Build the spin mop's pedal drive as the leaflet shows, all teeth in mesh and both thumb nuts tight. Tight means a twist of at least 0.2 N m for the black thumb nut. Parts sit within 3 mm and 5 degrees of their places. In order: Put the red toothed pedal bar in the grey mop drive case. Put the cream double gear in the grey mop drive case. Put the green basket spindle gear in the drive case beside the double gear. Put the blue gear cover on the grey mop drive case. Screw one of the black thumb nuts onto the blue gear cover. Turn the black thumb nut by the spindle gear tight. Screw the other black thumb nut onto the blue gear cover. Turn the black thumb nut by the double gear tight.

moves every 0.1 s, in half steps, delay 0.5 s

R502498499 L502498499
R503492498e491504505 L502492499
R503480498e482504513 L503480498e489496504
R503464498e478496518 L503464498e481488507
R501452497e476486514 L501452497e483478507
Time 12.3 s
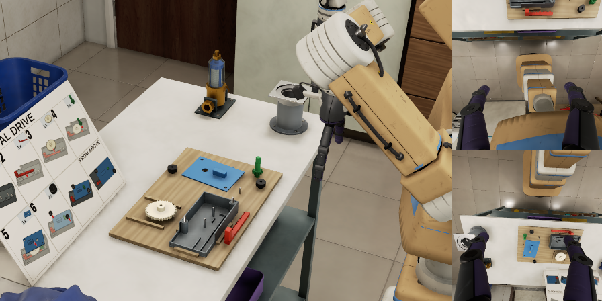C533 R562699635500600500462500407126t500426646i500574647e613620658 L557704562500600500538500593126t500575646i500426647e546623508

R501442497e481476507 L501442497e490468506
R503444498e488466500 L503444498e492468507
R503452498e494460497 L503454498e492470507
R503458498e496460498 L503458498e491470508
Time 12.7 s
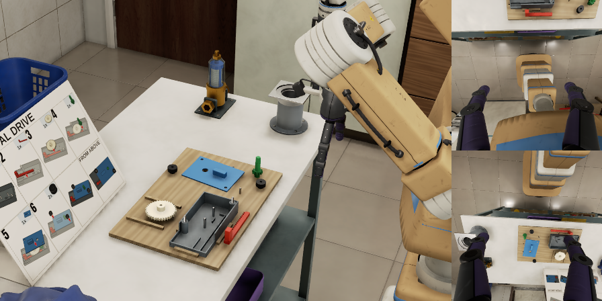C533 R562697635500600500462500407126t500426646i500574647e612620659 L557702562500600500538500593126t500575646i500426647e545622509

R501454497e496458498 L502454499e491470508
R501458497e495460499 L502458499e489472509
R503470498e494466501 L501472497e488478507
hold
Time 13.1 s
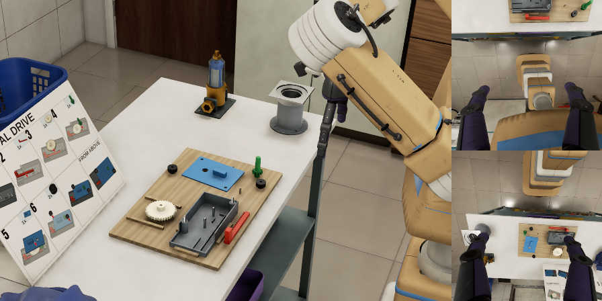C533 R562686635500600500462500407126t500426646i500574647e609615662 L557691562500600500538500593126t500575646i500426647e543616510

L503496498
hold
hold
hold
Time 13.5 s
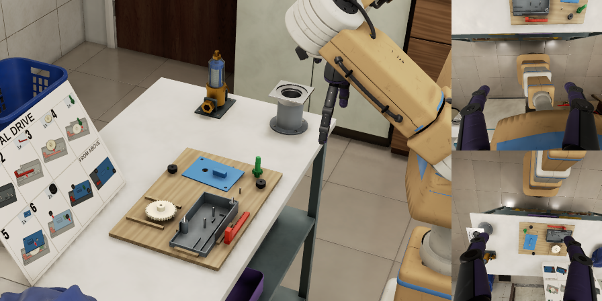C533 R562677635500600500462500407126t500426646i500574647e609607661 L557682562500600500538500593126t500575646i500426647e541610511

R501498497 B500500501
B501500507
B503501517
B505502528
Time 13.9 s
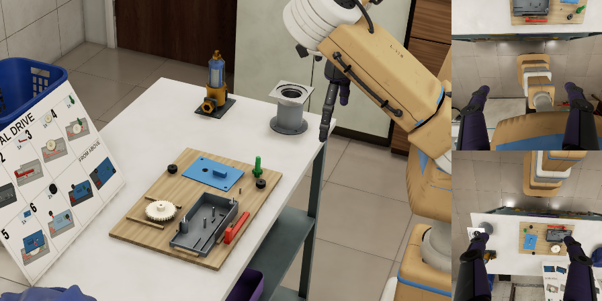C533 R562677635500600500462500407126t500426646i500574647e609604662 L557682562500600500538500593126t500575646i500426647e540608511

B507503540
B508504550
R502496496 B509504559
B511505567
B512505572
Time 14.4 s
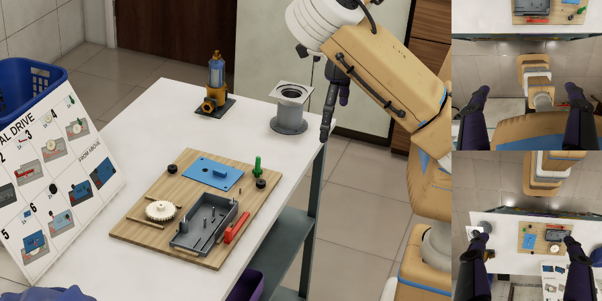C533 R560677634500600500464500407126t500426646i500574647e606604662 L557682561500600500536500593126t500575646i500426647e541608510

B512506577
B513506582
B514506582
B514506582
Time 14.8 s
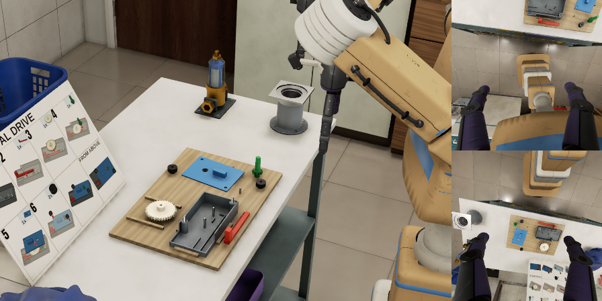C533 R546677624500600500477500403126t500426646i500574647e588604657 L553682550500600500523500597126t500575646i500426647e545608498

B513507582
B512506577
B512505572
L504498500 B511505566
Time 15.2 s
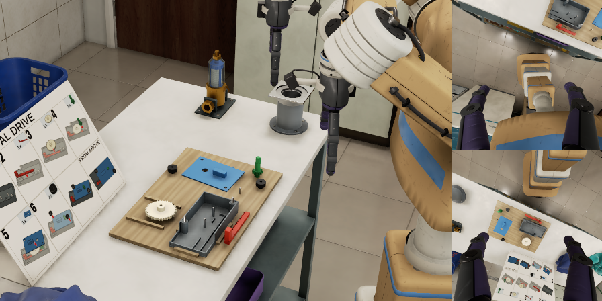C533 R528677604500600500499500400126t500426646i500574647e562604646 L551682534500600500501500600126t500575646i500426647e554608480

B509505558
B508504551
B507503540
B505502530
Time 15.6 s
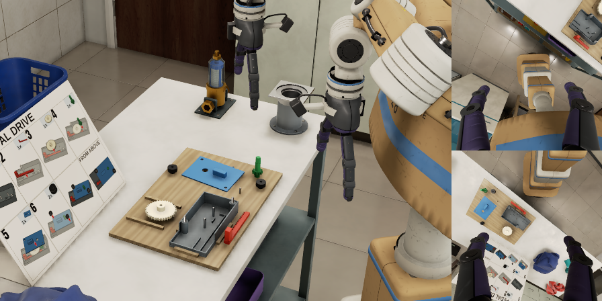C533 R514677578500600500523500403126t500426646i500574647e537604627 L553682516500600500477500597126t500575646i500426647e568608465

B503501518
B501500508
hold
hold
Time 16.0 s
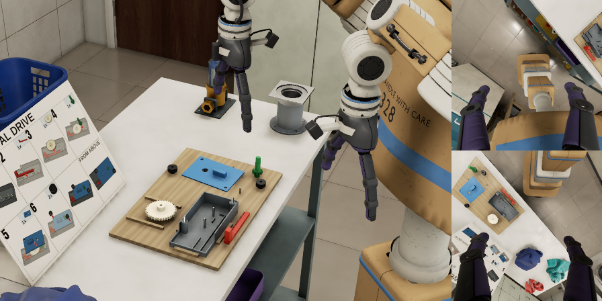C533 R508677560500600500538500407126t500426646i500574647e522604610 L556682504500600500462500593126t500575646i500426647e581608455

hold
hold
R503502501500498500500t500501500i500499500
R505518509500492500500t500512500i500488500e495504507
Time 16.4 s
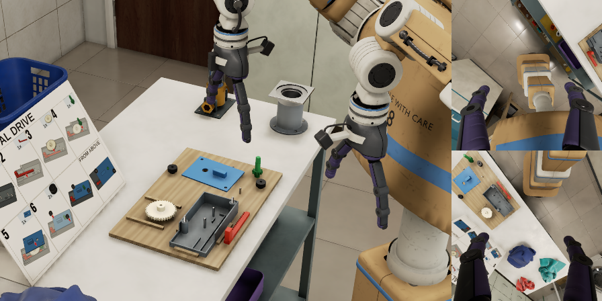C533 R506677550500600500545500411126t500426646i500574647e517604603 L559682498500600500455500589126t500575646i500426647e585608453

R506538518500486500500e494506517
R506564529500480500500t500511499i500489499e490512527
R506586538500478500500t500507499i500490499e479526531
R507596544500478500500t500506500i500489500
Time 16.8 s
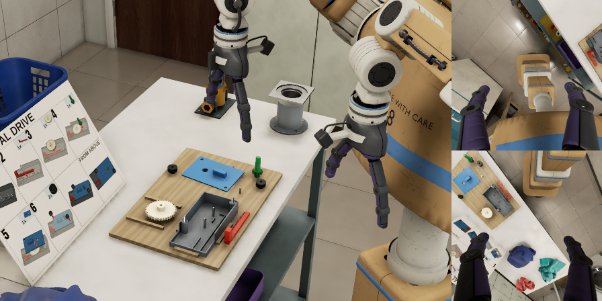C533 R506677551500600500545500411126t500426646i500574647e517604604 L559682499500600500455500589126t500575646i500426647e585608453

R507602544498478501500t500505500i500488500
R507602544498478501500t500506500i500488500
R507602544500478500500t500507500i500488500
R507600544500480500500t500508500i500488500
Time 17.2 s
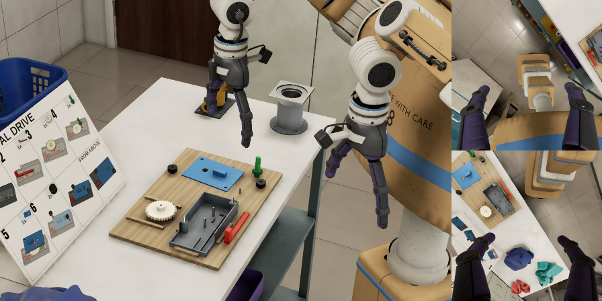C533 R507685554500600500553500415107t500438646i500561647e516606607 L559682499500600500455500590126t500575646i500426647e585608453

R507602544500478500500t500508500i500488500
R507602544498478501500t500508500i500488500
R507602544498478501500t500508500i500488500
R506598543499480503500t500508500i500488500e484586528
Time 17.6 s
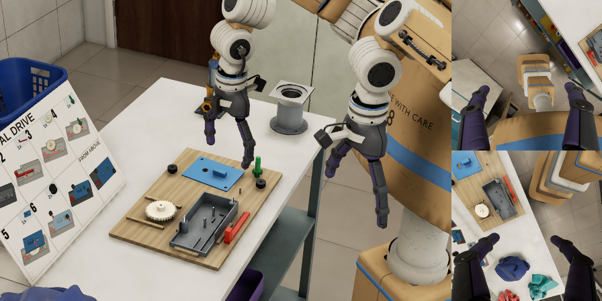C533 R507706563500600500565500424086t500445646i500548647e509616613 L558682499500600500455500590126t500575646i500426647e585608453

R506602543501478502500t500511500i500489500e488594530
R507602540501478502500t500512500i500495500e494596529
R507594535499480503500t500512500i500496500e503586528
R506578526498480501500t500512500e506566518
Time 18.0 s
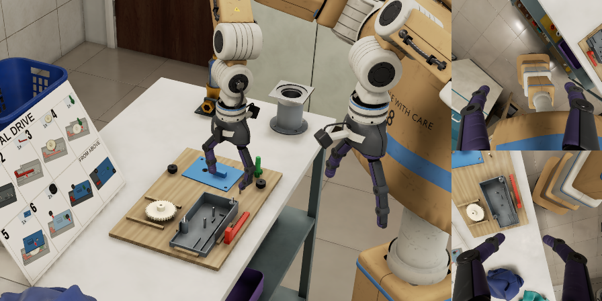C533 R508728572501600500577499436063t500455646i500534647e503630618 L558682499500600500455500590126t500575646i500426647e585608453

R504556514498482501500t500503499i500493498
R502534503499488503500t500511496i500480492
R503522501t500504499i500495499
R503512498t500512497i500488496
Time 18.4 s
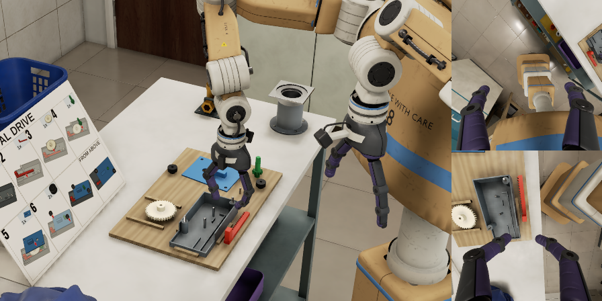C533 R509750581501600500586500448038t500467646i500522647e501648623 L558682499500600500455500590126t500575646i500426647e585608453

R503506498t500498502i500511504
hold
hold
hold
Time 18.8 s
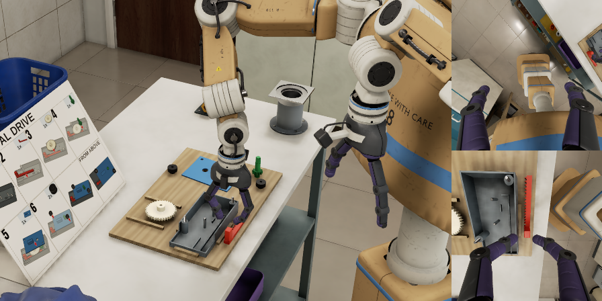C533 R510763585500600500591500458025t500476646i500518646e502659625 L558682499500600500455500590126t500575646i500426647e585608453

hold
hold
hold
hold
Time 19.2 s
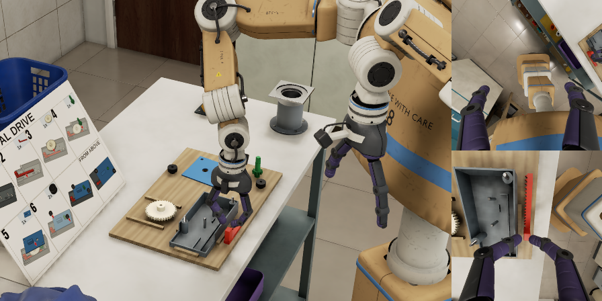C533 R510766585500600500591500459016t500482645i500514645e502660625 L558682499500600500455500590126t500575646i500426647e585608453

R504494500
hold
R503496498
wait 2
R502510496
R500524493
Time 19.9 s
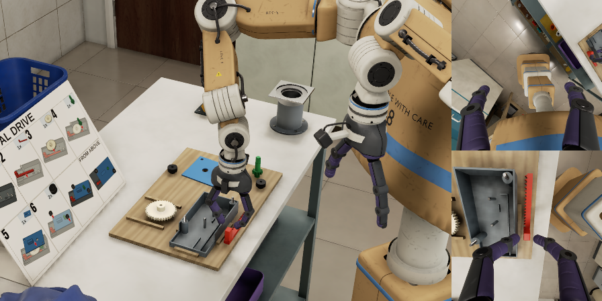C533 R510765585500600500591500459022t500480646i500519646e502660625 L558682499500600500455500590126t500575646i500426647e585608453

R500524493
R502516496500500500500
R502510499t500497501
Rt500496502
Rt500495502
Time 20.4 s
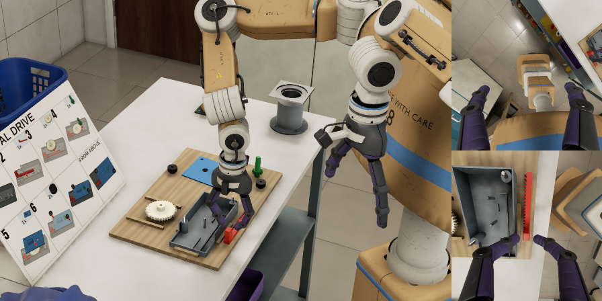C533 R510766584500600500591500459022t500480646i500519646e502661625 L558682499500600500455500590126t500575646i500426647e585608453

Rt500500502i500496500
Rt500502501
Rt500502501i500496500
Rt500503500i500496500
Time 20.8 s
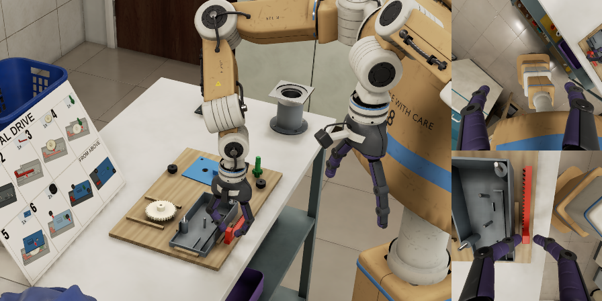C533 R510770583500600500591500460019t500484644i500519646e502664623 L559682499500600500455500590126t500575646i500426647e585608453

Rt500503500i500496500
Rt500501500i500496500
Rt500509496i500486494
Rt500519490i500471484
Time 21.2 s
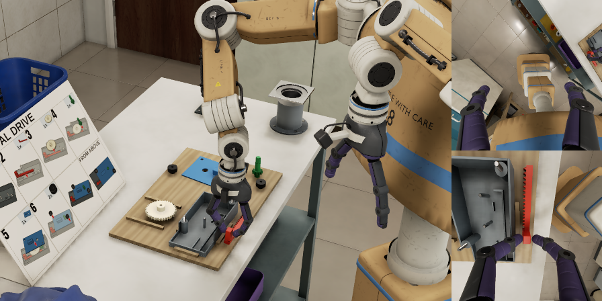C533 R510771583500600500591500459014t500486645i500516646e502664623 L558682499500600500455500590126t500575646i500426647e585608453

R503494501t500528484i500462474
R503480501t500526484i500463475
R501462497t500526485
R489442493i500462475
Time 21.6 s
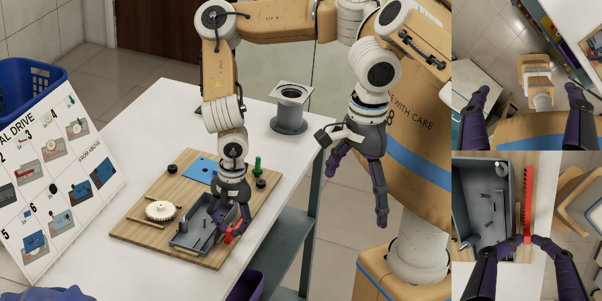C533 R510771584500600500591500459010t500487646i500514647e502664623 L558682499500600500455500590126t500575646i500426647e585608453

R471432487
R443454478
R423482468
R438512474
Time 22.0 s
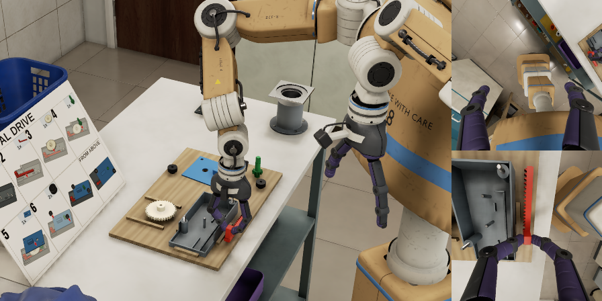C533 R510768584500600500591500459006t500489644i500512645e502663623 L558682499500600500455500590126t500575646i500426647e585608453

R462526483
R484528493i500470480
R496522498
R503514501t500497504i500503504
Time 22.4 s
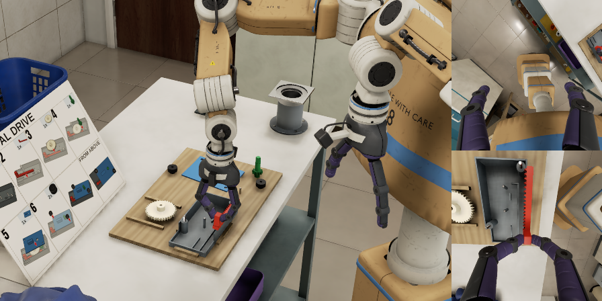C533 R501758580500600500591500459006t500489644i500512645e501656624 L559682499500600500455500590126t500575646i500426647e585608453

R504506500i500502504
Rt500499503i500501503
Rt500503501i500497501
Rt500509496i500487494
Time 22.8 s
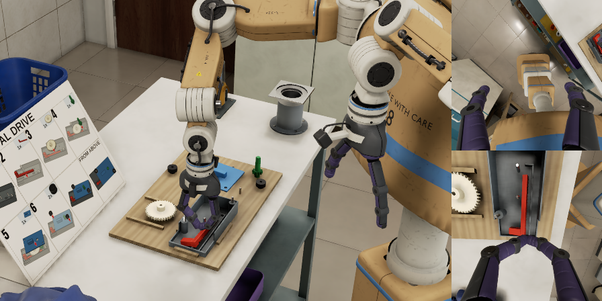C533 R493763577501600500591500459000t500495642i500505643e501658618 L558682499500600500455500590126t500575646i500426647e585608453

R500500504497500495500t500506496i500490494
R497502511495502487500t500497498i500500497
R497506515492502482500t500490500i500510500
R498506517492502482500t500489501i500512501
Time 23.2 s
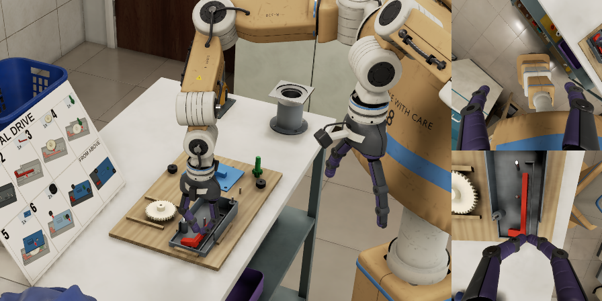C533 R493765577500600500591500459000t500492646i500508647e501660618 L558682499500600500455500590126t500575646i500426647e585608453

R496506516492502482500
R496506516492502482500i500505501
R499508510493500488500
R505514504496500493500
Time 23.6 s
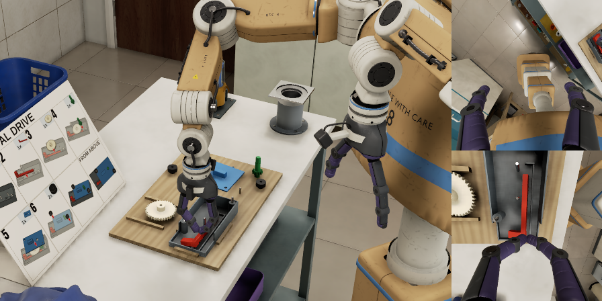C533 R493766579506600498591494459000t500492645i500506645e501660619 L558682499500600500455500590126t500575646i500426647e585608453

R508516498
R508516498
R506512499
R506510499t500503500i500498500
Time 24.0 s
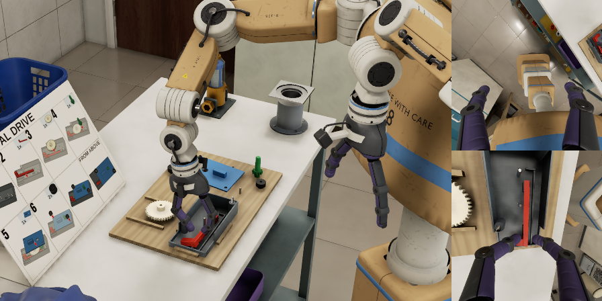C533 R492768582519598491589479459018t500482646i500517646e502662622 L558682499500600500455500590126t500575646i500426647e585608453

Rt500505500i500495500
R503500498t500505500i500495500
Rt500505500i500495500
Rt500505500i500495500
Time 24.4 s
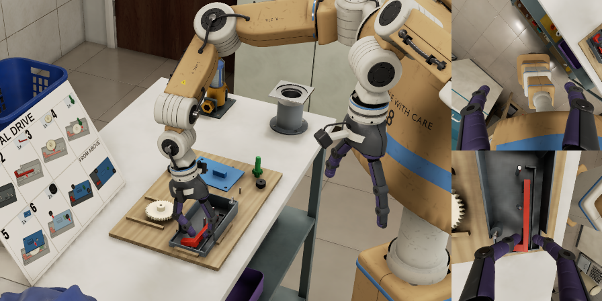C533 R493772582521597490588477459019t500482646i500517647e502665621 L558682499500600500455500590126t500575646i500426647e585608453

Rt500505500i500495500
Rt500502499i500496498
Rt500510494i500483491
Rt500518489i500471483
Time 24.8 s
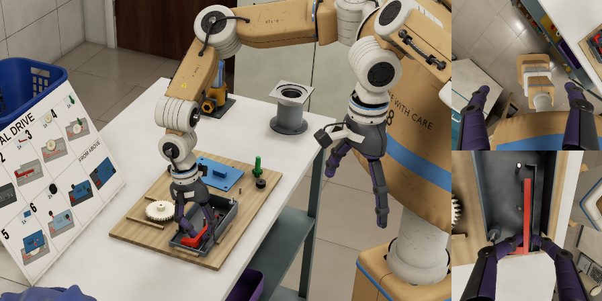C533 R493773582521597490588477459010t500487646i500513647e502666621 L558682499500600500455500590126t500575646i500426647e585608453

Rt500523487i500468480
Rt500522488i500469481
R503484501
R503466501
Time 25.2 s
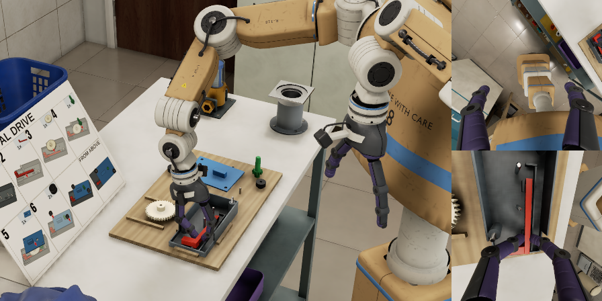C533 R493773582521597490588477459006t500489647i500511647e502666621 L558682499500600500455500590126t500575646i500426647e585608453

R504446502501504502500
R503432510501508502500
R503440524503518501500
R502458538504528502500
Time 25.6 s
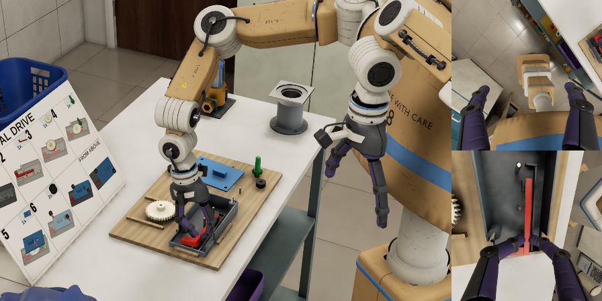C533 R493773582521597490588477459003t500490645i500510646e502666621 L558682499500600500455500590126t500575646i500426647e585608453

R500476551505540504500
R500490556506546503500
R501496557508554502500e522496550
R501498557509562504500e524494549
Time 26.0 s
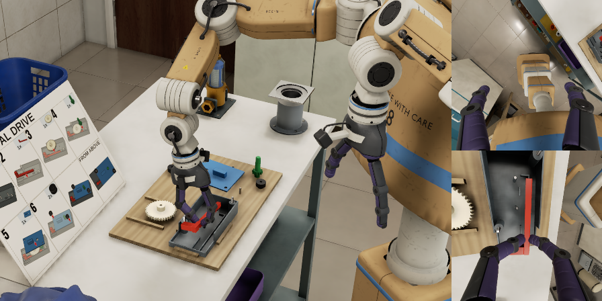C533 R493764583519598490587478456003t500490645i500510646e502660626 L558682499500600500455500590126t500575646i500426647e585608453

R499496558511568503500
R501496557511572503500
R501496557512572500500
R501498557512572500500
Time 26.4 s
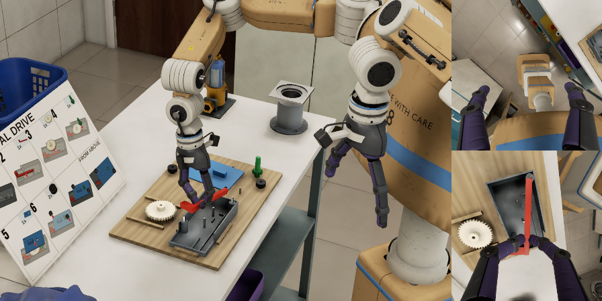C533 R492758592514598489573482434003t500491645i500510646e506657638 L558682499500600500455500590126t500575646i500426647e585608453

R499498558511566498500
R499496558510562497500
R500498556508552498500
R499500558508546498500
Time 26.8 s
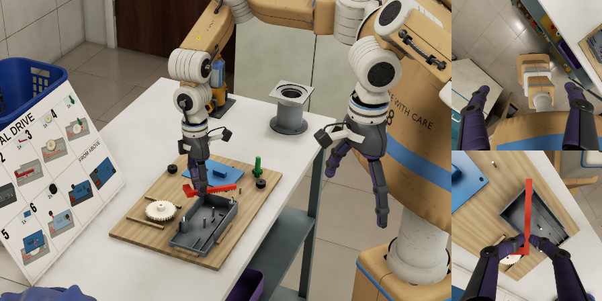C533 R492758605507599491535489407003t500491645i500510646e511657648 L558682499500600500455500590126t500575646i500426647e585608453

R501514553505536497500
R500534544503528498500
R502546527502516499500
R500546512
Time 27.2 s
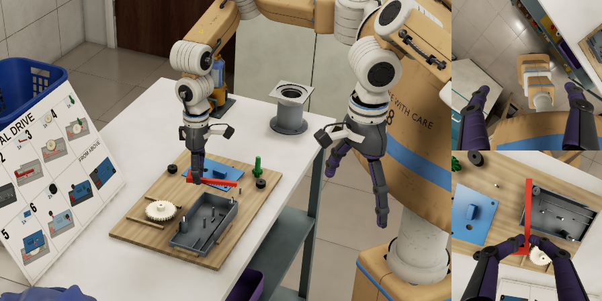C533 R491759619505600496482497402003t500491645i500510646e516657655 L558682499500600500455500590126t500575646i500426647e585608453

R501536502e487514482
R503524498501500502500e488508484
R503514498
R504508500
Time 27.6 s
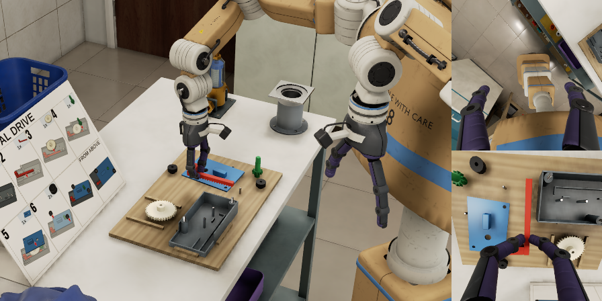C533 R491762628506600497461500408003t500491645i500510646e518659658 L558682499500600500455500590126t500575646i500426647e585608452

hold
hold
R502496499
hold
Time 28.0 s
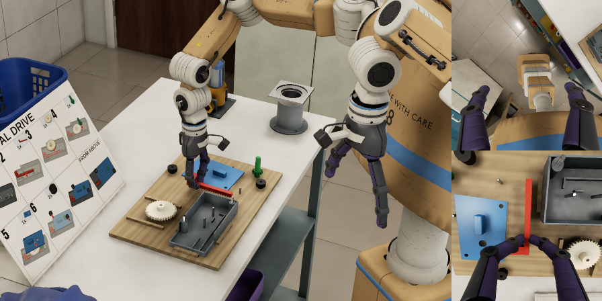C533 R491771629506600498458501409003t500491645i500510646e516662655 L558682499500600500455500589126t500575646i500426647e585608452

hold
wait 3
R504502500
R504506500
R502508499
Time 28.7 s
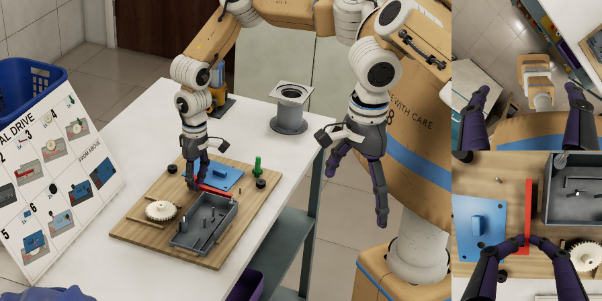C533 R491773630506600498458501409003t500491645i500510646e516662654 L558682499500600500455500590126t500575646i500426647e585608453

R502508499
R502506499
R503504501
R503504501
R504502500
hold
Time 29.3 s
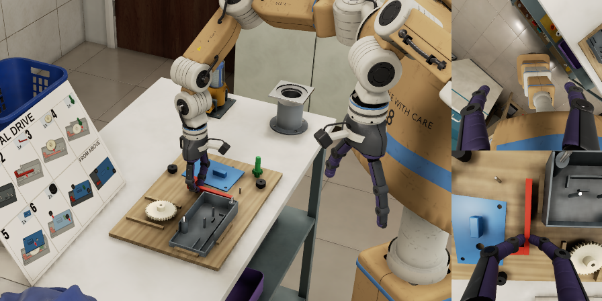C533 R491774630506600498458501409003t500491645i500510646e516663654 L558682499500600500455500590126t500575646i500426647e585608453

R502496499
hold
hold
hold
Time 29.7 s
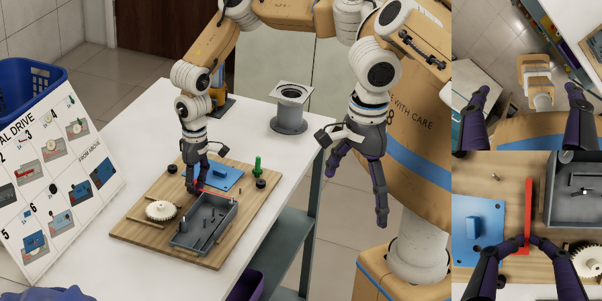C533 R491776630506600498458501409003t500491645i500510646e515664653 L558682499500600500455500590126t500575646i500426647e585608453

hold
hold
R503496498t500512494i500482491
Rt500501500i500498500
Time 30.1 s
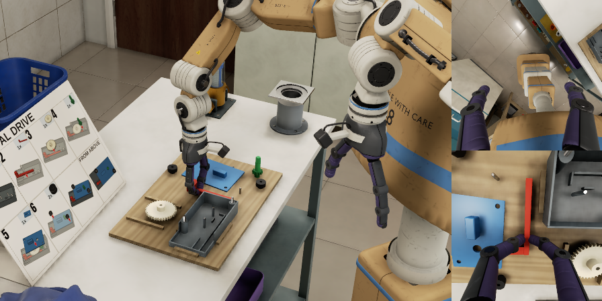C533 R490776630506600498458501409003t500490645i500510645e515664653 L558682499500600500455500590126t500575646i500426647e585608453

R504494500t500498500i500502500
R504490500t500499500i500501500
R503482501501496502500t500498499i500502499
R503472501503490505500t500496500i500504500
R503472501504480511500t500490500i500510500
R504480500505472516500i500508501
R504484502505462520500
R504488507505458525500
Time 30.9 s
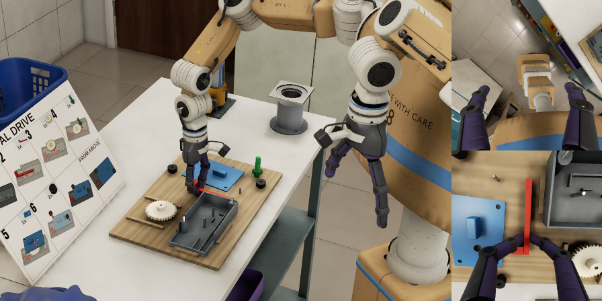C533 R491775630506600498458501409008t500488646i500512646e516664653 L558682499500600500455500590126t500575646i500426647e585608453

R505490509503452528500i500501500
R505490509500444532500i500501500
R506492510496438537500
R505494513490434538500
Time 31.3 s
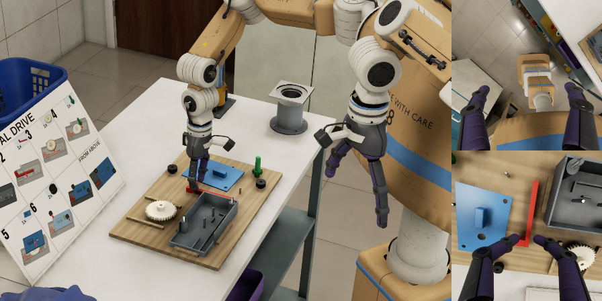C533 R491771630497600501473500404025t500479646i500520646e518661657 L558682499500600500455500590126t500575646i500426647e585608453

R502496515486434539500
R499496519483432538500
R499496519479436535500
R498498520477438532500
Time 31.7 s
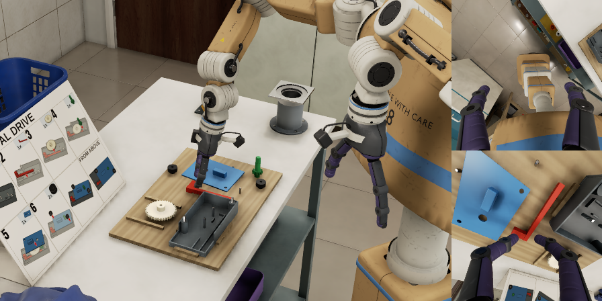C533 R490769632479598499505500400027t500478646i500521646e525660664 L558682499500600500455500590126t500575646i500426647e585608453

R497498515476444526500
R499498514477450520500e483540482
R499500514479456515500e483554480
R501504513481464511500
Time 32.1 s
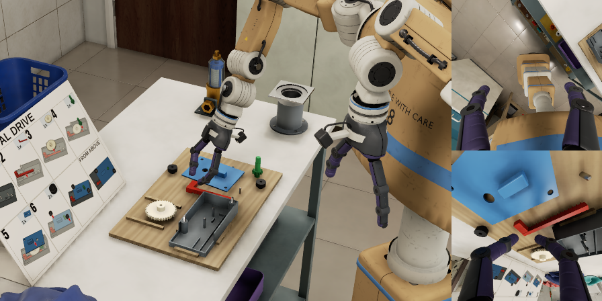C533 R490769634460589477549500413027t500478646i500521646e537658673 L559682499500600500455500589126t500575646i500426647e585608452

R500502507484472509500
R503504501490482506500
R504502500495492503500
R503498498498498501500
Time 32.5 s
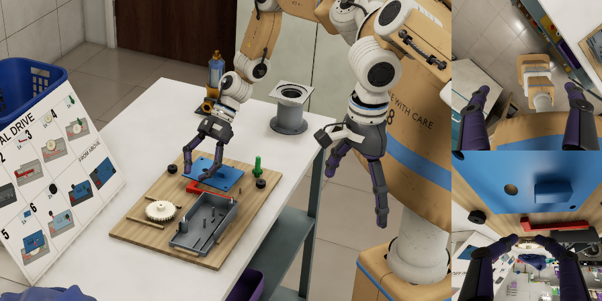C533 R489769637461574445582500443027t500478646i500521646e535662671 L558682499500600500455500589126t500575646i500426647e585608452

hold
hold
R503496498
hold
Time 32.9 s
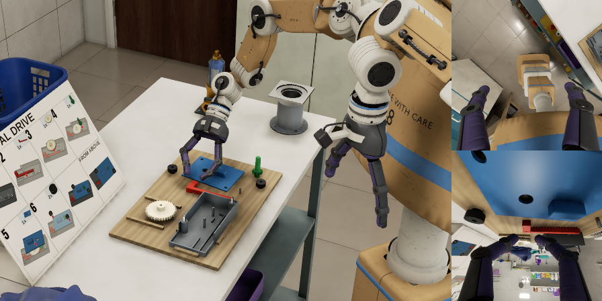C533 R489771639469566432591500459027t500478646i500521646e534674667 L558682499500600500455500590126t500575646i500426647e585608452

hold
hold
R498512497497496502500
R497528495497494502500
R504530495
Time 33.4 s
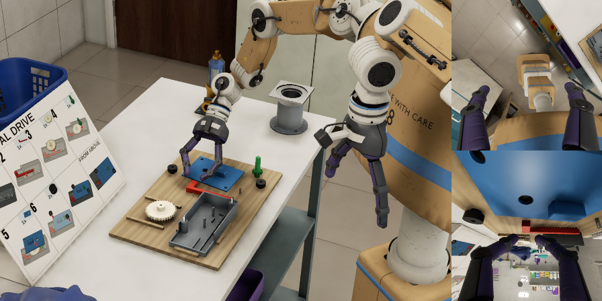C533 R489771639469566431591500459027t500478646i500521646e534676666 L558682499500600500455500590126t500575646i500426647e585608452

R503520498t500504500i500495500
R504508500
Ri500495500
Rt500504501i500495500
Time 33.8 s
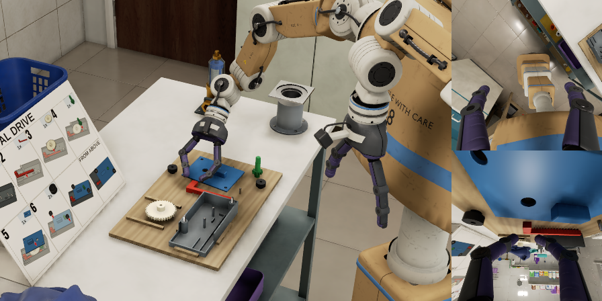C533 R488773638470565430592500461027t500478646i500521646e534678665 L559682499500600500455500590126t500575646i500426647e585608452

R502498499i500495500
Rt500504500i500494500
Rt500506500i500494500
Ri500499500
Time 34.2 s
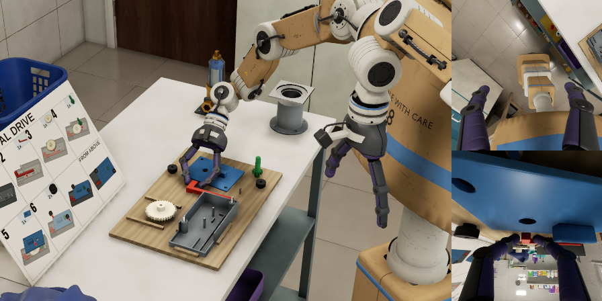C533 R489777638471564429592500462021t500481646i500518647e537688662 L558682499500600500455500590126t500575646i500426647e585608452

Rt500506498i500491497
Rt500516492i500475487
R504496495t500524486i500462477
R504478495500498500500t500524486i500464478
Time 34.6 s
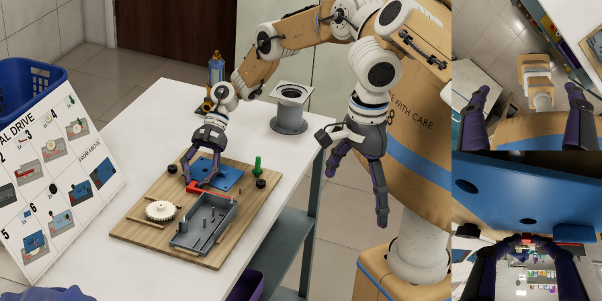C533 R488777639470564429592500462015t500484646i500515647e537688662 L558682499500600500455500590126t500575646i500426647e585608453

R502458496t500523488i500467480
R497438499506494499500t500520490i500468482
R497432499511490496500t500519491i500469483
R502434499518486494500t500514494i500475488
R505442493519480493500t500517492i500471485
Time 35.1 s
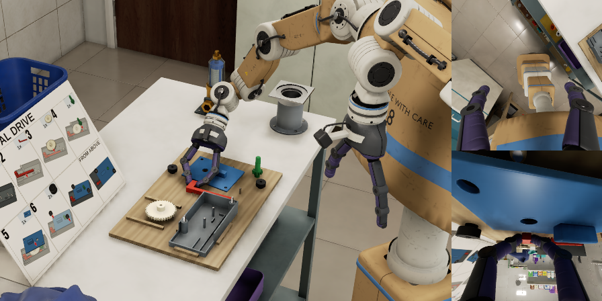C533 R488777639470564430592500461010t500486646i500513646e537688662 L558682499500600500455500590126t500575646i500426647e585609453

R508446479521474492500t500521489i500468481
R510452462527470491500t500524487i500465478
R508462451534466491500t500526485i500461474
R506474443540460493500t500527485i500460473
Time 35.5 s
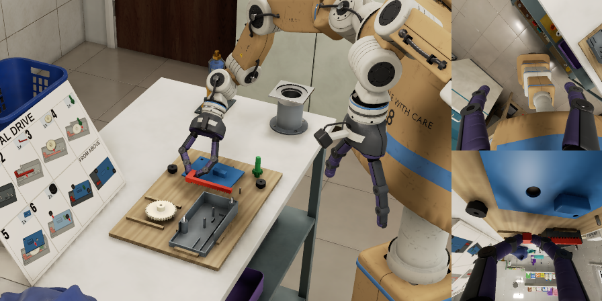C533 R487767639473568431594501465009t500487645i500513646e532670667 L558682499500600500455500589126t500575646i500426647e585608452

R505486437545456497500
R504492435549454501500e430500448
R506494436552452506500e421506437
R509496437554450510500
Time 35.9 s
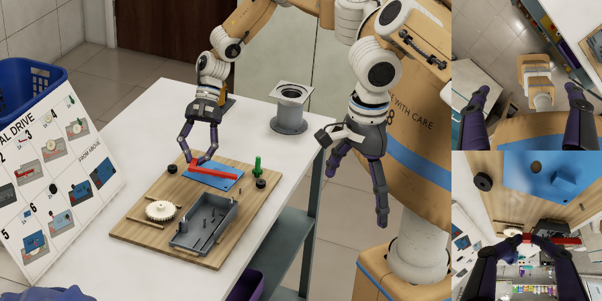C533 R489757635486578440598502480009t500487645i500513646e538657673 L559682499500600500455500590126t500575646i500426647e585608452

R509494432554448517500
R509496432554446521500
R509496432550448526500e417502366
R510498434545450529500e428502350
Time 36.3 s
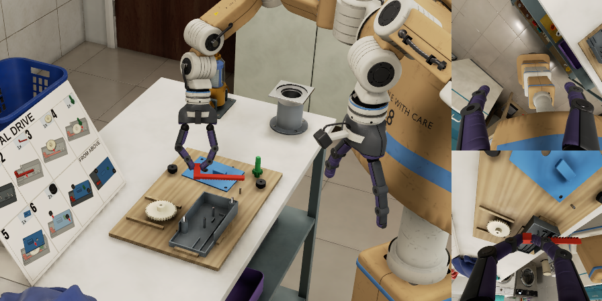C533 R490755623502594465600501509009t500487645i500513646e529655668 L558682499500600500455500590126t500575646i500426647e585609452

R513498435540454532500e442500334
R514498436535456533500e460496317
R514498436531460533500t500524487i500463476e481494305
R513498439524464530500t500526485i500460473e509502314
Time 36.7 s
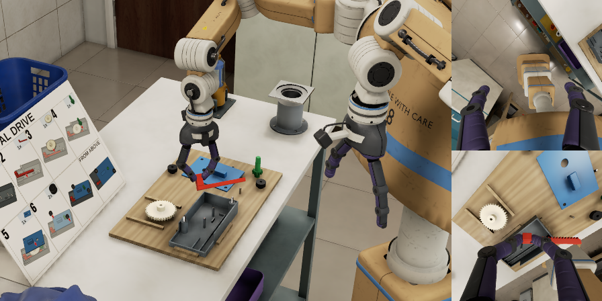C533 R491754612498600502589501545009t500487645i500513646e513656651 L558682499500600500455500590126t500575646i500426647e585608452

R513500439521468527500e529516332
R512500442517472525500e544522354
R512506442513476522500t500524487i500462476e555528373
R513520439509482520500t500518491i500469483e559534391
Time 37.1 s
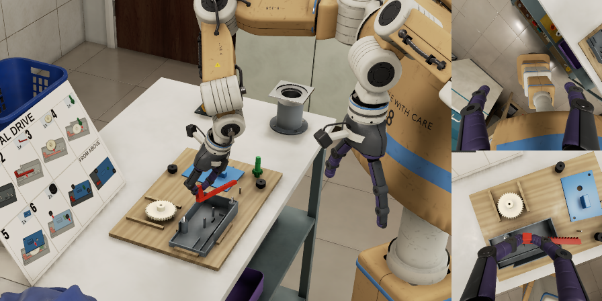C533 R492754599471592526569501573009t500487645i500513646e500656618 L558682499500600500455500590126t500575646i500426647e585608453

R511534447505488513500t500512495i500478489e550540427
R508544470503494505500t500514494i500475488
R505542488t500518492i500471485
R502530499t500521489i500468481
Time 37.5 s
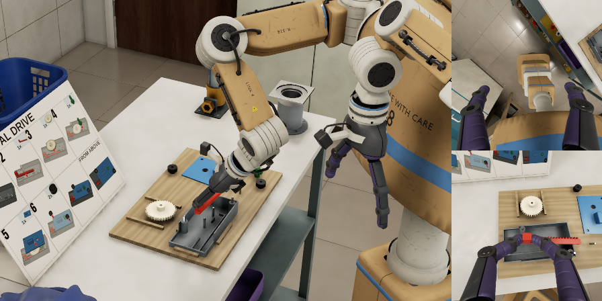C533 R493755587448580530550500587009t500487645i500513646e505658584 L559682499500600500455500590126t500575646i500426647e585608453

R501516502t500524488i500465478
R504510502t500518491i500471484
R503504501t500512495i500480490
hold
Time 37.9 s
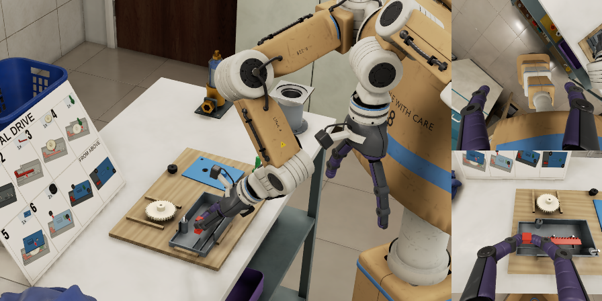C533 R495761577437573528541500591010t500486646i500513646e515666567 L559682498500600500455500590126t500575646i500426647e585608453

hold
hold
hold
hold
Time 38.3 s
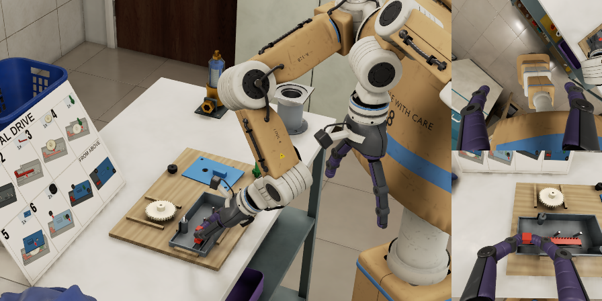C533 R495766577437573528541500591009t500486645i500513646e516670567 L559682499500600500455500590126t500575646i500426647e585608453

hold
hold
hold
hold
R502498503e496506509
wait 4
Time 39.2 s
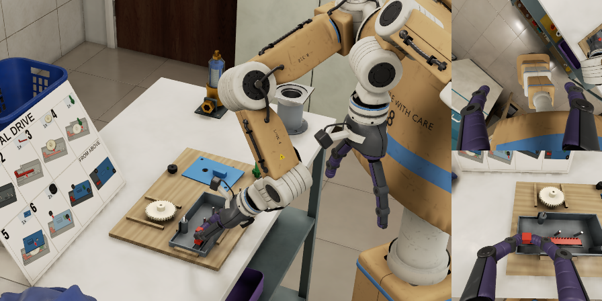C533 R495766576437573528541500591010t500486646i500513646e516670567 L559682499500600500455500590126t500575646i500426647e585608453

R503500501
R500504500501502497500
R500506500
R501506502
R503506501
R503506501
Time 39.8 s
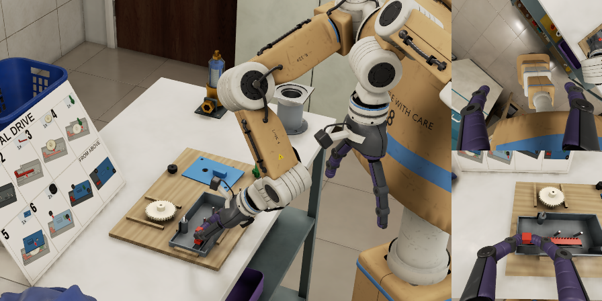C533 R495767577437573528541500591010t500486646i500513646e515671569 L559682499500600500455500590126t500575646i500426647e585608453

R503506501
R503506501
hold
R501500502
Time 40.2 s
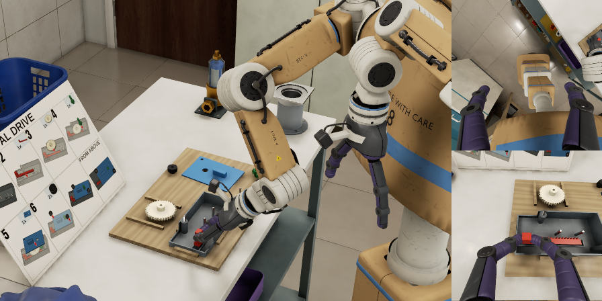C533 R494768577439573529542499591010t500486646i500513646e515672569 L559682499500600500455500590126t500575646i500426647e585608453

hold
hold
R503498501
hold
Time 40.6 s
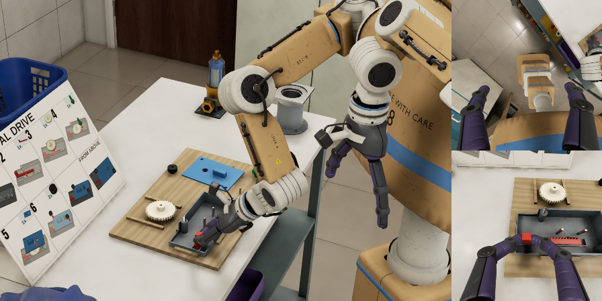C533 R494770577439573529542499591010t500486646i500513646e516673569 L559682499500600500455500590126t500575646i500426647e585608453

Rt500510496i500485493
R503496501t500503499i500495498
Rt500499500i500501500
R501494502t500497500i500503500
R501490502t500496500i500504500
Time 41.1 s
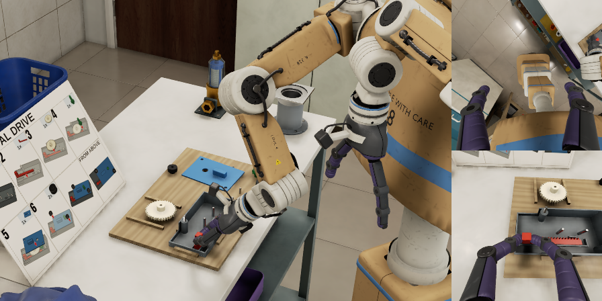C533 R494770577439573529542499591010t500486646i500513646e516673569 L559682499500600500455500590126t500575646i500426647e585608453

R499474503500502500500
R497462506498508497500t500495500i500506500
R483466522495522491500t500495500i500506500
R470482536492534486500
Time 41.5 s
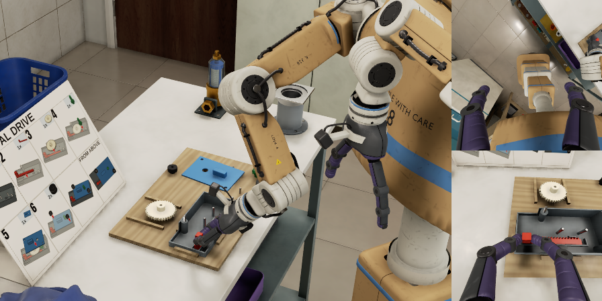C533 R495770577439573529542499591013t500485646i500514647e516673569 L559682499500600500455500590126t500575646i500426647e585608453

R462492546487546482500i500503500
R462494546482554478500t500499500
R458494548477566476500e459478608
R457494546471574478500e468496623
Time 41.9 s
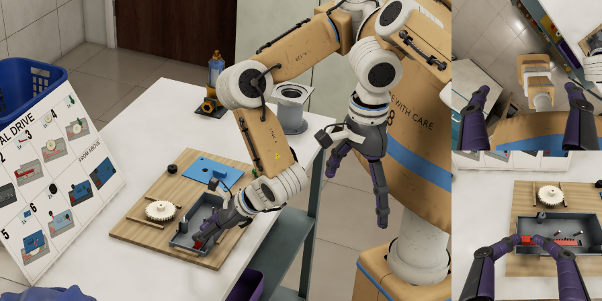C533 R494766577440574530544499590021t500480646i500518647e514669570 L559682499500600500455500590126t500575646i500426647e585608453

R459496549467578483500e480504621
R460496551462582487500
R462496550463580492500
R463494547463572496500
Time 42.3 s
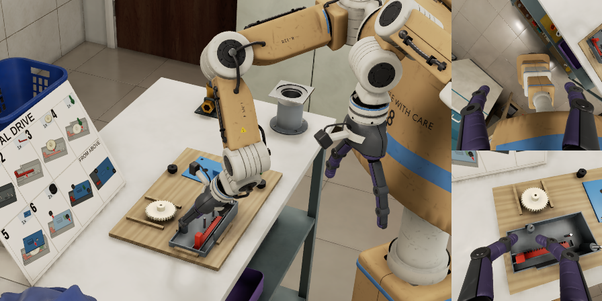C533 R487764586460583539569500573030t500477646i500523647e505661584 L558682499500600500455500590126t500575646i500426647e585608453

R465494546469564502500
R470496543473556505500
R478502534476550507500
R488504523481540507500
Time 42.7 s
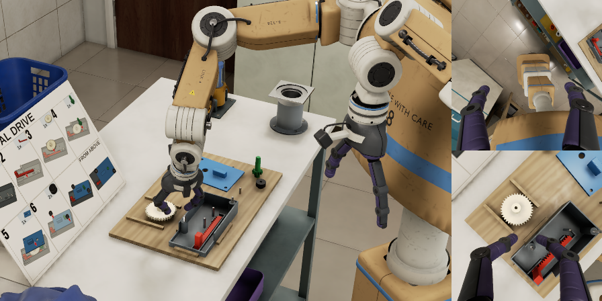C533 R479764595492595531597500525030t500476646i500523647e500660609 L558682499500600500455500590126t500575646i500426647e585608453

R496506509489524504500
R501504502
hold
R503498498
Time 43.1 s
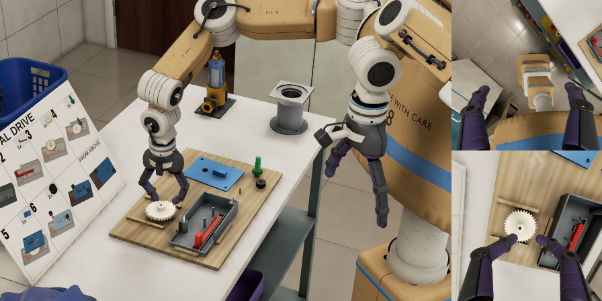C533 R472764605502600509597500477030t500476646i500523647e502661627 L558682499500600500455500590126t500575646i500426647e585608453

R504498500
hold
hold
hold
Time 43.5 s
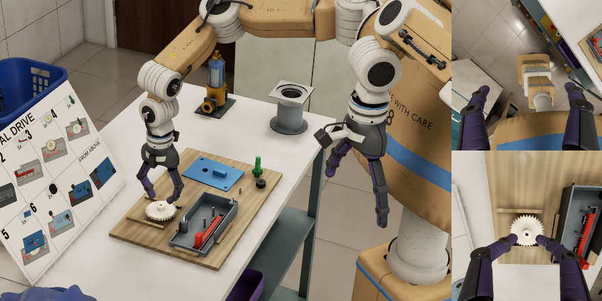C533 R469766607500600500591500459030t500476646i500523647e505662633 L558682499500600500455500590126t500575646i500426647e585608453

hold
hold
R503496498
hold
R503496498
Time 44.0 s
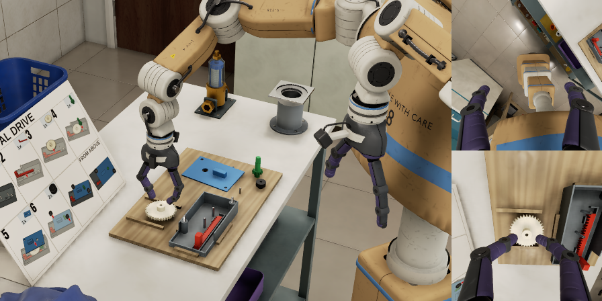C533 R469766607500600500591500459030t500476646i500523647e505662633 L558682499500600500455500590126t500575646i500426647e585608453

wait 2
R503510498
R503522498
R503522498
R503514498t500506500i500494500
R503506498t500503499i500497499
R503500498t500508497i500488496
Rt500505500i500495500
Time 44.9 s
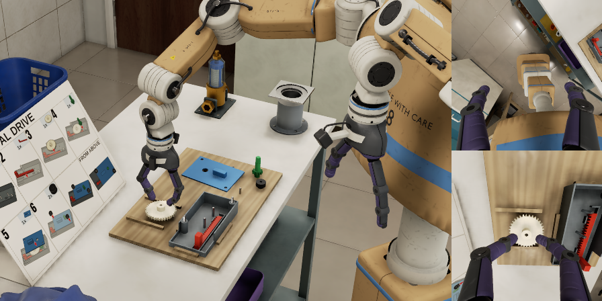C533 R470768607500600500591500459030t500476646i500523647e505663633 L558682499500600500455500590126t500575646i500426647e585608453

Rt500502501i500498501
Rt500501500i500498500
Rt500508496i500486494
R503482501t500515493i500476488
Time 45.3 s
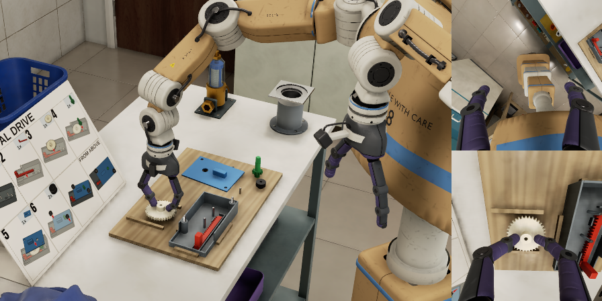C533 R469771607500600500591500459023t500480645i500520646e504666631 L558682499500600500455500590126t500575646i500426647e585608453

R506466499t500516493i500476488
R518446492t500517493i500475488
R536440486500502500500i500476489
R561448474
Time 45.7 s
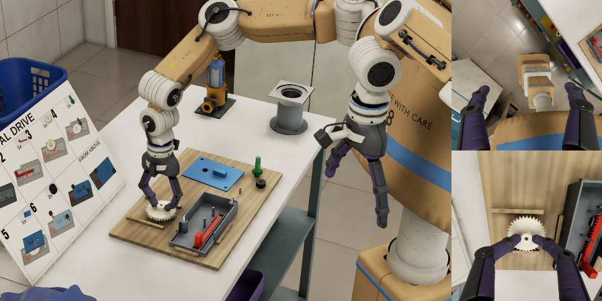C533 R470771607500600500591500459017t500482645i500516646e504666631 L558682499500600500455500590126t500575646i500426647e585608453

R581468464502504499500e505482516
R589486462
R585496464
R567504472499502498500
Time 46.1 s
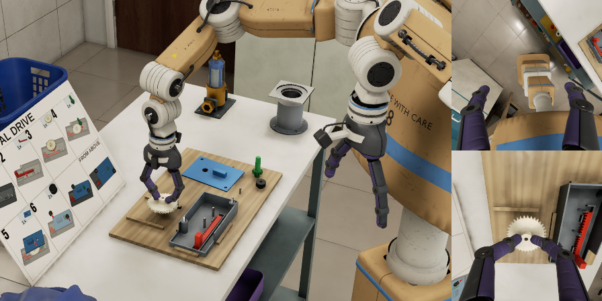C533 R472764606499600500591500459013t500484645i500514645e505662634 L558682499500600500455500590126t500575646i500426647e585608453

R548508479499504498500
R530510487
R515510494
R508508498
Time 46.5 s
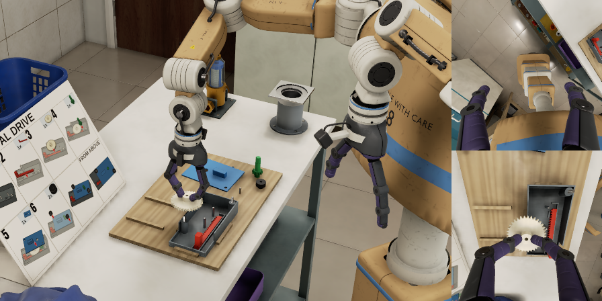C533 R487759599499600500590501457013t500484645i500514645e506658639 L559682499500600500455500589126t500575646i500426647e586609453

R504506500
hold
hold
R503496498
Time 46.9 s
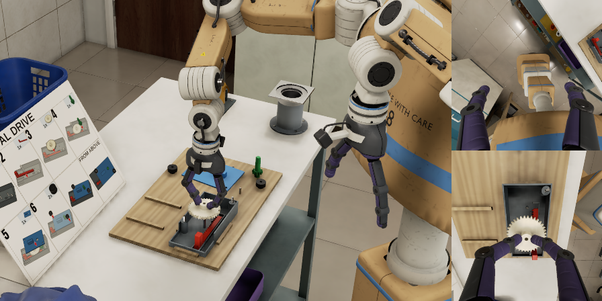C533 R495761595500600500590500455013t500484645i500514645e506660638 L558682499500600500455500590126t500575646i500426647e585608453

hold
hold
hold
hold
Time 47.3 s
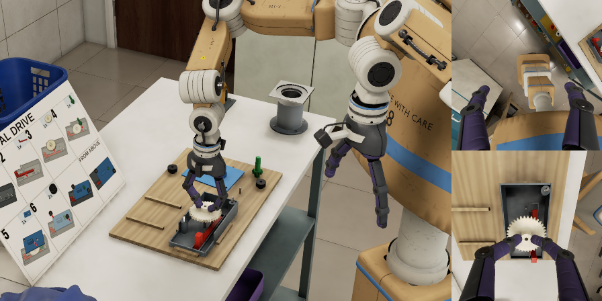C533 R496762595500600500590500455013t500484645i500514645e506661638 L558682499500600500455500590126t500575646i500426647e585608453

R502498499498496501500
R500500500497488499500
R500502500497484499500
R502504499
R503506498
R503508498
R503508501
R503506501
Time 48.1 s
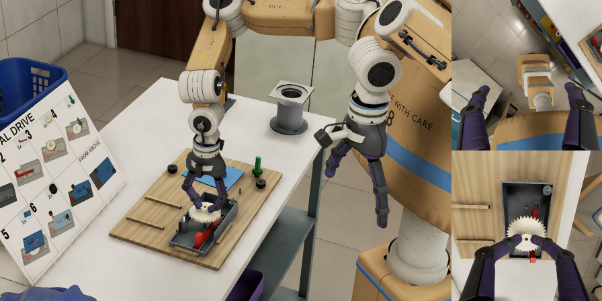C533 R496763595500600499592499460013t500484645i500514645e506662638 L558682499500600500455500590126t500575646i500426647e585608453

R502506499
R503506498
R503508498
R502508499
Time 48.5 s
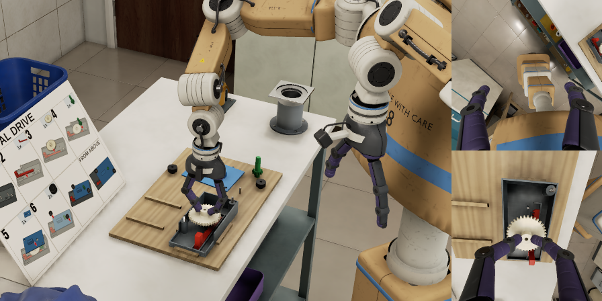C533 R496765595500600498593499463013t500484645i500514645e506662638 L558682499500600500455500590126t500575646i500426647e585608453

R502508499
R503506501
R503506501
R502506499
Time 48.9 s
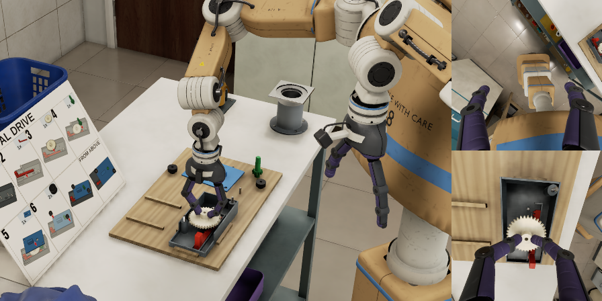C533 R496767595500600498593499463013t500484645i500514645e506664637 L558682499500600500455500590126t500575646i500426647e585608453

R503504498
hold
hold
R502498499
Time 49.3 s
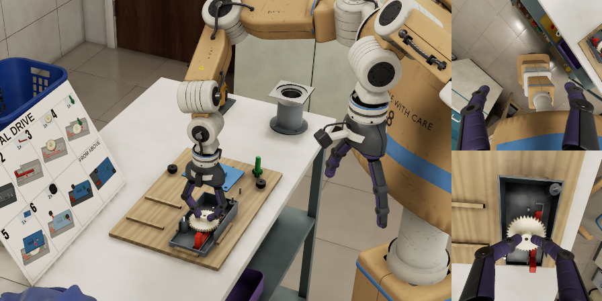C533 R496769595500600498593499463013t500484645i500514645e506665637 L558682499500600500455500590126t500575646i500426647e585608453

hold
Rt500508497i500487495
R502496499t500499500i500499500
Rt500498500i500502500
R502494499t500496500i500504500
R504482500t500496500
R505462501t500497500
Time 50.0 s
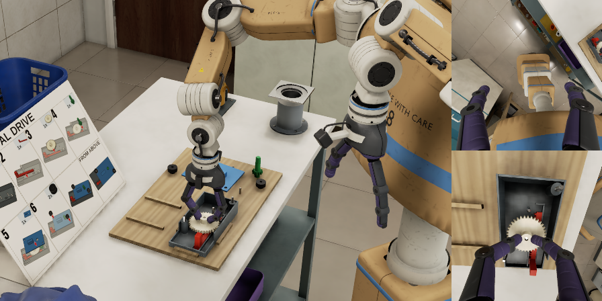C533 R496771595500600498593499463013t500484645i500514645e506666636 L558682499500600500455500590126t500575646i500426647e585608453

R513446518t500501500
R527438542t500501501i500501501e518458550
R544450567502502499500i500501501e532468567
R556470588t500499501i500501501e550478585
R560488595502502499500i500501500
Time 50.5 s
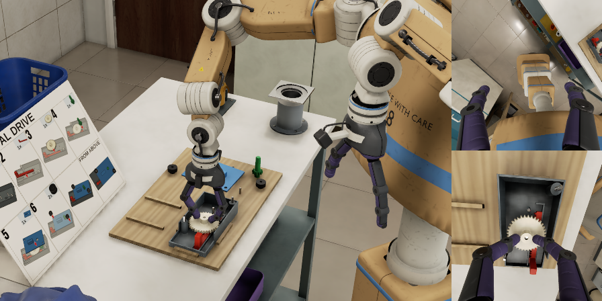C533 R495770595500600498593499463020t500481645i500517646e506665637 L558682499500600500455500590126t500575646i500426647e585609453

R562496598
R561498596
R560498599
R559496597501502502500
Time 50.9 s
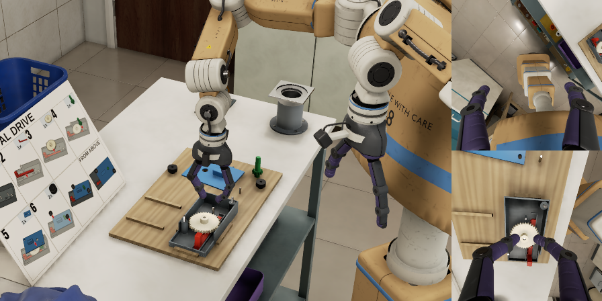C533 R500758603500600498593500462023t500480646i500519646e511658647 L558682499500600500455500590126t500575646i500426647e585608453

R558498596
R555500586502502499500
R544500567502502499500
R531502545
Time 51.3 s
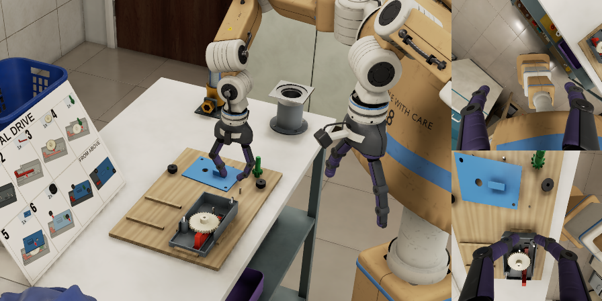C533 R513757623500600499592499461024t500479646i500520646e526657666 L558682499500600500455500590126t500575646i500426647e585608453

R519502528
R512504516
R507504508501502502500
R503502501
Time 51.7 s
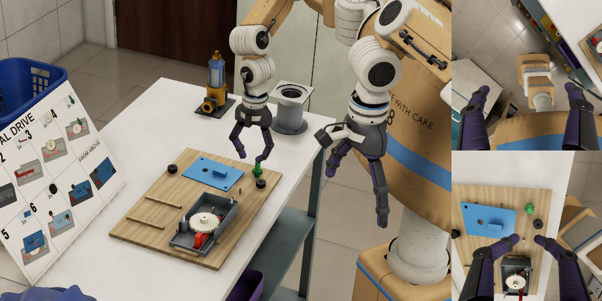C533 R524758643500600499592500460024t500479646i500520646e548654678 L559682499500600500455500589126t500575646i500426647e585608452

hold
hold
hold
hold
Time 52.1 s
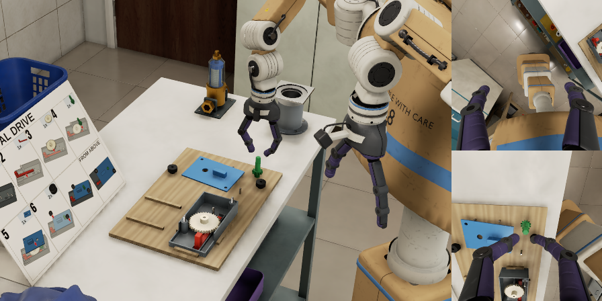C533 R529759650500600500592500460024t500479646i500520646e555652680 L558682499500600500455500589126t500575646i500426647e585609452

hold
R503514501
R501530502
R498534501
R500532500500500500500
R502522499e469502490
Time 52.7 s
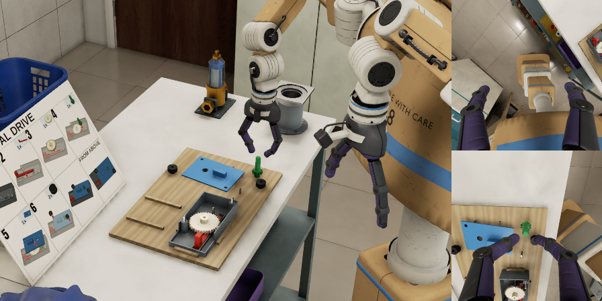C533 R529759650499600500591501459024t500479646i500520646e555652680 L558682499500600500455500590126t500575646i500426647e585608453

R503512498t500505500i500496500e477498493
R503504498e485498495
Rt500505500i500496500
Rt500505500i500496500
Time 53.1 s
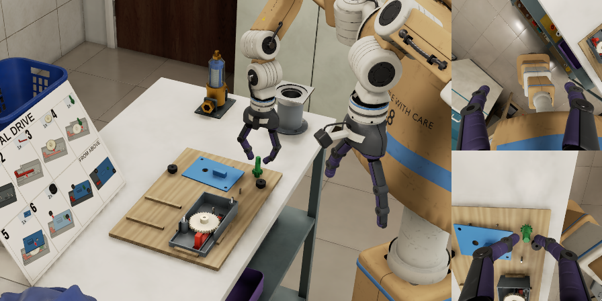C533 R528766650500600500591500459024t500479646i500520646e551653679 L558682499500600500455500590126t500575646i500426647e585608453

R502498499t500505500i500496500
Rt500505500i500496500
Rt500502499i500497499
Rt500506497i500490496
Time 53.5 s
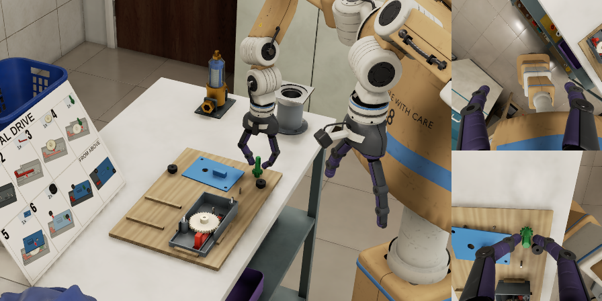C533 R528769650500600500591500459017t500484646i500517646e547653678 L558682499500600500455500590126t500575646i500426647e585608452

R503494498t500511494i500483492
R504480500t500513494i500481492
R502460496
R496436486
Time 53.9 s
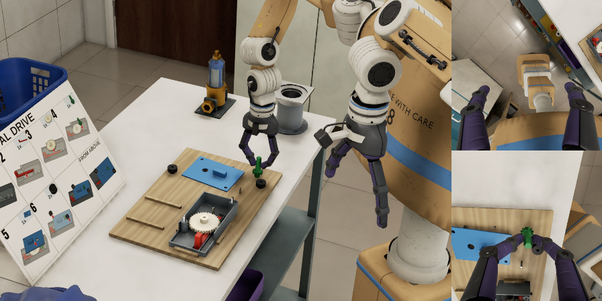C533 R528769650500600500591500459011t500488647i500515647e546653678 L558682499500600500455500590126t500575646i500426647e585608452

R487422473
R470434448
R455456424
R446478409
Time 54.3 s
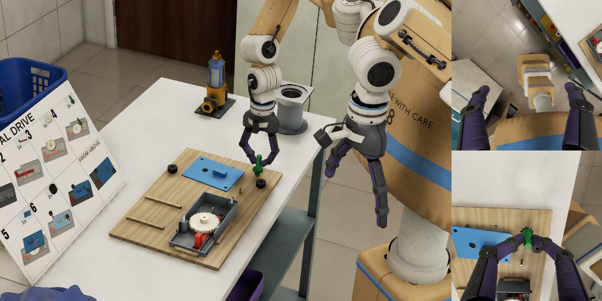C533 R528766650500600500591500459009t500489645i500514646e548653678 L558682499500600500455500590126t500575646i500426647e585608452

R443490406
R443496403
R445498402
R446502404
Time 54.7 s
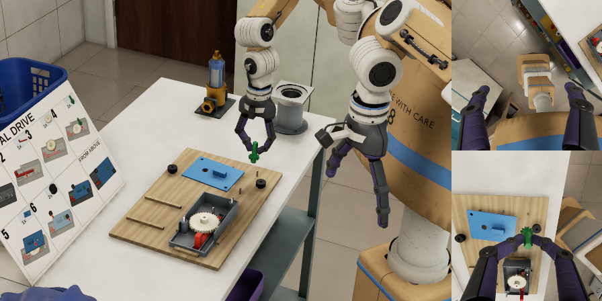C533 R524753643499600500591501459008t500489645i500514646e551650679 L559682499500600500455500589126t500575646i500426647e585608452

R451508413
R463518433e447514438
R478528459
R490526483
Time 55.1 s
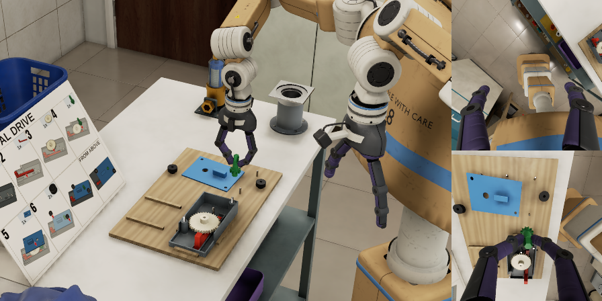C533 R513752626500600500591500459008t500489645i500514646e531656669 L558682499500600500455500590126t500575646i500426647e585608453

R500520496
R502512499
R504506500
hold
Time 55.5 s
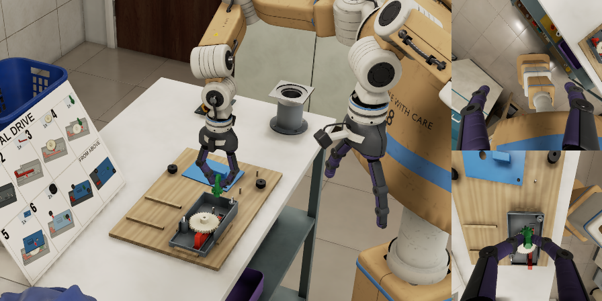C533 R502755607500600500591500459008t500489645i500514646e515660653 L558682499500600500455500590126t500575646i500426647e585608453

R503498498498500501500
hold
hold
hold
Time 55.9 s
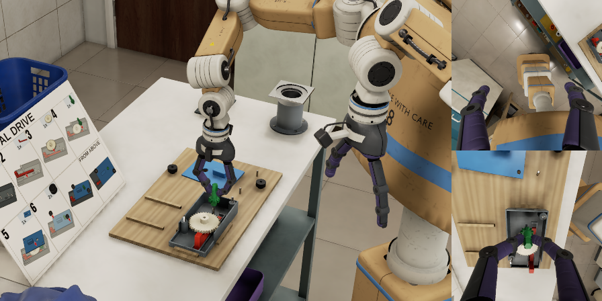C533 R501760606500600500591500459008t500489645i500514646e513663650 L559682499500600500455500590126t500575646i500426647e585608453

hold
hold
R501498502499500498500
R498500504498498492500
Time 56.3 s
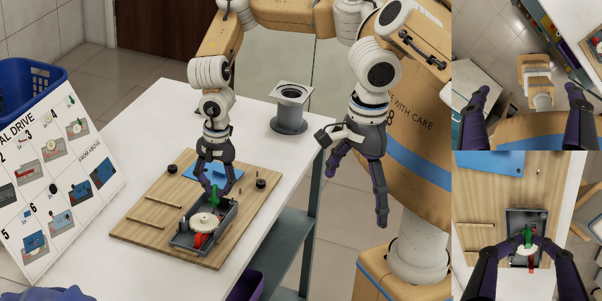C533 R501760606500600499591500459008t500489645i500514646e513663651 L558682499500600500455500589126t500575646i500426647e585608453

R497502502498496492500
R498506501
R502508499499500498500
R504508500
R503506498
R502506499
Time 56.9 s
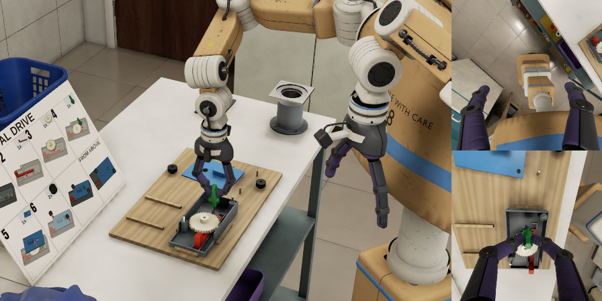C533 R500760606502600498591498460008t500489645i500514646e514663651 L558682499500600500455500590126t500575646i500426647e585608453

R502506499
R504508500
R504508500
R503508498
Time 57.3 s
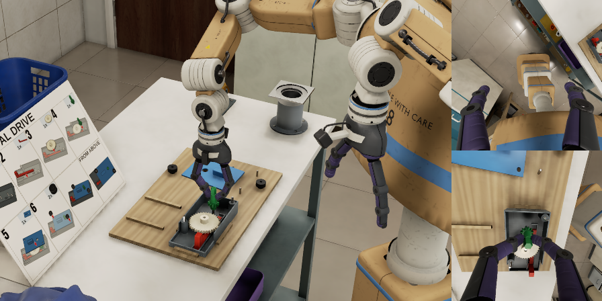C533 R500763606504600498592495461008t500489645i500514646e513664650 L558682499500600500455500590126t500575646i500426647e585608453

R502506499
R502506499
R502506499
R502506499
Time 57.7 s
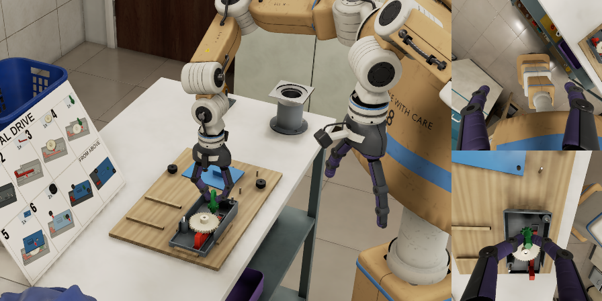C533 R500765606504600498592495461008t500489645i500514646e513665650 L558682499500600500455500590126t500575646i500426647e585608453

R504506500
hold
hold
hold
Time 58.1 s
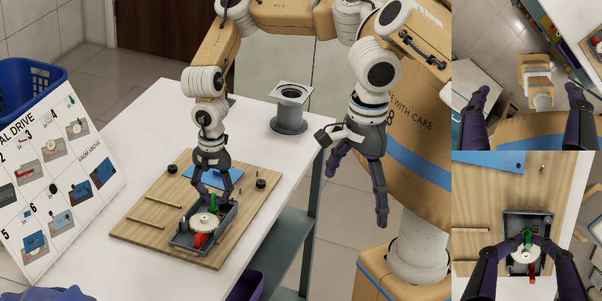C533 R500767606504600498592495461008t500489645i500514646e513666649 L558682499500600500455500590126t500575646i500426647e585608453

hold
R502498499
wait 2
R503496501t500506498i500490497
Rt500500499i500499500
R502494499t500498500i500502500
R503490498t500496500i500504500
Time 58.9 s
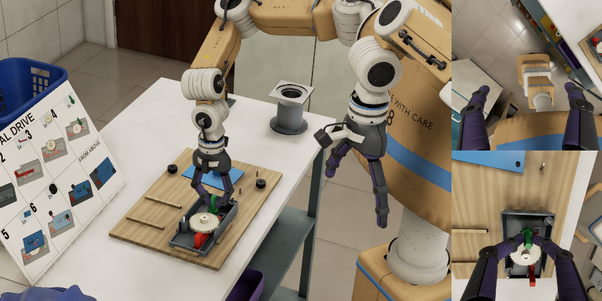C533 R500768606504600497592495461008t500489645i500514646e513667649 L558682499500600500455500590126t500575646i500426647e585608453

R503472498t500496500i500504500
R503452501500498500500t500500499i500500499
R502430508500486500500t500496500i500502500
R505418520500470500500i500502500
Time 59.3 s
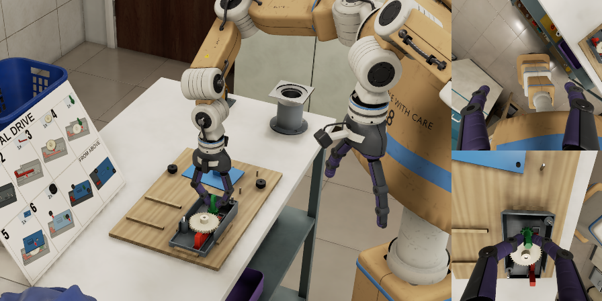C533 R500768606504600497592495461011t500487646i500515646e513666649 L558682499500600500455500590126t500575646i500426647e585608453

R504424542500454500500t500496501
R507442563501440497500
R507464579501426497500t500499500
R505484588502418499500t500499500
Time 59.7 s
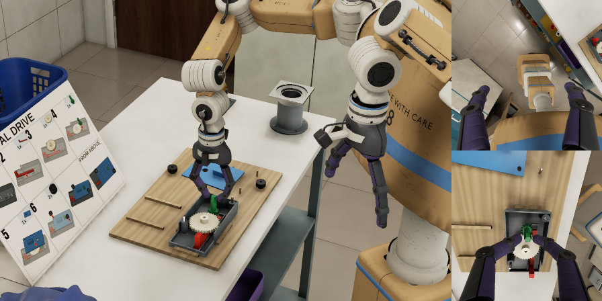C533 R500761607504600497592495462016t500484645i500517646e514664650 L558682499500600500455500590126t500575646i500426647e585608453

R507494591503412498500
R508500588503410498500
R507510587502416499500
R506526582503426501500
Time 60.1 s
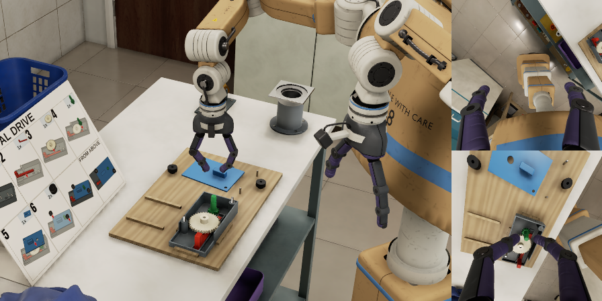C533 R501748617505600499600495497023t500480646i500519646e519657659 L558682499500600500455500590126t500575646i500426647e585608453

R507548563503438501500
R506566543503450501500
R503568521501468502500
R502558508
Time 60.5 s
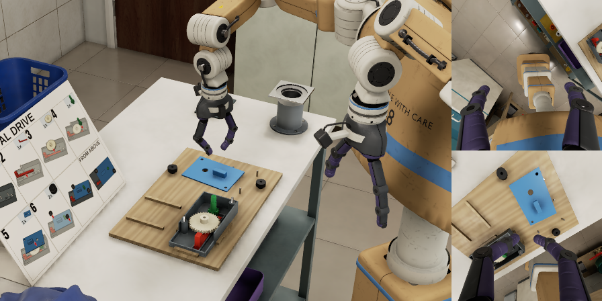C533 R501748636506600503583493556023t500480646i500519646e528655667 L558682499500600500455500589126t500575646i500426647e585608453

R503540501501496502500
R503524498
R503512498
R502506499498500501500
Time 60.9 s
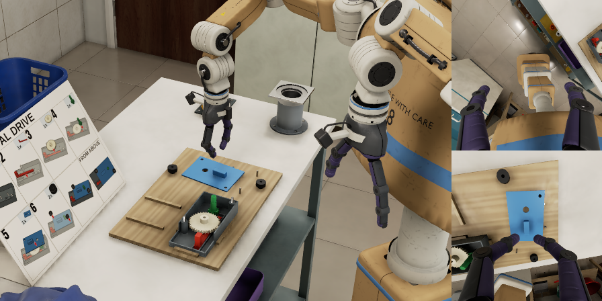C533 R502759648504600507554492584023t500480646i500520646e533656670 L558682499500600500455500590126t500575646i500426647e585608452

hold
hold
hold
hold
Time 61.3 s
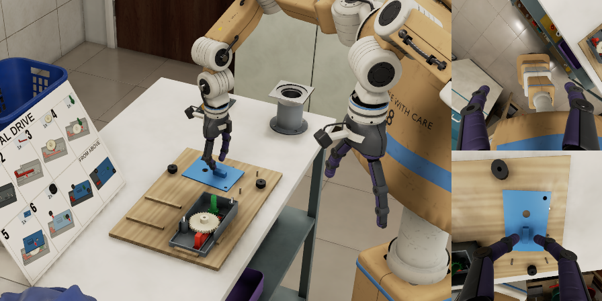C533 R502768648504600507550492586023t500480646i500520646e530659668 L558682499500600500455500590126t500575646i500426647e585608452

hold
R503512501e488502491
R503526501
R503526501
R503518501t500505500i500496500
hold
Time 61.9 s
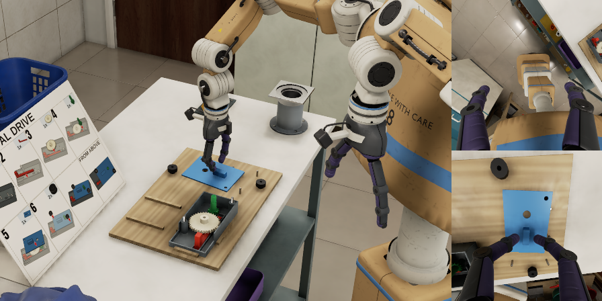C533 R502768648504600506550493586023t500480646i500520646e529659668 L558682499500600500455500590126t500575646i500426647e585608452

Rt500505500i500496500
R504496500t500505500i500496500
Rt500505500i500496500
Rt500501500i500496500
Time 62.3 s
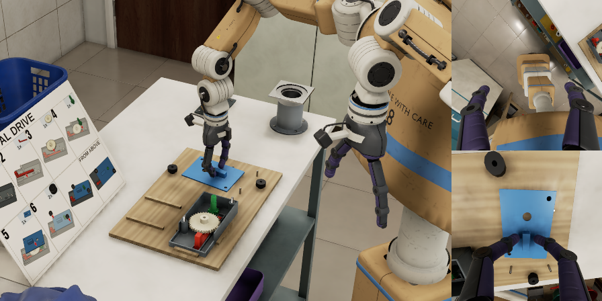C533 R502773649504600506550492586023t500480646i500519646e527661666 L558682499500600500455500590126t500575646i500426647e585608452

Rt500505498i500493498
Rt500516492i500477489
Rt500526485i500465478
Rt500528483i500462474
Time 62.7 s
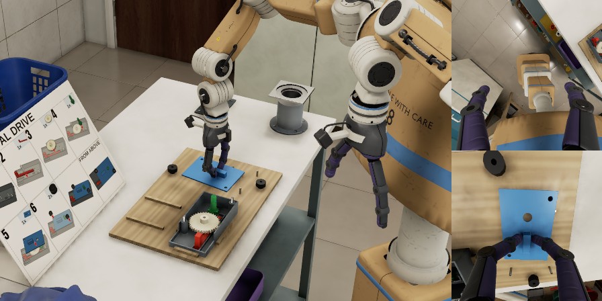C533 R502774648504600506550493586012t500486646i500515646e527661665 L558682499500600500455500590126t500575646i500426647e585608452

R503494501i500461474
R503480501t500527485
R502460496498502501500
R502438487498510501500
R500424477498522501500
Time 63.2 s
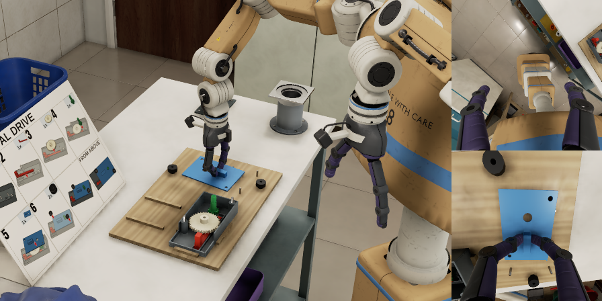C533 R502774649504600506550493586008t500488645i500513646e527661665 L558682499500600500455500590126t500575646i500426647e585608452

R497428451498534501500
R494444422498546501500
R493468402500556500500
R492486396498566501500
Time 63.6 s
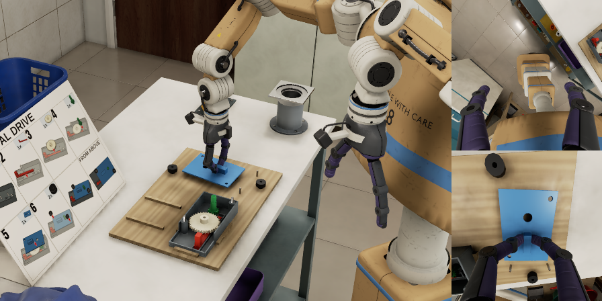C533 R502772649504600506551493586007t500489645i500513646e528659667 L558682499500600500455500590126t500575646i500426647e585608452

R492496391498576501500
R495498396499578503500e443510438
R494496395498580504500
R494496404498576504500
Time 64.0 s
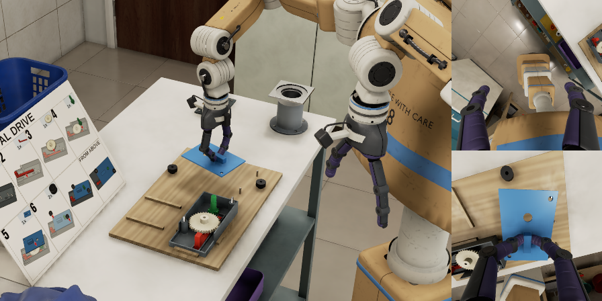C533 R501757639503600504569495572007t500489645i500513646e529656668 L559682499500600500455500589126t500575646i500426647e585608452

R497500423499570503500
R498500445499562503500
R499502463499552503500
R500502477499542503500
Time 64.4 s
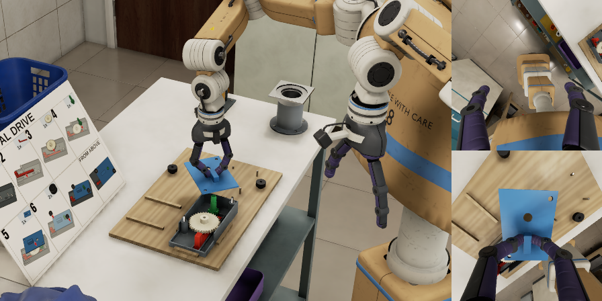C533 R499756617503600501596497529007t500489645i500513646e518659657 L558682499500600500455500590126t500575646i500426647e585608453

R503502489499526503500
R502502496501512502500
R503502498500504500500
hold
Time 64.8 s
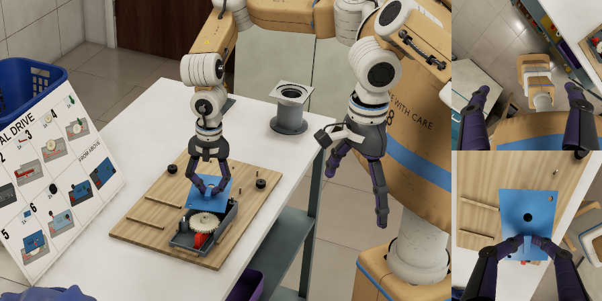C533 R497756601501600500598499480007t500489645i500513646e510662646 L558682499500600500455500590126t500575646i500426647e585608453

hold
hold
hold
hold
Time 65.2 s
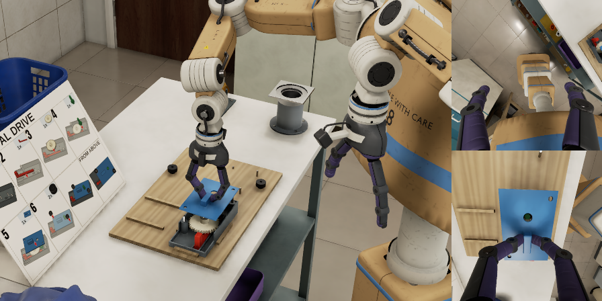C533 R497758598500600500592500460007t500489645i500513646e509663644 L558682499500600500455500590126t500575646i500426647e585608453

hold
R500496500499500498500
R498500501499500494500
R498504501499500494500
R500506500
R503506501
R503506501500502500500
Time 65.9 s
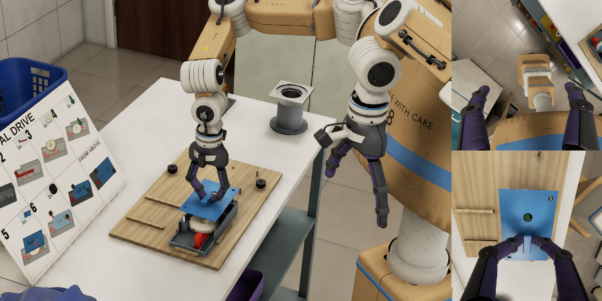C533 R497758598500600499591500459007t500489645i500513646e509663644 L558682499500600500455500590126t500575646i500426647e585608453

R502508499
R502508499500500500500
R503508501
R504506500
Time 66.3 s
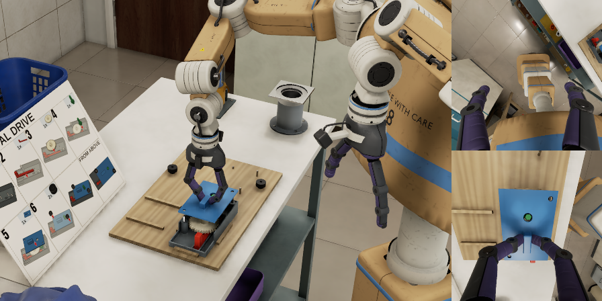C533 R496760598503600499591496459007t500489645i500513646e509664643 L558682499500600500455500590126t500575646i500426647e585608453

R503506498
R502506499
R502508499
R503508501
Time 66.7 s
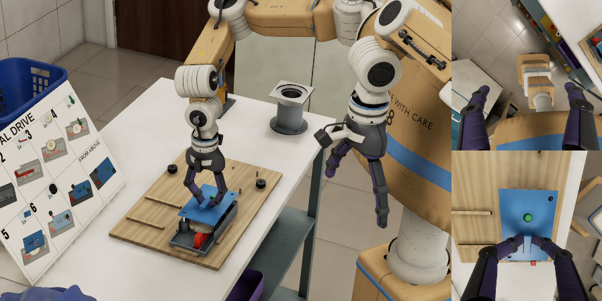C533 R496762598504600499591496459007t500489645i500513646e509665643 L558682499500600500455500590126t500575646i500426647e585608453

R504508500
R503506498
R502504499
R502500499
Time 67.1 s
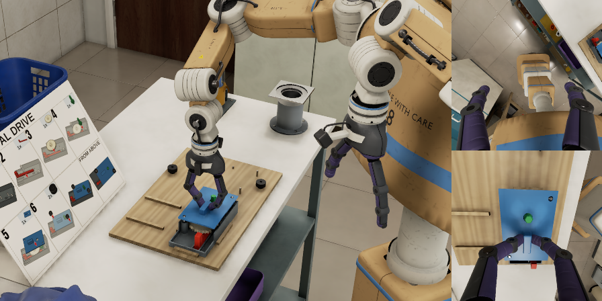C533 R496764598504600499591496459007t500489645i500513646e509666642 L558682499500600500455500590126t500575646i500426647e585608453

hold
hold
Rt500514494i500478489
R503494501t500499500i500499500
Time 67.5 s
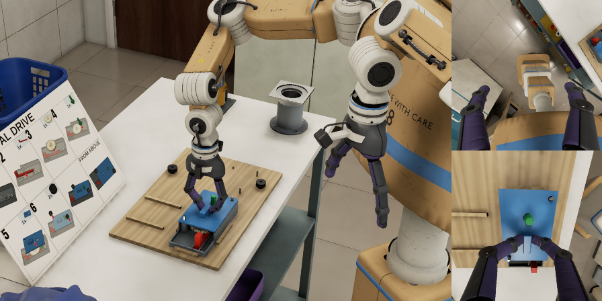C533 R496766598504600499591496459007t500489645i500513646e509667642 L558682499500600500455500590126t500575646i500426647e585608453

Rt500498500i500502500
R503490498t500496500i500504500
R504476500500496500500
R509458507500490500500t500501500i500499500
R529454529501476502500t500490500i500509500
R547460553501462502500t500489500i500509500
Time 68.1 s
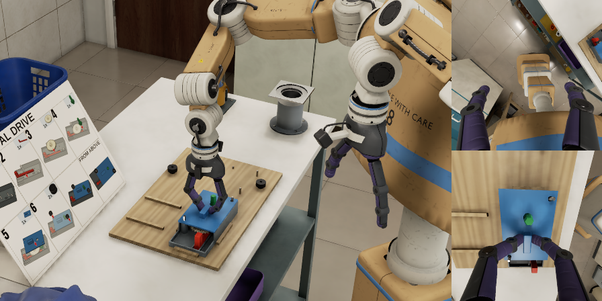C533 R496766598504600499591496459010t500487645i500514646e509668642 L558682499500600500455500590126t500575646i500426647e585608453

R562474570501448502500i500509500
R569488578501436502500
R574496582500424500500
R573498580500420500500
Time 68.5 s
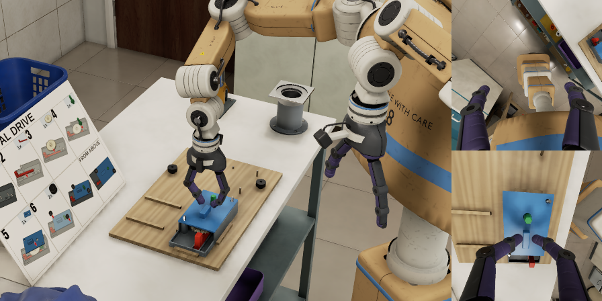C533 R497761599503600499593496464015t500485645i500516646e510665643 L558682499500600500455500590126t500575646i500426647e585608453

R574498582501420502500t500499500
R573502580499424503500
R566518573498434501500
R555534563500446500500
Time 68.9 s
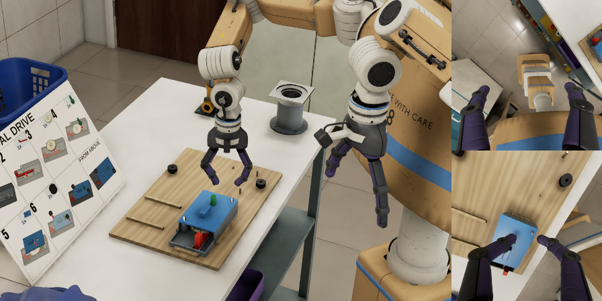C533 R510757614502600500600498503035t500474645i500526646e518661657 L559682499500600500455500590126t500575646i500426647e585608453

R535542540500460500500
R517540518498474501500
R506532506498486501500
R503520501
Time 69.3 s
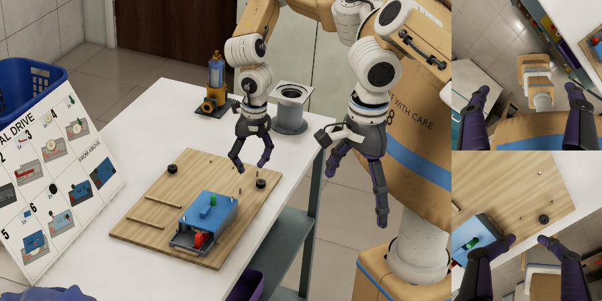C533 R524758631500600500583500555036t500473645i500526646e534656671 L559682499500600500455500589126t500575646i500426647e585608452

R503510498
R503506498
hold
hold
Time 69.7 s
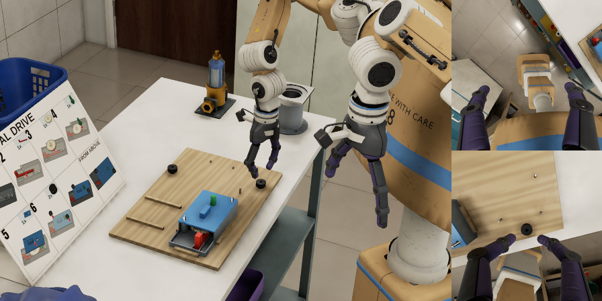C533 R530767639500600500567500574037t500473645i500526646e540655675 L558682499500600500455500589126t500575646i500426647e585608452

hold
hold
hold
R503512501
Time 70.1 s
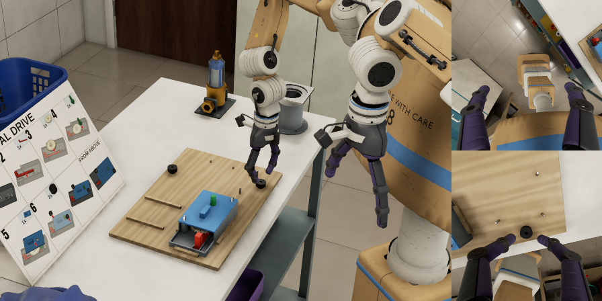C533 R530770638500600500566500575037t500473645i500526646e538656674 L558682499500600500455500590126t500575646i500426647e585608452

R501524502
R501524502
R502516499t500504500i500495500
R502508499t500510500i500489500
R502502499t500510500
Rt500501500i500496499
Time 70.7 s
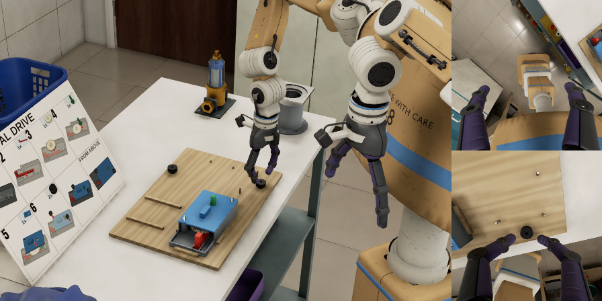C533 R530771638500600500566500575037t500473645i500526646e538657673 L559682499500600500455500590126t500575646i500426647e585608453

Rt500504498i500491496
Rt500510496i500484493
R502494499t500513495i500483493
R502482499i500484494
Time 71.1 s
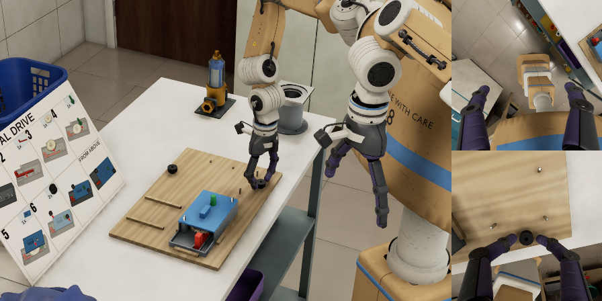C533 R530775639500600500566500575029t500477645i500522646e535659672 L558682499500600500455500590126t500575646i500426647e585608452

R502464499t500512496
R502440496500498500500
R499422491500494500500
R487418473500488500500
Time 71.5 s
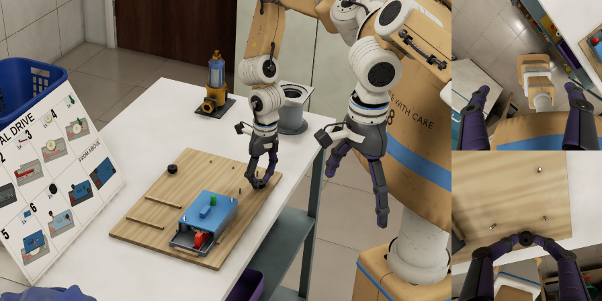C533 R530775639500600500566500575022t500480645i500518646e535659672 L558682499500600500455500590126t500575646i500426647e585608453

R473426453502484499500
R459446434502482499500
R451470420502482499500
R449488416500482500500e410524434
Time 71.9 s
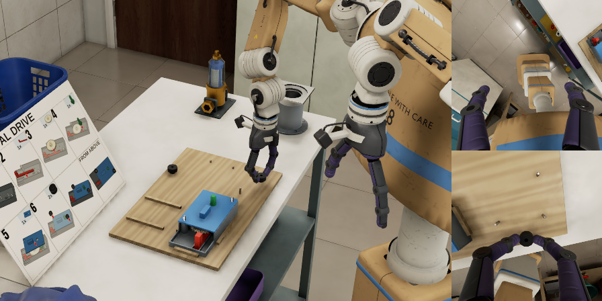C533 R530769638500600500566500576020t500481645i500517645e539656674 L558682499500600500455500590126t500575646i500426647e585608452

R452496422501480502500e418518432
R461498437501480502500
R477502453500482500500
R486502469500482500500
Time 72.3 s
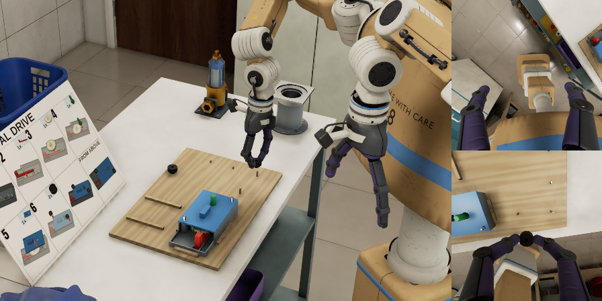C533 R525754630500600500557500582020t500481645i500517645e537654673 L559682499500600500455500589126t500575646i500426647e585608453

R492502482500482500500
R497502490498488501500
R500502496
hold
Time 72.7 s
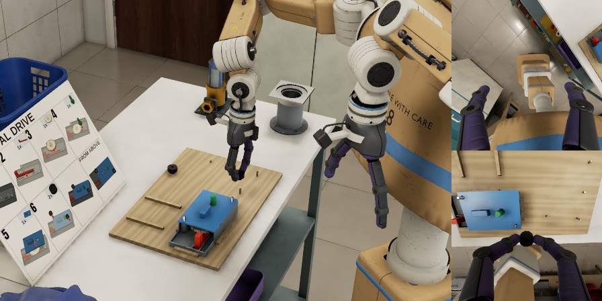C533 R514753615500600500546500589020t500481645i500517645e522659661 L558682499500600500455500590126t500575646i500426647e585608453

hold
R503498498
hold
hold
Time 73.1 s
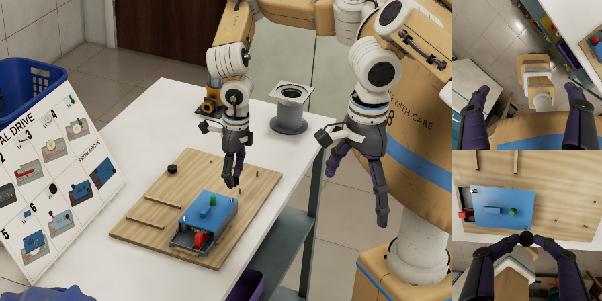C533 R512754610500600500535500594020t500481645i500517645e518660657 L558682499500600500455500590126t500575646i500426647e585608453

hold
hold
R503498501
R503502501
R502506499501492502500
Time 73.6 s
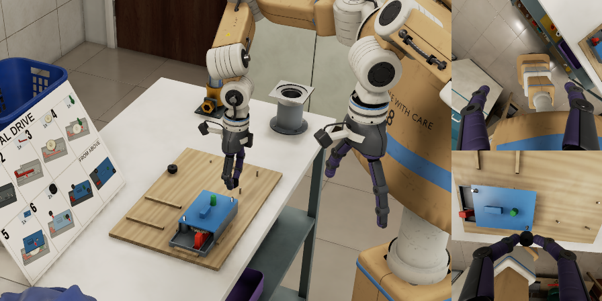C533 R512755610500600499535501594020t500481645i500517645e518660657 L558682499500600500455500590126t500575646i500426647e585608453

R502508499501478502500
R502508499500468500500
R502508499500464500500
R503508501500464500500
R503506501500464500500
R503506498500464500500
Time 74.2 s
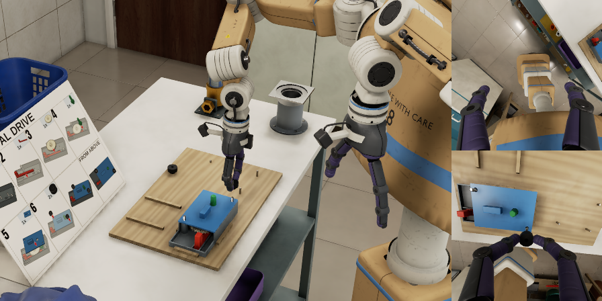C533 R512756610499600500533501594020t500481645i500517645e518661657 L558682499500600500455500590126t500575646i500426647e585608453

R503508498501464502500
R502508499501464502500
R502506499500464500500
R503508498500472500500
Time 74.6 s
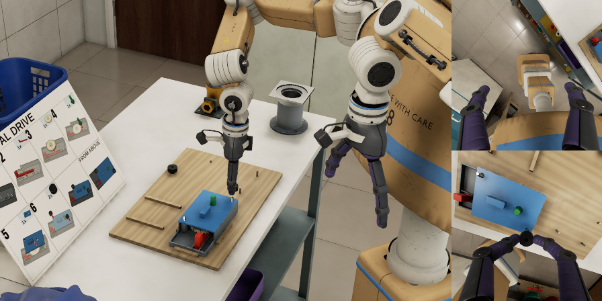C533 R511759610500600500506500600020t500481645i500517645e518662656 L558682499500600500455500590126t500575646i500426647e585608453

R503508498500486500500
R502506499
R503506501
R503508501
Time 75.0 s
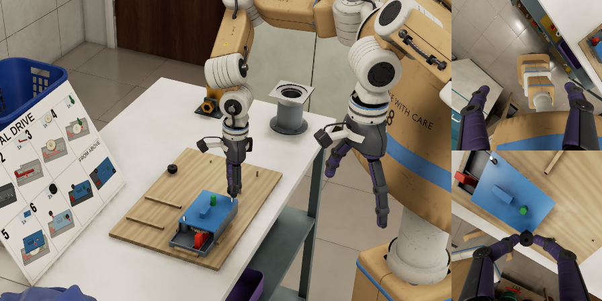C533 R511761610499600500480500598020t500481645i500517645e517663655 L558682499500600500455500590126t500575646i500426647e585608453

R502508499
R502506499
hold
hold
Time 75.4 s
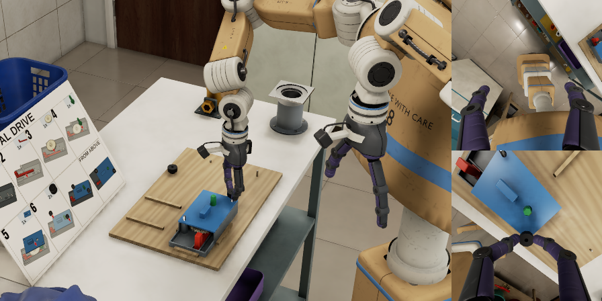C533 R511763610500600500470500595020t500481645i500517645e517664655 L558682499500600500455500590126t500575646i500426647e585608453

R503498498500526500500i500485495
R503498498500556500500
R504498500500584500500t500510496i500487496e497498495
R504498500501598502500t500509497
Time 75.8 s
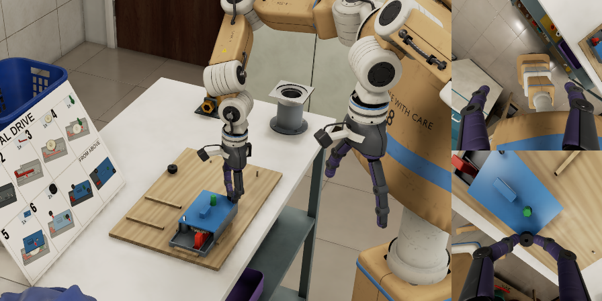C533 R511765610500600500470500596020t500481645i500518645e517665654 L558682499500600500455500590126t500575646i500426647e585608453

R504498500501608502500i500487496
R504498500498610501500
R504498500498610501500t500508497
R504498500500608500500i500487496
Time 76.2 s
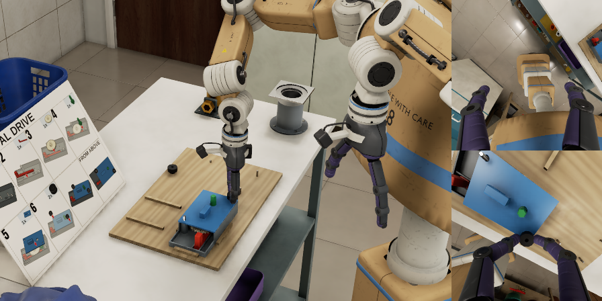C533 R511765610500600500495500600020t500482645i500518646e517665654 L558682499500600500455500590126t500575646i500426647e585608453

R503498498500612500500i500488496
R503498498500612500500
R503496498500608500500e497502495
R503496498500608500500
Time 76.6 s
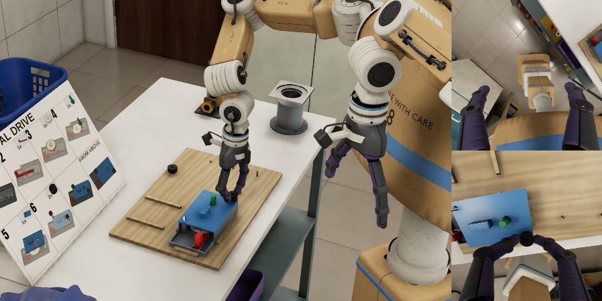C533 R511765610499600500565501576020t500481645i500518646e517665655 L558682499500600500455500590126t500575646i500426647e585608453

R503498498500610500500
R502498499500610500500
R502496499500608500500
R502496499498608501500e500498500
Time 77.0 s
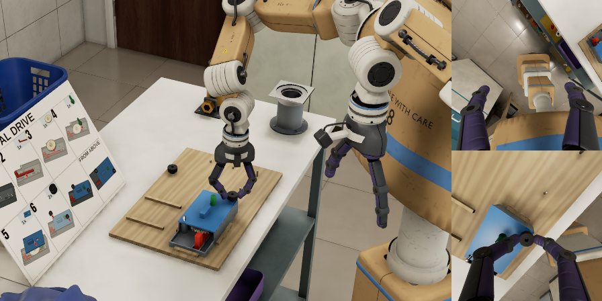C533 R512765610499600500600501507020t500481645i500518646e518666655 L558682499500600500455500590126t500575646i500426647e585608453

R502498499498608501500
R502496499500610500500
R502496499500610500500
R502498499500610500500
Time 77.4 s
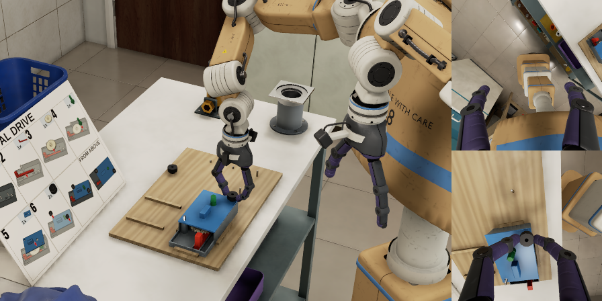C533 R512765610500600501575500434020t500481645i500518646e518667655 L558682499500600500455500590126t500575646i500426647e585608453

R503496501500610500500
R501496502500606500500t500506498i500491498
R501496502500592500500t500502499i500497499
R503496501501572502500t500499500i500501500e496496498
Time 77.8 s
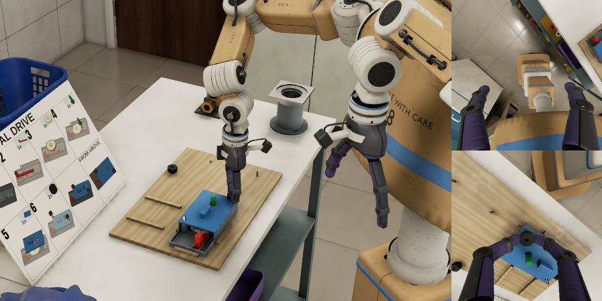C533 R512765610500600500508500400020t500481645i500518646e518667655 L558682499500600500455500590126t500575646i500426647e585608453

R503496501501542502500t500497500i500502500
R502496499500514500500t500498500
hold
hold
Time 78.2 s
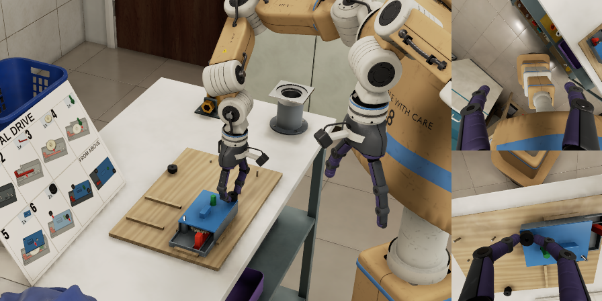C533 R512765610501600500437500422021t500481645i500518646e519668656 L558682499500600500455500590126t500575646i500426647e585608453

R503498498500474500500i500501500
R503498498500446500500t500499501i500502500
R504498500500418500500
R503496501500402500500
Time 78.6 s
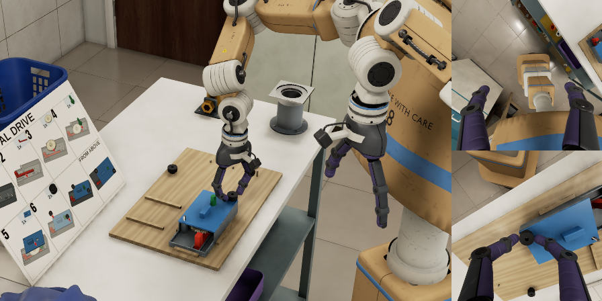C533 R511764610500600500419500441025t500479645i500521647e518667656 L558682499500600500455500590126t500575646i500426647e585608453

R503496501500394500500t500499500
R502496499500394500500
R503498498501392502500
R503498498501392502500e494494494
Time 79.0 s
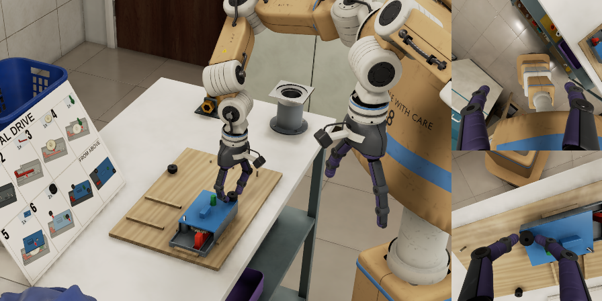C533 R512765610500600500436500423027t500478646i500522647e518667655 L558682499500600500455500590126t500575646i500426647e585608453

R503496498500392500500
R502496499500390500500
R504498500500392500500
R504498500500392500500
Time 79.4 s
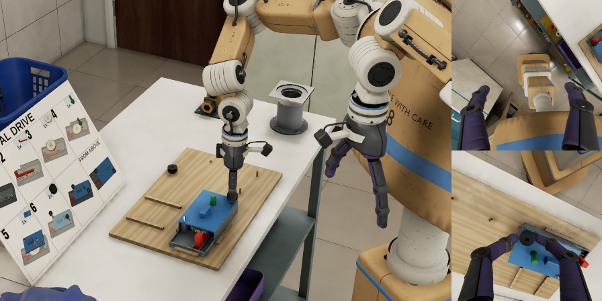C533 R512765610500600500497500400029t500477646i500522647e518667655 L558682499500600500455500590126t500575646i500426647e585608453

R503496501500392500500
R503496501501392502500
R503496501501390502500
R502498499500392500500e494494494
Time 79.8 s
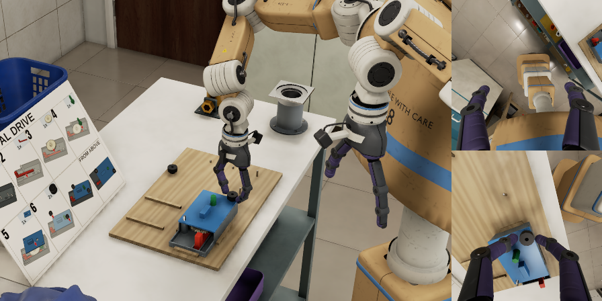C533 R511765610500600500575500433029t500477646i500522647e518666655 L558682499500600500455500590126t500575646i500426647e585608453

R502498499500392500500
R502496499500394500500
R503496501501392502500
R503496501501392502500
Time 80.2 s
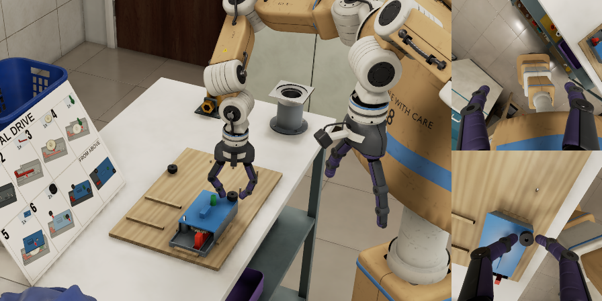C533 R512765610499600500600501505029t500477646i500522647e518666655 L558682499500600500455500590126t500575646i500426647e585608453

R502496499500394500500
R502496499500392500500
R502498499500392500500e495494496
R502498499500394500500t500505500i500495500
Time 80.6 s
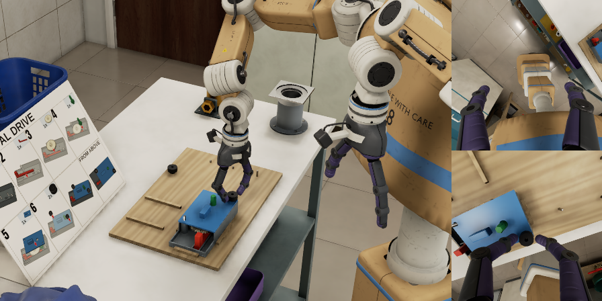C533 R512765610500600500575500566029t500477646i500522647e517665655 L558682499500600500455500590126t500575646i500426647e585608453

R502496499500410500500
R502496499500432500500t500505500i500495500
R503498501500484500500t500502499i500497499
R503498501500536500500t500505498i500492497
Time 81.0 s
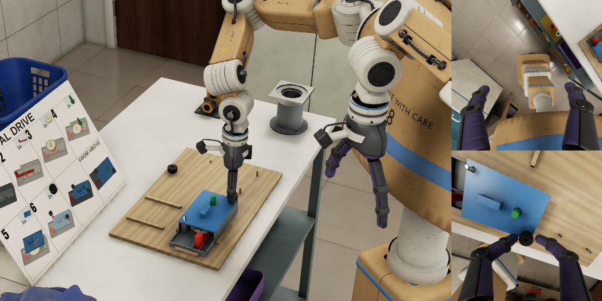C533 R511765610500600500497500600029t500477646i500522647e517665655 L558682499500600500455500590126t500575646i500426647e585608453

R503496501500578500500t500506497i500492496
R503496501501598502500
R504496500501608502500t500509497i500490497
R503496498500608500500t500510497i500489496e497500495
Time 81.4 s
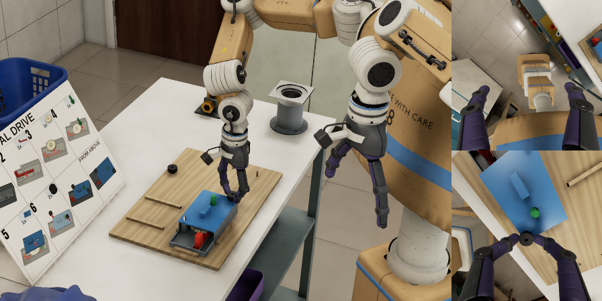C533 R511765610500600500444500583023t500479647i500519647e517664655 L558682499500600500455500589126t500575646i500426647e585608453

R503496498500610500500t500510497i500487496
R503496498500606500500t500510497i500486495
R503496498500608500500
R502496499500608500500
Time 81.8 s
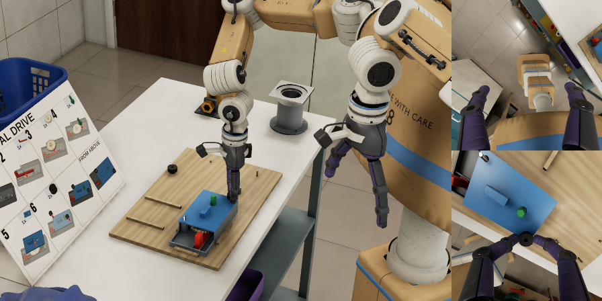C533 R511765610499600500497500600022t500480646i500518646e517665655 L558682499500600500455500590126t500575646i500426647e585608453

R502496499501610502500
R503498498501608502500
R503498498500610500500e496498498
R502496499498608501500
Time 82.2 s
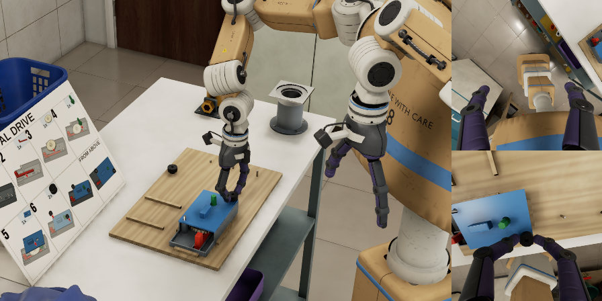C533 R512765610500600500567500574021t500481646i500518646e517665655 L558682499500600500455500590126t500575646i500426647e585608453

R502496499500610500500
R502496499500606500500
R501496497500608500500
R501498497500606500500
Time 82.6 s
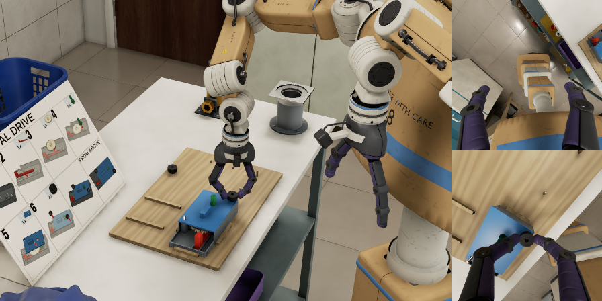C533 R512765610500600501600500505021t500481646i500518646e518666655 L558682499500600500455500590126t500575646i500426647e585608453

R502498499500608500500
R502496499501610502500
R500496500501608502500e498500497
R500498500500608500500
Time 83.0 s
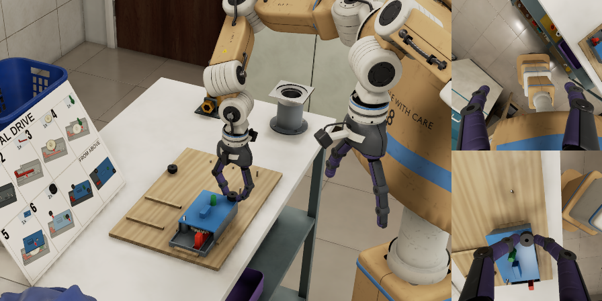C533 R512765610500600500575500434021t500481646i500518646e518666655 L558682499500600500455500590126t500575646i500426647e585608453

R500498500498608501500
R500498500498604501500t500507498i500489497
R500496500500592500500t500502499i500496499
R500496500500572500500t500499500i500501500
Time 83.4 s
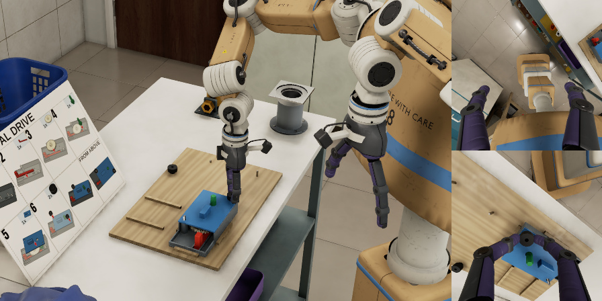C533 R512765610500600501507501400021t500481646i500518646e518668655 L558682499500600500455500590126t500575646i500426647e585608453

R503498501501542502500t500497500i500503500
R503498501
R504496500500502500500
R502496499
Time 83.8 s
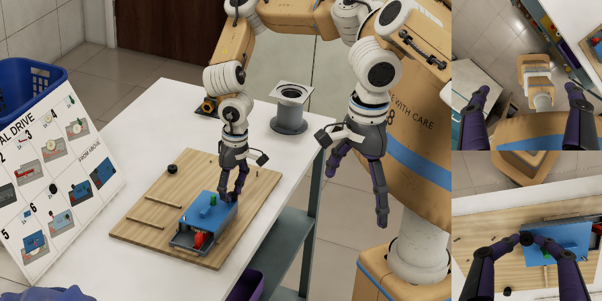C533 R512765610500600500437500422021t500481646i500518646e519668656 L559682499500600500455500590126t500575646i500426647e585608453

Ri500501500
Ri500501500
R504498500500496500500i500501500
R504498500500474500500i500501500
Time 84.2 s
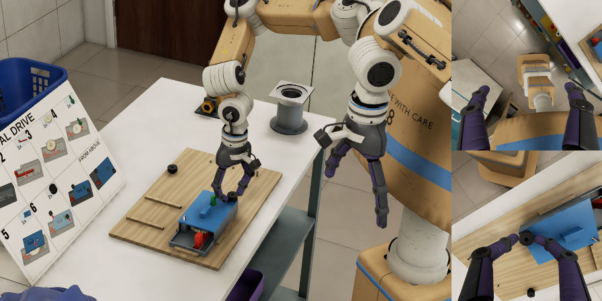C533 R511765610500600500419500441027t500478646i500521646e519668656 L558682499500600500455500590126t500575646i500426647e585608453

R504496500500448500500e494494494
R503496498500420500500
R503496498500402500500
R503498498500396500500
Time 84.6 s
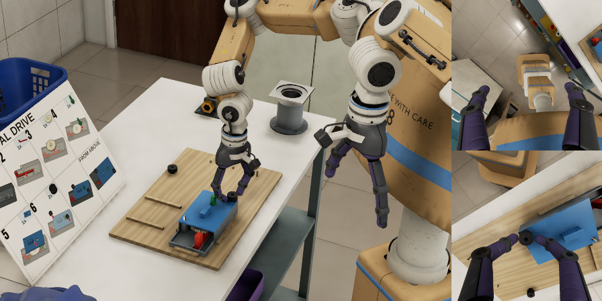C533 R511765610500600500419500441028t500477646i500522646e519668656 L558682499500600500455500590126t500575646i500426647e585608453

R502496499501394502500
R502496499501392502500
R502496499500392500500
R503498498500394500500
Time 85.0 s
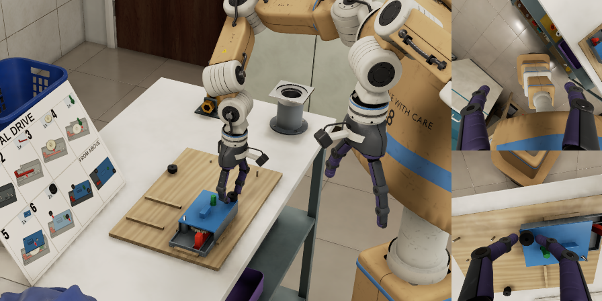C533 R512765610500600500452500413029t500477646i500522646e518667655 L558682499500600500455500590126t500575646i500426647e585608453

R504498500500392500500e494492494
R504496500500390500500
R503496501500392500500
R503498501501392502500
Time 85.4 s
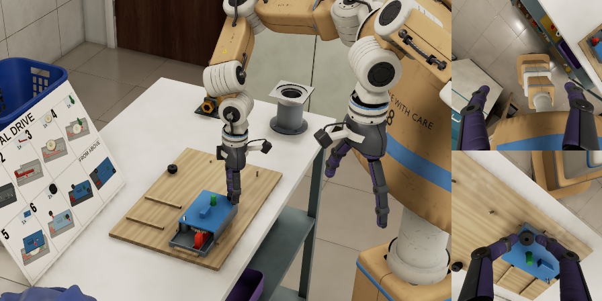C533 R511765610500600500526500403029t500477646i500522646e518667655 L558682499500600500455500590126t500575646i500426647e585608453

R503498501501392502500
R504496500500392500500
R503496498500390500500
R502496499500392500500
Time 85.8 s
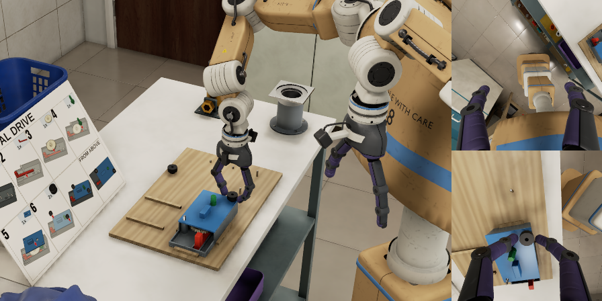C533 R512765610500600500580500441029t500477646i500522646e518666655 L558682499500600500455500590126t500575646i500426647e585608453

R502496499500392500500
R502496499501394502500e494494494
R502498499501394502500
R503498501500392500500
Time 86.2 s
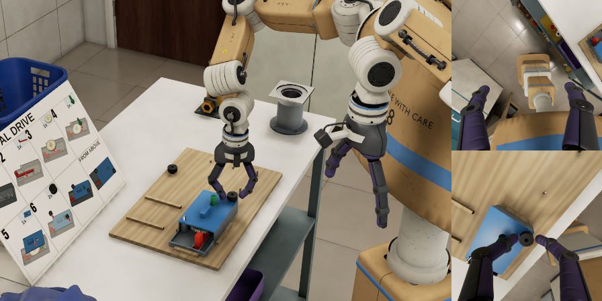C533 R512765610500600500597500524029t500477646i500522646e518666655 L558682499500600500455500590126t500575646i500426647e585608453

R503498501500390500500
R502496499500392500500
R502496499500394500500t500505500i500495500
R502496499500410500500e494492494
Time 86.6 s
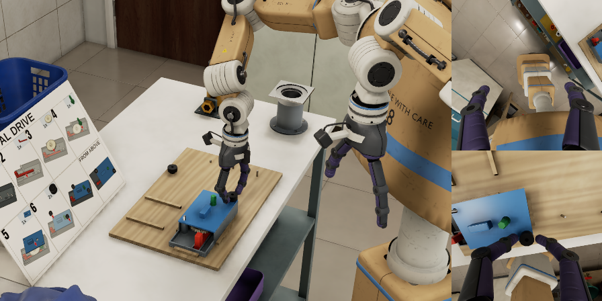C533 R511765610499600500554500584029t500477646i500522646e517665655 L558682499500600500455500590126t500575646i500426647e585608453

R502496499500434500500
R503498501500484500500t500502499i500498499
R503498501500536500500t500506498i500492497
R503498501500578500500t500509496i500487495
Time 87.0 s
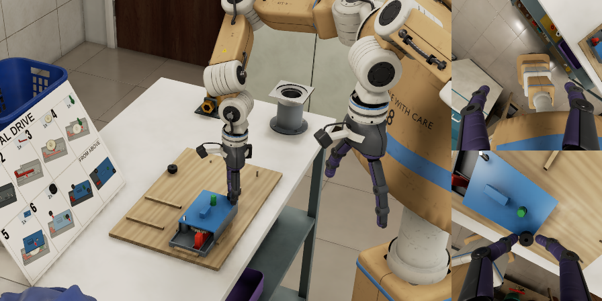C533 R511765610500600500479500598028t500477646i500522646e517665655 L558682499500600500455500590126t500575646i500426647e585608453

R504496500501598502500
R504496500501606502500t500511496i500487495
R504496500500608500500t500510497
R503496498500610500500
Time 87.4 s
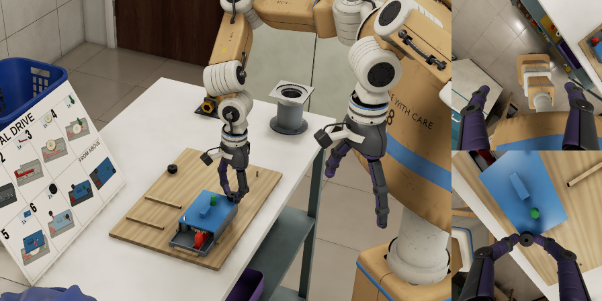C533 R511765610500600500450500587022t500480646i500519646e516664654 L558682499500600500455500590126t500575646i500426647e585608453

R503496498500608500500
R503496498500606500500e498502497
R502496499500608500500
R502496499500608500500
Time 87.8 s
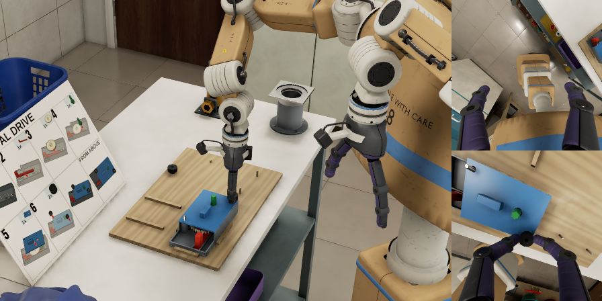C533 R511765610499600500517500599020t500481646i500518646e517665655 L558682499500600500455500590126t500575646i500426647e585608453

R502498499501608502500
R503498498501608502500
R503496498500608500500e496496498
R502496499500608500500
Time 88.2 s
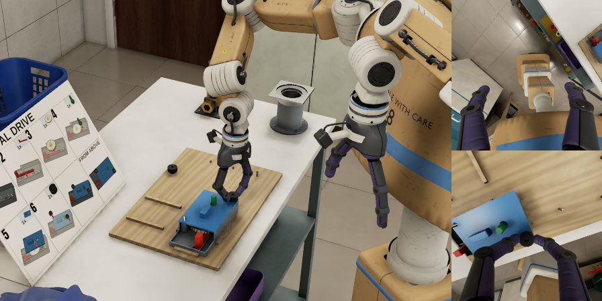C533 R512765610500600500581500559020t500481646i500518646e517666655 L558682499500600500455500590126t500575646i500426647e585608453

R501496497500608500500
R502498496500610500500
R502498499500610500500
R502496499501606502500
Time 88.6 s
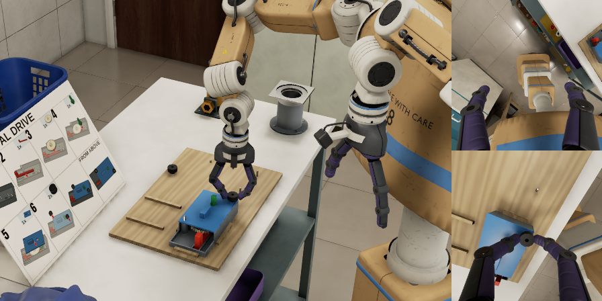C533 R512765610500600501599500485020t500482646i500518646e518667655 L558682499500600500455500590126t500575646i500426647e585608453

R502496499501608502500
R502498499498608501500
R500498500498610501500
R500496500500608500500e499500498
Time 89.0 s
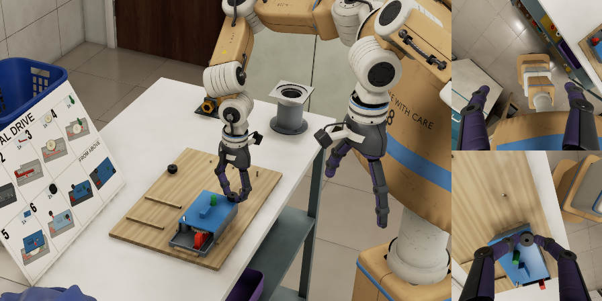C533 R512765610500600501560500420020t500482646i500518646e517667655 L558682499500600500455500590126t500575646i500426647e585608453

R500496500500604500500t500507498i500490497
R500496500500592500500t500502499i500496499
R502498499500572500500t500499500i500501500
R500498500501540502500t500497500i500503500
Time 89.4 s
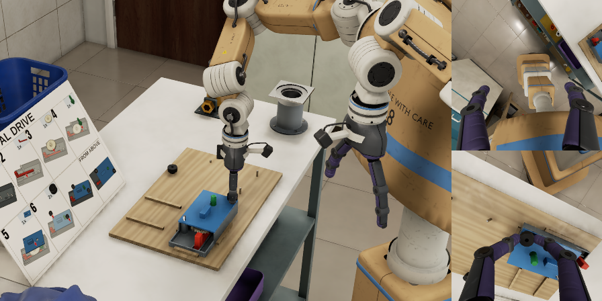C533 R512765610500600500487500401020t500482646i500518646e518668655 L558682499500600500455500590126t500575646i500426647e585608453

Ri500503500
R504496500500502500500
hold
Rt500499500
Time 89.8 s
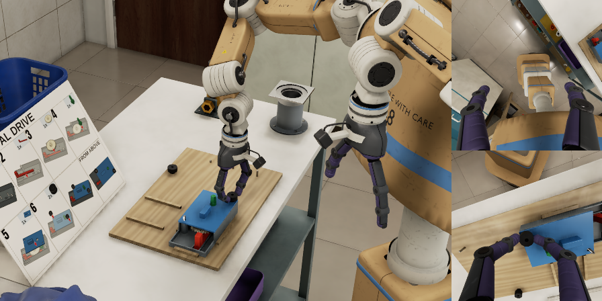C533 R511765610501600500427500432021t500480646i500518646e518668655 L558682499500600500455500590126t500575646i500426647e585608453

R502498499500496500500
R502498499500474500500
R503496498500448500500i500501501
R503496498500422500500
R503496498500402500500e495496496
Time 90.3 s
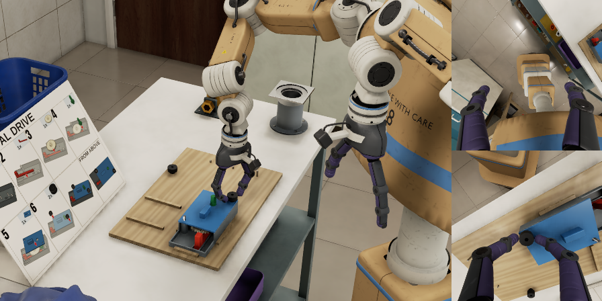C533 R511765610500600500419500441027t500478646i500521646e519668655 L558682499500600500455500590126t500575646i500426647e585608453

R504498500500394500500
R504498500500392500500
R504498500500392500500
R502496499501394502500e496496498
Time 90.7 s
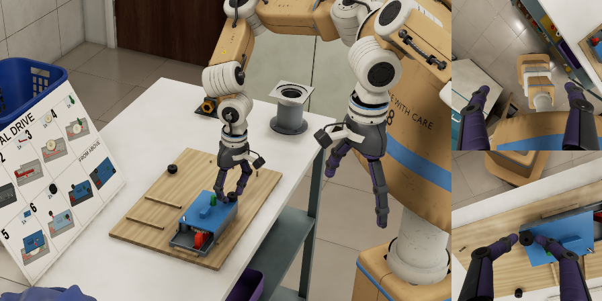C533 R511765610500600500437500423028t500477646i500522646e518668655 L558682499500600500455500590126t500575646i500426647e585608453

R502496499501392502500
R502496499500392500500
R504498500500390500500
R504496500500390500500e496494498
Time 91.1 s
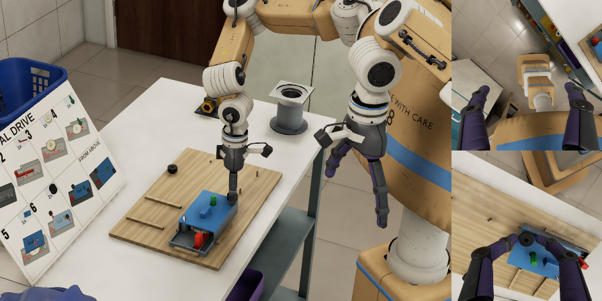C533 R512765610500600500498500400029t500477646i500523647e518668655 L558682499500600500455500590126t500575646i500426647e585608453

R504496500500394500500
R502496499500394500500
R503498501500390500500
R503498501500392500500
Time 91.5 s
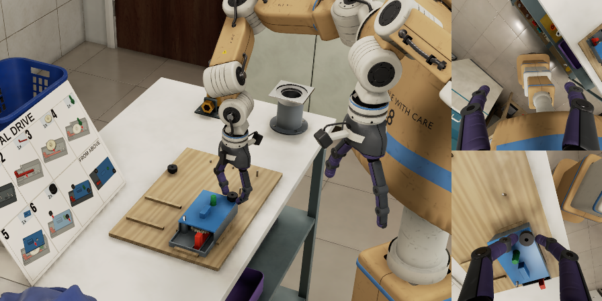C533 R512765610500600500575500434029t500477646i500523647e518667655 L558682499500600500455500590126t500575646i500426647e585608453

R503496501501392502500
R502496499501394502500e494494494
R503496498500392500500
R503498498500392500500
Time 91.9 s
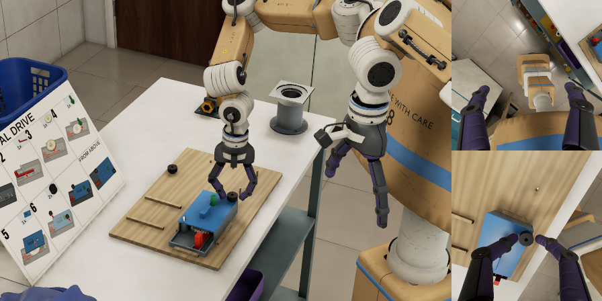C533 R512765610500600500600500505029t500477646i500523647e518666655 L558682499500600500455500590126t500575646i500426647e585608453

R503498501500390500500
R503496501500394500500
R502496499500394500500
R503496498500396500500t500505500i500494500e494490497
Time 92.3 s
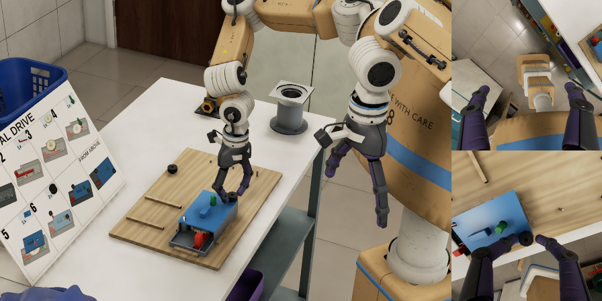C533 R512765610499600500568500573029t500477646i500523647e517666655 L558682499500600500455500590126t500575646i500426647e585608453

R502498499500408500500t500504499i500494498
R502496499500432500500t500505500i500495500
R502496499500484500500t500503499i500495498
R502496499500536500500t500507498i500490497
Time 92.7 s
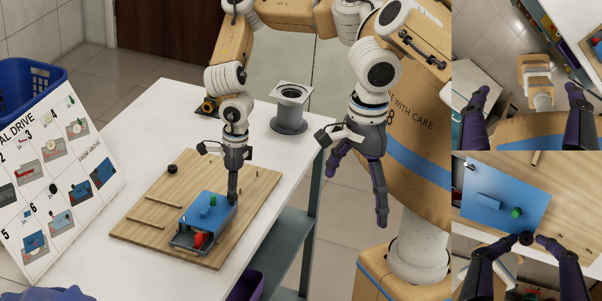C533 R512765610500600500497500600029t500477646i500523647e517665655 L558682499500600500455500590126t500575646i500426647e585608453

R502498499500578500500t500510496i500484494
R502498499500598500500
R502496499501608502500t500510496
R503496501501610502500
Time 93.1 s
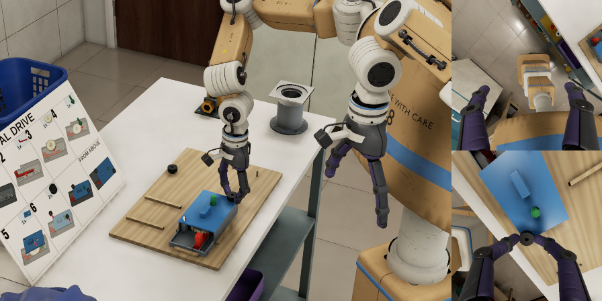C533 R512765610500600500444500583023t500480646i500520647e516664654 L558682499500600500455500590126t500575646i500426647e585608453

R504498500500610500500
R504498500500606500500
R502496499500608500500e498500497
R503496501500608500500
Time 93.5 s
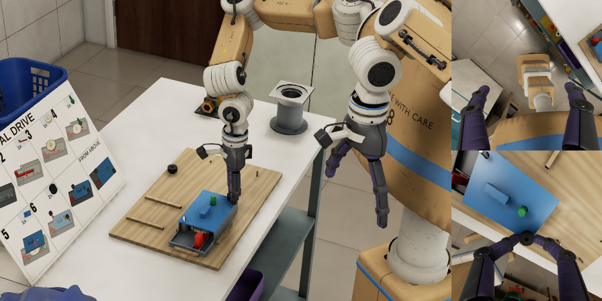C533 R512765610500600500497500600021t500481646i500518646e517665654 L558682499500600500455500590126t500575646i500426647e585608453

R504496500500610500500
R504498500501610502500
R504498500501608502500
R503496498500608500500
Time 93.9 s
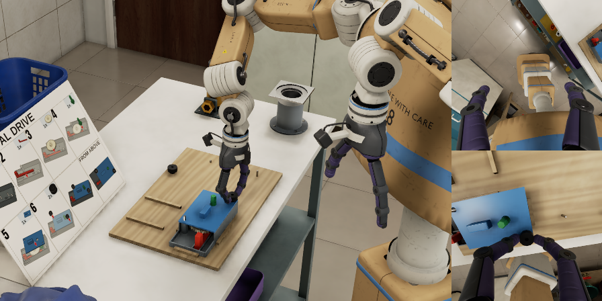C533 R512765610500600500568500574021t500481646i500518646e517666655 L558682499500600500455500589126t500575646i500426647e585608453

R503496498500608500500e496498498
R504496500500608500500
R503496498500610500500
R503498498500608500500
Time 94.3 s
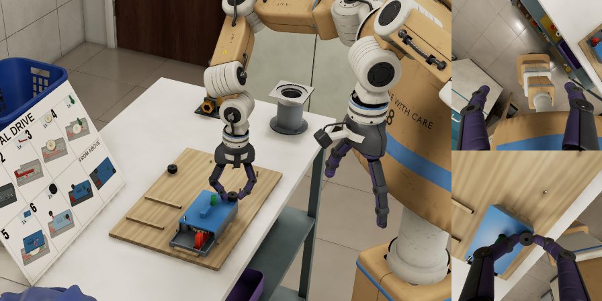C533 R512765610499600500600501505021t500481646i500518646e518666655 L558682499500600500455500590126t500575646i500426647e585608453

R503498498500608500500
R502496499500610500500
R502496499500608500500
R502498499498610501500e500500500
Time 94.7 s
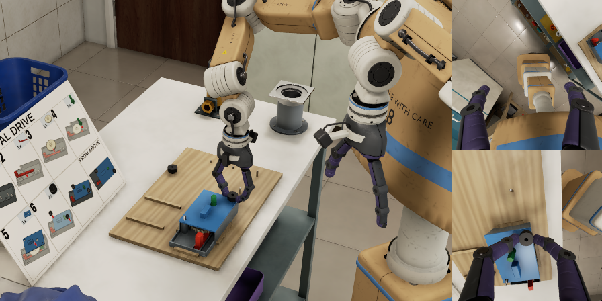C533 R512765610499600500575501434021t500480646i500518646e518667655 L558682499500600500455500590126t500575646i500426647e585608453

R502496499498606501500
R502496499500606500500t500508498i500490497
R502498499500590500500t500503499i500496499
R502498499500570500500t500499500i500501500
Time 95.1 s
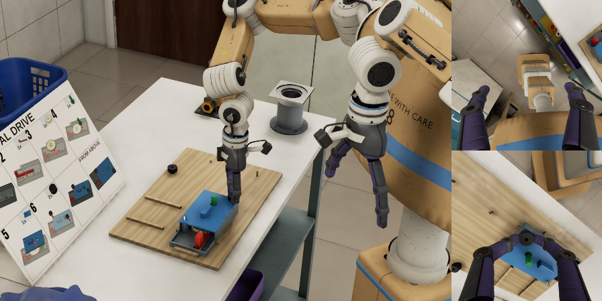C533 R512765610500600501517501401021t500480646i500518646e518668655 L558682499500600500455500590126t500575646i500426647e585608453

R502496499500542500500t500497500i500503500
hold
hold
hold
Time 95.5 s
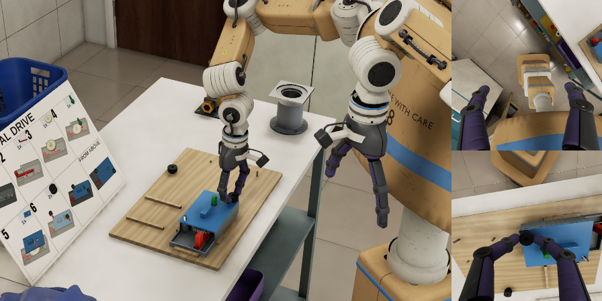C533 R512765610500600500437500423021t500480646i500518646e518668655 L559682499500600500455500590126t500575646i500426647e585608453

R504498500500474500500
R504498500500444500500i500501500
R504496500501418502500i500502500
R503496498501402502500e494496494
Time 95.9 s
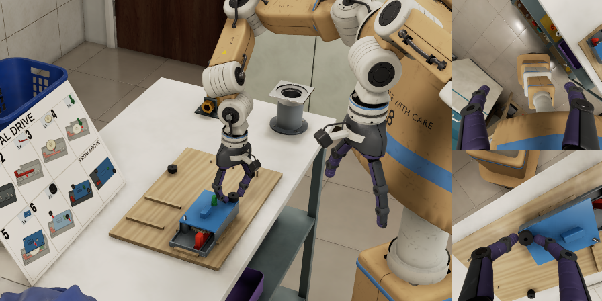C533 R512765610501600500419501441026t500477646i500520646e518668655 L558682499500600500455500590126t500575646i500426647e585608453

R502496499500394500500
R502496499500390500500
R504498500500390500500
R503498498500392500500
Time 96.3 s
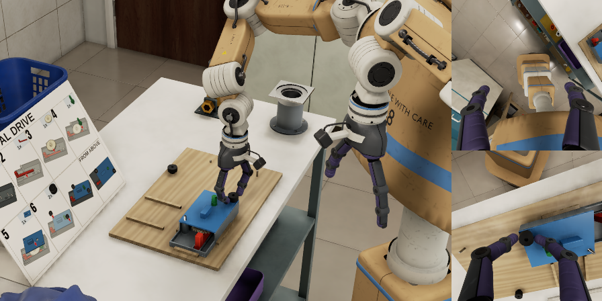C533 R512765610501600500431501428027t500477646i500521646e518669655 L558682499500600500455500590126t500575646i500426647e585608453

R503496498500390500500e494494494
R502496499500390500500
R503496501501392502500
R504498500501390502500
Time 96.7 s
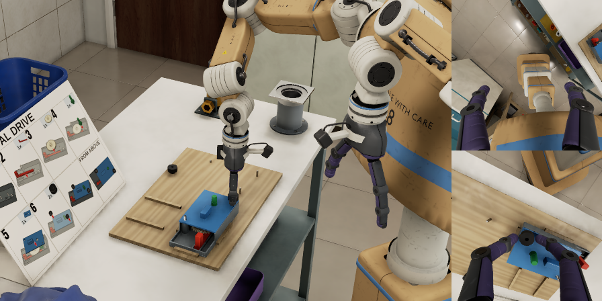C533 R512765610500600500507500400029t500477646i500522646e518668655 L558682499500600500455500590126t500575646i500426647e585608453

R504498500500392500500
R503496498500390500500
R502496499500392500500
R502496499501392502500e495494496
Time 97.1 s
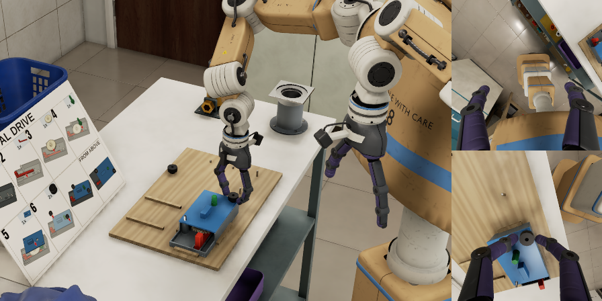C533 R512765610500600500575500434029t500477646i500523646e518667655 L558682499500600500455500590126t500575646i500426647e585608453

R503498501501392502500
R503496501500390500500
R503498501500392500500
R502496499500394500500
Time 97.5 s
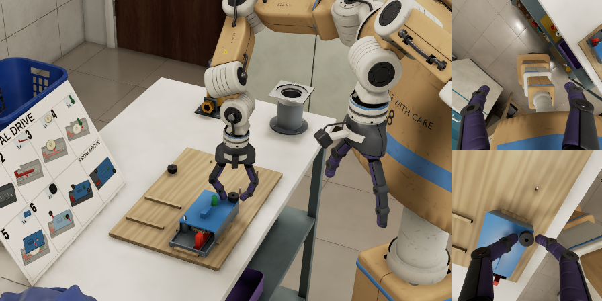C533 R512765610500600500600500506029t500477646i500523646e518667655 L558682499500600500455500590126t500575646i500426647e585608453

R502496499500392500500
R502496499500392500500e494492494
R502498499500390500500
R503498498500394500500t500505500i500495500
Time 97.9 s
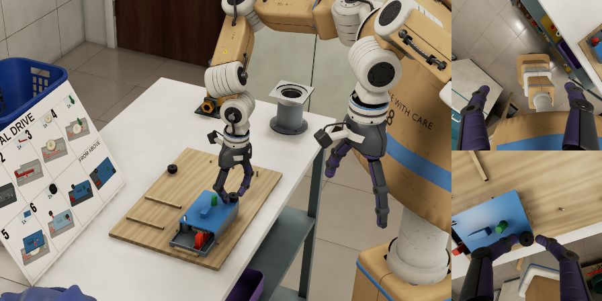C533 R512765610500600500567500574029t500477646i500523646e517666655 L558682499500600500455500590126t500575646i500426647e585608453

R504498500500410500500
R503496501501432502500i500495500
R503496501501486502500t500502499i500497499
R504496500500536500500t500506497i500492497
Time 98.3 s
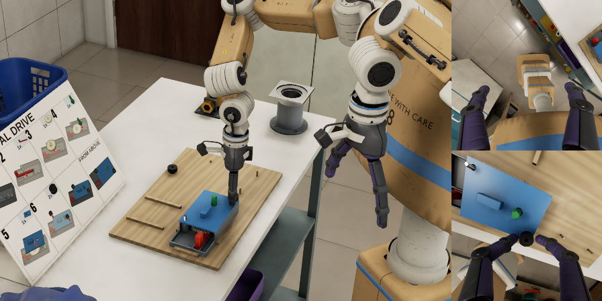C533 R512765610500600500495500600029t500477646i500523646e517665655 L558682499500600500455500590126t500575646i500426647e585608453

R504498500500576500500t500510496i500487495
R502498499500598500500
R502496499500608500500t500510497i500487495
R503496498498610501500e499498498
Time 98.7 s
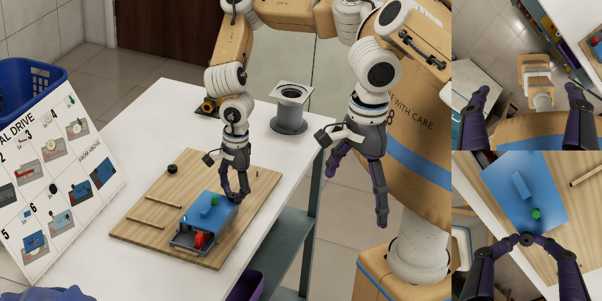C533 R512765610500600500443500582023t500480647i500519647e517665654 L558682499500600500455500590126t500575646i500426647e585608453

R503496498498610501500
R503496498500610500500
R504496500500610500500
R503496498500610500500
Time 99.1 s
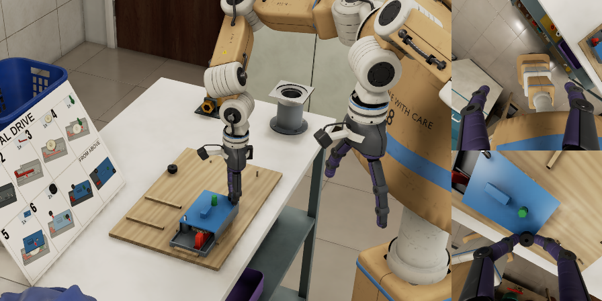C533 R512766610500600500485500599020t500481646i500518646e517665654 L558682499500600500455500590126t500575646i500426647e585608453

R503496498500610500500
R503496498500610500500
R503496498500606500500
R503496498500608500500e497500495
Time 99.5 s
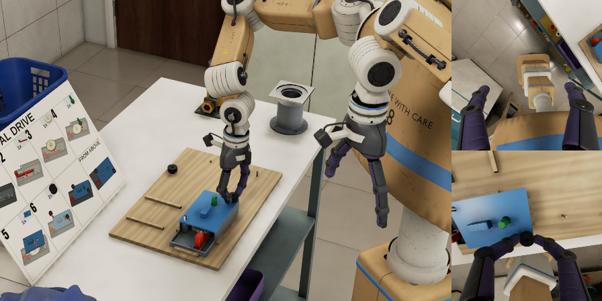C533 R512766610500600500567501574020t500482646i500518646e517665655 L558682499500600500455500590126t500575646i500426647e585608453

R503496498500608500500
R503496498500608500500
R503498498500608500500
R501498497500608500500
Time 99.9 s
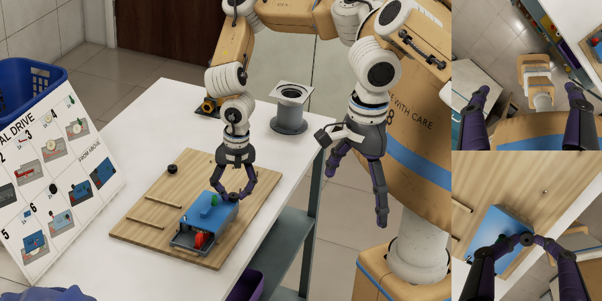C533 R512766610499600500600501505020t500481646i500518646e518667655 L558682499500600500455500590126t500575646i500426647e585608453

R502496499500608500500
R502496499500608500500
R502496499500608500500e497498499
R502496499500610500500
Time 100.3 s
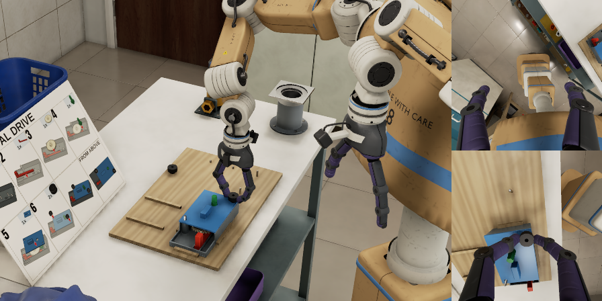C533 R512766610500600500575500434020t500481646i500518646e518667655 L558682499500600500455500590126t500575646i500426647e585608452

R502496499500610500500
R502498499500606500500t500507497i500490497
R502498499501590502500t500502499i500497499
R502496499501572502500t500499500i500501500
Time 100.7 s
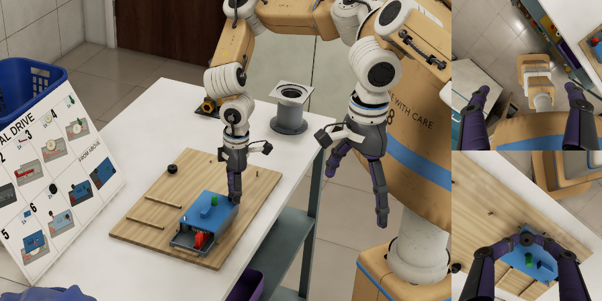C533 R512766610500600501508501400020t500481646i500518646e518668655 L558682499500600500455500590126t500575646i500426647e585608452

R502496499498540501500t500497500i500503500
R503498501498516501500
hold
Rt500499500
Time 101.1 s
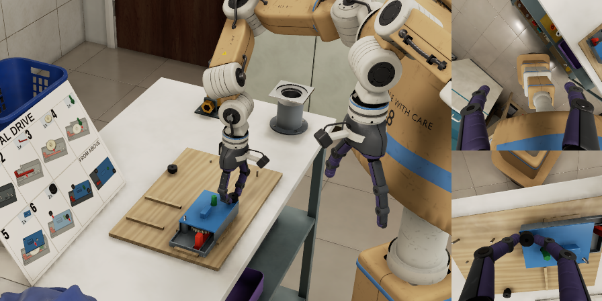C533 R512766610501600500437501423020t500481646i500518646e518668655 L558682499500600500455500590126t500575646i500426647e585608453

R503496498500494500500t500498500i500502500
R503496498500472500500
R502496499500446500500
R503496501500418500500
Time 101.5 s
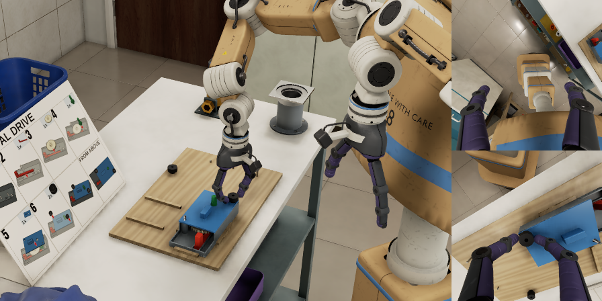C533 R512766610500600500419500441026t500478646i500521646e519669655 L558682499500600500455500590126t500575646i500426647e585608453

R504496500500400500500e494492494
R504498500500390500500
R503496498501390502500
R504496500501388502500
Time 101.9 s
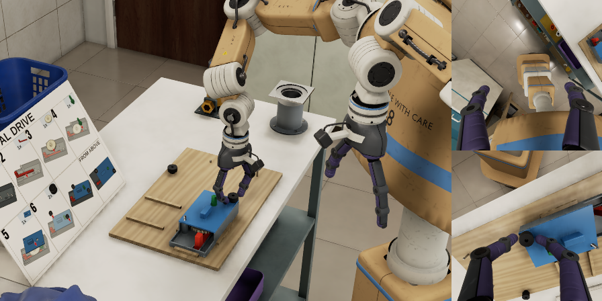C533 R512766610500600500427500431030t500476646i500522646e519669655 L558682499500600500455500590126t500575646i500426647e585608453

R503496498500386500500
R502498499500388500500
R503498501500388500500
R503496501501388502500
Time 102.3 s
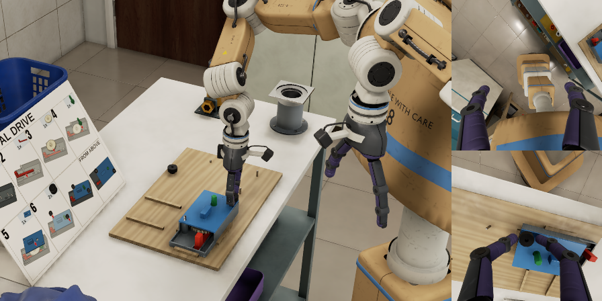C533 R512766610500600500489500401030t500476646i500523646e518668655 L558682499500600500455500590126t500575646i500426647e585608453

R503496501501390502500e494492494
R503496501500388500500
R502496499500388500500
R502496499500390500500
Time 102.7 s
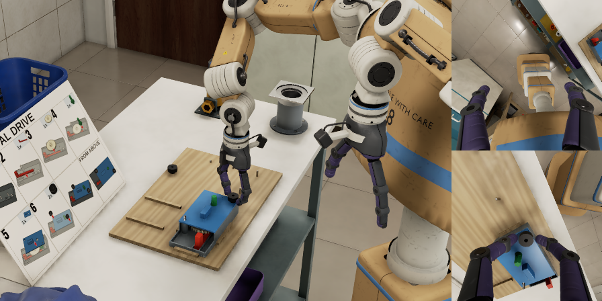C533 R512766610500600500565500424030t500476646i500523646e518668655 L558682499500600500455500590126t500575646i500426647e585608453

R502496499500390500500
R503496501501390502500
R503498501501390502500
R502498499500388500500
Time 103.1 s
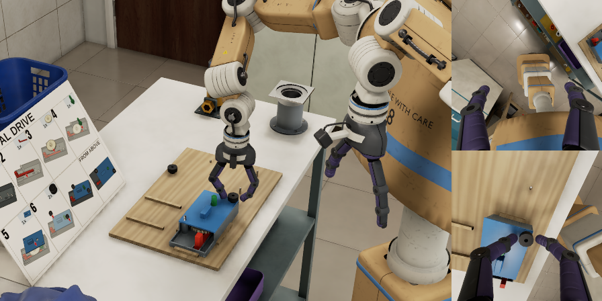C533 R512766610500600500600500493030t500476646i500523646e517666655 L558682499500600500455500590126t500575646i500426647e585608453

R502496499500388500500e493492492
R502496499500388500500
R502496499500390500500
R502496499500388500500
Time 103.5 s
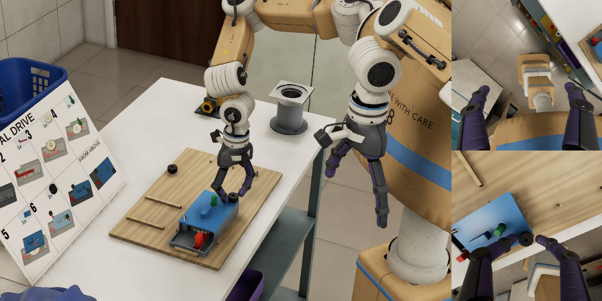C533 R512765610500600500581500559030t500476646i500523646e517666655 L558682499500600500455500590126t500575646i500426647e585608453

R502496499500392500500
R502496499500406500500
R503498498500426500500t500505500i500495500
R503498498500454500500t500503500i500497500
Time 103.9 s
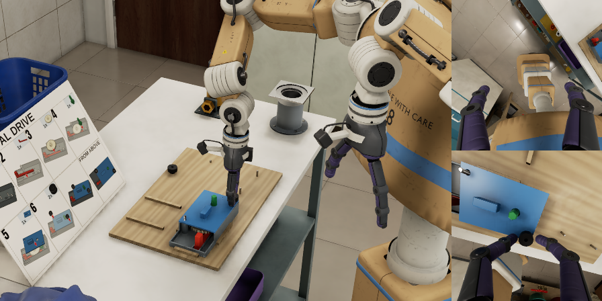C533 R512765610500600500504500600030t500476646i500523646e517665654 L558682499500600500455500590126t500575646i500426647e585608453

R502498499500478500500t500511497i500484495
Rt500500501i500496500
R502498499500504500500t500503500i500497500
R502498499500526500500t500514495i500482493
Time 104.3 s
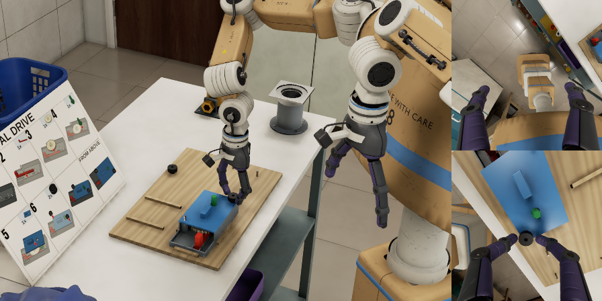C533 R512765610500600500437500578030t500476646i500523646e516665654 L558682499500600500455500590126t500575646i500426647e585608453

R502498499500554500500t500525488i500467483
R503498501501582502500t500529485i500462477
R503496501501600502500e497496499
R502496499500606500500i500461477
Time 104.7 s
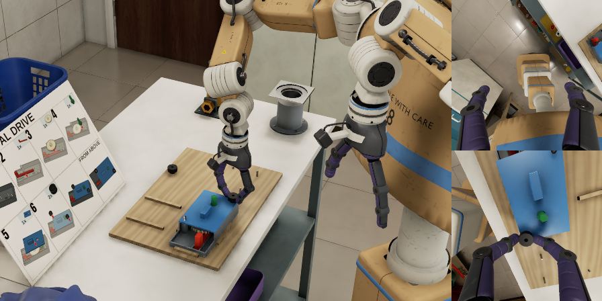C533 R512766610500600500426500567022t500479646i500518646e516665654 L558682499500600500455500590126t500575646i500426647e585608453

R503496498500612500500
R504498500500612500500
R504496500500610500500
R504496500500610500500
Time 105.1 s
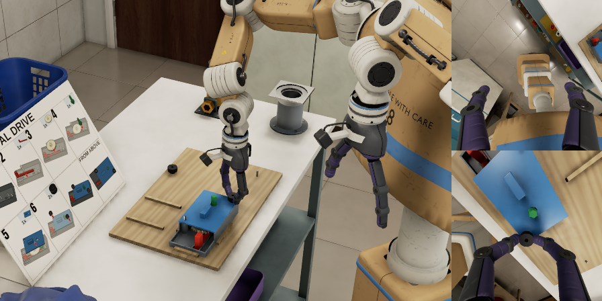C533 R512766610500600500461500592018t500482645i500517645e517665654 L558682499500600500455500590126t500575646i500426647e585608453

R503496498501610502500
R502496499501610502500
R502498499500610500500
R502496499500612500500e498500497
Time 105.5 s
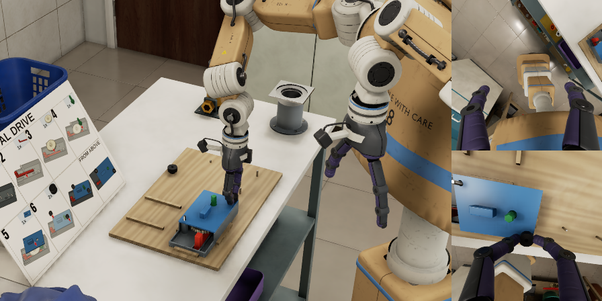C533 R512766610500600500538500592018t500482645i500517645e517665654 L558682499500600500455500590126t500575646i500426647e585608453

R503496498500612500500
R503498498500608500500
R502498499500612500500
R502496499501612502500
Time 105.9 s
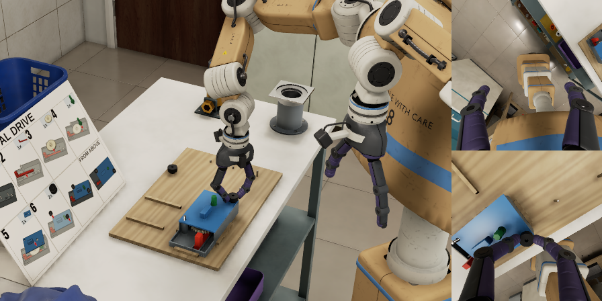C533 R512766610500600500592500539018t500482645i500517645e517667655 L558682499500600500455500590126t500575646i500426647e585608453

R502496499501610502500
R502498499500612500500e498498501
R502498499500606500500
R503496501500588500500
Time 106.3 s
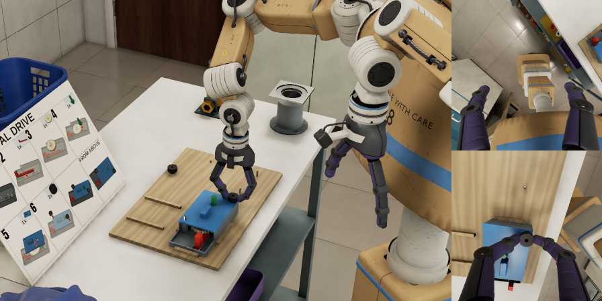C533 R512766610500600500592500461018t500482645i500517645e518667655 L558682499500600500455500590126t500575646i500426647e585608453

R503496501500564500500
R503496501500536500500
hold
hold
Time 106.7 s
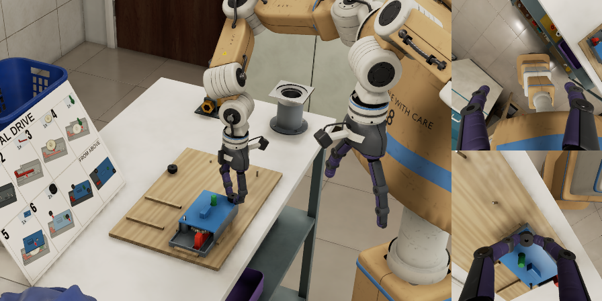C533 R512766610500600500536500407018t500482645i500517645e518668655 L558682499500600500455500590126t500575646i500426647e585608453

R503496498500528500500
R503496498501554502500
R503498498501566502500
R502498499500566500500
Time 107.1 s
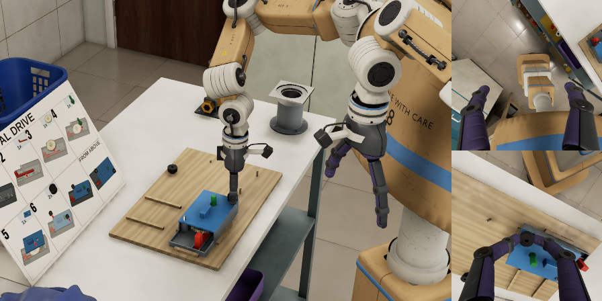C533 R512766610500600500498500400018t500482645i500517645e518668655 L558682499500600500455500590126t500575646i500426647e585608453

R502496499500566500500
R502496499500562500500
R503496501500540500500
R503496501500516500500
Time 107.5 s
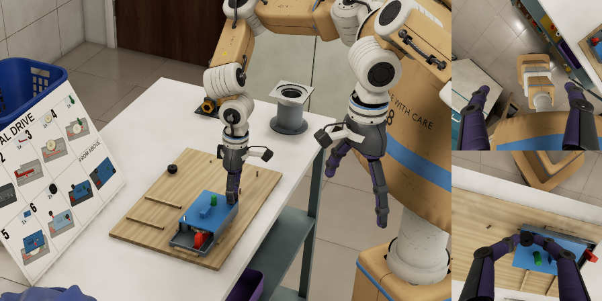C533 R512766610500600500480500402018t500482645i500517645e518668655 L558682499500600500455500590126t500575646i500426647e585608453

hold
hold
Rt500522490i500469484
Rt500508497i500489496
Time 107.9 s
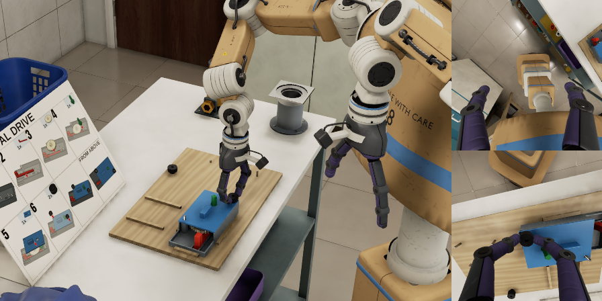C533 R512766610501600500436500424018t500482645i500517645e518669655 L558682499500600500455500590126t500575646i500426647e585608453

R503494501t500499500i500501500
R501490502t500497500i500503500
R498476504500496500500t500495500i500504500
R491462512500488500500t500498500i500501500
R471462533500472500500t500495500i500505500
R449472555500458500500
R434482573500444500500
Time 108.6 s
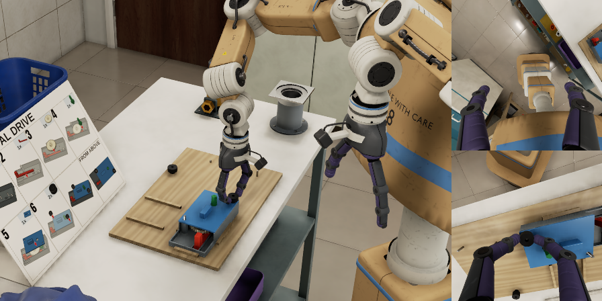C533 R512766610501600500434500425021t500481645i500519646e519669655 L558682499500600500455500590126t500575646i500426647e585608453

R431490580500434500500t500498501
R429496581501422502500
R430496578501418502500
R428496579501418502500
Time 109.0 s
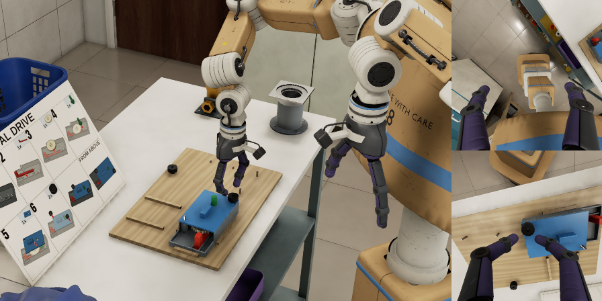C533 R509760613500600500441500419028t500477645i500522646e520665658 L558682499500600500455500590126t500575646i500426647e585608453

R428500579501420502500i500501501e485496486
R434514573501430502500
R440526568501440502500
R464536545501456502500
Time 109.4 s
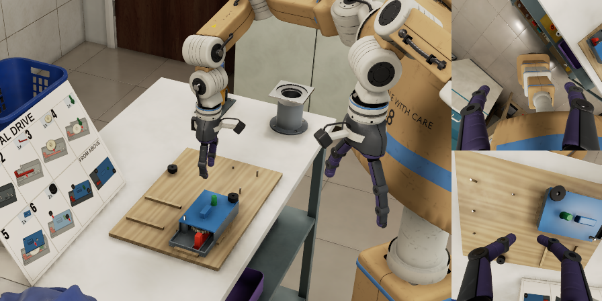C533 R495758629501600500483500401036t500473646i500526646e525661663 L558682499500600500455500590126t500575646i500426647e585608453

R481538523502468503500
R497532506502482503500
R502522499
R503512498
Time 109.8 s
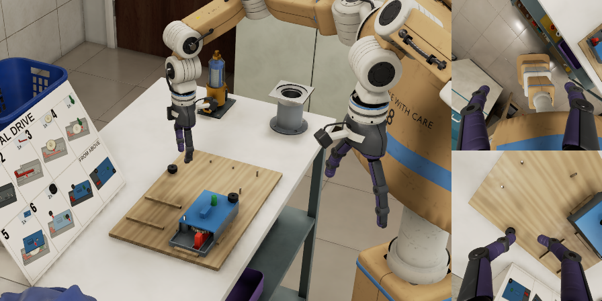C533 R479760646501600499537499407037t500473646i500527647e522660661 L558682499500600500455500590126t500575646i500426647e585608452

R503506498
hold
hold
hold
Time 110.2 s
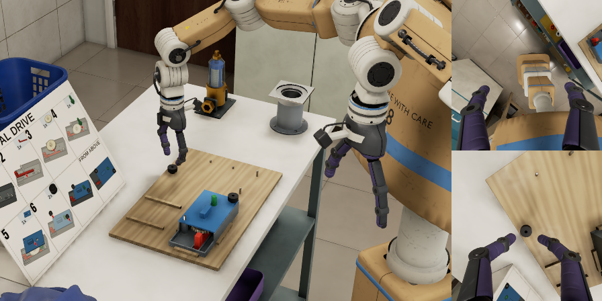C533 R474767652500600499559499419037t500473646i500527647e518665656 L558682499500600500455500590126t500575646i500426647e585608452

hold
hold
R502512499
R502524499
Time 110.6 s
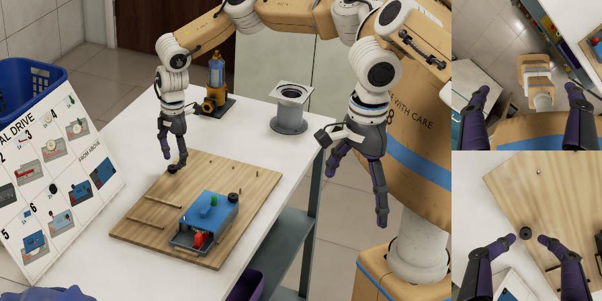C533 R474770652500600500559500419037t500473646i500527647e518666655 L558682499500600500455500590126t500575646i500426647e585608452

R502522499
R502514499t500507500i500493500
R503506498t500503499i500496499
Rt500507498i500490497
R504498500t500506500i500494500
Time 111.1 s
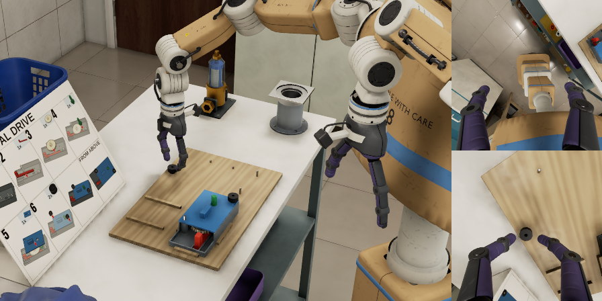C533 R473772652500600500559500419037t500473646i500527647e518667655 L558682499500600500455500590126t500575646i500426647e585608452

Rt500504501i500496501
Rt500499500i500499500
R503494498t500504498i500492497
R503478498t500510495i500485493
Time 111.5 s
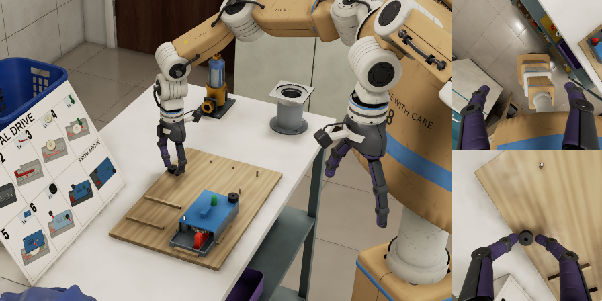C533 R473775652500600500559500419029t500477646i500522647e517670652 L558682499500600500455500590126t500575646i500426647e585608452

R503458498500498500500t500512495i500484493
R504432495502492499500t500513496i500483494
R505414485502486499500
R511412459500472500500i500483494
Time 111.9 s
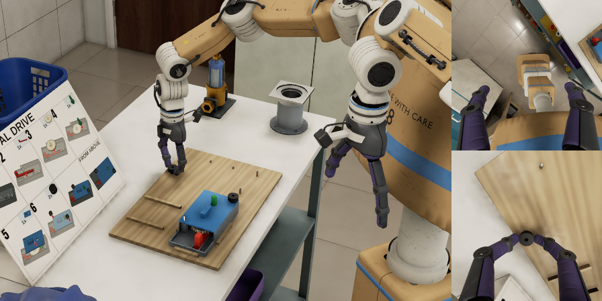C533 R473775652500600500559500419023t500479646i500519647e517670652 L558682499500600500455500590126t500575646i500426647e585608452

R516424433499460498500
R520452412499448498500
R522476395499438498500
R523492389500428500500
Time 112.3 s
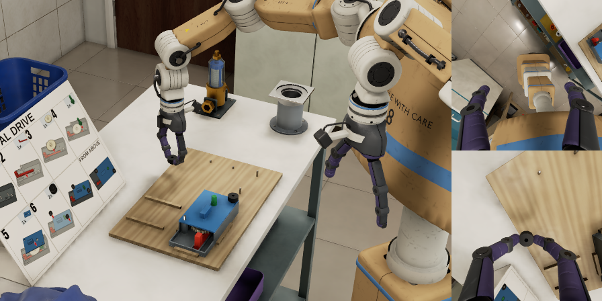C533 R473766652500600501562501421020t500481645i500517645e518665656 L558682499500600500455500590126t500575646i500426647e585608452

R523496389500422500500e461500453
R525498388499416498500
R524496391499414498500
R525496393500416500500
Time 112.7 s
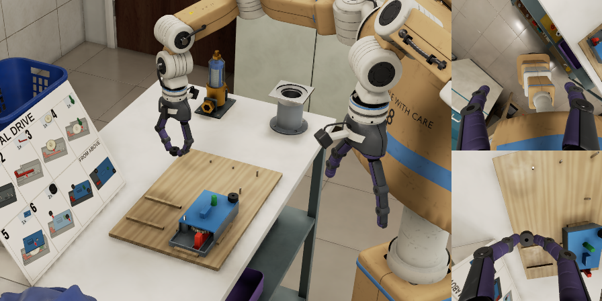C533 R476753637499600500583501444020t500481646i500518646e520659659 L559682499500600500455500589126t500575646i500426647e585608452

R523498396500420500500
R520500419500430500500
R516500440499438498500
R510502462497448499500
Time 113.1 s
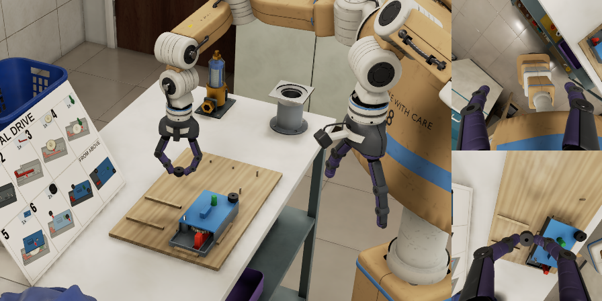C533 R480753614500600500600500497020t500481646i500518646e513659651 L558682499500600500455500590126t500575646i500426647e585608453

R507502477498456501500
R506504490498470501500
R504502495500484500500
hold
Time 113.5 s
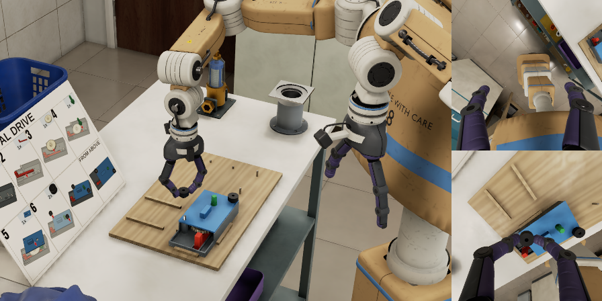C533 R483753597500600500589500545020t500481646i500518646e506660639 L558682499500600500455500590126t500575646i500426647e585608453

R503498498
hold
hold
hold
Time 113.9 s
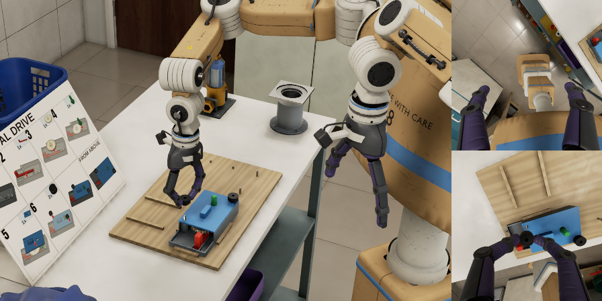C533 R485755591500600499570501572020t500481646i500518646e505661635 L558682499500600500455500590126t500575646i500426647e585608453

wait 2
R503498501
R503502501
R503506501501492502500
R502508499501478502500
R502508499500468500500
R502508499500464500500
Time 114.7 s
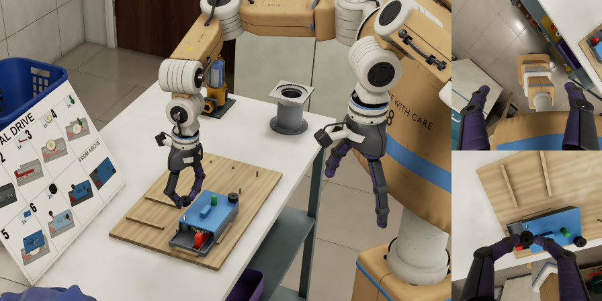C533 R485755591500600500569500572020t500481646i500518646e505661634 L558682499500600500455500590126t500575646i500426647e585608453

R504506500500464500500
R504506500501462502500
R503506498499462503500
R502508499498464501500
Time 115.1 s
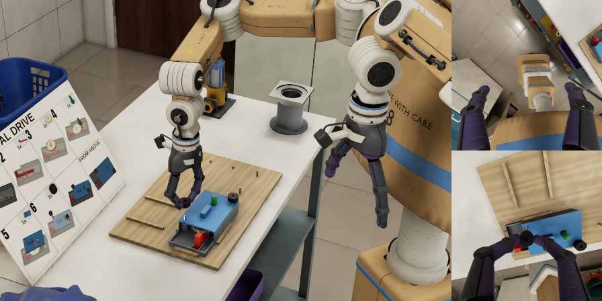C533 R484757591500600500564500577020t500481646i500518646e505662634 L558682499500600500455500590126t500575646i500426647e585608453

R503508501500464500500
R503508501500464500500e495496487
R503506498500472500500
R503506498
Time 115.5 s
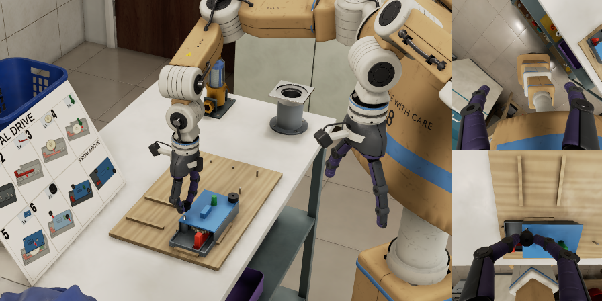C533 R485759591500600500545500589020t500481646i500518646e504662633 L558682499500600500455500590126t500575646i500426647e585608453

R503508498
R503508501
R503506501
R502506499
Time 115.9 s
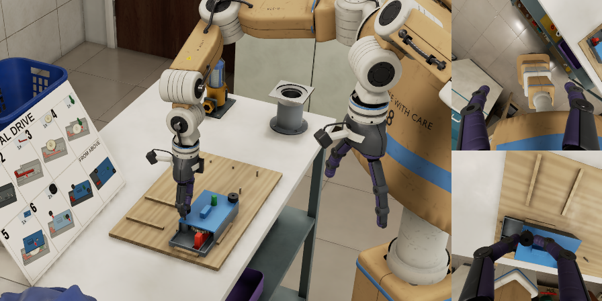C533 R484761591500600500516500599020t500481646i500518646e504662632 L558682499500600500455500590126t500575646i500426647e585608453

R502504499
hold
R504498500
hold
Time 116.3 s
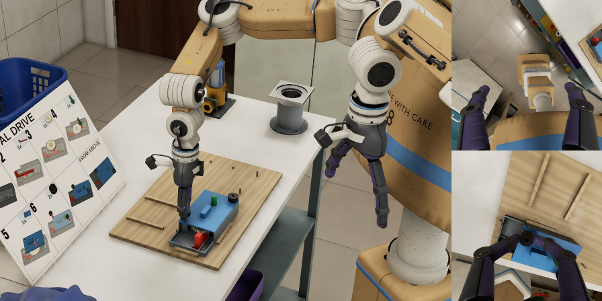C533 R484764591500600500510500599020t500481646i500518646e504663631 L558682499500600500455500590126t500575646i500426647e585608453

hold
R504498500500526500500t500510496i500484494
R504498500500556500500
R504498500500582500500t500509497i500485495
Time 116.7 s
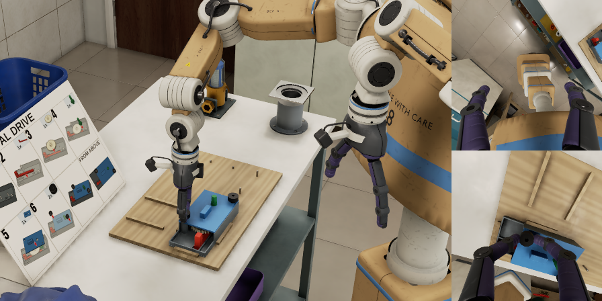C533 R484765591500600500511500599020t500481646i500518646e504663631 L558682499500600500455500590126t500575646i500426647e585608453

R503498498500600500500i500486495
R503498498500608500500
R504498500500610500500t500509497
R504498500500610500500
R503498498500612500500i500487495
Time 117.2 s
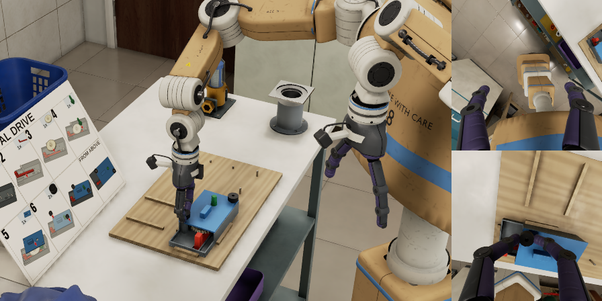C533 R484765591500600500529501596020t500481645i500518646e504664631 L558682499500600500455500590126t500575646i500426647e585608453

R503498498500612500500t500509497
R504498500500612500500
R504498500500612500500e499510491
R503498498500610500500
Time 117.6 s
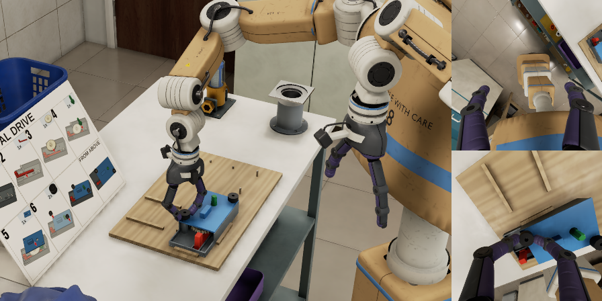C533 R484765591500600500586501551020t500481646i500518646e505667632 L558682499500600500455500590126t500575646i500426647e585608453

R503496498500610500500
R504496500500612500500
R504498500500612500500
R503496501500610500500e497498495
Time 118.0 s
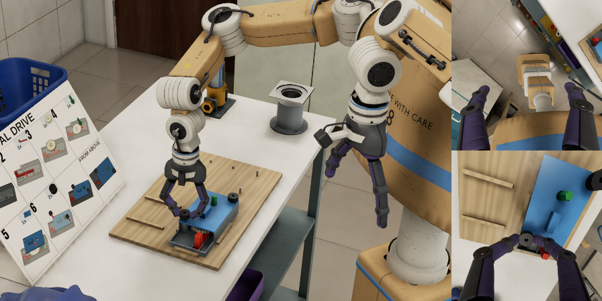C533 R484765591499600500596501472020t500481646i500517646e506671633 L558682499500600500455500590126t500575646i500426647e585608453

R503496501500614500500
R503496501500614500500
R503496501500610500500e498498497
R503496501500610500500
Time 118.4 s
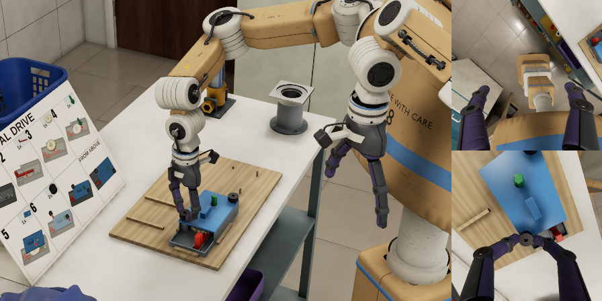C533 R484765591500600500547501412020t500480646i500517646e507673633 L558682499500600500455500590126t500575646i500426647e585608453

R504496500498612501500
R504496500498612501500e500500500
R503496501500612500500
R503496501500608500500t500506498i500490497
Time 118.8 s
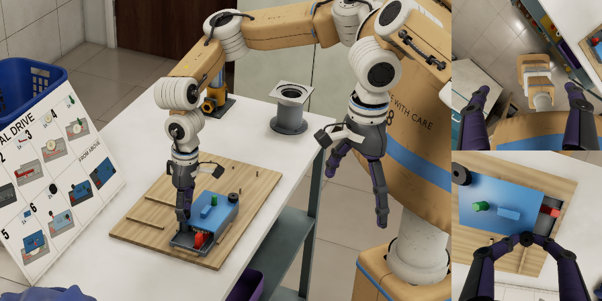C533 R484765591500600501470501405020t500481646i500518646e507673633 L558682499500600500455500590126t500575646i500426647e585608453

R503496501500594500500t500502499i500497499
R503496501500572500500t500499500i500501500
R504496500500542500500t500497500i500503500
R504496500501516502500t500498500
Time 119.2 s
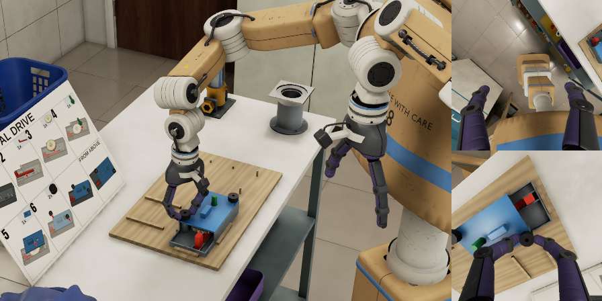C533 R484765591500600500411500455020t500481646i500518646e507673634 L558682499500600500455500590126t500575646i500426647e585608453

R502496499
hold
R502496499500494500500t500499500
R503496498500474500500i500501500
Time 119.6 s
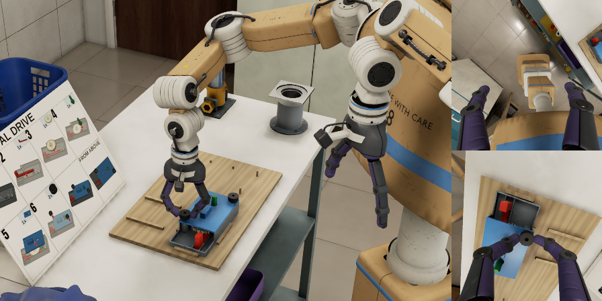C533 R484765591501600500401501514022t500481646i500519646e508675634 L558682499500600500455500590126t500575646i500426647e585608453

R503496498500448500500t500499500
R503496498500420500500e494486494
R502496499500400500500
R502496499500394500500
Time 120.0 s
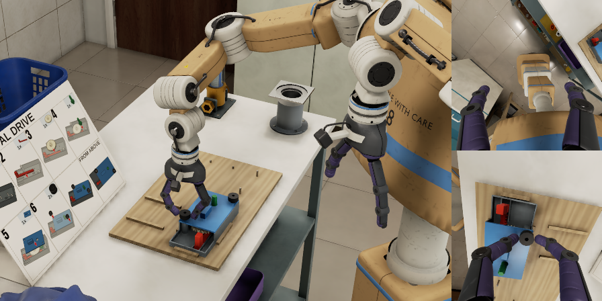C533 R484765591500600500404500527027t500478646i500521646e508675634 L558682499500600500455500590126t500575646i500426647e585608453

R504498500500390500500
R504498500500392500500
R503496498500390500500
R503496498500390500500e491484489
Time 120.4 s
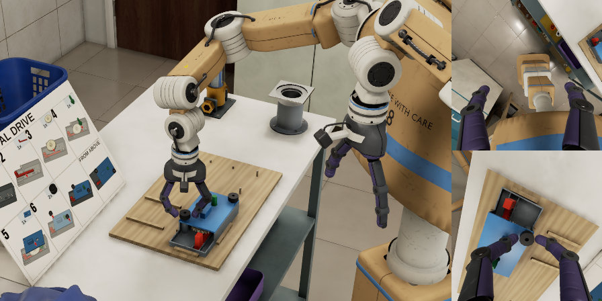C533 R484765591500600500400500493028t500477646i500522646e508674633 L558682499500600500455500590126t500575646i500426647e585608453

R503496498500390500500
R503496501500392500500
R503496501500392500500
R503496501500390500500
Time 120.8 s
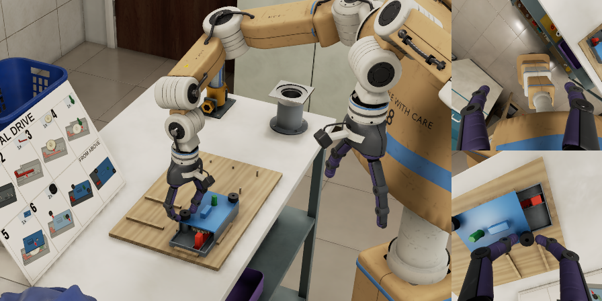C533 R484765591500600500433500425028t500477646i500522646e507672633 L558682499500600500455500590126t500575646i500426647e585608453

R504496500500392500500
R504496500501388502500e492482491
R503496498501392502500
R502496499500392500500
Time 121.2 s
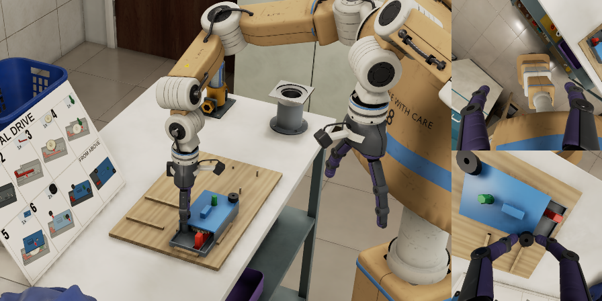C533 R485765591500600500505500400029t500477646i500522646e506669632 L558682499500600500455500590126t500575646i500426647e585608453

R503498501500390500500
R503498501500390500500
R504496500500390500500
R503496498500392500500e495484487
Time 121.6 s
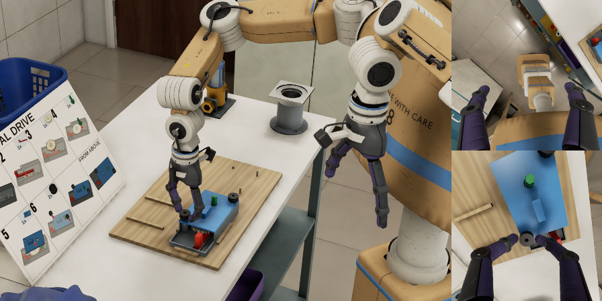C533 R485765591500600500575500434029t500477646i500522646e505666632 L558682499500600500455500590126t500575646i500426647e585608453

R503496501501392502500
R502496499500392500500
R502496499500392500500
R502496499500390500500
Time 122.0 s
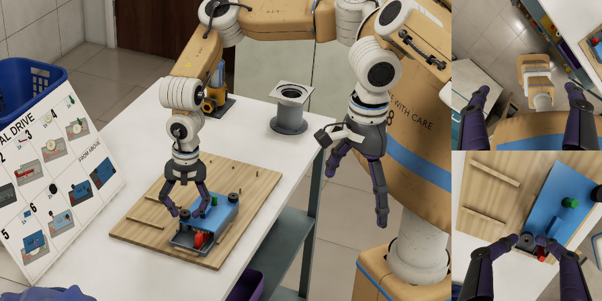C533 R485765591500600500600500506029t500477646i500522646e504663631 L558682499500600500455500590126t500575646i500426647e585608453

R503496501500390500500
R503496501500392500500e499500498
R502496499498392501500
R502498499500392500500
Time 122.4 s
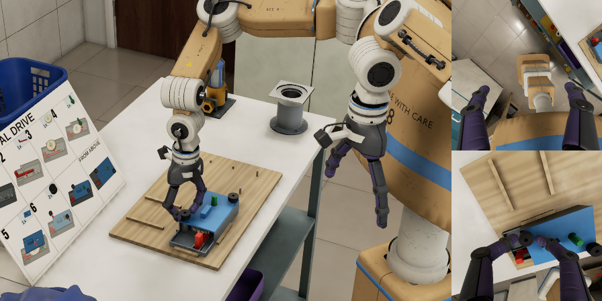C533 R485765591500600500567500574028t500477646i500522646e503660629 L558682499500600500455500590126t500575646i500426647e585608453

R502496499500394500500t500504500i500496500
R502496499500406500500
R503496498500432500500t500502500
R503496501500486500500i500499500
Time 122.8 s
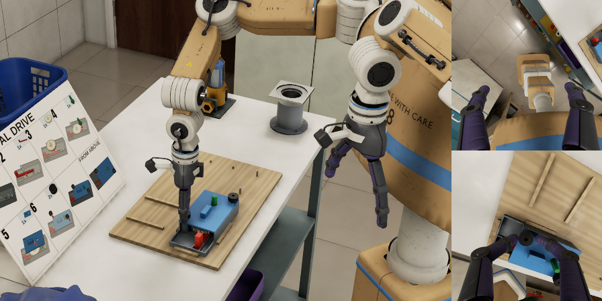C533 R484765591500600500504500600028t500477646i500522646e502658628 L558682499500600500455500590126t500575646i500426647e585608453

R503496501500540500500t500505498i500494498
R503498501500582500500t500509497i500488496
R503498501501604502500t500510496i500487495
R504496500501614502500t500510497
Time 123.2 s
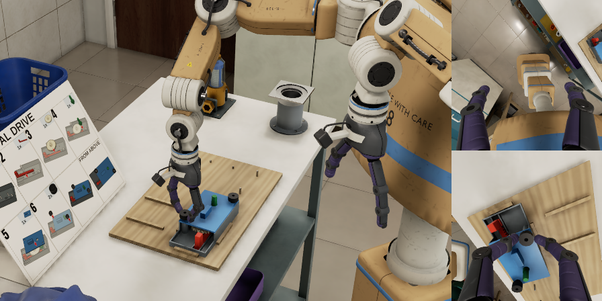C533 R484765591500600500434500575026t500479646i500521646e502656627 L558682499500600500455500590126t500575646i500426647e585608453

R504496500500618500500i500488496
R503496498500614500500
R502496499500614500500
R504496500500616500500
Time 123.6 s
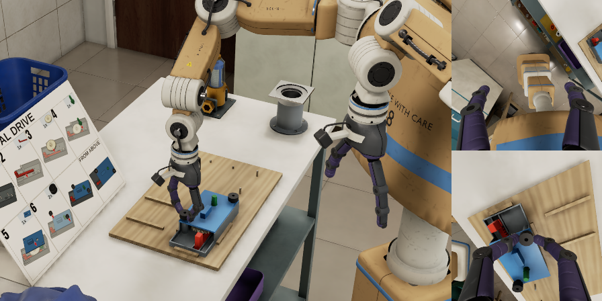C533 R484765591500600500442501582022t500480646i500518646e502657628 L558682499500600500455500590126t500575646i500426647e585608453

R504498500500616500500
R504498500501614502500
R503496498501616502500
R503496498500616500500e501512495
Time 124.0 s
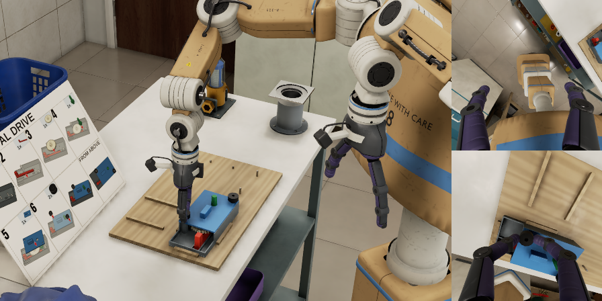C533 R484765591500600500520500598021t500481646i500518646e503661630 L558682499500600500455500590126t500575646i500426647e585608453

R502498499500616500500
R502498499500616500500
R504496500500614500500
R504496500500616500500
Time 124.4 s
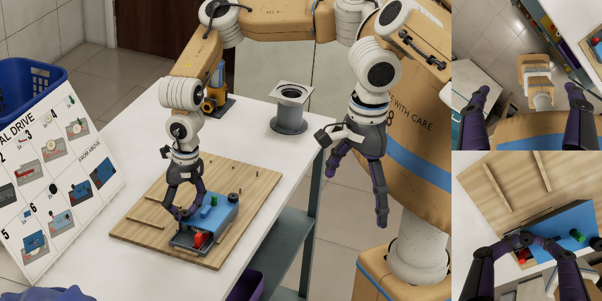C533 R484765591500600500585500552021t500481646i500518646e504665632 L558682499500600500455500590126t500575646i500426647e585608453

R502498499500614500500
R502498499500614500500e502508499
R503496501500616500500
R502496499500616500500
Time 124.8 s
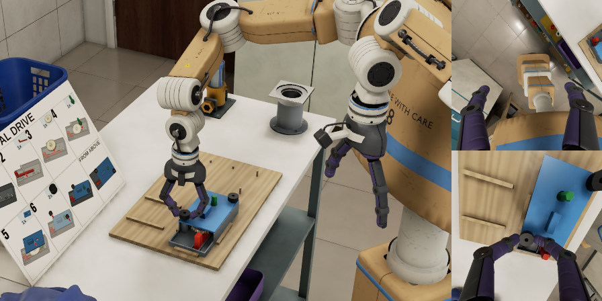C533 R484765591500600500596500472020t500481646i500518646e505668632 L558682499500600500455500590126t500575646i500426647e585608453

R502498499500616500500
R503498501500616500500
R503498501500614500500e502506499
R503498501500616500500
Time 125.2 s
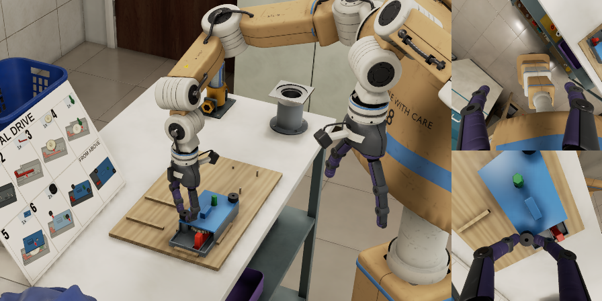C533 R484765591500600500545500411020t500481646i500518646e506670632 L558682499500600500455500590126t500575646i500426647e585608453

R503496501501616502500e501504497
R504498500501614502500
R503498501500612500500t500507498i500490497
R503496501500598500500t500502499i500497499
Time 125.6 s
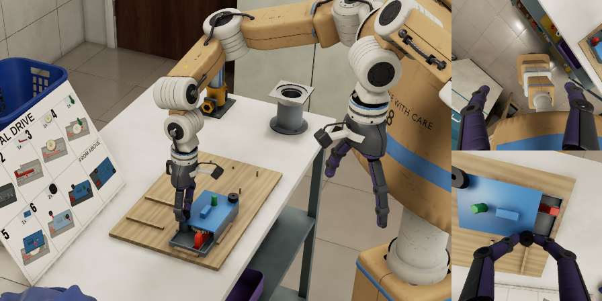C533 R484765591501600500465500406021t500481646i500518646e507673633 L558682499500600500455500590126t500575646i500426647e585608453

R503496501500574500500t500499500i500501500
R503498498500542500500t500497500i500503500
hold
R503496498
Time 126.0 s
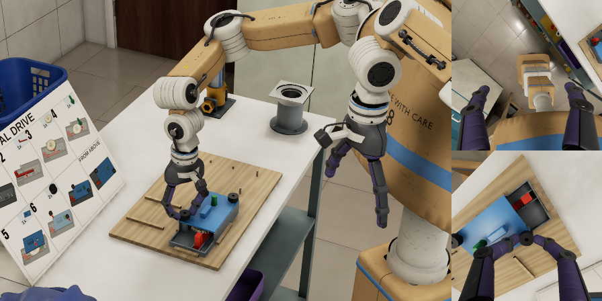C533 R484765591500600500408500462020t500481646i500518646e508674633 L558682499500600500455500589126t500575646i500426647e585608453

R502496499501500502500
Ri500501500
hold
R504496500498496501500i500501500
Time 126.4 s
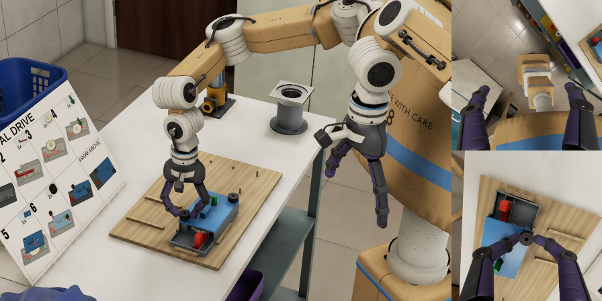C533 R484765591501600500401501516024t500479646i500520646e509676634 L558682499500600500455500590126t500575646i500426647e585608453

R504496500498472501500e495488499
R504496500500444500500t500499500
R502496499500416500500
R503496498500398500500
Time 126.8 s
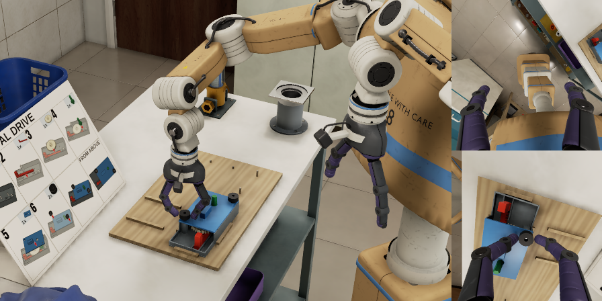C533 R484765591500600500401500517027t500477646i500521646e508676633 L558682499500600500455500590126t500575646i500426647e585608453

R502496499500390500500
R502496499500388500500
R503498498500386500500
R504496500501388502500
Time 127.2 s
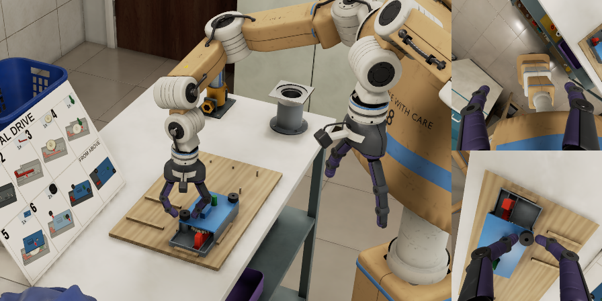C533 R484765591500600500400500497028t500477646i500522646e508675634 L558682499500600500455500590126t500575646i500426647e585608453

R503496498501386502500
R504496500500386500500e492484491
R503496501500384500500
R503496501500386500500
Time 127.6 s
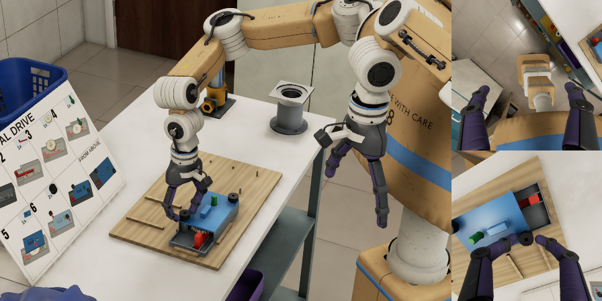C533 R484765591500600500430500428029t500477646i500522646e507673633 L558682499500600500455500590126t500575646i500426647e585608453

R504498500501386502500
R503496498500388500500
R503496498500386500500e493482492
R502496499500386500500
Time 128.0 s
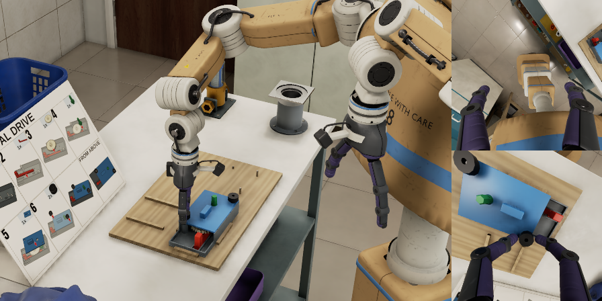C533 R484765591500600500494500400029t500477646i500522646e506670633 L558682499500600500455500590126t500575646i500426647e585608453

R503496501501386502500
R503496501501386502500
R504496500500386500500
R503496501500386500500
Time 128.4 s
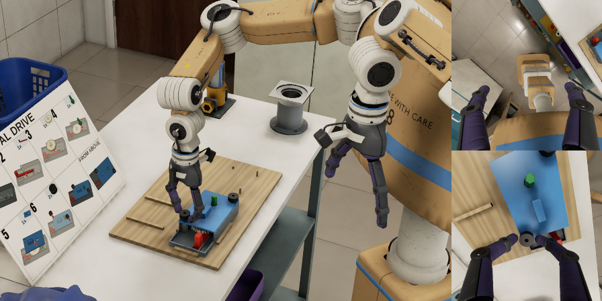C533 R484765591500600500575500434029t500477646i500522646e505668632 L558682499500600500455500590126t500575646i500426647e585608453

R503498501500386500500i500501501e494482490
R502496499500386500500
R502496499500386500500
R502496499498388501500
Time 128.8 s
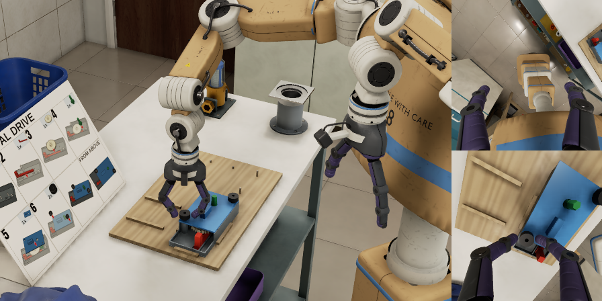C533 R484765591500600500599500510029t500477646i500522646e504664631 L558682499500600500455500590126t500575646i500426647e585608453

R503498501500386500500
R502496499501386502500e498496492
R502496499501386502500
R503496501500388500500t500505500i500494500
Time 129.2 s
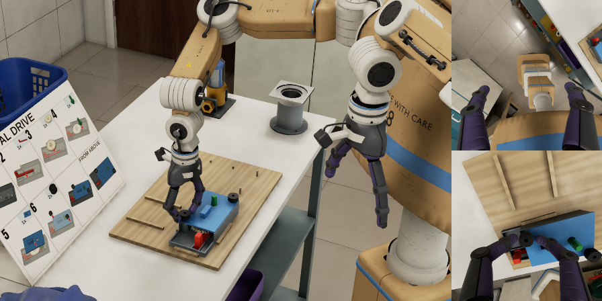C533 R484765591500600500560500580030t500477646i500523647e503661630 L558682499500600500455500590126t500575646i500426647e585609453

R502496499500402500500
R502496499500430500500t500505500
R503498501500484500500t500502499i500497498
R503498501500538500500t500505497i500491496
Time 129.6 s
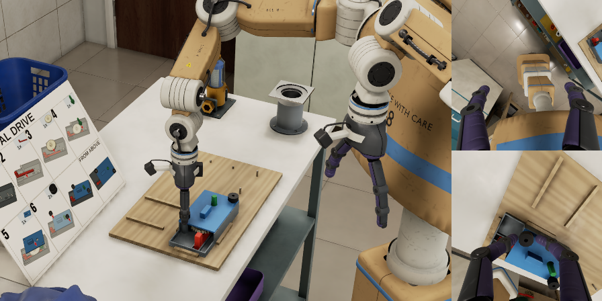C533 R484765591500600500483500599030t500477646i500523647e502659628 L558682499500600500455500590126t500575646i500426647e585609453

R503498501500582500500t500509496i500486494
R504496500500604500500i500488496
R504496500500614500500t500510497i500488496e504512507
R504496500500614500500
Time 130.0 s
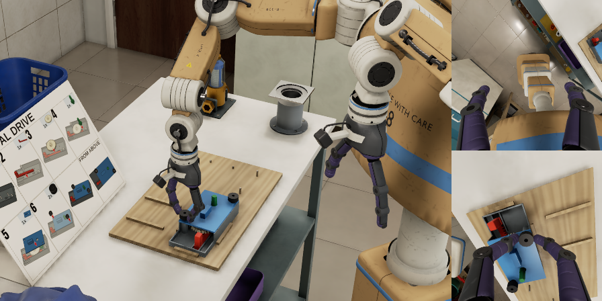C533 R484765591500600500426500567023t500479646i500519647e502657627 L558682499500600500455500590126t500575646i500426647e586609453

R503496498500614500500
R503496498500616500500t500509497
R503496498500614500500
R503496498500614500500
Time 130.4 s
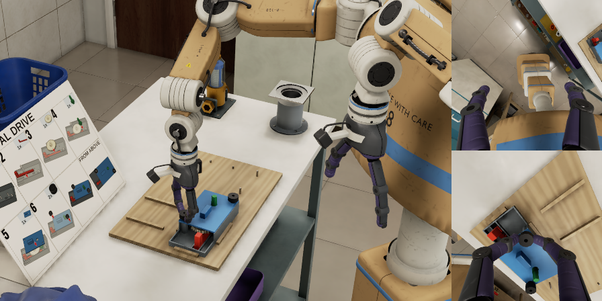C533 R484765591500600500464501593020t500480645i500517646e503659628 L558682499500600500455500590126t500575646i500426647e585609453

R503496498500614500500
R502496499500614500500e501510497
R502496499500614500500
R502496499500616500500
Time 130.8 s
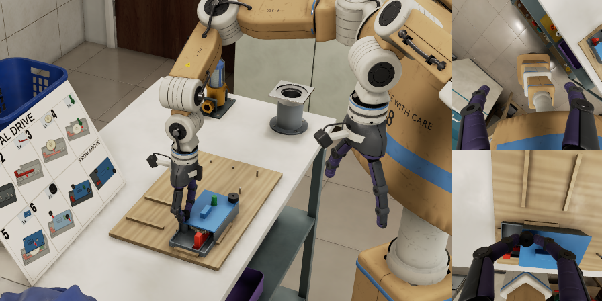C533 R484765591500600499535501594020t500481645i500518646e504662630 L558682499500600500455500590126t500575646i500426647e585608453

R502496499500614500500
R502496499500616500500
R502496499502614499500
R502496499500616500500
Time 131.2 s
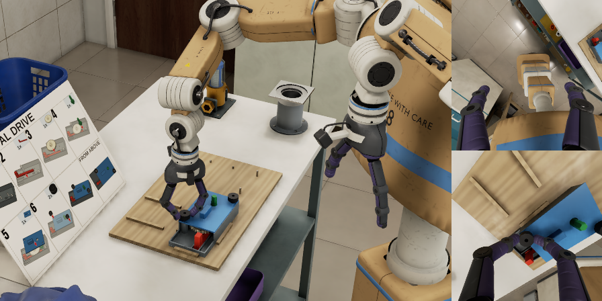C533 R484765591500600499596500530020t500481645i500518646e505665632 L558682499500600500455500590126t500575646i500426647e585608453

R502496499500614500500i500486495
R502496499500616500500e501506497
R502496499500616500500
R502496499500614500500
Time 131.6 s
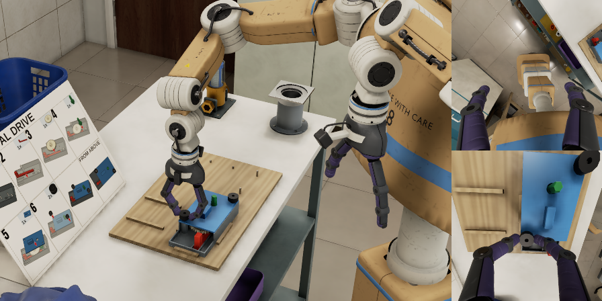C533 R484765591500600499591500459020t500481645i500518646e506668633 L558682499500600500455500590126t500575646i500426647e585608453

R502496499500616500500
R500496500500616500500
R500496500500616500500e500504496
R503498501500618500500
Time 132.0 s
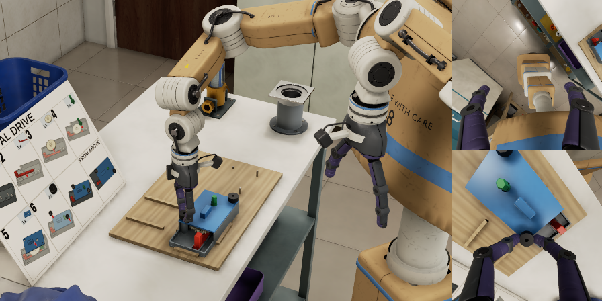C533 R484765591500600500522500402020t500481645i500518646e506671633 L558682499500600500455500590126t500575646i500426647e585608453

R503496501500616500500
R503496501500612500500t500507498i500490497e502510496
R503498501500598500500t500502499i500497499
R503496501500576500500t500499500i500501500
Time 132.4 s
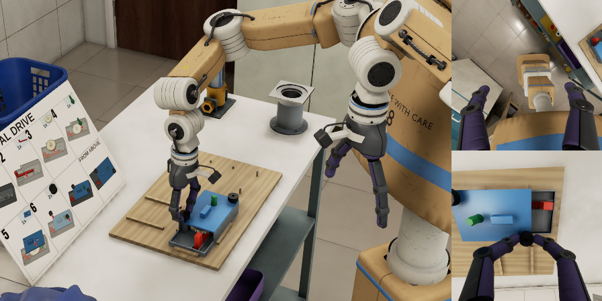C533 R484765591500600500453500412020t500481645i500518646e507674633 L558682499500600500455500590126t500575646i500426647e585608453

R503496501500544500500t500497500i500503500
Ri500503500
hold
Ri500502500
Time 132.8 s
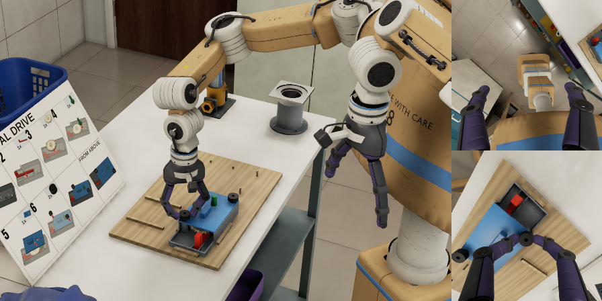C533 R484765591500600500401500485020t500480646i500517646e508675633 L558682499500600500455500589126t500575646i500426647e585608453

R503496498500496500500i500502500
R503496498500472500500
R503496498500444500500
R503498498501414502500
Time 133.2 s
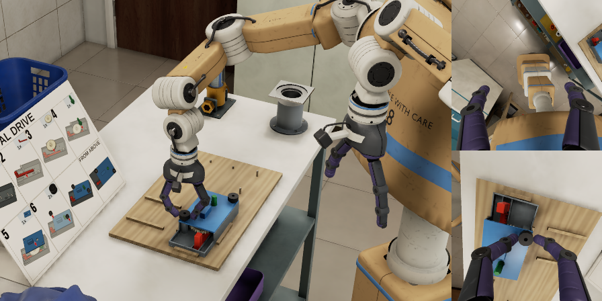C533 R484765591500600499402500520026t500477646i500520646e508676634 L558682499500600500455500590126t500575646i500426647e585608453

R504498500501396502500e491484493
R503496498500386500500
R503494501500384500500
R504496500500382500500
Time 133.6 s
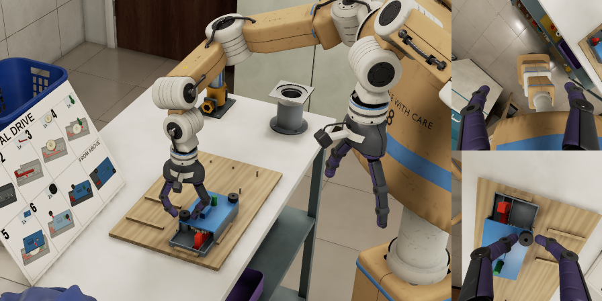C533 R484765591500600499402501518028t500477646i500522646e508676634 L558682499500600500455500590126t500575646i500426647e585608453

R503496498500384500500
R503496498500386500500
R503496501500386500500e492484491
R504496500500386500500
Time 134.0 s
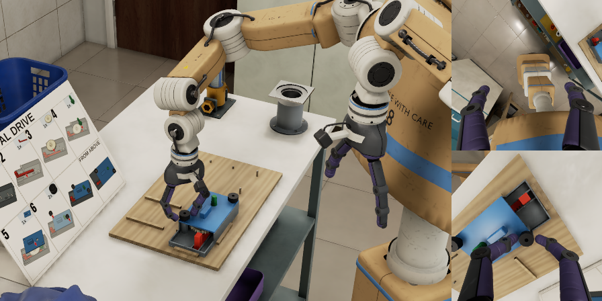C533 R484765591500600500415500447029t500477646i500522646e507673633 L558682499500600500455500590126t500575646i500426647e585608453

R503496498501386502500
R503496498501384502500
R503496501500386500500
R503496501500384500500
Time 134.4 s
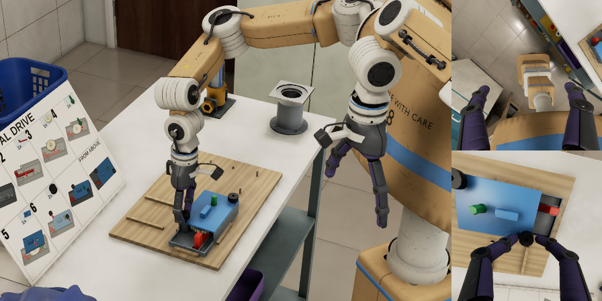C533 R484765591500600500483500401029t500477646i500522646e506671633 L558682499500600500455500590126t500575646i500426647e585608453

R503496501501384502500e492480491
R503496498501382502500
R504496500500384500500
R504496500500384500500
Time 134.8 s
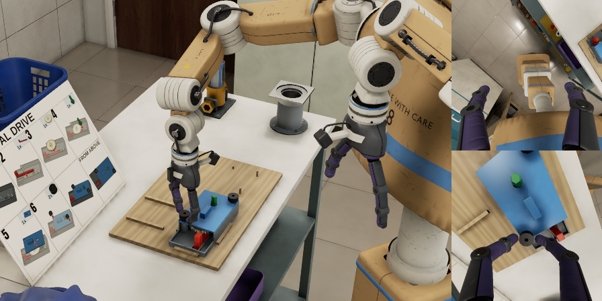C533 R484765591500600500561500421029t500477646i500522646e505668632 L558682499500600500455500590126t500575646i500426647e585608453

R503496501500384500500
R503496501501382502500
R503496501501384502500
R502496499500384500500e494480485
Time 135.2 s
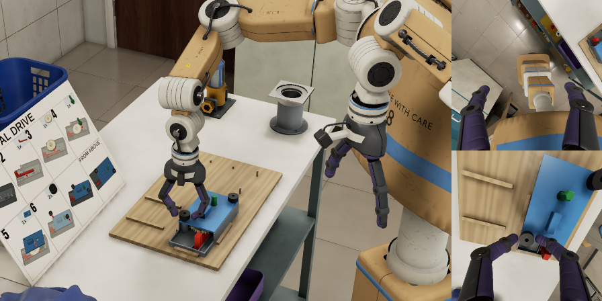C533 R484765591499600500600501491029t500477646i500522646e504665631 L558682499500600500455500590126t500575646i500426647e585608453

R502496499500386500500
R502496499500386500500e498494492
R503496501500384500500
R503498501500384500500e499500494
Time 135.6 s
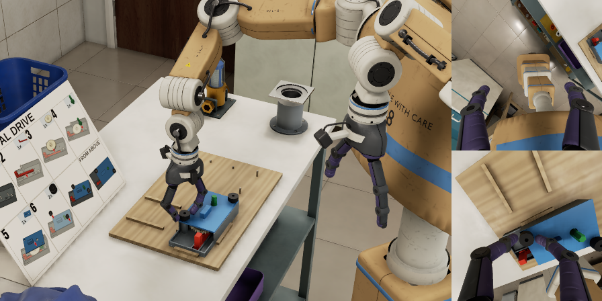C533 R484765591500600500574500567028t500477646i500522646e503662630 L558682499500600500455500590126t500575646i500426647e585608453

R503496498500388500500t500504500i500496500
R503496498500404500500
R502496499500430500500t500504500i500496500
R502496499500480500500t500502499i500497499
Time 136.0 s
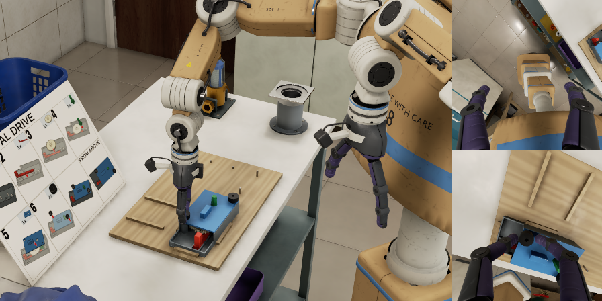C533 R484765591500600500500500600028t500477646i500522646e503659628 L558682499500600500455500590126t500575646i500426647e585608453

R502496499500536500500t500505498i500492497
R503498501501578502500t500509497i500487495
R503498501501598502500
R504496500498604501500t500510497i500487496
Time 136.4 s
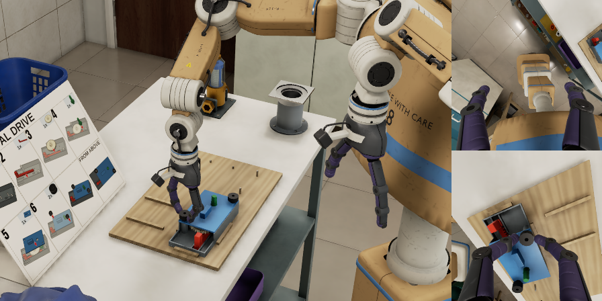C533 R484765591500600500430500571024t500479646i500520646e502658627 L558682499500600500455500590126t500575646i500426647e585608453

R504496500498606501500
R504496500500610500500
R503496501502610499500
R504496500500610500500
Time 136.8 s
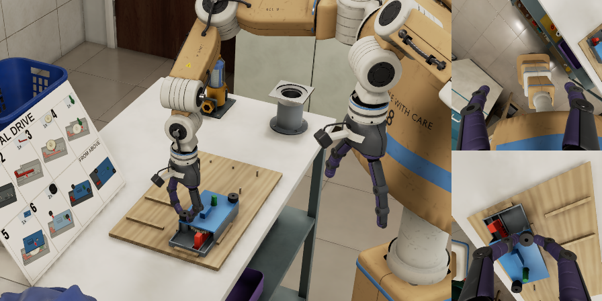C533 R484765591500600500441500581021t500480646i500518646e502658627 L558682499500600500455500590126t500575646i500426647e585608453

R503498498500608500500
R503498498500608500500
R503496498500606500500
R503496498500608500500
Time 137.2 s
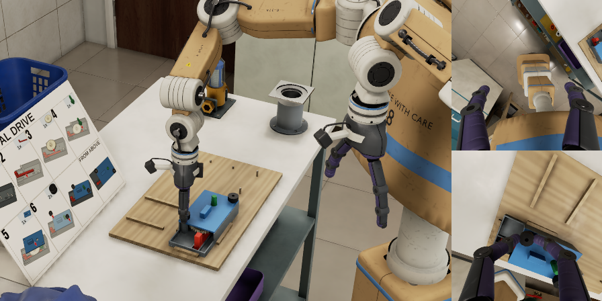C533 R484765591500600499502501600020t500481646i500518646e504662630 L558682499500600500455500590126t500575646i500426647e585608453

R503498498500608500500e502508499
R503498498500608500500
R503496498500606500500
R503496498500610500500
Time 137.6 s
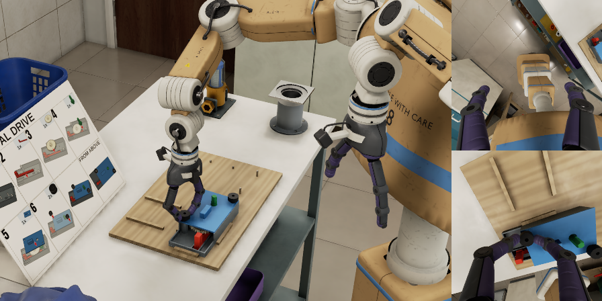C533 R484765591500600500572500569020t500481646i500518646e505665631 L558682499500600500455500590126t500575646i500426647e585608453

R503498498500608500500
R502498499500610500500
R502496499500606500500
R502496499500610500500
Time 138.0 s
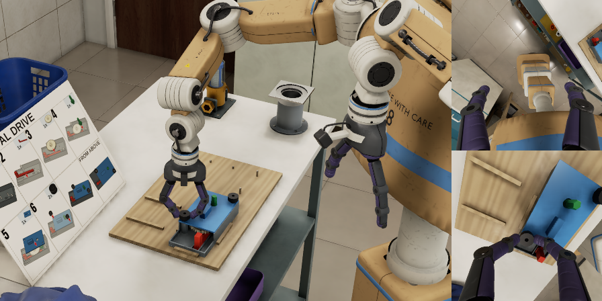C533 R484765591500600500599500490020t500481646i500518646e505668632 L558682499500600500455500590126t500575646i500426647e585608453

R502498499500610500500
R502498499500610500500e501508495
R502496499500608500500
R502498499500608500500e500502496
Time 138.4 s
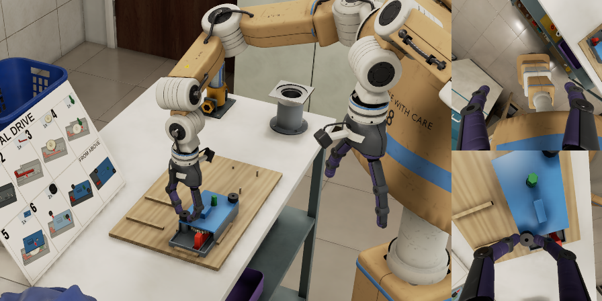C533 R484765591500600500564500423020t500481646i500518646e506671633 L558682499500600500455500590126t500575646i500426647e585608453

R502498499500608500500
R502496499500610500500e499500498
R503498501500608500500e498498497
R503498501500608500500
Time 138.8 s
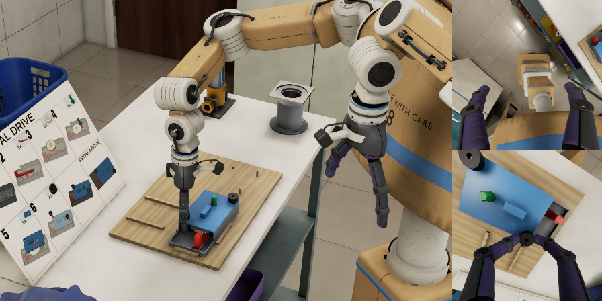C533 R484765591500600500491500400020t500481646i500518646e507673633 L558682499500600500455500590126t500575646i500426647e585608453

R503498501500604500500t500507498i500490497
R503498501500590500500t500502499i500497499
R503498501501570502500t500499500i500501500e499502498
R503498501501540502500t500497500i500503500
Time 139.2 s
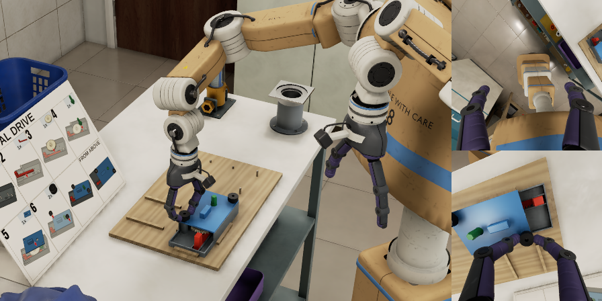C533 R484765591501600500424500435020t500481646i500518646e507674633 L558682499500600500455500590126t500575646i500426647e585608453

Ri500503500
R503496498500502500500
R503496498
R503496498500496500500t500499500i500501500
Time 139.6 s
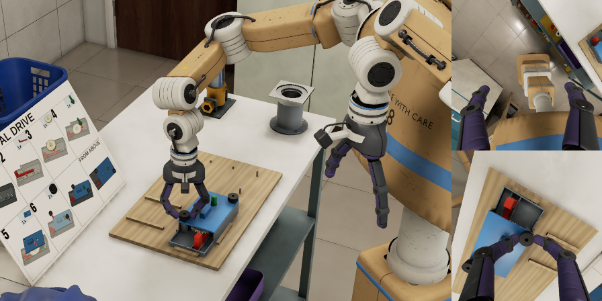C533 R484765591501600500400501496021t500481646i500518646e508675633 L558682499500600500455500590126t500575646i500426647e585608453

R504496500500472500500i500502500
R504496500500444500500t500499500
R502496499500416500500
R502496499500398500500
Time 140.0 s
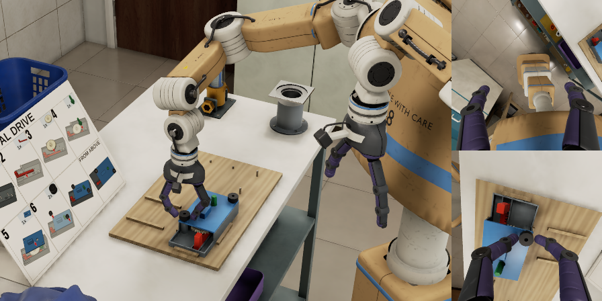C533 R484766591500600500402500521027t500478646i500521646e508675633 L558682499500600500455500590126t500575646i500426647e585608453

R503496498500386500500
R503496498500386500500
R503496498500386500500e493484492
R504498500500386500500
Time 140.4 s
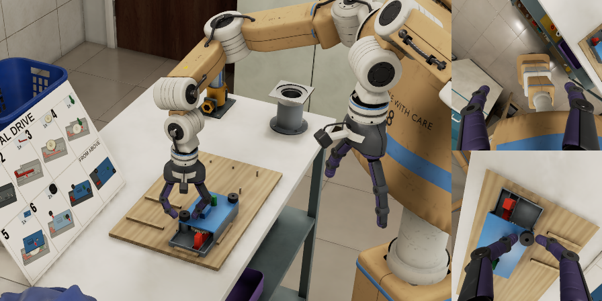C533 R484766591500600500400500494030t500477646i500523646e508674633 L558682499500600500455500590126t500575646i500426647e585608453

R504496500500386500500
R503496498500386500500
R503496498500384500500
R504498500500386500500e494482494
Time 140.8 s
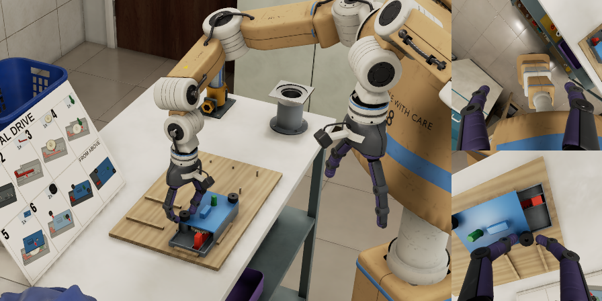C533 R484765591500600500435500424030t500477646i500523646e507673633 L558682499500600500455500590126t500575646i500426647e585608453

R504496500500386500500
R503496501501386502500
R503496501500386500500
R503496501500384500500
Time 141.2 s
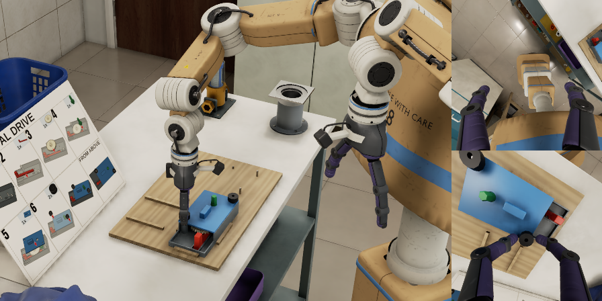C533 R484765591500600500502500400030t500477646i500523646e506670632 L558682499500600500455500590126t500575646i500426647e585608453

R503496501500384500500
R502496499498386501500e493484488
R503496501500386500500
R504496502501386502500
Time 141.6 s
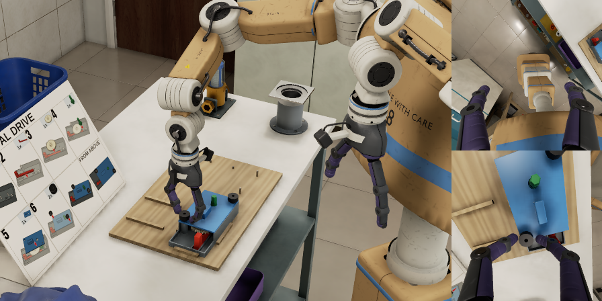C533 R484766591500600500580500440030t500477646i500523646e505666631 L558682499500600500455500590126t500575646i500426647e585608453

R504498502500386500500
R502496499500384500500
R502496499500386500500
R502496499498386501500
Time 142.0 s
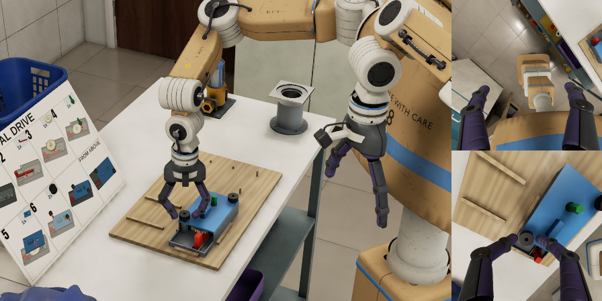C533 R484765591500600500598500519029t500477646i500522646e504664630 L558682499500600500455500590126t500575646i500426647e585608453

R502498499498386501500
R502496499500388500500e499500494
R502496499501402502500
R502498499500426500500t500506500i500495500
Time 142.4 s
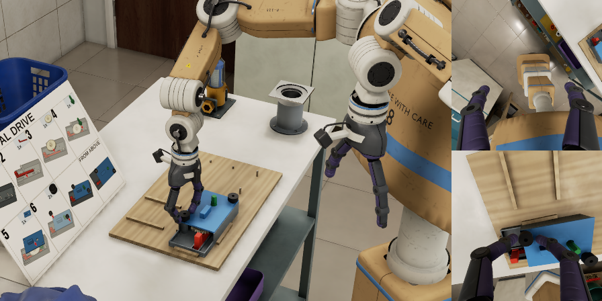C533 R484765591500600500553500585030t500477646i500523646e503661629 L558682499500600500455500590126t500575646i500426647e585608453

R502498499500452500500t500503499i500497499
R503498501500476500500t500512496i500483494
Rt500521491i500470486
R503496501500504500500t500528486i500462479
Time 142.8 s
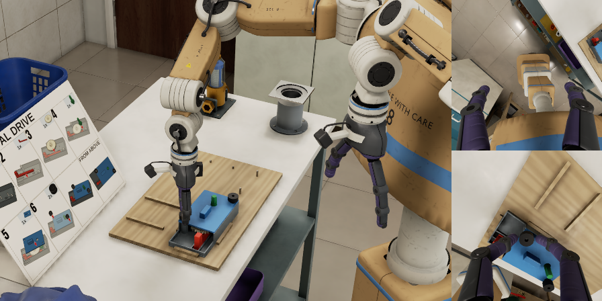C533 R484765591500600500476500597030t500477646i500523646e502659628 L558682499500600500455500590126t500575646i500426647e585608453

R504496500500528500500i500464480
R503496498500554500500t500529485i500464479
R503496498500584500500t500528486
R503496501501602502500
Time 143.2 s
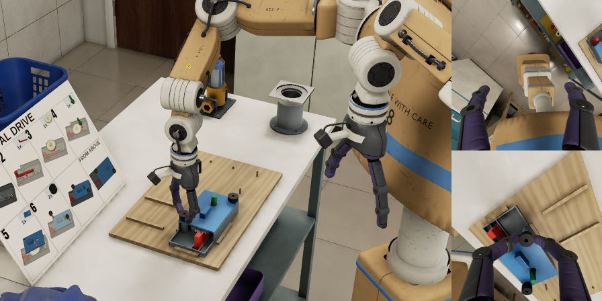C533 R484766591500600500448500586020t500480645i500517645e502658627 L558682499500600500455500590126t500575646i500426647e585608453

R503496501501612502500
R503496501500614500500
R502496499500614500500
R502496499500612500500
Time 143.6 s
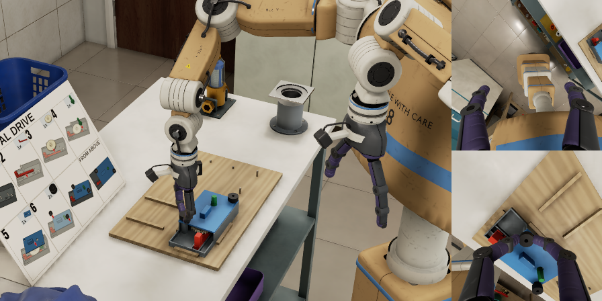C533 R484766591501600499472501596018t500482645i500517645e502659628 L558682499500600500455500590126t500575646i500426647e585608453

R502496499500614500500
R502496499500612500500
R502496499500612500500
R502496499500614500500e502510499
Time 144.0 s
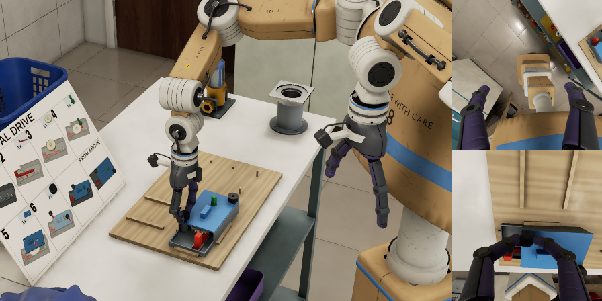C533 R484766591500600500549500587018t500482645i500517645e504663630 L558682499500600500455500590126t500575646i500426647e585608453

R502496499500612500500
R502496499500614500500
R502496499501612502500
R502496499500612500500
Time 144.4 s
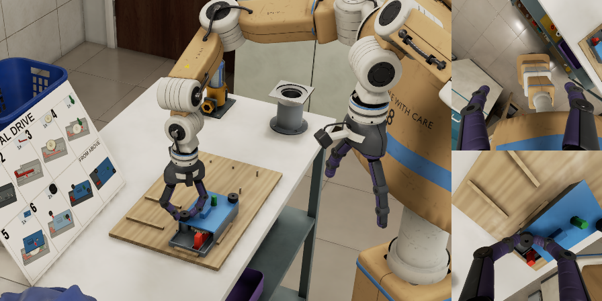C533 R484766591500600500597500525018t500482645i500517645e505666631 L558682499500600500455500590126t500575646i500426647e585608453

R502496499500614500500
R502496499500614500500
R502496499500614500500e500508496
R502496499500612500500
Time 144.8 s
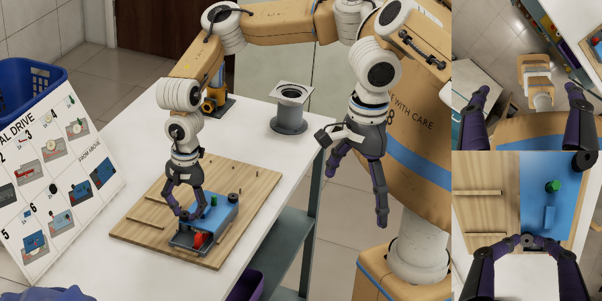C533 R484766591500600500585500447018t500482645i500517645e506669632 L558682499500600500455500590126t500575646i500426647e585608453

R502496499500614500500
R502496499500608500500
R502496499500590500500
R500496500500568500500e499500494
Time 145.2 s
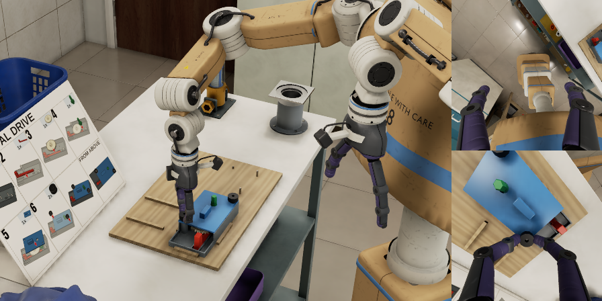C533 R484766591500600500520500402018t500482645i500517645e507672633 L558682499500600500455500590126t500575646i500426647e585608453

R502496499500536500500
R502496499500514500500
hold
hold
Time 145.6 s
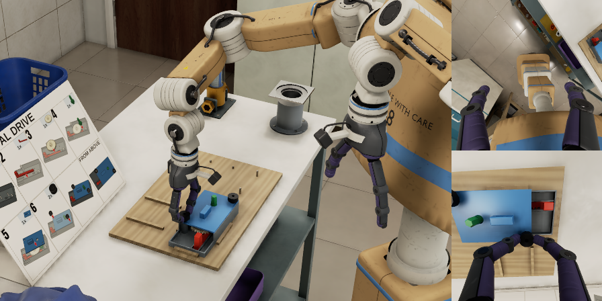C533 R484766591500600500445500416018t500482645i500517645e508674633 L558682499500600500455500590126t500575646i500426647e585608453

R503496501501524502500
R503496501501548502500
R503496501500560500500e495494496
R503496501500562500500
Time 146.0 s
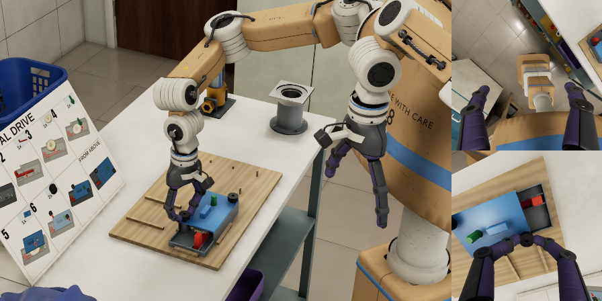C533 R484766591501600500427500432018t500482645i500517645e508674633 L558682499500600500455500590126t500575646i500426647e585608453

R503496501500564500500
R503496501500558500500
R503496501500538500500
hold
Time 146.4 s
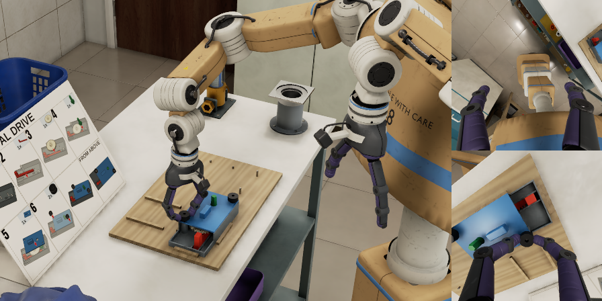C533 R484766591500600500417500444018t500482645i500517645e508675633 L558682499500600500455500590126t500575646i500426647e585608453

hold
hold
Rt500514494i500479491
R503494501t500499500i500499500
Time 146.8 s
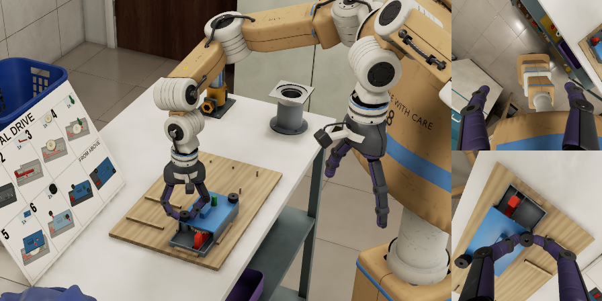C533 R484766591500600500401500487018t500482645i500517645e508675633 L558682499500600500455500590126t500575646i500426647e585608453

R503492501t500498500i500502500
R502488499t500496500i500504500
R503472498i500503500e492478498
R505450497t500501500i500500499e489464502
R515424494t500488501i500512501e487444505
R527410491t500485501i500516501e487434505
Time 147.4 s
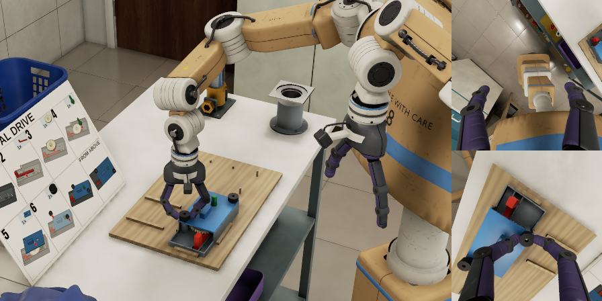C533 R484766591500600500401500490020t500481645i500518645e508675634 L558682499500600500455500590126t500575646i500426647e585608453

R536418490t500486500i500515501e489438502
R540434488t500493500e492446498
R533456490t500497500i500504500e493464492
R524472493e495478491
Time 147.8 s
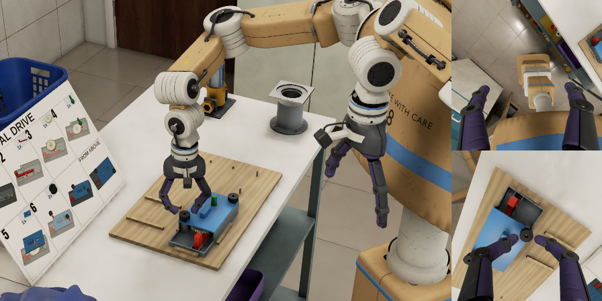C533 R484761591500600500400500490027t500478645i500521645e507671634 L558682499500600500455500590126t500575646i500426647e585608453

R515484494e496484493
R511490496e496490493
R508492498e497494495
hold
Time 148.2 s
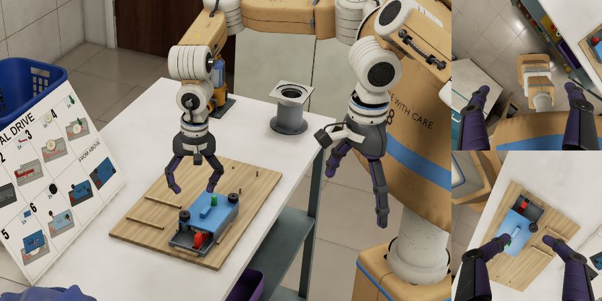C533 R489746589499600499400499490055t500464646i500535646e505658636 L558682499500600500455500590126t500575646i500426647e585608453

hold
hold
hold
hold
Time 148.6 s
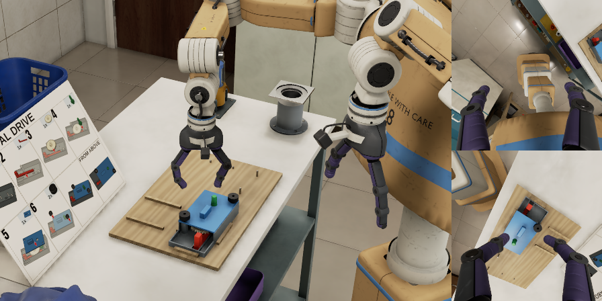C533 R493741588500600500400500490059t500462646i500537646e505654636 L558682499500600500455500590126t500575646i500426647e585608453

hold
hold
hold
hold
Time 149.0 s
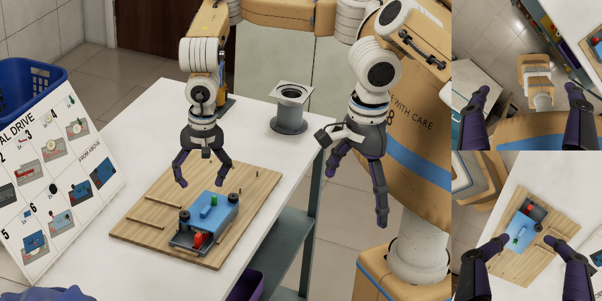C533 R494741588500600500400500490059t500462646i500537646e505654636 L558682499500600500455500590126t500575646i500426647e585608453

hold
hold
hold
hold
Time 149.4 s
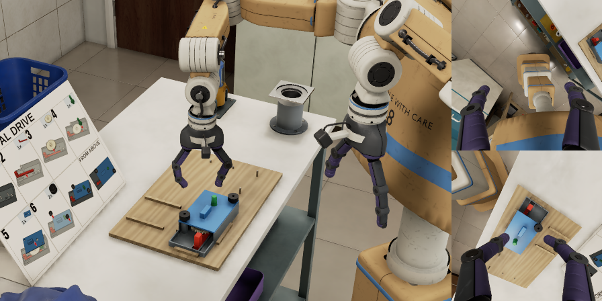C533 R494741588500600500400500490059t500462646i500537646e505654636 L558682499500600500455500590126t500575646i500426647e585608453

done
